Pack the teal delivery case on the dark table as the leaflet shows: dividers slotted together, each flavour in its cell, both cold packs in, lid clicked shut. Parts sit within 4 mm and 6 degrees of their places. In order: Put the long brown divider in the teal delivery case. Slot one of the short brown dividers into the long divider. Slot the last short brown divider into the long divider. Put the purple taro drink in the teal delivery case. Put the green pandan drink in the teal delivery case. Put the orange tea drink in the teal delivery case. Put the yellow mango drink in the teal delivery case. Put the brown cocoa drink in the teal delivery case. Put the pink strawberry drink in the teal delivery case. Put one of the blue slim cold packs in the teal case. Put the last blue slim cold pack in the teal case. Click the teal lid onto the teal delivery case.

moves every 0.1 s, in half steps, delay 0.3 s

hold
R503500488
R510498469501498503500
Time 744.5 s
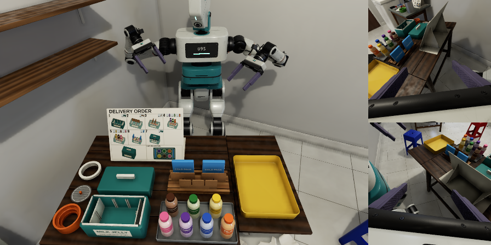C540 R453639554555568451427510432128e397652630 L569653518430558459453504588128e658653593

R515498458502498505500
R515498458502498505500
R509498471
R503500488
hold
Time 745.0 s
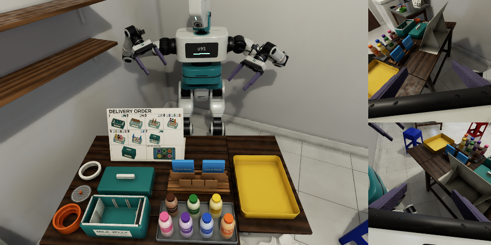C540 R456639548554570453428509431128e394646626 L569653517430558459453504588128e658653593

R500500500
hold
B501500502
B502500507
B504500513
B507500520
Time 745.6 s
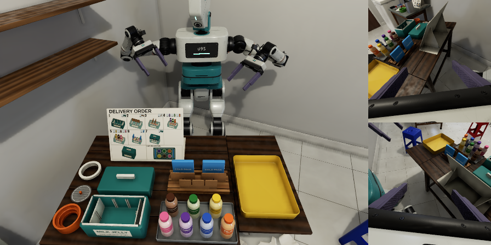C540 R457638545553570453428508431128e392643624 L569653518430558459453504588128e658653593

B509500527
R501500498 B511500533
L502500501 B513501539
B515501545
B517501551
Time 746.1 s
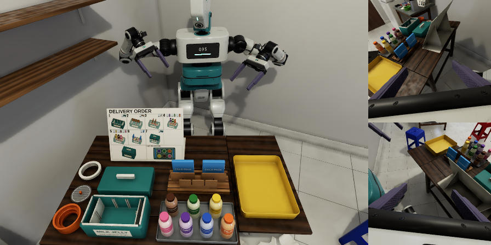C540 R461638538556570456432508427128e392643613 L575653517432558455447505585128e659653599

B518501556
B520501560
B522501564
R501500498 B523501568
B523502572
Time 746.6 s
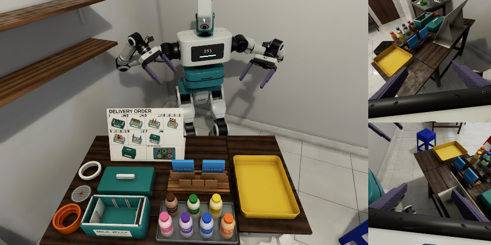C540 R476638518563570467447508416128e394643579 L592653519442558443433505574128e660654615

B524502575
B526502578
L500500500 B527502580
B527502581
B527502581
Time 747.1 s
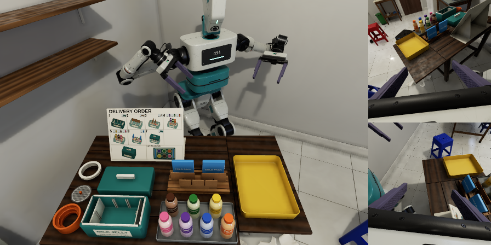C540 R505638496570570485472508404128e410642532 L616653528459558430415505553128e656654638

B527502582
B527502582
B526502581
B526502579
B526502578
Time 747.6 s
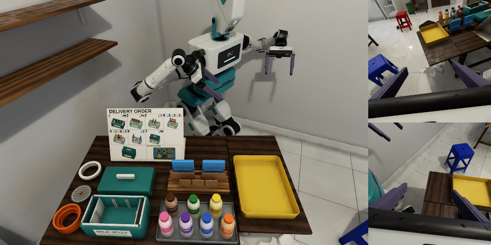C540 R545638480571570508503508400128e443642484 L640653545483558421403505524128e643654662

B525502575
B524501572
B523501569
R500500500500500500500 B521501566
B520501561
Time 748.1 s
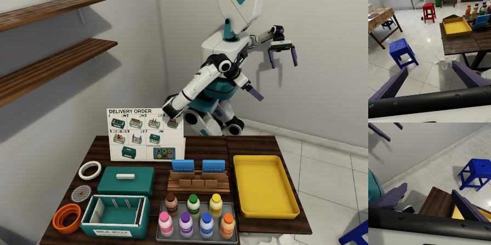C540 R586638477565570529533508406128e488642451 L657653569508558419400504493128e625654681

B518501556
B517501551
R498500499 B515501545
B513501540
B511500534
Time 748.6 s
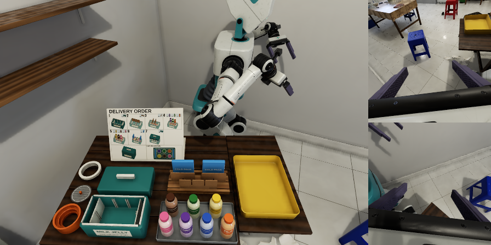C540 R619638484556570545556509417128e530642434 L665653591528558424405504469128e606654691

B509500527
L501500498 B507500521
B505500515
R498500499 B503500508
B499500502
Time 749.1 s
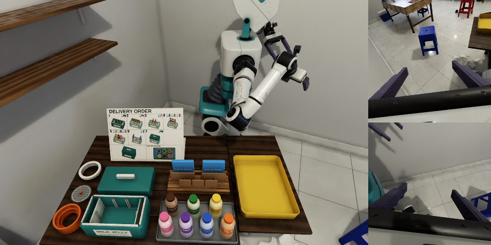C540 R637638492548570552567509426128e556642430 L667653604539558429411504455128e594654695

B492500500
B483500499
B474500499
B466500499
B458500499
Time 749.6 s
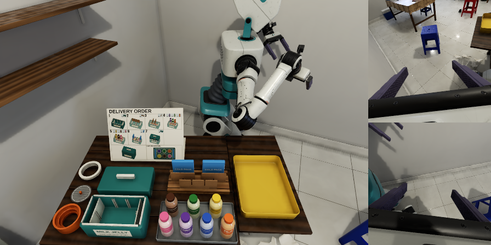C540 R639639494547570554569509428128e560643430 L666653607541559430412504453128e590653696

L498500499 B451500499
B445500499
B440500499
B437500499
B434500498
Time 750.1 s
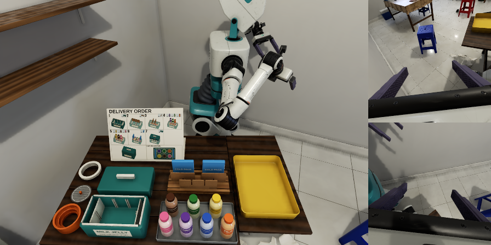C540 R618638495547570553569509428128e539643431 L646653608540559430412504453128e570653697

B433500498
B434500498
B435500499
B437500499
B441500499
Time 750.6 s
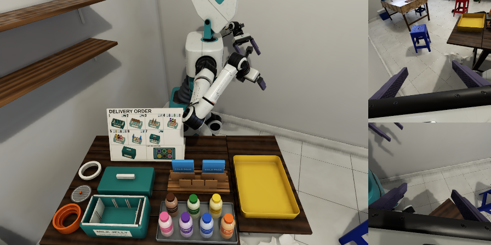C540 R582638497548570553568508427128e502643433 L610653609540558429411505454128e535653699

B447500498
B453500498
B460500499
B467500500
B476500500
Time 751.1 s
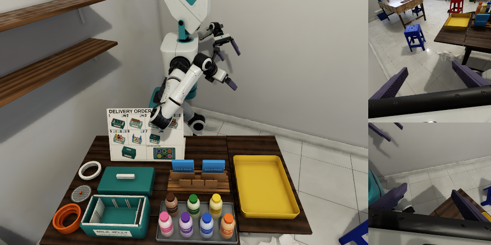C540 R547638499548570553568508427128e468643436 L577653611540558429411505454128e502653701

B485500499
B494500499
B502500492
B508500477
L503500499 B513500460
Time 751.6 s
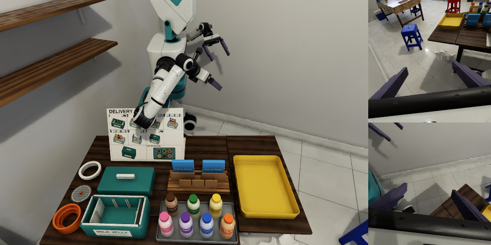C540 R531638500548570553568508427128e451643437 L560653612540558429411505454128e486653703

R499500497 L501500498 B517500447
L501500498 B520499439
B520498437
B519499440
B517499447
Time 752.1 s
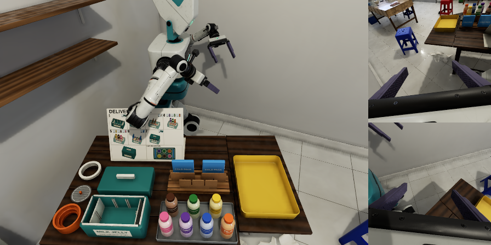C540 R527638492554570547559508420128e441643439 L569653600531558425407504465128e506653699

B513499459
B508500475
R499500502
L500500504
L499500502
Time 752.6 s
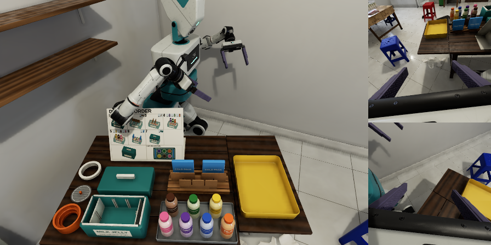C540 R519638478563570534541508409128e423643445 L583653575514559420401504486128e542653685

R500500500
hold
hold
hold
R499500502502500501500
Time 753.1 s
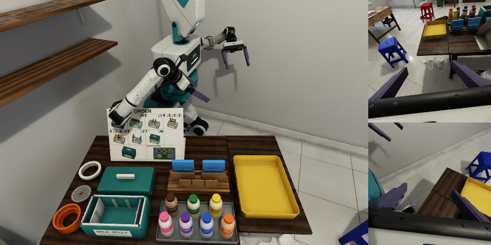C540 R518638478563570533539508408128e422643445 L584653573513558420401504487128e544653684

R500500504504500502500
R498500508507500503500
R498498514513498506500e507504494
R496498518516498508500e514502493
R495496520520498509500e514500493
R493494525524498511500e511500494
R492494527526498514500e515502492
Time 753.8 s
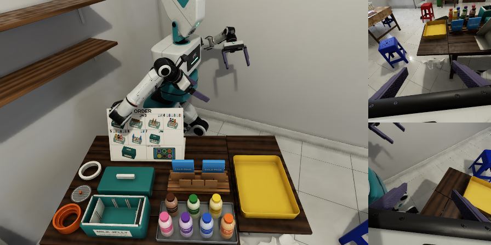C540 R518638480561570538540515409128e423643445 L584653573513558420401505487128e544653683

R491492529529498518500e520502490
R487488532530496521500e518500489
R485484533531496523500e518496489
R485480533534496527500e521496488
R484476530535496529500e521496488
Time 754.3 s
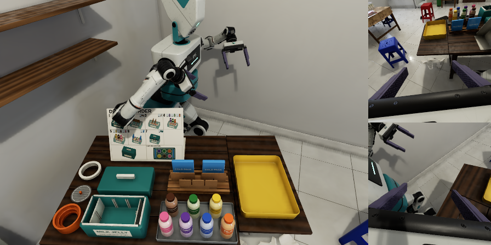C540 R516637487551566555537541417128e427643442 L584653573513558420401504487128e544653684

R480474528533494533500e519494487
R477470525534494536500e521492488
R476462522535494538500e523492489
R476452518535494538500e523494489
R474442514531494532500e522496490
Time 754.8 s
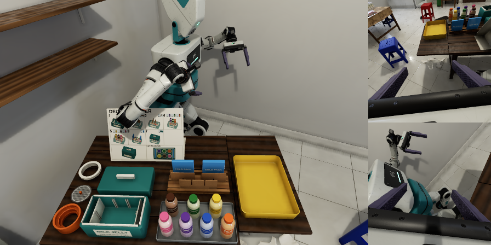C540 R511631496532556577524573437128e432642439 L584653573513558420401505487128e544653683

R471432511527492522500e521502492
R465424508523492508500e525508494
R457422507516490494500e529516494
R446422508512488484500e534522494
R434426509508488473500e540524494
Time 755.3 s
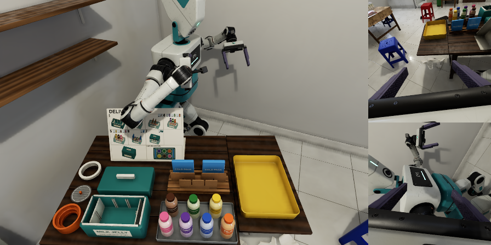C540 R504616500512536593501593464128e439640436 L584653573513558420401505487128e544653683

R423434508505486465500e549524494
R413446510504484462500e553520496
R409460511503484461500e557516496
R405474509501482461500e562510496
R402486507496480461500e564500495
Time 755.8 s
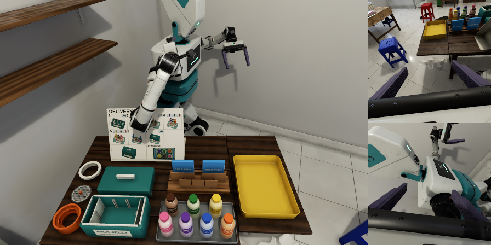C540 R487595503507525597522594474128e449645434 L584653573513558420401504487128e544653683

R403500505494480460500e568492496
R407514501494480460500e569490499
R412526499493480459500e571484500
R418536495493480459500e565476502
R426546492492480461500e562470505
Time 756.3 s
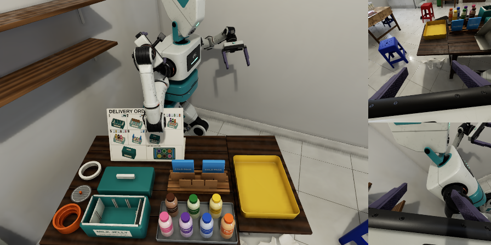C540 R461589505501526597559578479128e466646433 L584653573513558420401505487128e544653683

R436550490489482462500e557462505
R448554489488482464500e558458507
R457556484489484466500e553458509
R466556482490486469500e546458510
R473554483489486471500e543458511
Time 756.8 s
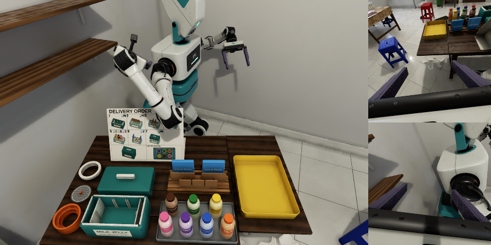C540 R439600504496535594587548486128e483639433 L584653573513558420401505487128e544653683

R482552483488486474500e536458512
R488548483489488477500e527458513
R492542483490490478500e524462511
R497536483491492481500e519462511
R498532486492492485500e521468512
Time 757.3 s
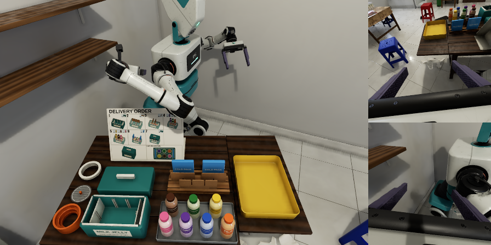C540 R430615499496545589598519495128e495627436 L584653573513558420401504487128e544653683

R501526489493494488500e515476509
R502518490493496490500e512478508
R502514492497496492500e508486506
R500510496498498495500e501490503
hold
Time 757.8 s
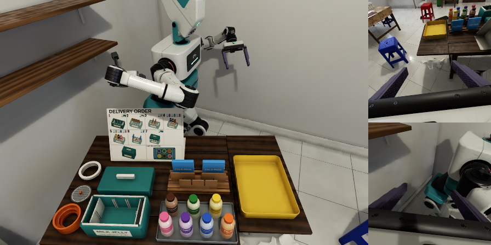C540 R429625495498553585600502502128e500618439 L584653573513558420401504487128e544653684

hold
hold
hold
R496500494500496500500
R488500479504492502500
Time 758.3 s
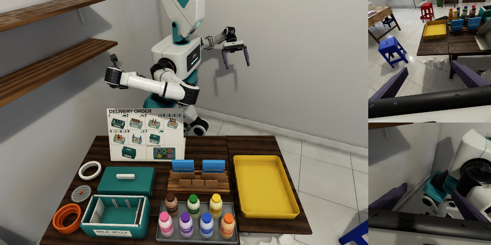C540 R429627494499555584600497503128e501615440 L584653573513558420401504487128e544653684

R478502461506484501500e515500507
R471506440508476502500e521494512
R468512417510470502500e522492515
R469522391510462502500e524496515
R479536369506454501500e530496521
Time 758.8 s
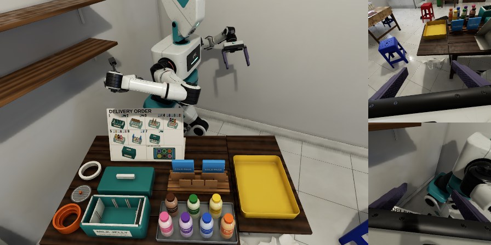C540 R426627487490552585599498513128e503615440 L584653573513558420401505487128e544653683

R499552352503448499500e533494524
R523564337501444498500e534490527
R556578328495442496500e535488529
R591590328492440489500e539490536
R625592340487440485500e537488535
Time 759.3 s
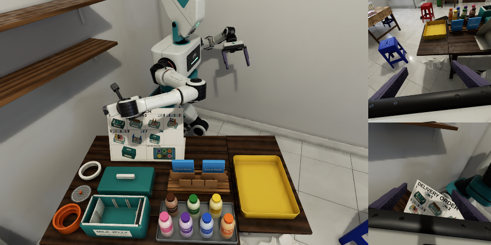C540 R421637453455545577586496552128e510614445 L584653573513558420401504487128e544653683

R655592361485444480500e534486536
R677588386485448475500e531486537
R687578411485452475500e530490536
R685564439486458474500e528492535
R673550464489466473500e521490530
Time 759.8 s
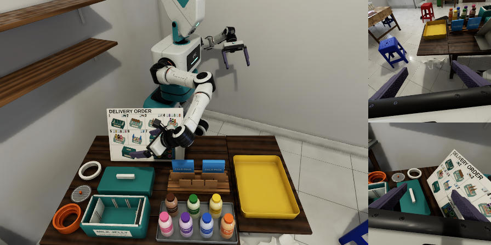C540 R453662409428557540545495589128e520612454 L584653573513558420401505487128e544653683

R652536481491474476500e514490526
R621526492492480479500e513490519
R584516499496486485500e508492515
R546508501498492490500
R516504499
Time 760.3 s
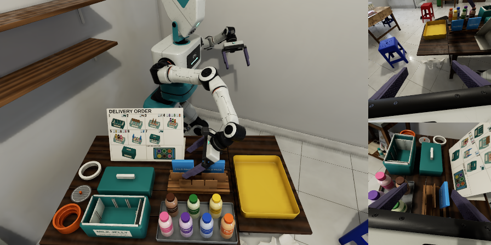C540 R500676397435575509512499599128e526611462 L584653573513558420401505487128e544653684

hold
R500500500
hold
R500502500500500500472
R505510498500500496500
R511520496500498491460
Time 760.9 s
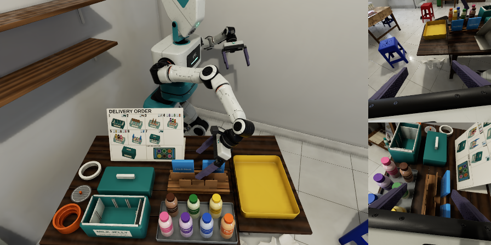C540 R509678397439579505507500600128e527610464 L584653573513558420401504487128e544653683

R515530496499498488460
R518534495498498486460
R515530496500498487460
R510520498501498489460
R505512498498498495467
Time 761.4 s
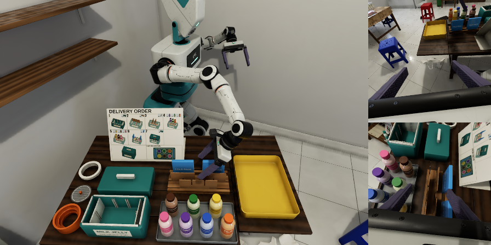C540 R511683396445583503506500600089e527610464 L584653573513558420401504487128e544653683

R503502499498500499500
hold
hold
R494520499
R488542501
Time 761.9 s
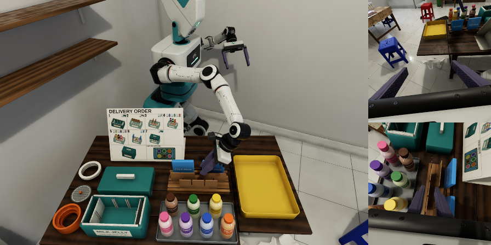C540 R513687396450586502505500600028e528610464 L584653573513558420401504487128e544653683

R486560502501500498500
R486566502
R486562502e498524490
R488552501
R491542500
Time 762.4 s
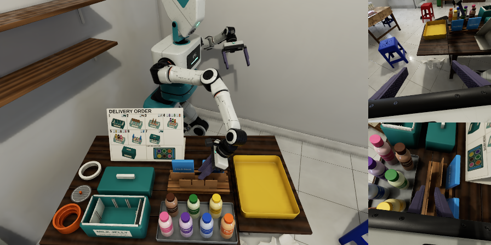C540 R511697396450587502505500600028e528614464 L584653573513558420401504487128e544653683

R491532500
R496518500
R500506500
hold
R500500500500500500472
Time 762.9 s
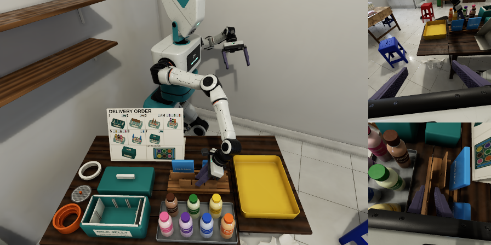C540 R508709396450587503505500600028e528620462 L584653573513558420401504487128e544653683

hold
hold
hold
hold
hold
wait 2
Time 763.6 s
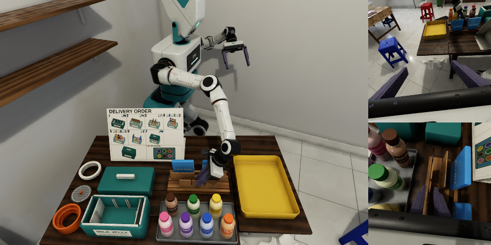C540 R508709396450587502505500600011e528620462 L584653573513558420401504487128e544653683

R500480500
R500458500
R500436500
R500422500
R500408500
R498402499e491444509
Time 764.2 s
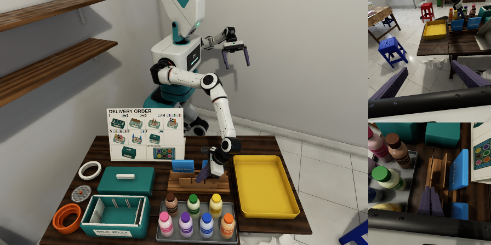C540 R508705396451587502505500600002e528617463 L584653573513558420401504487128e544653683

R498400499e488444507
R492406498e488454503
R463428485e481464493
R431454472e474472481
R413478464e469480472
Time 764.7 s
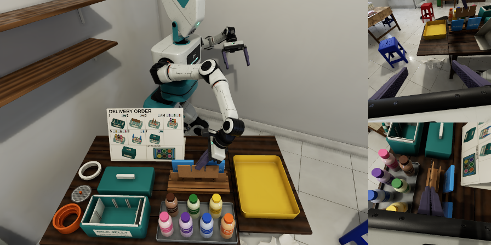C540 R508679396451587502505500600002e527603466 L584653573513558420401505487128e544653683

R409492462
R408498461
R406500461
R406500461
R408500461
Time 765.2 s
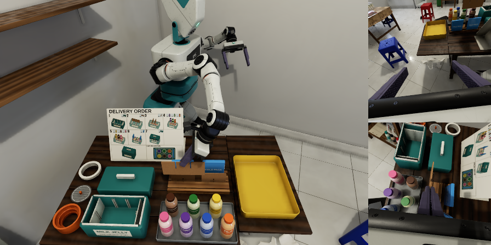C540 R490668389451587503506500600002e519596461 L584653573513558420401504487128e544653683

R409500462e451498459
R409500462e444498459
R408500461
R406500461
R408500461
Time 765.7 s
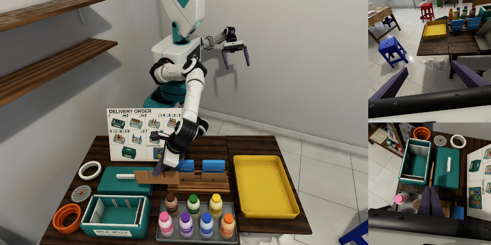C540 R464668378451587503506500600002e507595449 L584653573513558420401504487128e544653683

R408500461
R409506460
R411516463
R424536469
R443554476
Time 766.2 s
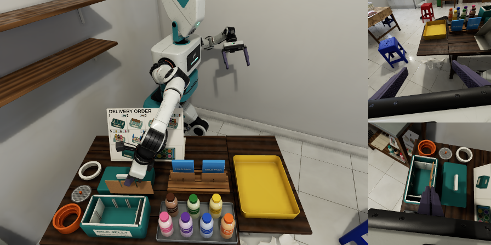C540 R437668368451587503506500600002e488600438 L584653573513558420401504487128e544653683

R469556486
R490544493
R502522496
hold
hold
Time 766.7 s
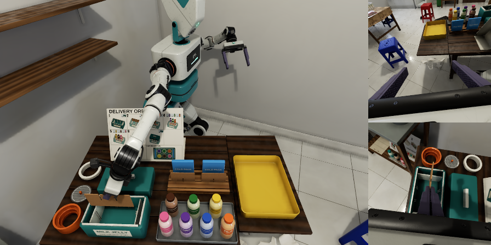C540 R419677361450587503506500600002e471612431 L584653573513558420401504487128e544653683

R500500500
R499502502
R501510503
R504516502
R504520502
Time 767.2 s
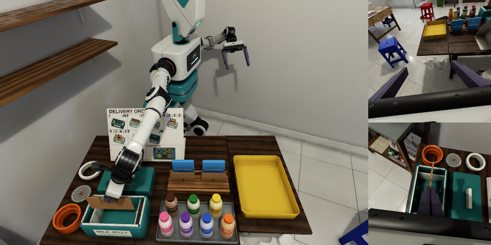C540 R419681360450587502505500600002e471614431 L584653573513558420401504487128e544653683

R501522503
R502522501
R501520498
R500520500
R500520500
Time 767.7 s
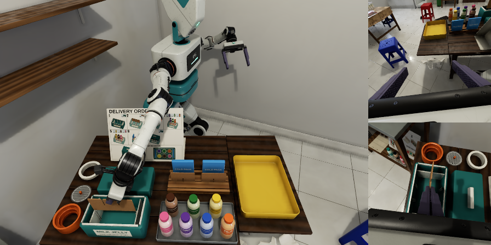C540 R420686361450587503505500600002e473615431 L584653573513558420401505487128e544653683

R500512500
hold
hold
R500518500
R500536500
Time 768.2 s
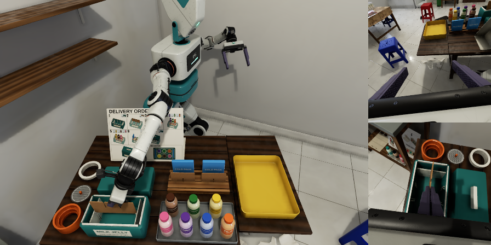C540 R420691361450587503505500600002e473618430 L584653573513558420401505487128e544653683

R500548500
R500554500
R500550500
R500542500
R500528500
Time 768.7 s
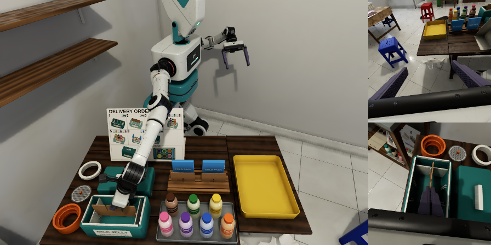C540 R420699361450587503505500600002e472623430 L584653573513558420401504487128e544653683

R500518500
R501510498
hold
hold
R500502500500500500516
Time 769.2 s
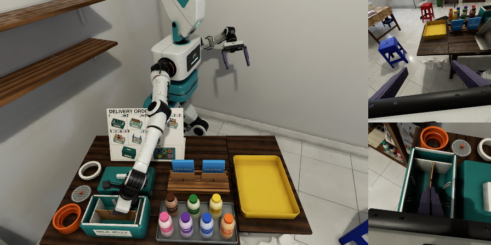C540 R420708361450587503505500600002e470630430 L584653573513558420401504487128e544653683

hold
hold
hold
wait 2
R503496499
R507478499
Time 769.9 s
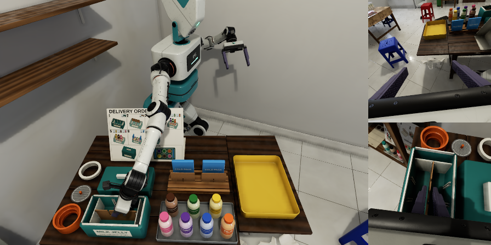C540 R420708361450587503505500600018e469631430 L584653573513558420401504487128e544653683

R512456499
R515432500
R519420502500496500500
R526426506501484503500
R529442509500474504500
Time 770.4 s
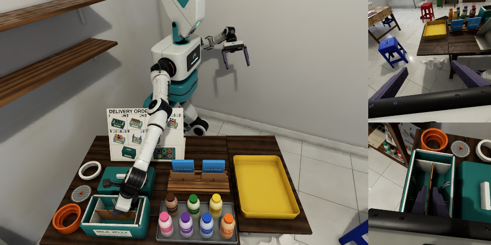C540 R421703361450587502505500600018e472627430 L584653573513558420401505487128e544653683

R527464513500468504500
R524482515500464504500
R522494515499464506500
R523498513499464506503
R523500513500464504500e522452528
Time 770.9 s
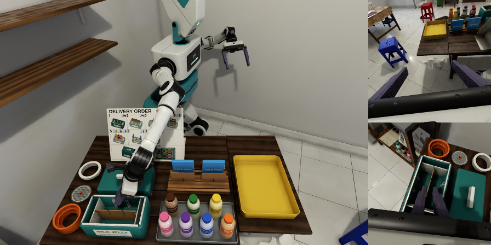C540 R428686362450586493487500599018e487608435 L584653573513559420401505487128e544653683

R522498515498466504500
R525498514498466504500
R525498514498464504500
R525500514498464504500
R526500514499464502500
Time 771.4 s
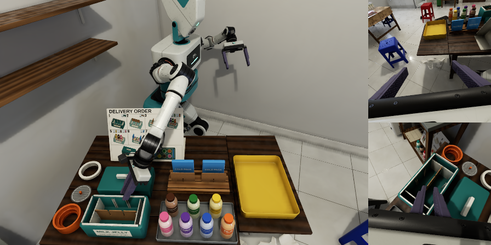C540 R434685366451583474453501589021e497594444 L584653573513559420401505487128e544653683

R526498514499464502500
R525498514496466503500
R526500514496466503500
R526500514497464501500
R526500514497464501500
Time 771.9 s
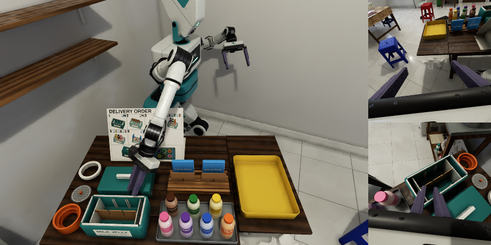C540 R442684370461581457425500567021e494581450 L584653573513558420401504487128e544653683

R526502514497464501500
R528500515497464501500
R527500517497466501500
R527500517496464500500
R527500517496464500503
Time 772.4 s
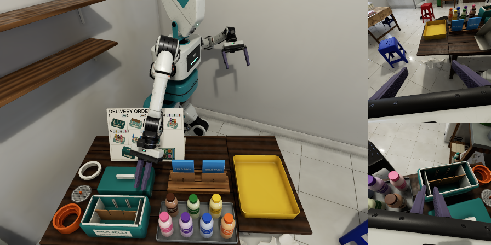C540 R449684374477579443407500537021e481571454 L584653573513558420401504487128e544653683

R527502517496464500500
R528502515496464500500e450496508
R529502518498466499500e457498507
R529500518498466499500e464498505
R528500520496464498500e481500502
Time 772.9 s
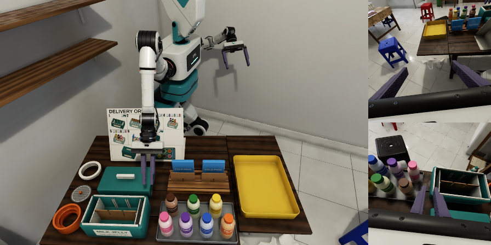C540 R457684378498576435400500503023e464566457 L584653573513558420401504487128e544653683

R528502520496464498500e492502498
R530500521496464498500e493504497
R529502522496462498500e499506493
R529502522496462498500e510508489
R527502522496464498500e522510486
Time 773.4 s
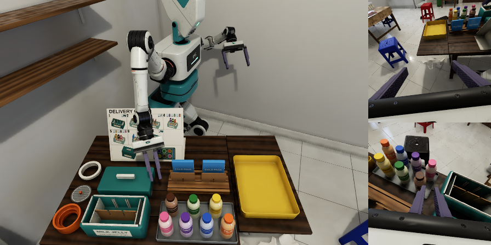C540 R465684384521574436405500469024e457566458 L584653573513558420401504487128e544653683

R529500522496464498500e533514482
R529502522497464496503e539518478
R529502522497464496500e540524475
R527502523497464496500e540528475
R527502523497464496500e531526477
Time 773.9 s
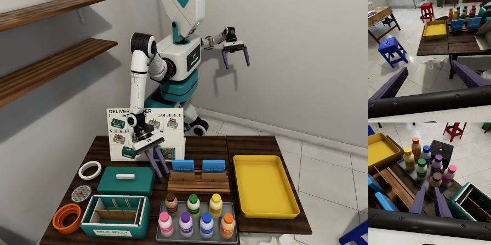C540 R473684390543571445422500438024e461568455 L584653573513558420401504487128e544653683

R528502524497464496500e509522480
R528502526498464495500
R526502525500464496500
R526502525499464497500
R526500525497464496500
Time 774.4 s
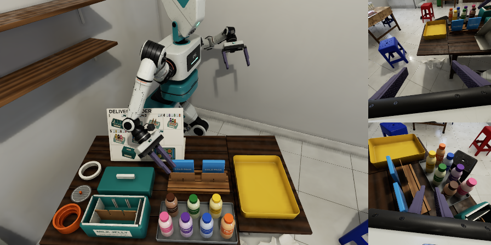C540 R481685396562569462448500415027e470575448 L584653573513558420401505487128e544653683

R524500524498464495500
R522502524500466496500
R518502519501474498500
R511500514501482498500
R506500507
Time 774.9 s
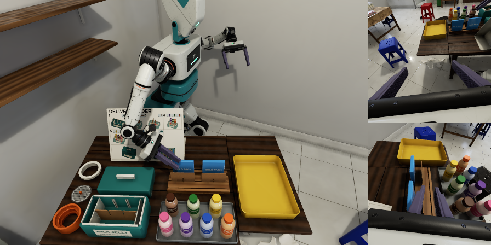C540 R488685404574565485480500402027e468579445 L584653573513558420401504487128e544653683

hold
hold
R508520502498500499500
R515540500e486520487
R521558499e482530481
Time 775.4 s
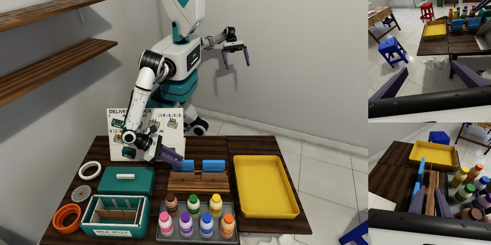C540 R491686407576564497495501400027e468581443 L584653573513558420401504487128e544653683

R522564499e484538477
R521560499e487538481
R518550500e487532485
R513540500
R510532498
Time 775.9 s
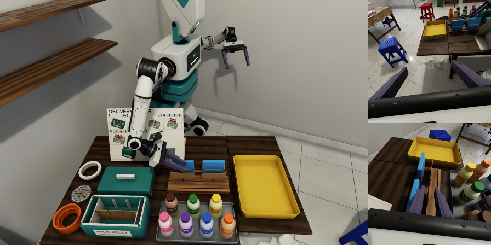C540 R496697407577564496495500400027e464588439 L584653573513558420401505487128e544653683

R507518499
hold
hold
R500500500499500502473
R500500500
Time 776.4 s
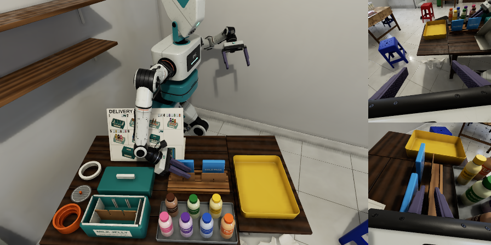C540 R499708406577564496495500400027e462595436 L584653573513558420401505487128e544653683

R500500500500500500500
hold
hold
hold
hold
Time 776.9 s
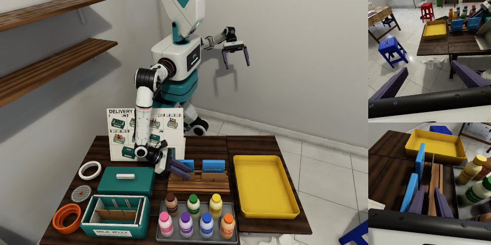C540 R499707406576564496495499400021e462595436 L584653573513558420401504487128e544653683

hold
R500478500
R500456500
R499434502
R500418500
R502404501e525436540
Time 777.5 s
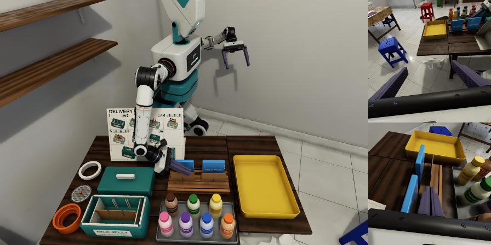C540 R499704406576564496495500400002e463594437 L584653573513558420401505487128e544653683

R500398500e520436547
R492402494501504498500e518444546
R480414486501512498500e528460540
R461442471501522498500e526482521
R444474459500530500500
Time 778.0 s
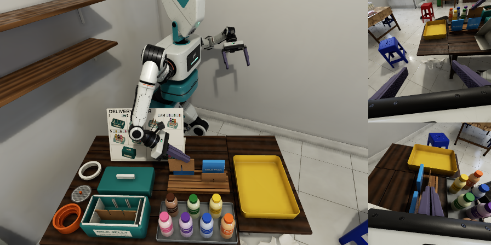C540 R499679406576565495494499400002e470577447 L584653573513558420401505487128e544653683

R436492453500534500500
R433500454500536500500
R435502454500536500500
R435502454500536500500e496510489
R433500454500536500500e507516485
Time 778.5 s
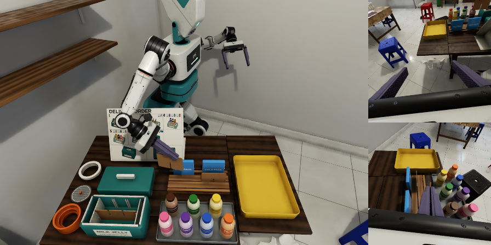C540 R485668397573564476469500405002e474572452 L584653573513558420401505487128e544653683

R433500454500536500500
R433500455499536502500
R433500455497536501500
R434500456498536499500
R433500455500536500500
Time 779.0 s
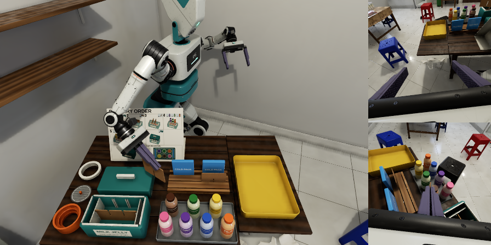C540 R467668384561564453439501421002e472575449 L584653573513558420401504487128e544653683

R430500456499536502500
R432500457499538502500
R432500457500538500500
R429500458500536500500
R428500460499536502500e492508494
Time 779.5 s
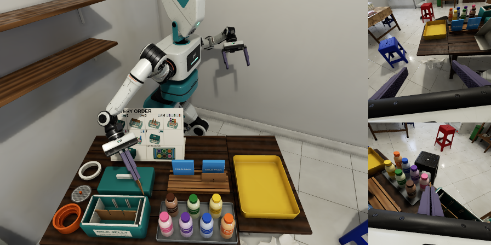C540 R447668372541564435415500447002e470577446 L584653573513558420401504487128e544653683

R431500459499536502500
R433500460500536500500
R432506462500536500500
R434522462499534502500
R440538468499530502500
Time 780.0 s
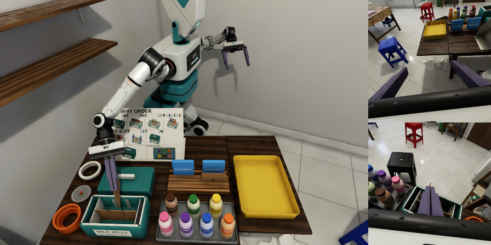C540 R430668361519564426403500475002e468580444 L584653573513558420401504487128e544653683

R461546480499520502500
R484542492500510500500
R496524498
R500508500
hold
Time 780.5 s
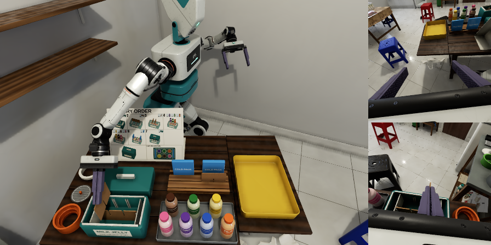C540 R413677352497564423400500504002e465588439 L584653573513558420401505487128e544653683

hold
R500508500506500501500
R498516499511500501500
R498516499509500500500
R498512499
R500510496
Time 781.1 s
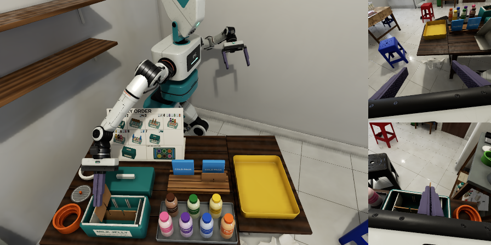C540 R413680352496566425400500505002e464590438 L584653573513558420401504487128e544653683

R500510496
R499508497
R500508500498500499500
R501514503494500499500
R502518505491500500500
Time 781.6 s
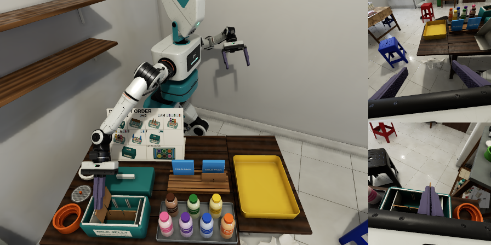C540 R412683351496569427400500505002e463592438 L584653573513558420401504487128e544653683

R500520504493500501500
R500522504496500500500
R501514503e489502499
R499504502
hold
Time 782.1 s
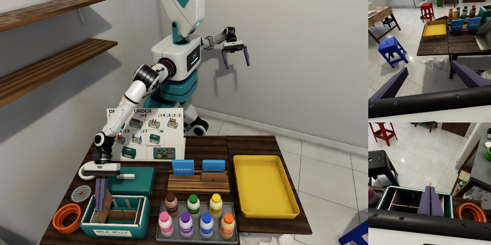C540 R412687352496565424400500505002e461594437 L584653573513558420401504487128e544653683

hold
R500518500
R500536500
R498550499
R498552499
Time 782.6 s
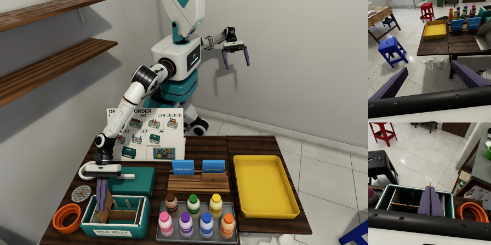C540 R412689353496564424400500505002e460594436 L584653573513558420401504487128e544653683

R500550500
R499542502
R499530502
R500518500499500502500
R500510500
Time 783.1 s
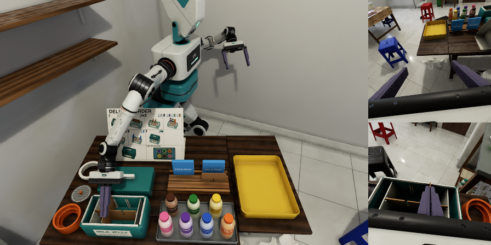C540 R412701353496564423400500505002e455602434 L584653573513558420401504487128e544653683

hold
hold
R500502500500500500516
hold
hold
hold
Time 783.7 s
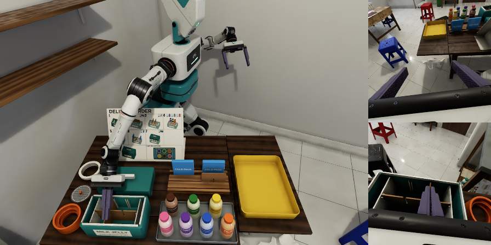C540 R412706353496564423400500505002e454605433 L584653573513558420401504487128e544653683

hold
R500498500
R500488504
R501468512
R502444519
R503428528
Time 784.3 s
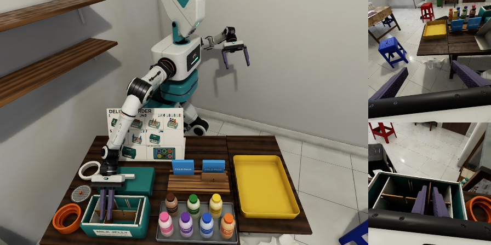C540 R412706353496564423400500505018e454605433 L584653573513558420401504487128e544653683

R522426534502492501500
R554438541503480499500
R578458541504470500503
R591478538506466501500
R596490536504464500500
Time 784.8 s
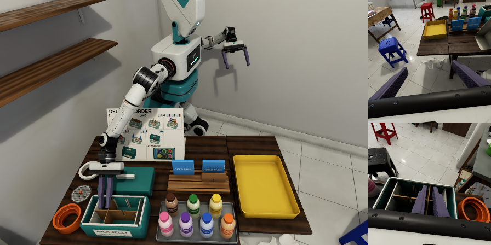C540 R415691359497564423400499503018e462594437 L584653573513558420401505487128e544653683

R598498535504462500500
R598500535506462501500
R597500534505462503500
R594500535505462503500
R596502536506464501500e520484514
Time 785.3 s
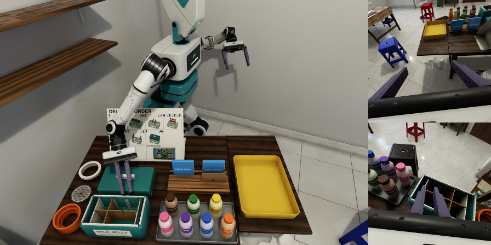C540 R439684370520567429404499472021e471584442 L584653573513559420401505487128e544653683

R596502536504464502503e519486516
R593502537504462502500
R591502536505462503500
R591502536505464503500
R591504536503464504504
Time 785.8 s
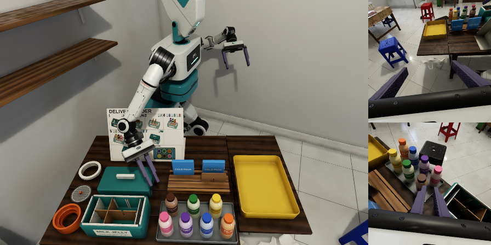C540 R466684379541571443419499441021e479580446 L584653573513558420401505487128e544653683

R591504538503464504500
R591504538505464504500
R591504538503464504500
R589504537503464504500e530498516
R588504539503464504503
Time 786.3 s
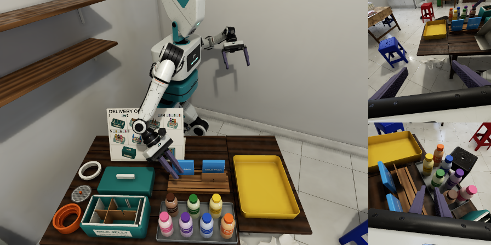C540 R491685389556574463445499416025e488578450 L584653573513559420401505487128e544653684

R586504538503464504500
R585504535500466504500
R572504529500470504500
R553504525501478503500
R531502514502486501500
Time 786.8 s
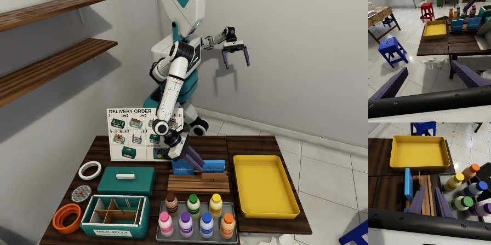C540 R516686400561578485477500403028e498579455 L584653573513559420401505487128e544653684

R513500506
hold
hold
hold
R505518498
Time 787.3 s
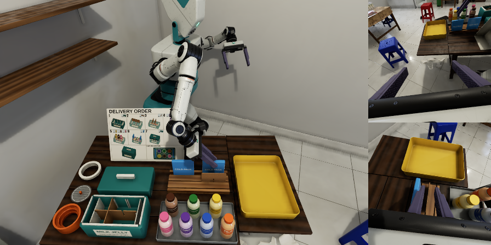C540 R529687405561579497495500400028e505581458 L584653573513558420401504487128e544653683

R512538497e500520482
R517556497
R519564498
R518560500498502499500
R513548500
R512538499e513532491
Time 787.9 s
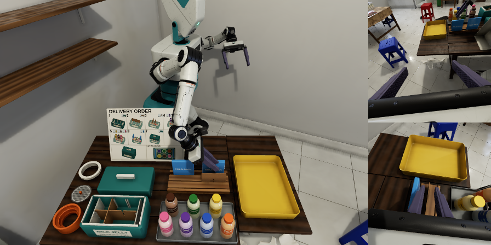C540 R531695405561579497495500400028e505585454 L584653573513558420401505487128e544653683

R510532498500500500500e523534498
R506518501e517522501
Re506508501
hold
R498500499500500500472
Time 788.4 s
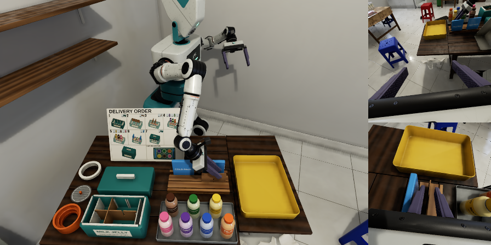C540 R535708404561579496494500400028e509595451 L584653573513558420401504487128e544653683

hold
R500500500
hold
hold
hold
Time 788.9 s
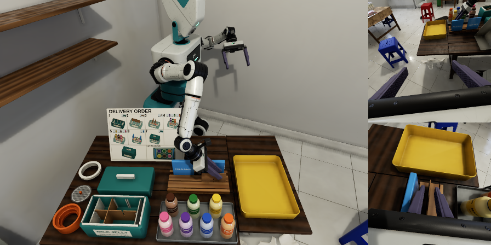C540 R535708404562579497495500400026e510596451 L584653573513558420401505487128e544653683

hold
hold
R500480500
R500458500
R500436500
R499422502
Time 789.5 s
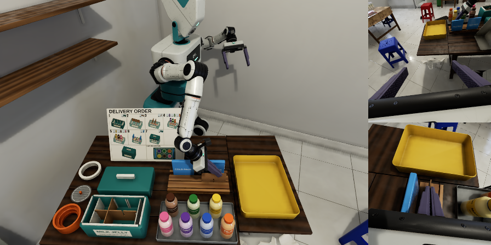C540 R536708404562579497495500400002e510596451 L584653573513558420401504487128e544653683

R500410500
R500402500e489442541
R500400500
R493404497500502500500
R468428483500514500500
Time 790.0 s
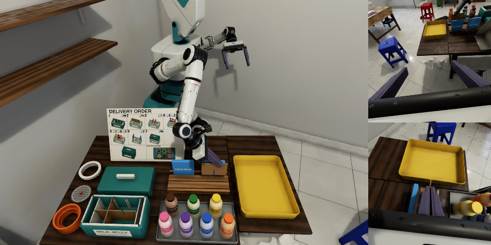C540 R535687404561579496494500400002e510585459 L584653573513558420401504487128e544653683

R440456468501526498500
R425478458501532498500e472482494
R421494457500534500500e473488487
R422500459500536500500e477494487
R420500458500536500500e482498487
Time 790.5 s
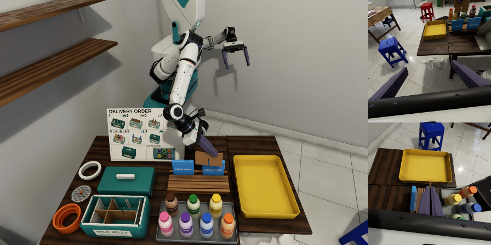C540 R526667399561579488481500402002e506573467 L584653573513558420401505487128e544653683

R420500458499534502500e483500485
R420500458499534502500
R420500458500534500500
R417500459500534500500
R417502459499536502500
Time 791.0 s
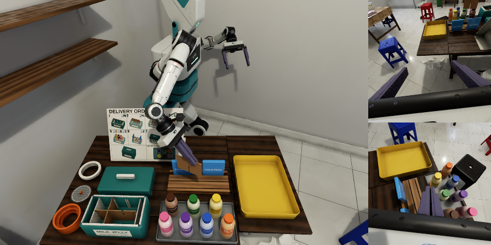C540 R503667388553579469449500414002e500571463 L584653573513558420401504487128e544653683

R417502459499536502500e482506483
R417500459500534500500
R417498459500534500500
R419500460499534502500
R418500462499534502500
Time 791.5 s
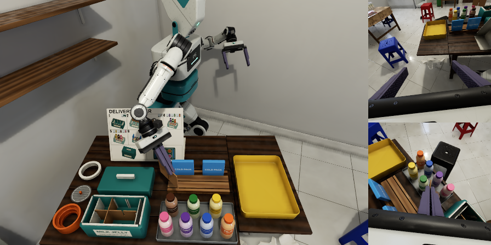C540 R480667377540579453424500435002e495573458 L584653573513558420401504487128e544653683

R417500461498536499500
R417500461497536501500e482514478
R418500462499534502500e482516478
R417500461500534500500e482522476
R416506463500536500500e481528474
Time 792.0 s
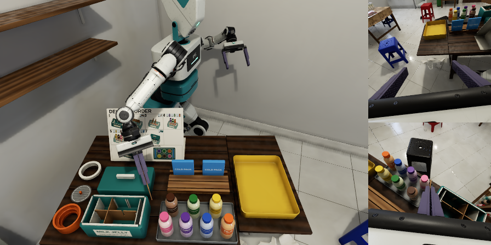C540 R457667366523579442407501464002e490577452 L584653573513558420401504487128e544653683

R417512466499534502500e481530474
R428532469499530502500e479536470
R442552473499524502500
R466554484499514502500
R489544495498506499500
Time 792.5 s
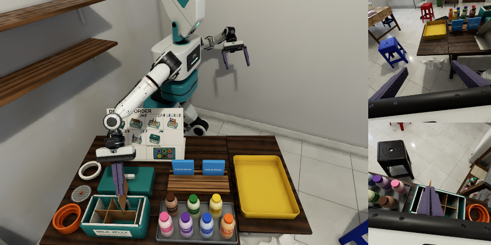C540 R434669356503579439400500496002e484584444 L584653573513558420401504487128e544653683

R499524502
hold
R502500501
hold
hold
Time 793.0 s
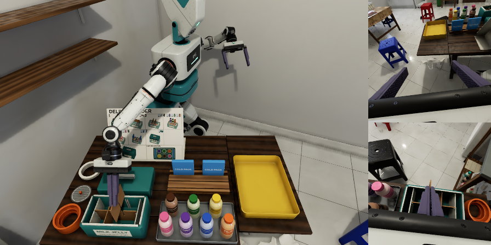C540 R427680353497578438400500506002e479591439 L584653573513558420401504487128e544653683

hold
R502506496506498501500
R503512495511498501500
R500514496509500500500
R498512499
R499510497
R500510496
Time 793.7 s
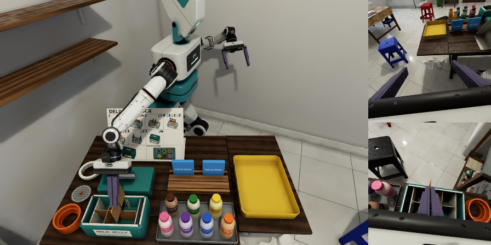C540 R428681353497581442400500505002e479593438 L584653573513558420401505487128e544653683

R502510496
R500510500498500499500
R501512503494500499500
R500516504491500500500e488488503
R500520504493500501500
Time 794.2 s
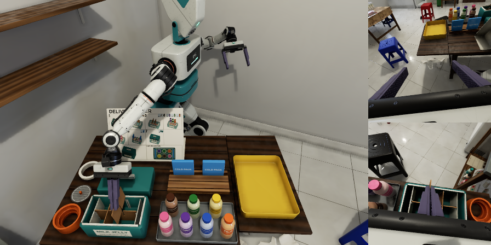C540 R428684352497582443400500505002e478595437 L584653573513558420401504487128e544653683

R500524504496500500500
hold
R500504500
R500500500
hold
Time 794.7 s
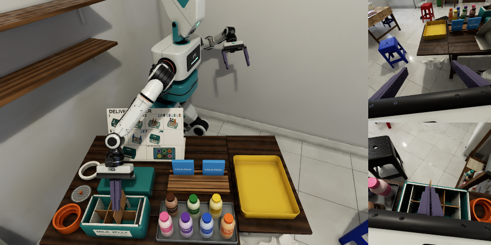C540 R428689353497579438400500505002e476594437 L584653573513558420401504487128e544653683

R500504500
R500518500
R500534500
R500546500
R500552500
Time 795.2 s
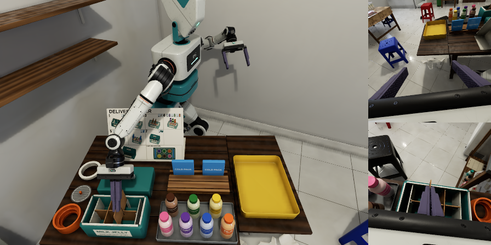C540 R428690353497579438400500505002e476595437 L584653573513558420401505487128e544653683

R499550502
R500542500
R500528500
R500518500
hold
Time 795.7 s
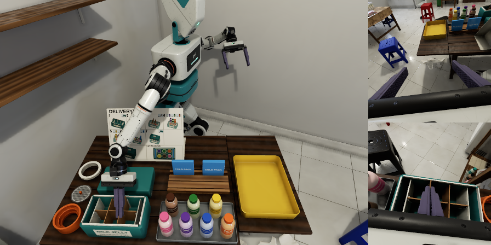C540 R428704353497579438400500505002e472601434 L584653573513558420401504487128e544653683

R500502500
hold
hold
R500500500500500500516
hold
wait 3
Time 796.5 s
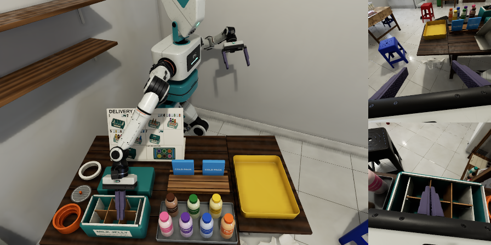C540 R428707353497579438400500505002e471603433 L584653573513558420401504487128e544653683

hold
R500490504
R500470509
R501446516
R503430521
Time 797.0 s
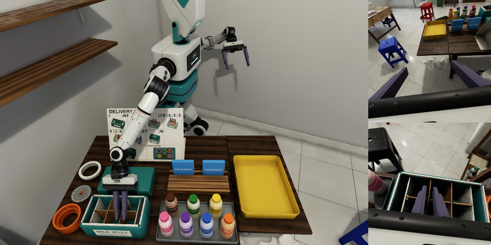C540 R428707353497579438400500505018e471603433 L584653573513558420401504487128e544653683

R519426520497502501505
R550432512493506501500
R576448502491510500512
R590470496488512501500
R595488489488514503506
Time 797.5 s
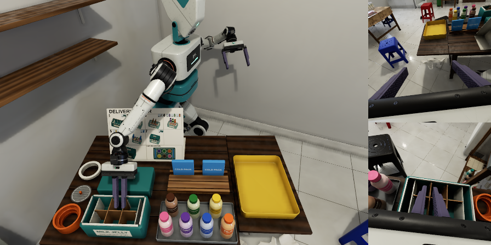C540 R431690358496577437400500506018e478594438 L584653573513559420401505487128e544653684

R598496488488514503500
R598500488486512502507
R598504488486512502500
R598504488488514503506
R600504489488514503500
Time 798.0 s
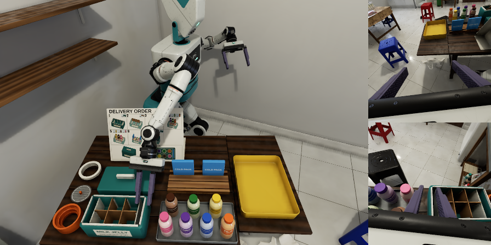C540 R457684356486569429402499518043e501590449 L584653573513559420401505487128e544653684

R598506488488512503506
R594508488488512503500
R579506491489510504503
R560506495492506503500
R537502497495504502500
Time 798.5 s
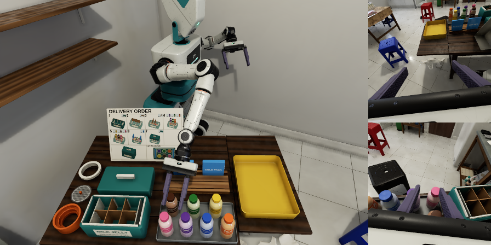C540 R484685352475559423405500531055e522602461 L584653573513559420401505487128e544653684

R514500498
R503500499
hold
hold
R497514492
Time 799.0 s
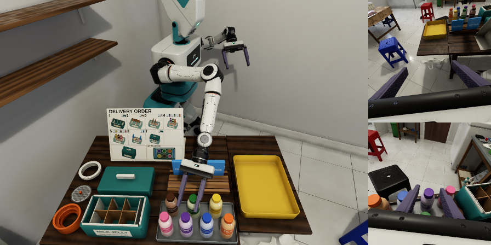C540 R496686351470554422407499536058e529609466 L584653573513558420401505487128e544653683

R492528483
R491536481
R493536481499500497500
R494532484
R493526486
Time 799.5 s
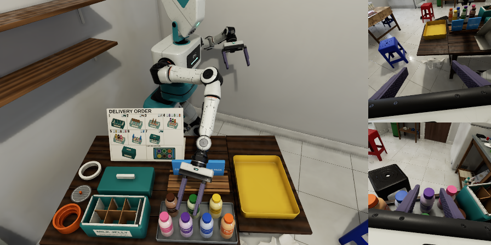C540 R495690349470555422407499536058e528612464 L584653573513558420401504487128e544653683

R497514492
hold
hold
R500500500500500500460
R500500500500500500460
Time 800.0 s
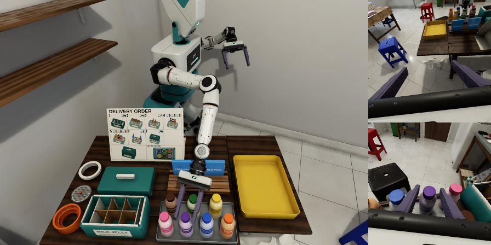C540 R493697345470554422407500536058e527620460 L584653573513558420401504487128e544653683

R500500500500500500460
hold
R500500500500500500460
R500500500500500500466
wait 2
R500480500
R500456500
R500430500
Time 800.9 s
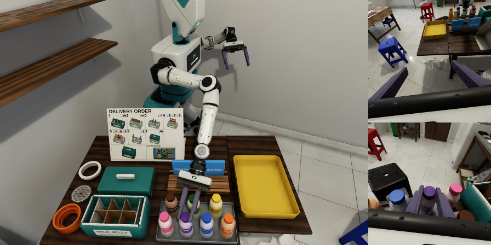C540 R493697345470554422407500536033e527620461 L584653573513558420401504487128e544653683

R500414500
R500400500
R500394500
R496396500e462410511
R486402502e459418512
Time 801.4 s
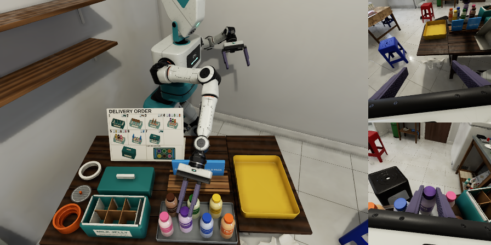C540 R493686345470555422407500536033e525607461 L584653573513558420401504487128e544653683

R454428509e465438513
R421456518e473458510
R404482521
R401492522
R399498523
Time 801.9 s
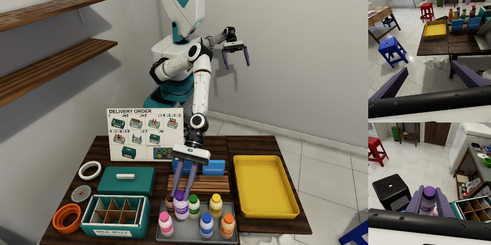C540 R489657346470555422407500536033e515583465 L584653573513558420401504487128e544653683

R399498523
R399498523e480498482
R399498523
R398500525
R399498523
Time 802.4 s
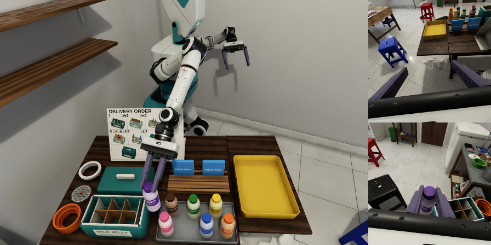C540 R461655353471555421406501535033e509578464 L584653573513558420401504487128e544653683

R399498523
R399498523
R399502523
R401508522
R411526520
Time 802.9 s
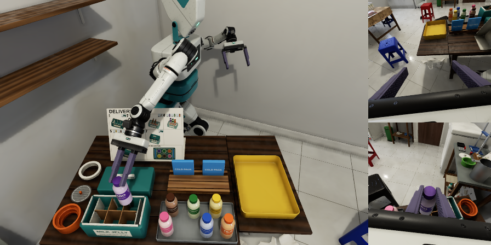C540 R432655360471555422406501535033e498577456 L584653573513558420401504487128e544653683

R426544516
R456548510
R482542505499502502500
R496522503
hold
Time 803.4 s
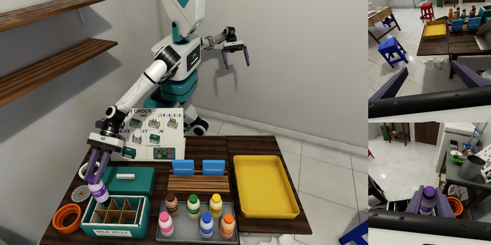C540 R407661366471555422406501535033e482581446 L584653573513558420401504487128e544653683

R502500501
hold
hold
R501508503
R502520505
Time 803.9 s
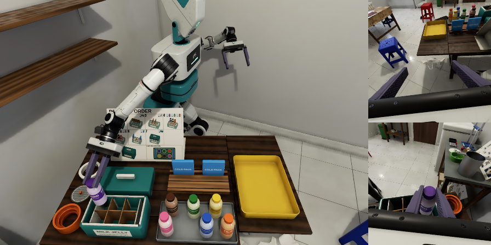C540 R405667366470554422407500536033e481586443 L584653573513558420401504487128e544653683

R500530504500498500500
R499534502
R502542501
R502546501
R500554500
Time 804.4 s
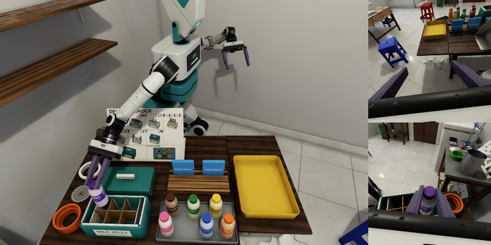C540 R405671367470554422406500535033e481588441 L584653573513558420401504487128e544653683

R500560500
R500560500
R501552503
R501536503
R502522501
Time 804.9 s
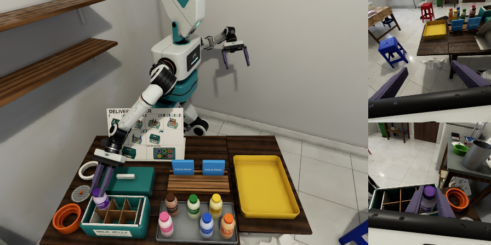C540 R405686367471554421406500535033e478598436 L584653573513558420401505487128e544653683

R502510501
hold
hold
R500500500500500500512
hold
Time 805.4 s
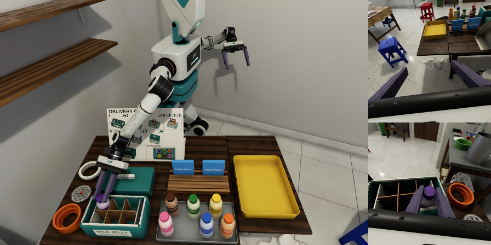C540 R405695367471554421406500535033e475604434 L584653573513558420401504487128e544653683

hold
hold
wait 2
R502492505
R504474515
R518458522501502498500
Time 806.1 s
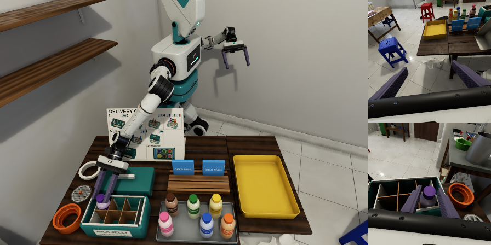C540 R405695367471554421406500535045e475604434 L584653573513558420401504487128e544653683

R538446522e554458527
R561452515502504501503
R583468508503506499500
R594484502503506499504
R598492499503506499500
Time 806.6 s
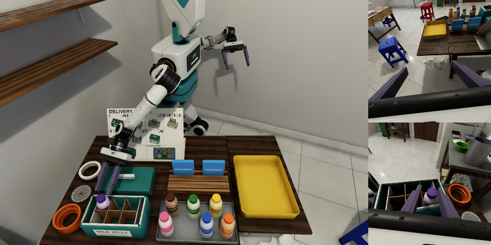C540 R411685371470555422407501536045e482597437 L584653573513559420401505487128e544653684

R598496497503506499504
R598498497503506499500
R600500498505506498500
R600502498505504498500
R598504497503504499500
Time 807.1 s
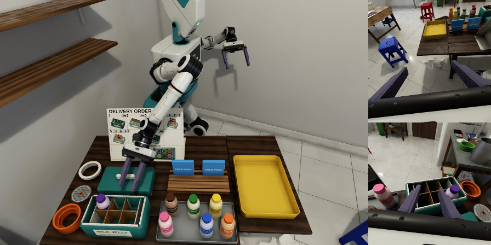C540 R438681371466557425409501542051e504591450 L584653573513559420401505487128e544653684

R598504497503506499500
R600506498504506497504
R599508500504506497500
R598508499503506499505
R598508497503506499500
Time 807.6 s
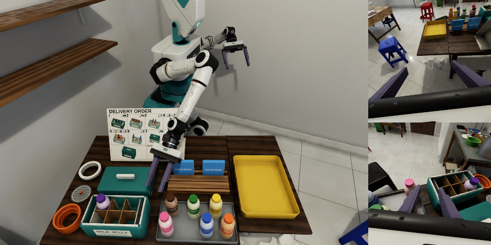C540 R466682371463560429412500547051e522594466 L584653573513559420401505487128e544653684

R597510496503506499500
R594510497504504497500
R580508500502504496500
R558506498501504498500
R536504499
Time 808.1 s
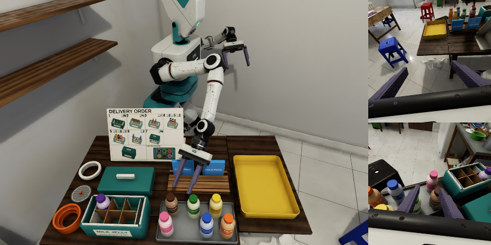C540 R493684370459562433415500552056e533603478 L584653573513559420401505487128e544653684

R513502500
R503500499
Re496492494
hold
hold
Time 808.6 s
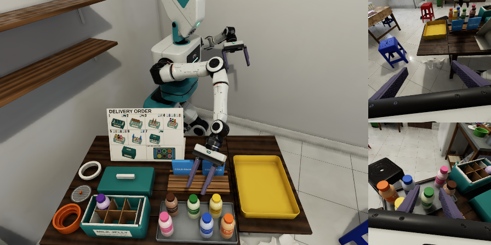C540 R505686370458563435416501554056e536608481 L584653573513558420401505487128e544653683

hold
R494514493
R488530488
R488538483
R490536484
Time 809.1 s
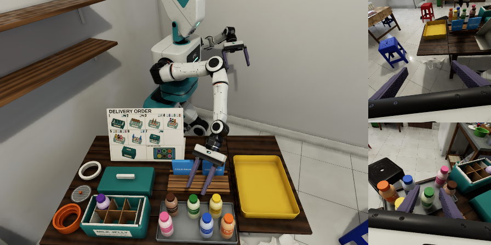C540 R505686370459563434416501554056e535607480 L584653573513558420401504487128e544653683

R491532487
R493528488
R495516491
hold
hold
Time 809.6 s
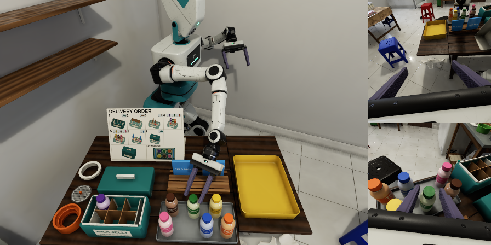C540 R501695366458563435416500554056e535614475 L584653573513558420401504487128e544653683

R499500502502500501460
R500500500502500501460
R500500500500500500460
R500500500500500500460
R500500500500500500490
R500500500500500500490
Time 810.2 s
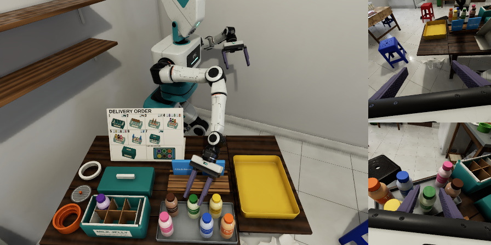C540 R501697365458563435416500554045e534616473 L584653573513558420401504487128e544653683

R500500500500500500490
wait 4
R500482500
R500458500
R500432500
R500418500
R500406500
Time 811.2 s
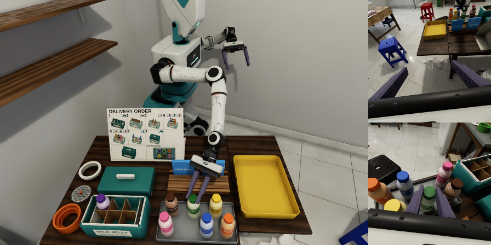C540 R501696365458563435416500554034e534615474 L584653573513559420401504487128e544653683

R502400501
R500398500
R494402499e478440514
R470418499e473442510
R441438499e470446504
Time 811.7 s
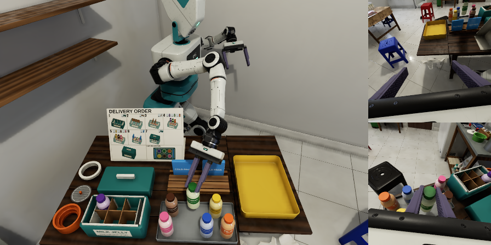C540 R501673365459564435416500554034e531598477 L584653573513558420401504487128e544653683

R419464500e468454494
R404484502e465462486
R400494502e461466480
R400498502e458468476
R400498502e454470472
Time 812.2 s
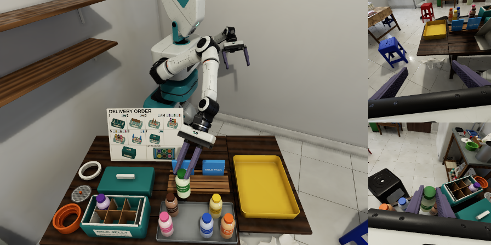C540 R489653365459564435416500554034e523583479 L584653573513558420401504487128e544653683

R400498502e450470470
R402498501e444472469
R402498501e439474469
R400498502e435476470
R400498502e429478472
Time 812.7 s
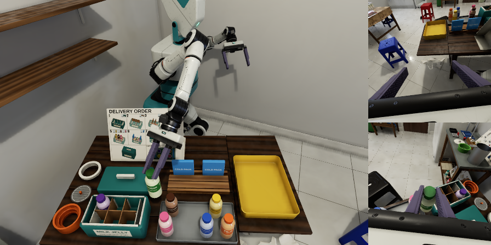C540 R461653365459564435416500554034e510573472 L584653573513558420401504487128e544653683

R402506503500502500500
R406514503
R420534500
R440554501e463524456
R469554501
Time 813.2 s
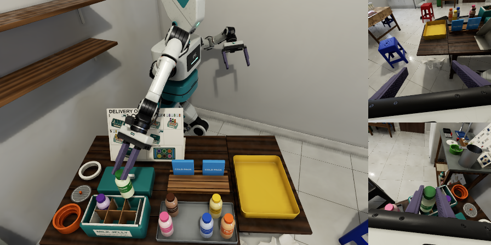C540 R433654366458564435416500554034e491567463 L584653573513558420401504487128e544653683

R490542502
R499522502
hold
hold
hold
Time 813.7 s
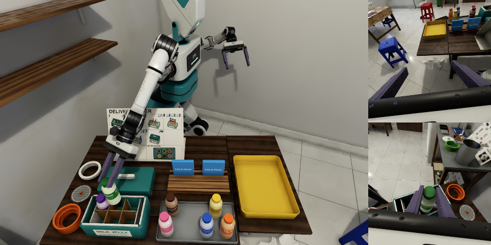C540 R419666366458564435416500554034e482572454 L584653573513558420401504487128e544653683

hold
R501510503
R503522504
R503530504
R502534501
R500540500
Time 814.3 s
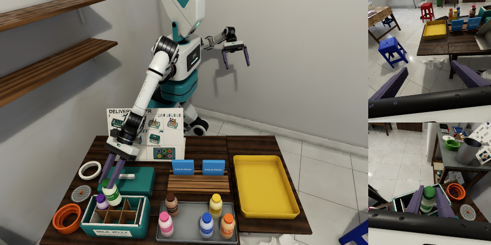C540 R420668366458564435416500554034e482573453 L584653573513558420401505487128e544653683

R500546500
R500554500
R502560501
R502560501
R500552500
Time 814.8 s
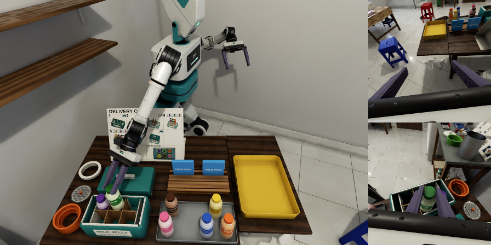C540 R420679366458563435416500554034e485581447 L584653573513558420401505487128e544653683

R499538502
R499522502
R502508501
hold
hold
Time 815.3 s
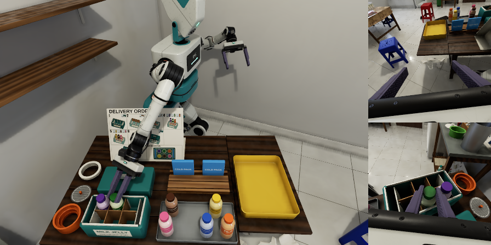C540 R420694367458563435416500554034e486593440 L584653573513558420401505487128e544653683

hold
R500500500500500500512
hold
hold
hold
R504490506
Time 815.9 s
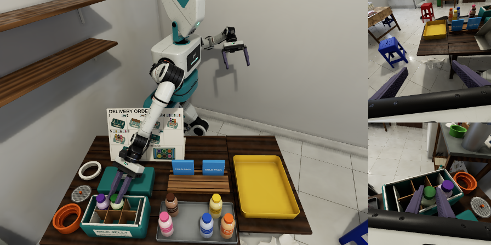C540 R420695366458563435416500554035e486594440 L584653573513558420401504487128e544653683

R508472515
R524456515
R548448511500498500500
R571454500500496500503
R588472490502496501500
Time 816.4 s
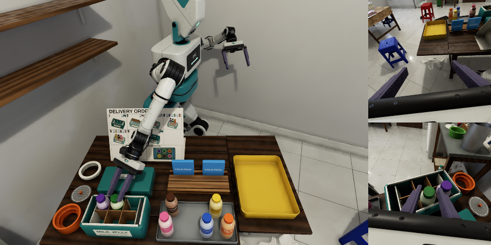C540 R421691368458563435416500554046e487591441 L584653573513558420401505487128e544653683

R600488485502496501500
R603494482500494500500
R604496480500494500500
R604498480500494500500
R604500480500494500503
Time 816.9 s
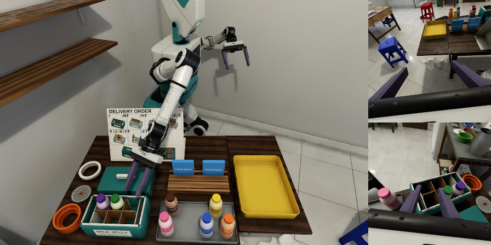C540 R444682367461563434414500551049e502586452 L584653573513559420401505487128e544653684

R601500481500494500500
R601502481500494500500
R604504480500494500500
R604504480500494500500
R601504481498494499500
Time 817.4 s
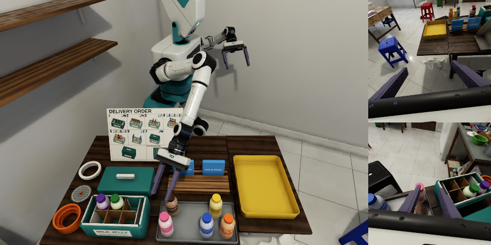C540 R473681361464563431411499546052e519593462 L584653573513559420401505487128e544653684

R601506481499494497504
R603508482501494498500
R604508480500494500505
R602508479500494500500e510544498
R600508480500494500500e502540490
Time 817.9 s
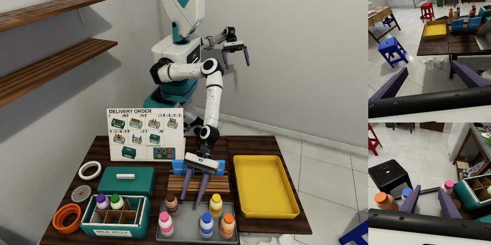C540 R502683356468563430409500542052e529604469 L584653573513558420401505487128e544653683

R597508481498494499500e500546487
R585510484498494499500e495542482
R563508488
R538502494
R515500496
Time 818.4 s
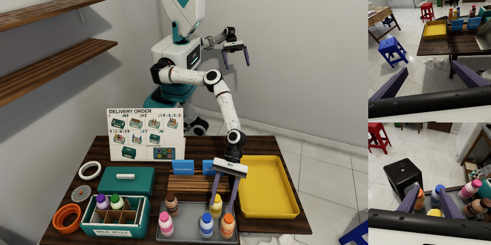C540 R530685350471563428407500537057e532617468 L584653573513558420401504487128e544653683

R503500499500498500500
hold
hold
R497514492
R494530484
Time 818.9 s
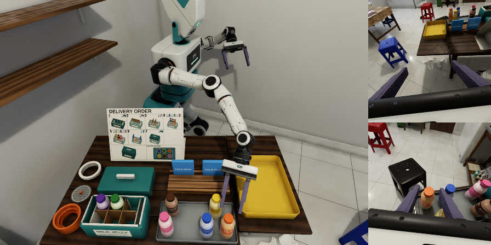C540 R536686349472563427407499536057e530622465 L584653573513558420401505487128e544653683

R491536481501500498500
R493534481
R492532483
R495528487
R497514492
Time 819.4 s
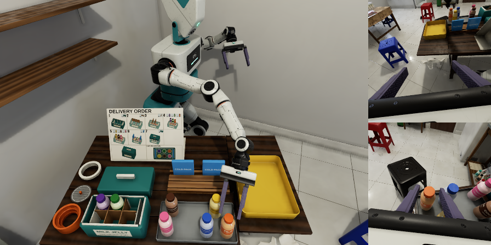C540 R535692346472563428407500536057e528627462 L584653573513558420401505487128e544653683

R499504497
hold
R502500501500500500460
R500500500500500500460
R500500500500498500460
R500500500500500500460
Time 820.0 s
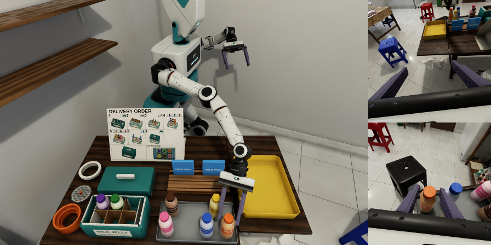C540 R534697343472563428407500536057e525632458 L584653573513558420401504487128e544653684

R500500500500500500490
R500500500500500500490
R500500500500500500490
hold
hold
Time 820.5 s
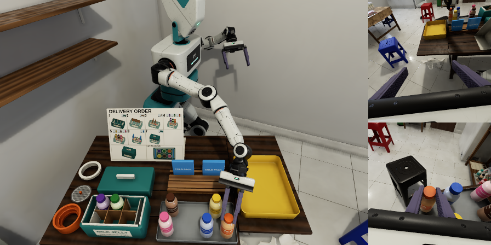C540 R534697343473563427406500535033e525632458 L584653573513558420401504487128e544653684

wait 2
R500478500
R500454500
R502428501
R500412500
R500398500
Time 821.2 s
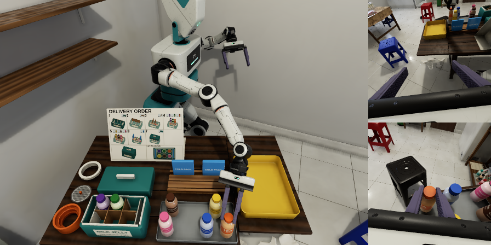C540 R534694343473563428406500535033e525631459 L584653573513559420401504487128e544653683

R500394500
R499392502e493434506
R493398501e489434508
R459422507
R423452515
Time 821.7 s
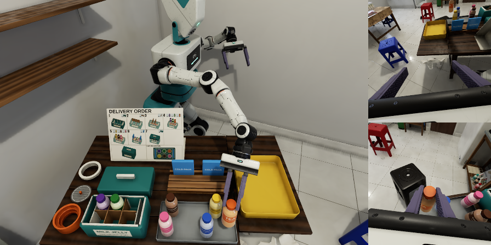C540 R534668343473564428406500535033e527615461 L584653573513558420401504487128e544653683

R404474521
R399490523
R396498524
R394500523
R395498522
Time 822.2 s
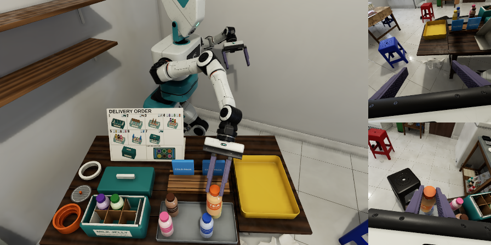C540 R517653347473563427406500535033e525595468 L584653573513558420401504487128e544653683

R397498523
R397500523
R397500523
R395498522
R395496522500502500500
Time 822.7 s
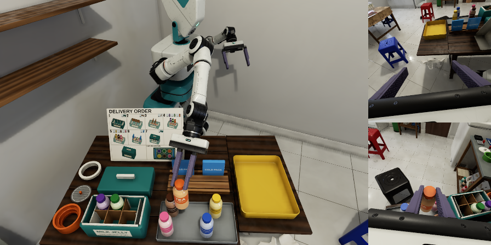C540 R488653353473563427406500535033e517580471 L584653573513558420401504487128e544653683

R397498523
R397500523
R397504523
R401512522
R416534518
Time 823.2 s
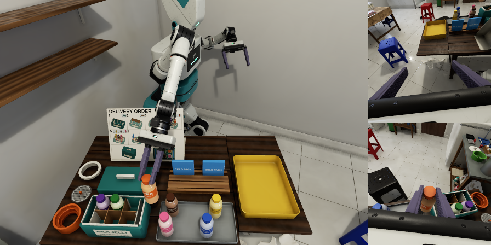C540 R459653360473563427406500535033e498567467 L584653573513558420401504487128e544653683

R434554513e453516465
R461556508
R488546503
R499524502
hold
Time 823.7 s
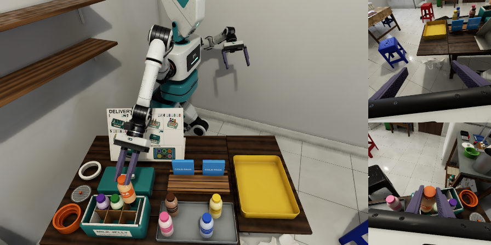C540 R436663365473563427406500535033e477564461 L584653573513558420401504487128e544653683

hold
hold
hold
hold
R501510503
R501522503
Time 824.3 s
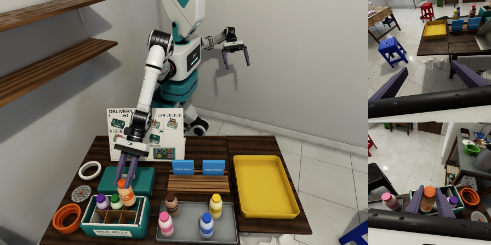C540 R435667365473563428407500536033e477567457 L584653573513558420401505487128e544653684

R501530503
R501534503
R499540502
R500546500
R500554500
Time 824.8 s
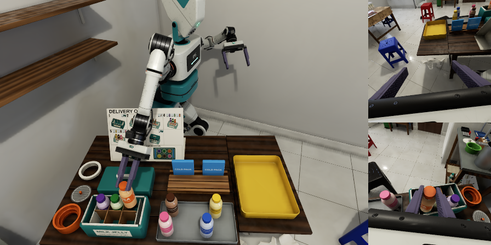C540 R435673365472563427407500536033e477570455 L584653573513558420401505487128e544653683

R502560501
R500558500
R499552502
R501538503
R502522501
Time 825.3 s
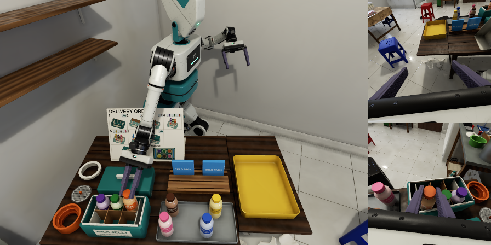C540 R436688365472563427407500536033e478580446 L584653573513558420401505487128e544653683

hold
R500500500
hold
hold
R499500502500500500513
hold
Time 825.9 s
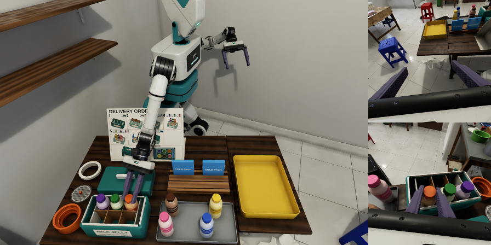C540 R436695365473563428407500536033e478587441 L584653573513558420401504487128e544653683

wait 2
R500500500
hold
R502496501
R504480511
R510462520
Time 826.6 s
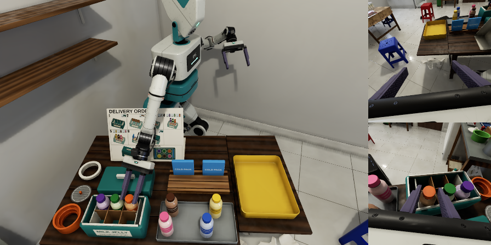C540 R435695365473563428407500536046e478587441 L584653573513558420401505487128e544653683

R533450520500502500500
R556446517500506500503
R579460510499510502500
R593478504499514502500
R602490499500514500500
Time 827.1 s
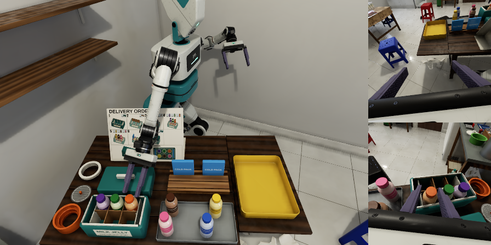C540 R441686369472563428407500537046e482580447 L584653573513558420401505487128e544653684

R605496498500514500500
R602498499500514500500
R604502500500514500503
R602504499500514500500
R605506498501512498500
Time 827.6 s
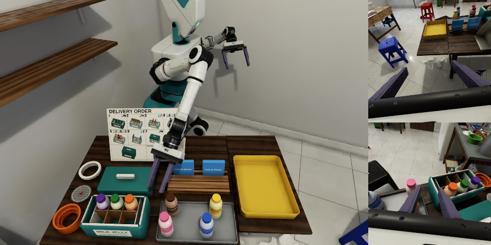C540 R468681370462563432412500548049e516587463 L584653573513559420401505487128e544653684

R605508498501512498500
R602508499500514500503
R601510501502514501500
R599512500500512500500
R598512499500512500500
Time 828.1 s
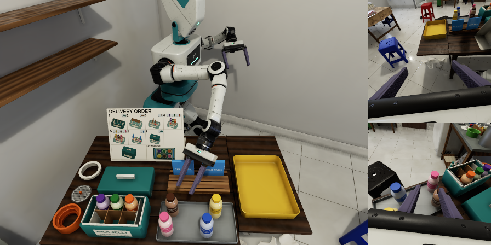C540 R497683369454563437419501559055e537614481 L584653573513559420401505487128e544653684

R593512499500512500500
R573510499500510500500
R551506500500506500503
R527504499
hold
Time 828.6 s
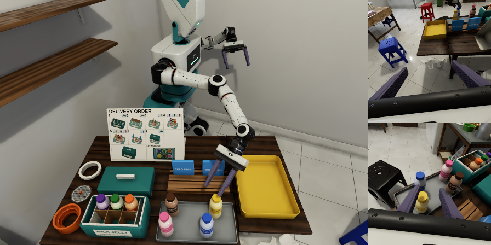C540 R524686369446563444428500569055e537630479 L584653573513558420401505487128e544653683

hold
R503500499
hold
hold
hold
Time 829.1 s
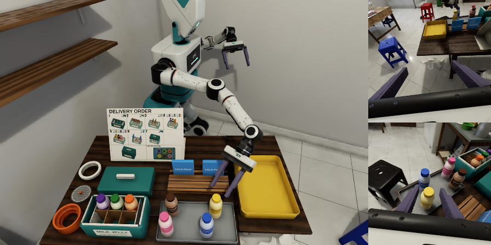C540 R528686369445563445429500570058e535632474 L584653573513558420401504487128e544653683

R494514495
R485528489500502500500
R482536487
R484536486
R488532488
R490526489
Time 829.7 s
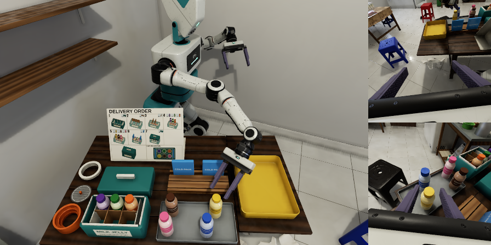C540 R527689368445563445429500571058e534634472 L584653573513558420401504487128e544653684

R494514493
hold
hold
R500500500500500500460
R502500501500500500460
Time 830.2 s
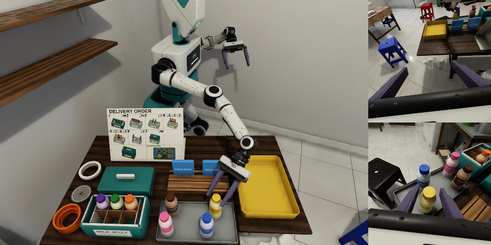C540 R524697365445563445430500571058e531638469 L584653573513558420401505487128e544653683

R500500500500500500460
R500500500500500500460
R500500500500500500465
hold
hold
hold
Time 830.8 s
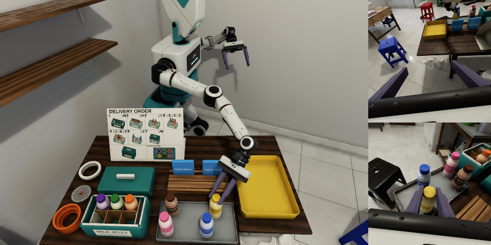C540 R524697365445563445429500571034e531638469 L584653573513558420401504487128e544653683

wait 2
R500480500e505478504
R500456500e509464509
R502430501
R501414503
R499402502
R498396499
R500394500
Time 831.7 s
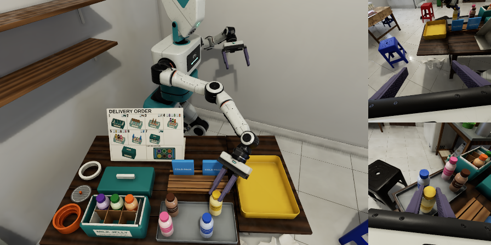C540 R524688365445563445429500571034e533632470 L584653573513558420401504487128e544653683

R494398499
R462420496
R428446493
R408472490
R399488488e497468507
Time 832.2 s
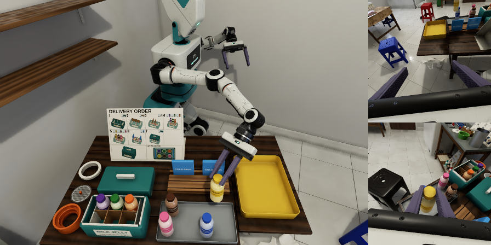C540 R523661365445563445429500571034e534617472 L584653573513558420401504487128e544653683

R398496488
R397498489
R399498490
R399498490
R397498489
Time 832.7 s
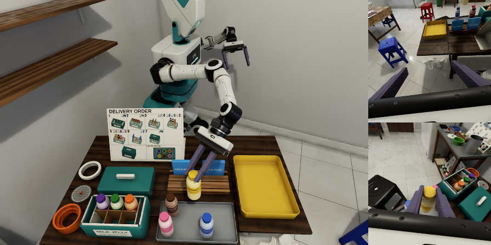C540 R499653362445563445429500571034e533608474 L584653573513558420401505487128e544653683

R397498489
R397498489
R399498490e457460464
R399498490
R399498490
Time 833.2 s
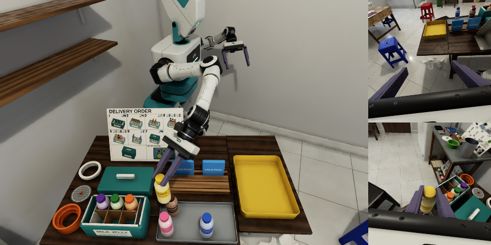C540 R469653359445563445429500571034e527600468 L584653573513558420401504487128e544653683

R398498488
R397498489
R397496489
R399498488
R399502488
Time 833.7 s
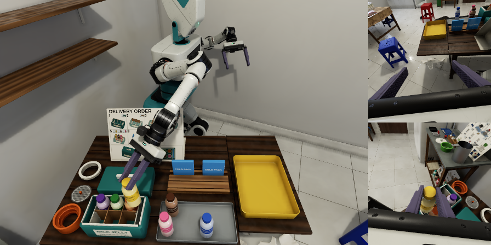C540 R441653356445563445429500571034e512590457 L584653573513558420401504487128e544653683

R401510489
R416534492
R437554493
R466556497
R489544499
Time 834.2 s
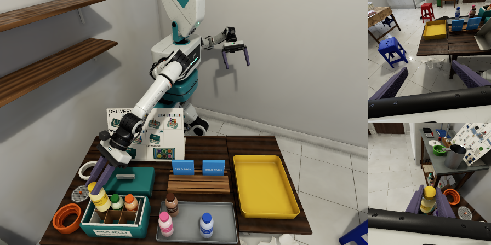C540 R412655353445563445429500571034e490584447 L584653573513558420401504487128e544653683

R499522502
hold
hold
R502498501
R502500501
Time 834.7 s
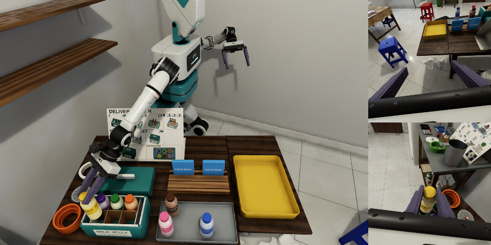C540 R403667352445563445429500571034e482589441 L584653573513558420401504487128e544653683

R503510499
R503520499
R501530498
R500536500
R500540500
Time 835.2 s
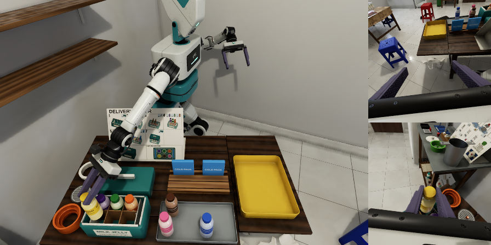C540 R403669352445563445429500571034e482589441 L584653573513558420401505487128e544653683

R502544501
R502554501
R500560500
R500558500
R500552500
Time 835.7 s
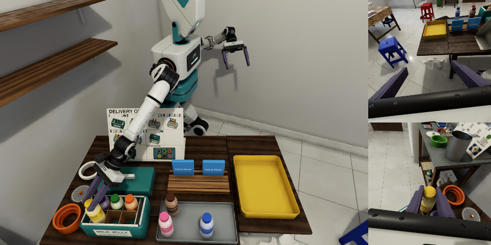C540 R403680352445563445429500571034e481596437 L584653573513558420401505487128e544653683

R502538501
R501522503
R502508501
hold
hold
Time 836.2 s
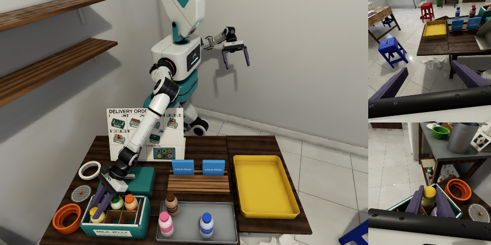C540 R403695352445563445429500571034e480606434 L584653573513558420401505487128e544653683

hold
R500500500500500500512
hold
hold
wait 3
R501498503
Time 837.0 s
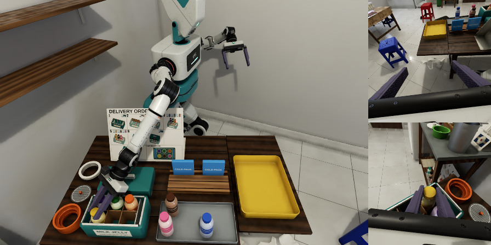C540 R403695352445563445429500571035e480607434 L584653573513558420401504487128e544653683

R506482507
R516464514
R535450519500498500500
R553446523500496500503
R572458525500496500500
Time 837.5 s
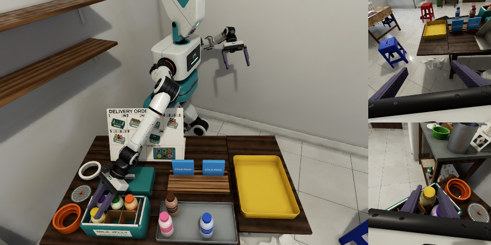C540 R404692353445563445429500571046e481605434 L584653573513558420401505487128e544653683

R587476523500494500505
R595490522500492500500
R597496523500492500505
R596498521502494501500
R598504521502494501500
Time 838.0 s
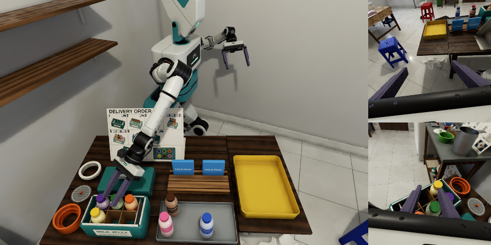C540 R423682359448562442426500567050e494593443 L584653573513559420401505487128e544653683

R597508523500492500500
R596508521500492500504
R596510521501492498500
R598514521501492498500
R592514521502492501500
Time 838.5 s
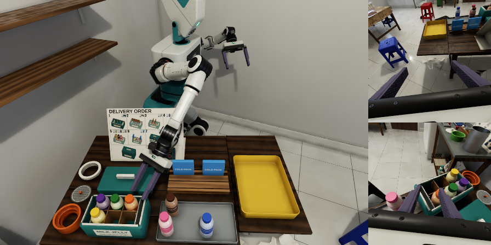C540 R451682365452562438421500561056e514595456 L584653573513559420401505487128e544653683

R586514518502492501500
R568510514
R548508511500496500503
R524504505
R506502501
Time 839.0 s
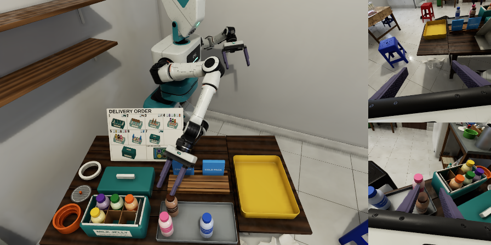C540 R476686371457563435417500555056e531604472 L584653573513559420401505487128e544653683

hold
R500500500501500498503
hold
hold
hold
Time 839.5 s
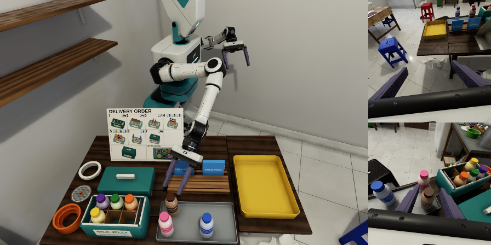C540 R481686372458563435416500554059e534607477 L584653573513558420401505487128e544653683

R494514493
R490528489
R489536486
R490536484
R492532485
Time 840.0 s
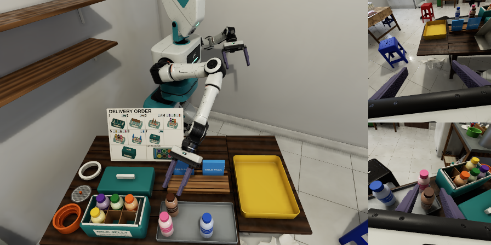C540 R480689371458563435416500554059e533607475 L584653573513558420401504487128e544653683

R492526489
R496514494
hold
hold
R500498500500500500460
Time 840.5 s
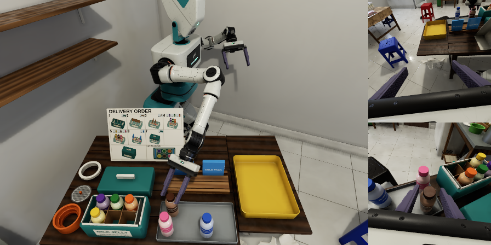C540 R477697367458563435416500554059e531613469 L584653573513558420401504487128e544653683

R500500500500500500460
R500500500500500500460
hold
R500500500500500500460
R500500500500500500490
R500500500500500500490
R500500500500500500490
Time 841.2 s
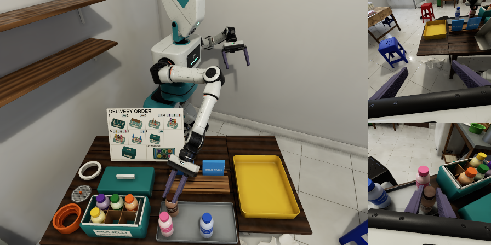C540 R477697367458563435416500554034e531614469 L584653573513558420401504487128e544653683

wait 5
R500480500
R500458500
R502432501
R502416501
R500404500
R500398500
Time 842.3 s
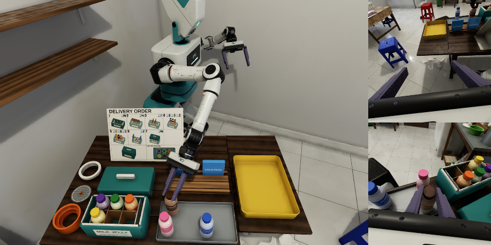C540 R477691367458563435416500554034e531610470 L584653573513558420401504487128e544653683

R500396500
R495400497
R469420490
R438442482
R414468475
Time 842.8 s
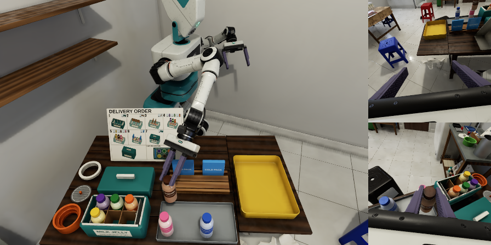C540 R477664367458563435416500554034e529595476 L584653573513558420401504487128e544653683

R406486474
R404496473
R403498472
R403498472
R403498472
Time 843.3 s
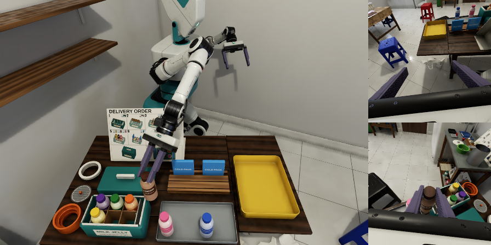C540 R457653362458563435416500554034e516581470 L584653573513558420401504487128e544653683

R404502473
R408512475
R422534479
R440554483
R467554491
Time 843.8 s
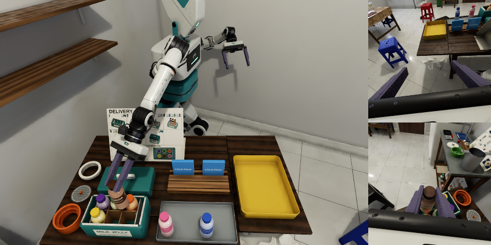C540 R430654354458563435416500554034e492574456 L584653573513558420401504487128e544653683

R492542498
R502520501
R502506501
hold
hold
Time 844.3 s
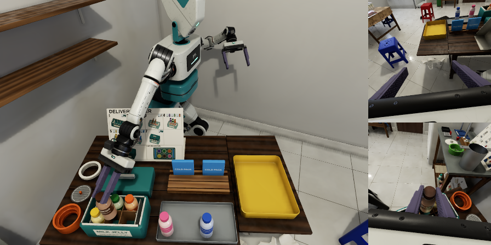C540 R419667351458563435416500554034e477578447 L584653573513558420401504487128e544653683

hold
hold
hold
R502496501
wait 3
R500510500
R500522500
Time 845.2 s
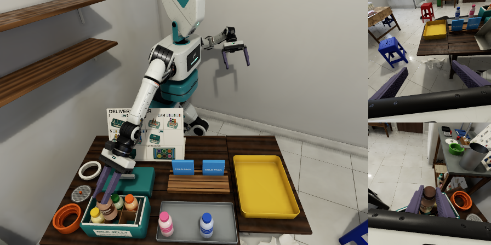C540 R419667351458563435416500554034e478578447 L584653573513558420401505487128e544653683

R500532500
R500534500
R500540500
R500546500
R499556502
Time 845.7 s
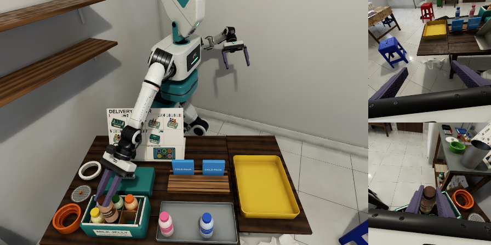C540 R419673351458563435416500554034e477581445 L584653573513558420401505487128e544653683

R499560502
R500558500
R500552500
R502538501
R501524503500500500500
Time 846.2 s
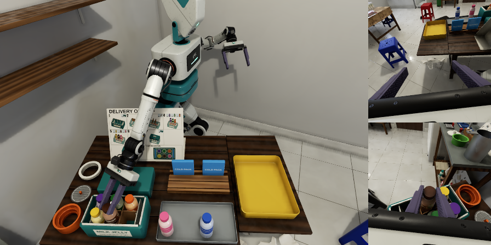C540 R419688351458563435416500554034e474589439 L584653573513558420401505487128e544653683

R502508501
hold
R500500500
hold
R500500500500500500512
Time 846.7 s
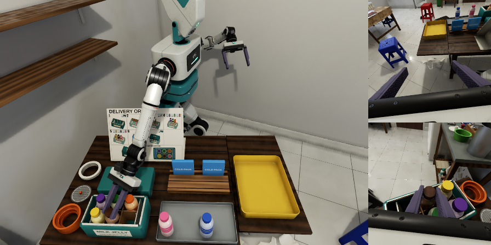C540 R419695351458563435416500554034e473595436 L584653573513558420401504487128e544653683

hold
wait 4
R501498503
R505484509
R513464515
R531448519500498500500
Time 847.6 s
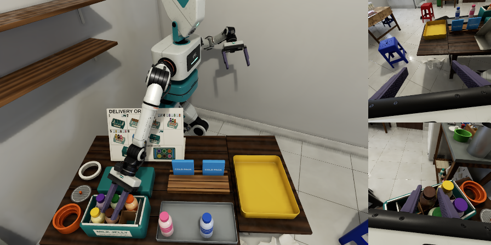C540 R419695351458563435416500554046e473595436 L584653573513558420401504487128e544653683

R550442517499496502504
R574456508496494503500
R591476498496490503507
R600492494496488503500
R600500494495490502500
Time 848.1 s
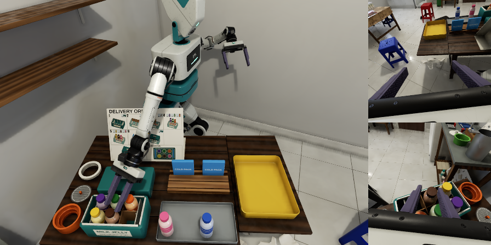C540 R426685354459562433415500553046e479586442 L584653573513558420401505487128e544653683

R600508494495490502500
R600514494495488502504
R597516495495488502500
R591516494496490503500
R572514496496492503500
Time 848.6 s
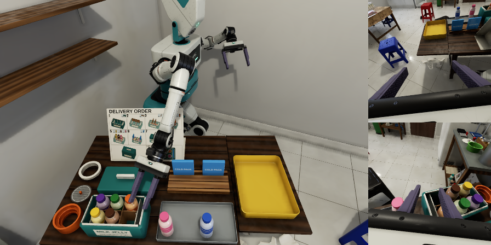C540 R453682353464558427410500544053e499588449 L584653573513559420401505487128e544653683

R549512499497494501500
R523506498
R507502499
hold
hold
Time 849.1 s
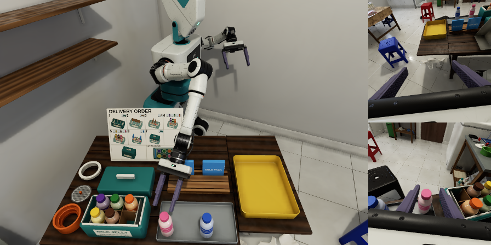C540 R474686352469554422407499537057e515597455 L584653573513559420401505487128e544653683

hold
hold
R498500499
hold
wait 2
R496514494
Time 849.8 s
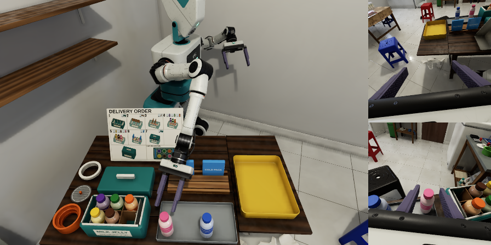C540 R475686352469554422407500536057e515597455 L584653573513558420401504487128e544653683

R493530486
R493536481
R492534483
R494530484
R495526487
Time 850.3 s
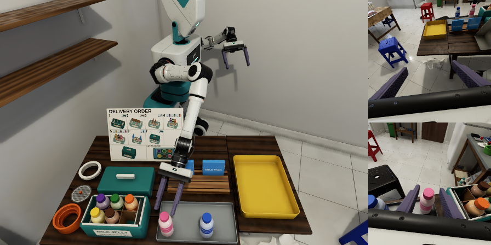C540 R474691350469554422407500536057e515600453 L584653573513558420401504487128e544653683

R499514493
R499504497
hold
R500500500500498500460
R500500500500498500460
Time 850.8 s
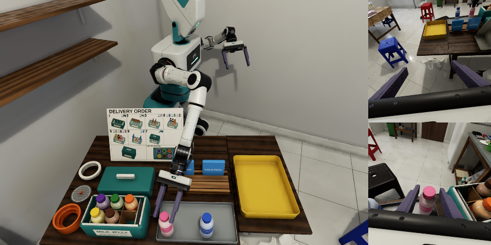C540 R473697346469554422407500536057e513608449 L584653573513558420401504487128e544653683

R499500502500500500460
hold
R500500500500500500460
hold
hold
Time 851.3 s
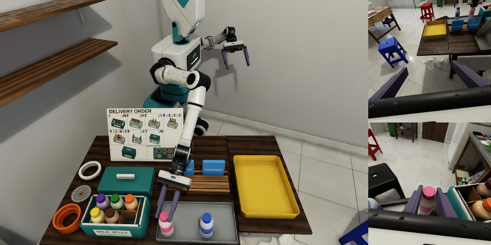C540 R473697346470554421407500536034e512607449 L584653573513558420401504487128e544653683

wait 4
R500480500
R500458500
R501430498
R500414500
R500404500
R500398500
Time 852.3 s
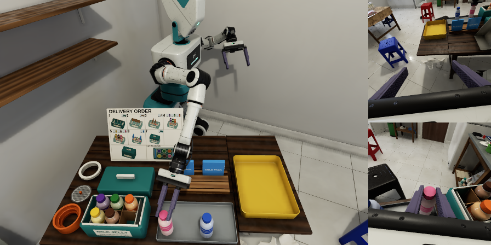C540 R473693346470554422407500536033e512604450 L584653573513559420401504487128e544653683

R500396500
R496398500
R466418502
R431442505
R409470506
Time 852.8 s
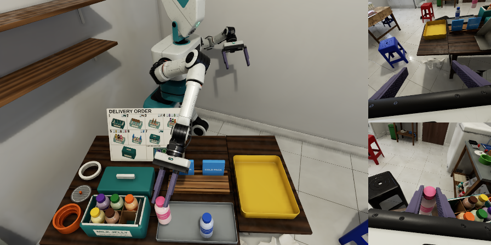C540 R473666346470555422406500535033e512588459 L584653573513558420401505487128e544653683

R402488507
R399502508
R404514508
R418536506e403496472
R438556504e418514468
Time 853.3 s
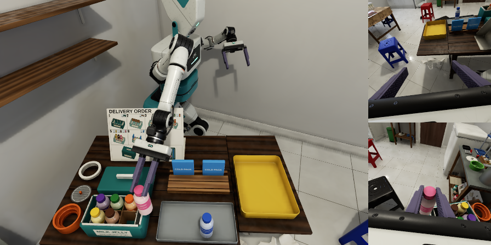C540 R454653348470554422407500536033e494572459 L584653573513558420401504487128e544653683

R465556504e452522471
R488542501e480520477
R499522502e495512487
Re500504496
R502498501
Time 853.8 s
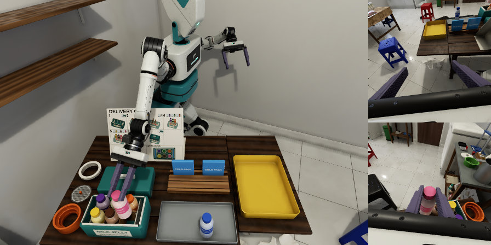C540 R434664350470554421406500535033e470572451 L584653573513558420401504487128e544653683

hold
hold
hold
hold
R502498501
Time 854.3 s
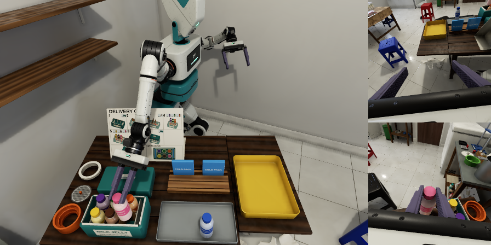C540 R434667350470554422407500535033e469573450 L584653573513558420401504487128e544653683

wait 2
R500498500
hold
R500504500
R501514503
R501526503
R502532501
R500538500
R500542500
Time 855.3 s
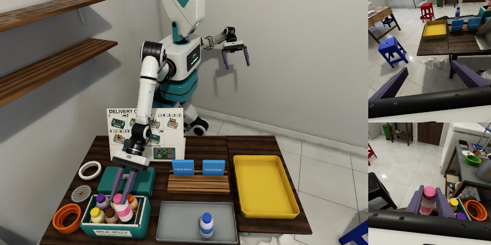C540 R435669350470554422407500535033e470574449 L584653573513558420401505487128e544653683

R499550502e484534477
R500558500e481540474
R500560500e484542473
R502556501e487540476
R501546503e489534482
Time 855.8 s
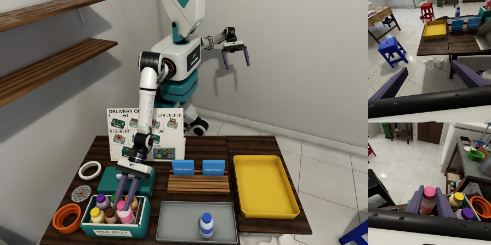C540 R434682350470554421407500536033e467581443 L584653573513558420401504487128e544653683

R500530500e493524488
R500514500e494514493
hold
hold
R499500502500500500512
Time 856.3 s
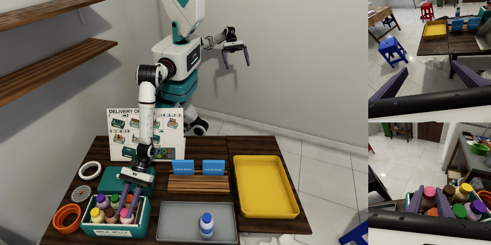C540 R434695350470554421407500536033e464592437 L584653573513558420401505487128e544653683

hold
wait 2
R500500500
hold
R502498501
R504482511
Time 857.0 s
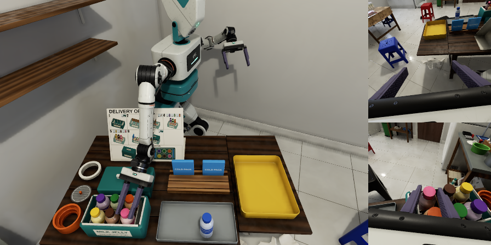C540 R434695350470554421407500536045e463592437 L584653573513558420401504487128e544653683

R508464521
R519450531500492500500
R524446538502482501500
R529460538503474499500e483448536
R533480538503470499500e477466527
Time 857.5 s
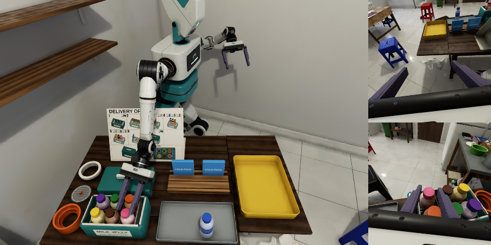C540 R436689353471554421406499534045e465588439 L584653573513558420401504487128e544653683

R536494537504466500500e470476521
R537498535504466500500e472480518
R536498537504466500500e475484517
R536498537504464500500e478486514
R536500537504464500500e483490512
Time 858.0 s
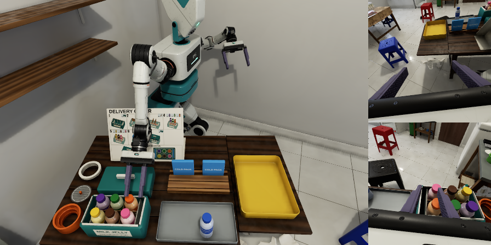C540 R445682364493557418400499507045e460576448 L584653573513558420401504487128e544653683

R535502538504466500497e491492509
R535500538504466502497e498494508
R537500539504464502497e505496504
R537502539504464500500e512498499
R534502540504464502500e520502494
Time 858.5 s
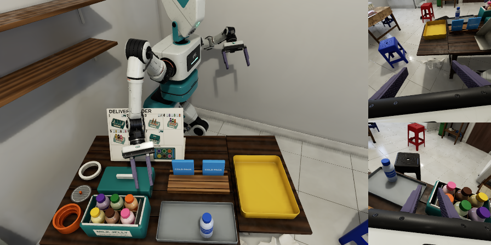C540 R455682374520560422403499474045e455572452 L584653573513558420401504487128e544653683

R534504540504464502500e527506490
R534504540504466502500e529508489
R534504540504466502500e532510488
R532504541504464502500e535514487
R531504543503464504500e535516486
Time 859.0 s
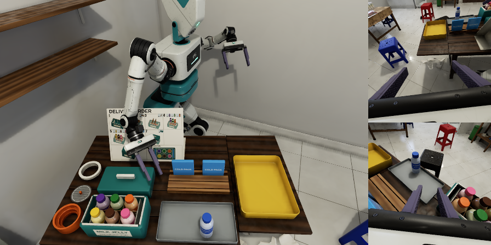C540 R465682385544563435418499443042e460572451 L584653573513558420401505487128e544653683

R531504543503466504500e535516487
R531506543504466502500e522512490
R531508543504464502500
R531506543503464504500
R531506543503466504500
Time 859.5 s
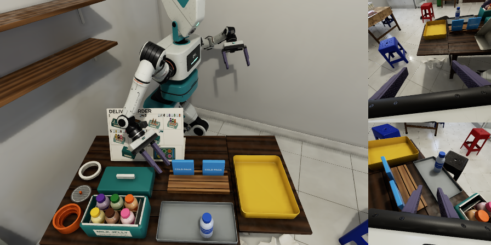C540 R474683397560566455441499419042e469576448 L584653573513558420401505487128e544653683

R529506542501466503500
R526508543500466504497
R527508541500466504500
R526506539503468504500
R521506532503474504500
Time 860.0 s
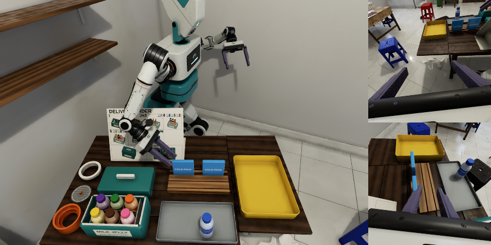C540 R482685409569569478471499404042e472577447 L584653573513558420401505487128e544653683

R512504521501482503500
R506500511500492500500
R501500503
hold
hold
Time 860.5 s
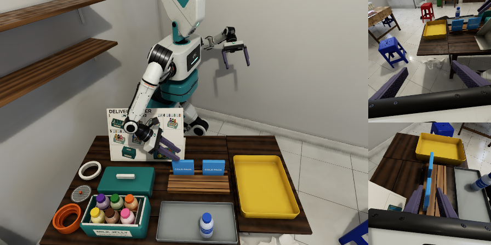C540 R488687418570571496494500400039e477578447 L584653573513558420401504487128e544653683

R500500500
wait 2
R509516500
R517532501e490512489
R520538500
R520536500
R516534499
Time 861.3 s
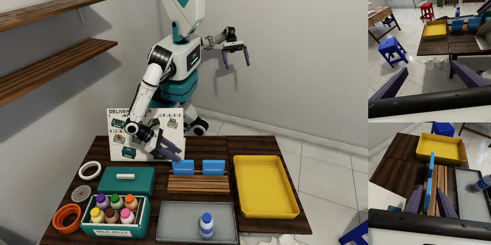C540 R489689418570571496494500400039e476579446 L584653573513558420401504487128e544653683

R513528500
R506516501
hold
R500500500
R500500500500500500461
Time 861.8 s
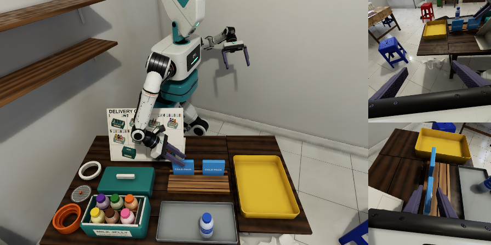C540 R494698418571571496494500400039e474583442 L584653573513558420401504487128e544653683

hold
hold
hold
hold
hold
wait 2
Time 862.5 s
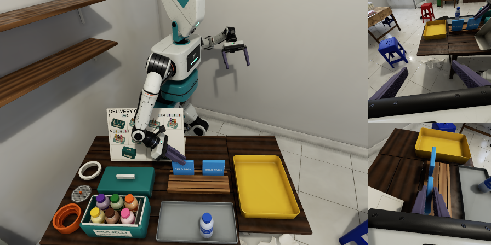C540 R494698418570571496494500400016e474584442 L584653573513558420401504487128e544653683

R500480500
R500458500
R502434501
R500416500
R500404500e521446554
R500400500e519448558
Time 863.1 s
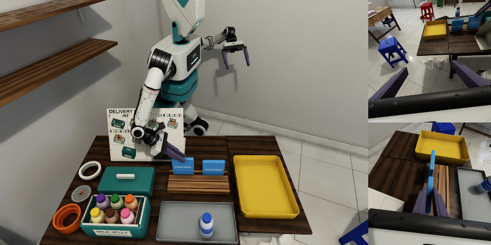C540 R493692418570571496494500400016e476581445 L584653573513558420401504487128e544653683

R502398501e521454558
R497402496e515460553
R474422481501512498500e499474535
R450446466501526498500e486486516
R434472456499532497500e485500495
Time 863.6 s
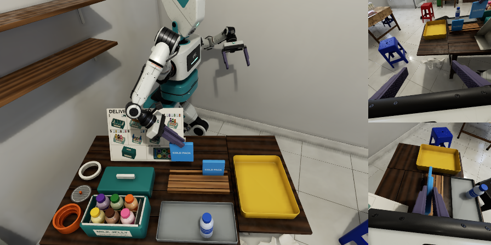C540 R493665418570571496494500400016e484567460 L584653573513559420401505487128e544653683

R428490451498534499500e497516474
R428498451500534500500e494518471
R425500452499534502500
R425498452499536502500
R425498452500536500500
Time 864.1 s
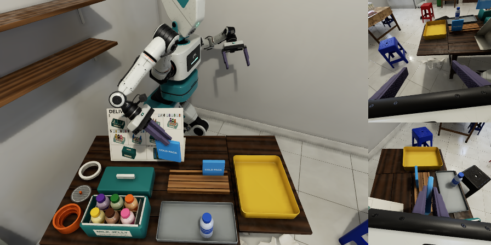C540 R477655407567571478468500405016e482565462 L584653573513558420401505487128e544653683

R424500454500534500500
R424500454500536500500
R424498454497536501500e475508488
R424498454497534501500e475508488
R422498455500536500500e479512484
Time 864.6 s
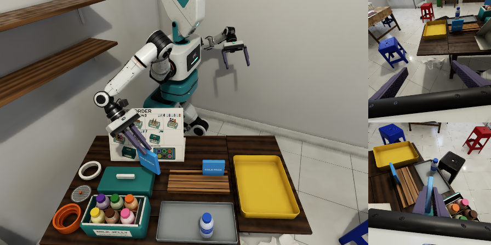C540 R456655394556571457439500421016e476568456 L584653573513558420401504487128e544653683

R422500455500536500500e483514483
R424500456499536502500e483516483
R422498455499536502500e485516484
R421498457500534500500
R423498457500534500500
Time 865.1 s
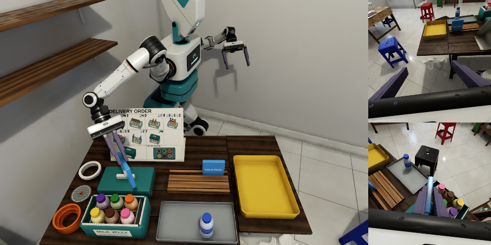C540 R435655382538571441416500446016e470572451 L584653573513558420401504487128e544653683

R423498457499536502500
R423498457499536502500
R420504458497536501500
R422512459497534501500
R433534464500530500500
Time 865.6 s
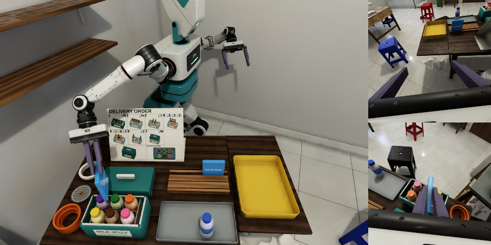C540 R413655369516571432403500477016e465577446 L584653573513558420401504487128e544653683

R448554474500524500500e474534481
R471558486499514502500e479524488
R491546496e485516493
R500524500
hold
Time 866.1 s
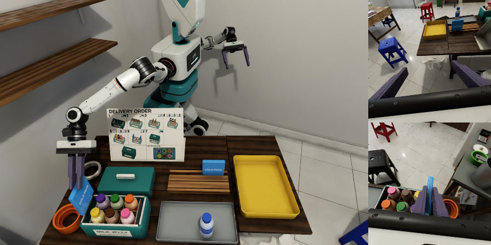C540 R394664360497571430400500504016e459587440 L584653573513558420401504487128e544653683

hold
hold
R502510501
R501522503
R498526504
R499524502
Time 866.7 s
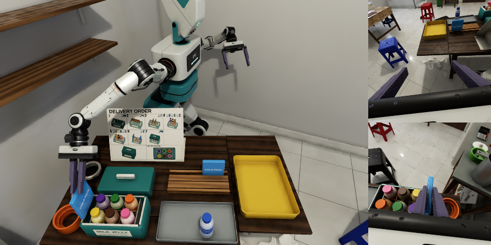C540 R394669360496571430400499505016e457589439 L584653573513558420401505487128e544653683

R502524501
R500526500
R500530500
R500536500
R500546500
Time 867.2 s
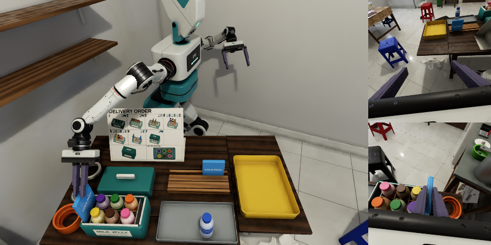C540 R394675360496571430400499505016e455591438 L584653573513558420401505487128e544653683

R500556500
R500558500
R502552501
R501536503
R499522502
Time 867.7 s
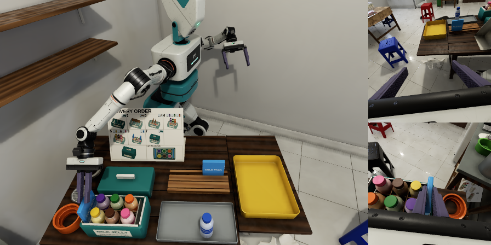C540 R394688360496571429400499505016e452597436 L584653573513558420401504487128e544653683

hold
hold
R500500500
hold
R500500500500502500510
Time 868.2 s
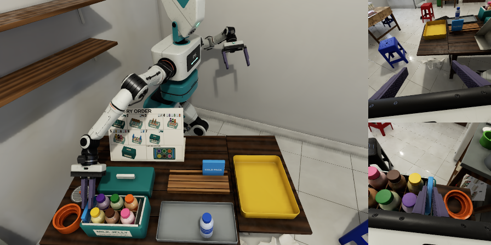C540 R394697360496571430400499505016e448602435 L584653573513558420401504487128e544653683

R500500500500502500506
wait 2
R499498502
R500482509
R504462520500498500500
R520446529500494500500
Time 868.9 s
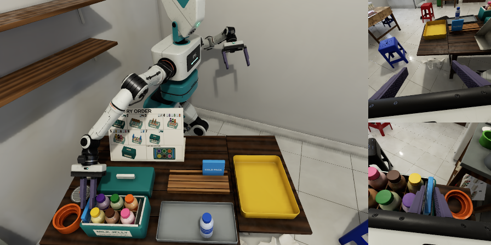C540 R394697360495571430400499506026e449601435 L584653573513558420401504487128e544653683

R537442535500488500500e530450516
R565456537500478500500
R591476538501470498504
R602490537501464498500
R604496537500464500505
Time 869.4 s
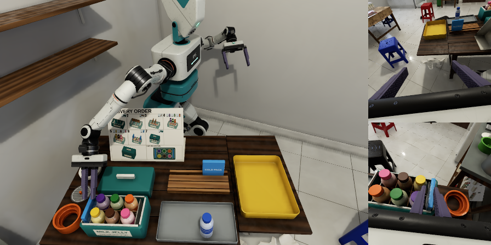C540 R398686366499571429400499501022e455593438 L584653573513559420401505487128e544653683

R604498537500464500500
R604498537501464498500
R604500537501464498500
R604500537501464498503e522478515
R603500539501464498500e519478516
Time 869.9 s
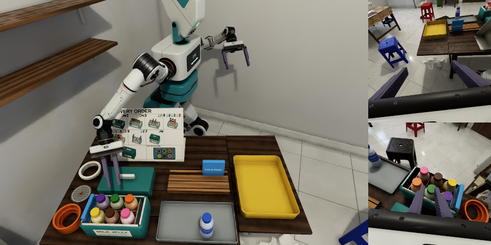C540 R425682376520570432405499470027e463583442 L584653573513559420401505487128e544653684

R600502540503464499500e522482515
R600504540502464501500
R600504540500464500503
R600502540501464498500
R600504540501464498500
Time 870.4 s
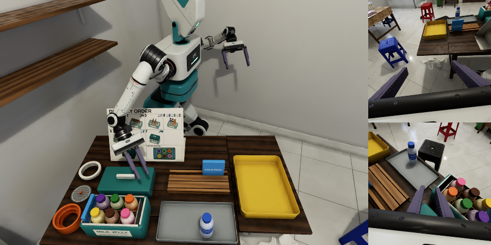C540 R454682387542571443420499440030e471577446 L584653573513559420401505487128e544653683

R599504539501466498500
R598504541500466500504
R597506543500464500500e526492514
R598508541501466498500e523496513
R596506540501466498500e528498511
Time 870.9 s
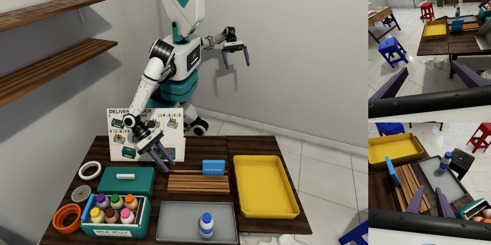C540 R482683398559570460444499417033e479575450 L584653573513559420401505487128e544653683

R595506542502466501500e534500512
R591508540502466501500
R584508537500468500503
R568506529501476498500
R547504522501484498500
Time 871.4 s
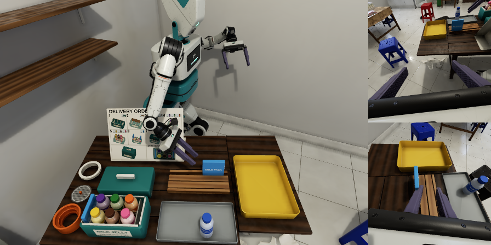C540 R509685409568571482474500403037e488573454 L584653573513558420401505487128e544653683

R524500511500490500500
R505500503
hold
hold
hold
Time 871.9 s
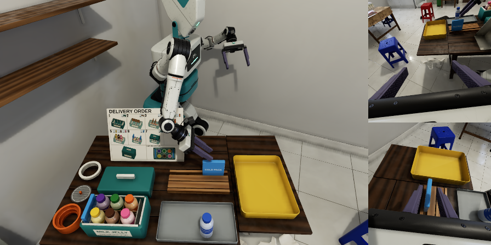C540 R525686416570571496495500400040e495575456 L584653573513558420401504487128e544653683

hold
R507516499
R514532498
R519540498
R518538500
R515534500
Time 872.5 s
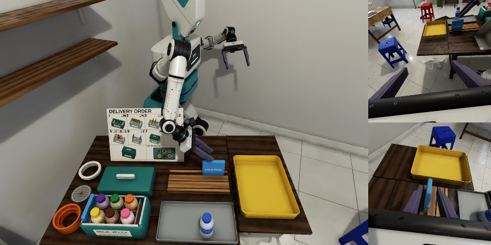C540 R527689416571571496495500400040e495576455 L584653573513558420401505487128e544653683

R513528500e496518485
R507516499e495510491
R503504499
hold
R500500500500502500460
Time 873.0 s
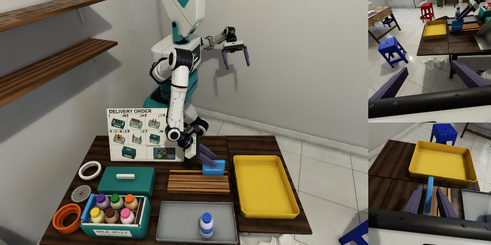C540 R531698416571571496495500400040e496583450 L584653573513558420401504487128e544653683

hold
hold
hold
hold
hold
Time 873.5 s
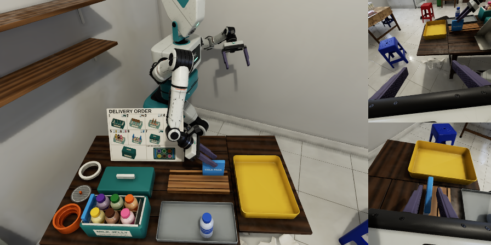C540 R531698416571571496494500400040e496583450 L584653573513558420401504487128e544653683

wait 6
R499480502
R499458502
R500434500
R500416500
R500404500
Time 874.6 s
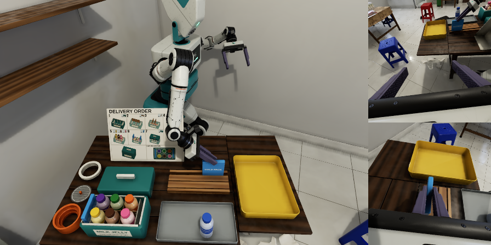C540 R531697416571571496494500400016e496582451 L584653573513559420401504487128e544653683

R500400500
R500398500e490452559
R497402496e485456557
R480420482499512497500
R457444464499524497500
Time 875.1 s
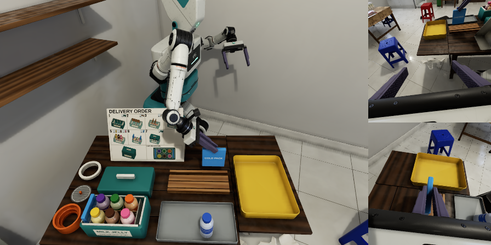C540 R531673416570571496494500400016e497568466 L584653573513558420401504487128e544653683

R445470457501532498500
R441490452500534500500
R440498450500534500500e486496496
R437500451500536500500e485498493
R436500453500536500500e492500494
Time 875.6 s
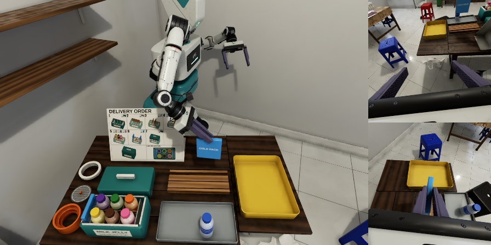C540 R522655410569570485478500402016e493560476 L584653573513558420401505487128e544653683

R438498453500534500500e494500493
R438500453499534502500e495502491
R436500453499536502500
R435498454500536500500
R435498454500534500500
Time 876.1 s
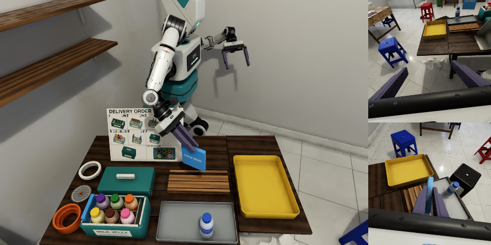C540 R505654396561570463447501415016e490560474 L584653573513558420401504487128e544653683

R435500454500534500500
R435500454500534500500e497508488
R433498454497536501500e497508488
R434498456497536501500e502510486
R434498456500536500500e504512482
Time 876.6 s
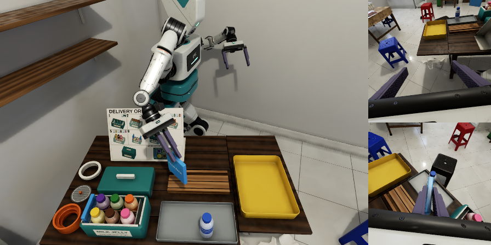C540 R487655383545571445422501438016e490562470 L584653573513558420401505487128e544653683

R434498456500534500500
R434498458500534500500
R434500458500536500500
R434502458499536502500
R435512459499534502500
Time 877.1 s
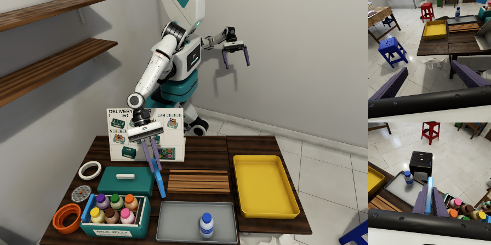C540 R468655371524571433406500467016e490565466 L584653573513558420401505487128e544653683

R444534465498530499500e491528463
R455556473498524499500
R474558486500514500500
R493546497
R502522501
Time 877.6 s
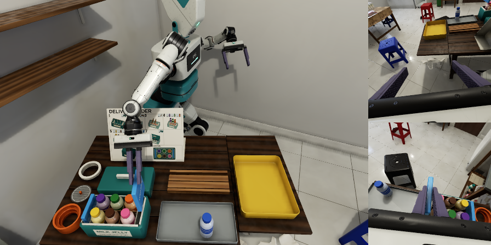C540 R450659359501571429400501499016e490572457 L584653573513558420401504487128e544653683

R501506503
hold
hold
R501510498
R501520498
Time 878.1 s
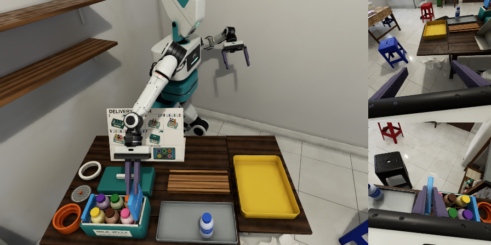C540 R447669357496571429400501506016e490577451 L584653573513558420401504487128e544653683

R501526498
R503524499
R500524500
R499526502
R502530501
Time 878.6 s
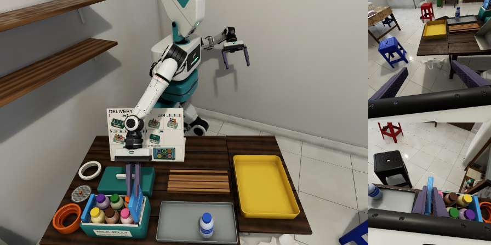C540 R447673357497571429400501505016e490580449 L584653573513558420401505487128e544653683

R500536500
R500548500
R499556502
R499558502
R502552501
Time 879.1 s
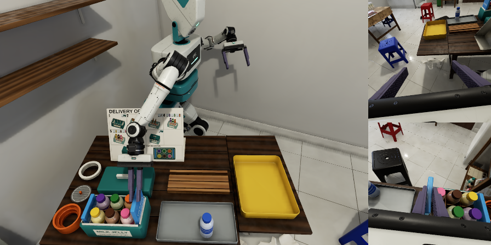C540 R447681357496571429400501506016e491586446 L584653573513558420401505487128e544653683

R502536501
R499520502
R499510502
hold
hold
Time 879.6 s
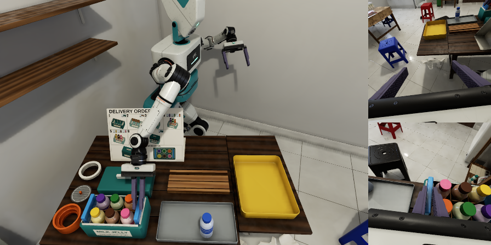C540 R447695357496571429400501506016e491596440 L584653573513559420401505487128e544653683

R500502500500500500510
R500502500500500500506
hold
hold
hold
hold
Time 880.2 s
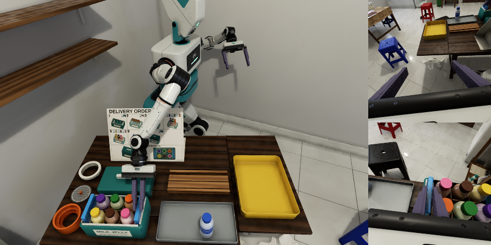C540 R447697357496571429400500505016e492597440 L584653573513558420401504487128e544653683

R501496503
R500480509
R500460520500500500508
R493442539
R483436556500500500527
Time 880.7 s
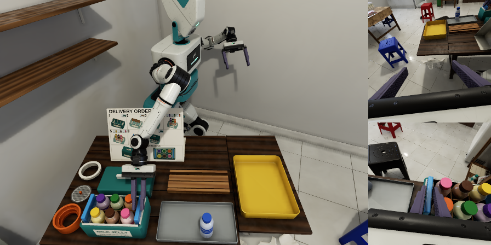C540 R447696358496571429400500505022e492597440 L584653573513558420401504487128e544653683

R466454573
R455476583500500500525
R450490589
R449500591500498500520
R449508591
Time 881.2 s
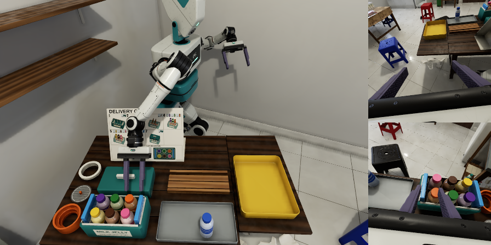C540 R442682373496571429400500506059e494586447 L584653573513558420401504487128e544653683

R447514590500500500518
R449516586
R453518582502500501509
R463516565
R474512545
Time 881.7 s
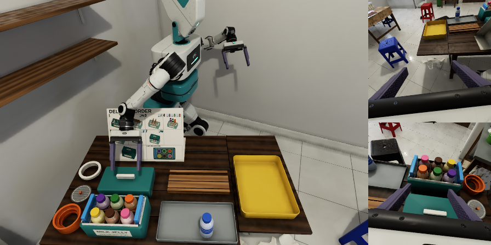C540 R428683398497570429400500505106e487585445 L584653573513558420401504487128e544653683

R487506523
hold
R500500500
hold
R498504499
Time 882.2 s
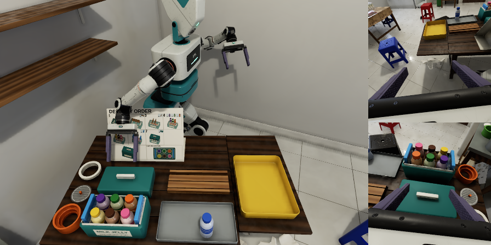C540 R421686411497571429400500505114e477590439 L584653573513558420401504487128e544653683

R498520495
R499542488
R501560483
R500570480
R500564482
R500552487
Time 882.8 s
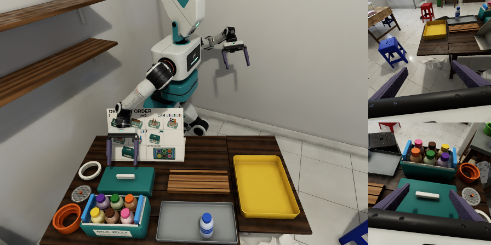C540 R420693409496571429400500505114e474592438 L584653573513558420401504487128e544653683

R499542488
R499534488
R501518494
hold
R500500500
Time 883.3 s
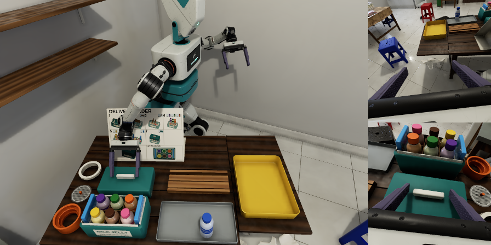C540 R420708405496571429400500505114e465600434 L584653573513558420401504487128e544653683

R500500500500500500460
R500500500500500500460
R500500500500500500460
hold
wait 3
R500500500500500500460
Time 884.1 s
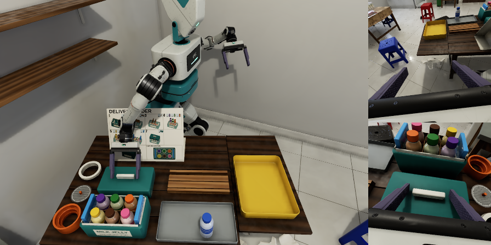C540 R420710404496571429400500505114e464602433 L584653573513558420401504487128e544653683

R500500500500500500490
R500500500500500500490
R500500500500500500490
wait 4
R500478500
R500456500
R500432500
R500414500
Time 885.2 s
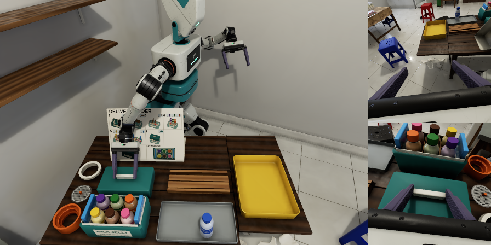C540 R420709404496571429400500505089e464602433 L584653573513558420401505487128e544653683

R500402500
R500396500
R501394498
R501398494e551464537
R499418464e542478528
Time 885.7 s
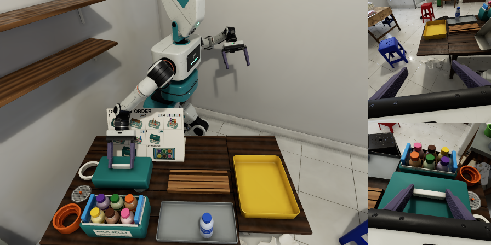C540 R420687404497571430400500505089e476590439 L584653573513559420401505487128e544653683

R499444431
R501470408
R502486397
R500496396
R502502397
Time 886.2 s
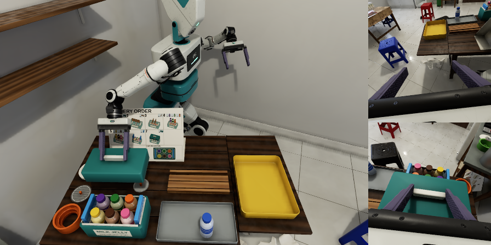C540 R420665394496571430400500505089e488582447 L584653573513558420401505487128e544653683

R503508400
R502514406
R500522434
R500526462
R499518484
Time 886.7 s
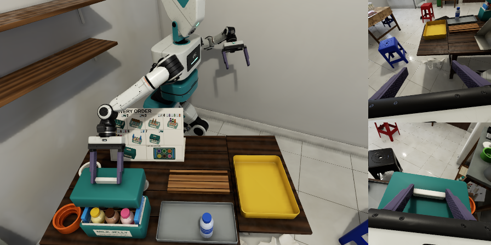C540 R420666365496571430400500505089e486586443 L584653573513558420401504487128e544653683

hold
hold
hold
R502508501
R502518501
R502522501
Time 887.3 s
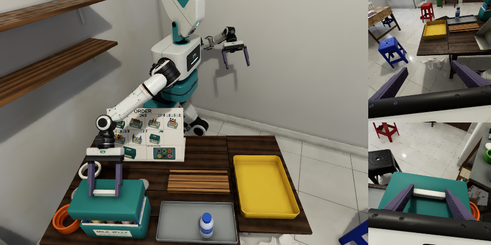C540 R420670358496571429400500505089e482591440 L584653573513558420401504487128e544653683

R502522501
R499526502
R499530502
R500532500
R500534500
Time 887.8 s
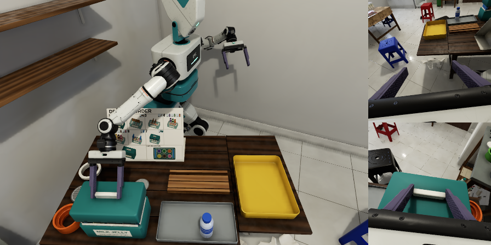C540 R421675358496571429400500505089e481593439 L584653573513558420401505487128e544653683

R499528502
R500516500
R502506501
hold
hold
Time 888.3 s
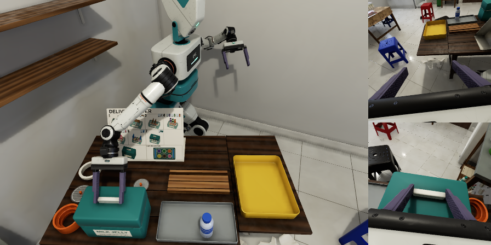C540 R420684358496571429400500505089e479597437 L584653573513558420401505487128e544653683

R501510498
R500516496
R501522494
R500526491
R500528491
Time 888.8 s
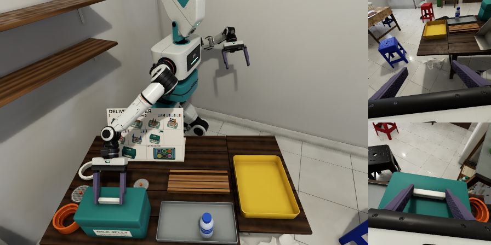C540 R421684358496571429400500505089e479597436 L584653574513558420401504487128e544653683

hold
hold
R501518494
R501510498
R502500501
R501494503
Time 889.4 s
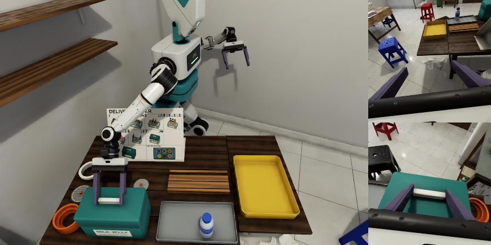C540 R420685358496570429400500505089e478598436 L584653574513558420401504487128e544653683

R501492503
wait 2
R502496501
R502498501500500500517
R502500501
hold
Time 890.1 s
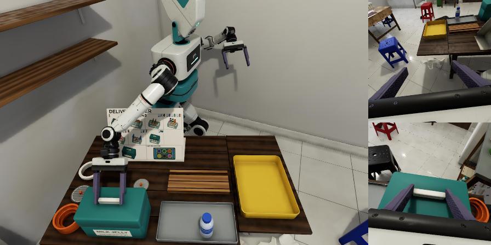C540 R420685358496570429400500505089e479597436 L584653573513559420401505487128e544653683

hold
R499496502
R499478511
R500456524
R503442546
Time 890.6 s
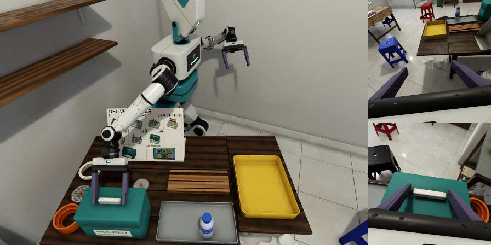C540 R421685358496570429400500505106e479597436 L584653573513558420401504487128e544653683

R503440565
R503450579
R503464583
R503476570
R503486550
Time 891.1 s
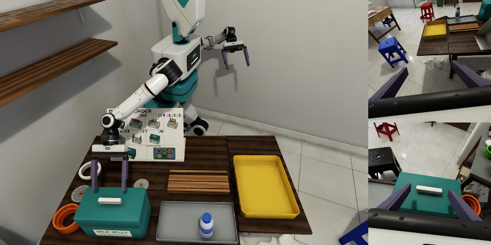C540 R421673368496570429400500505106e485590441 L584653573513559420401504487128e544653683

R501494527
hold
hold
hold
hold
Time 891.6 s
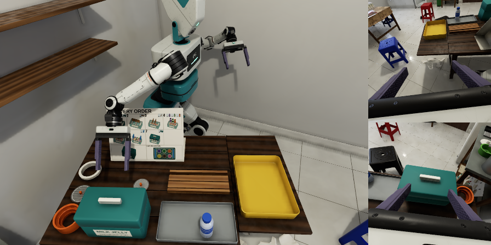C540 R422666384496570429400500505106e490584446 L584653573513559420401505487128e544653683

hold
hold
hold
hold
hold
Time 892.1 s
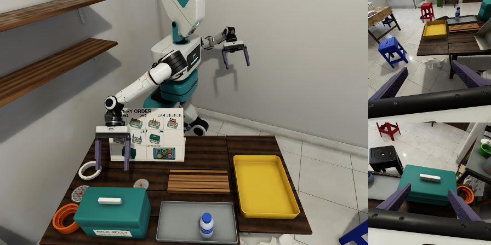C540 R422666384496570429400500505106e490584446 L584653573513558420401505487128e544653683

hold
hold
hold
hold
hold
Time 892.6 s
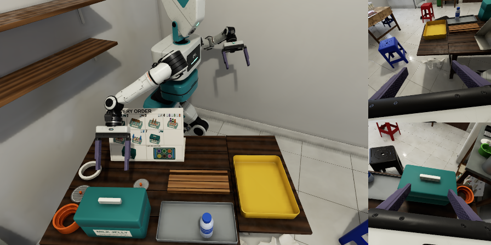C540 R422666384496570429400500505106e490584446 L584653573513558420401504487128e544653683

done
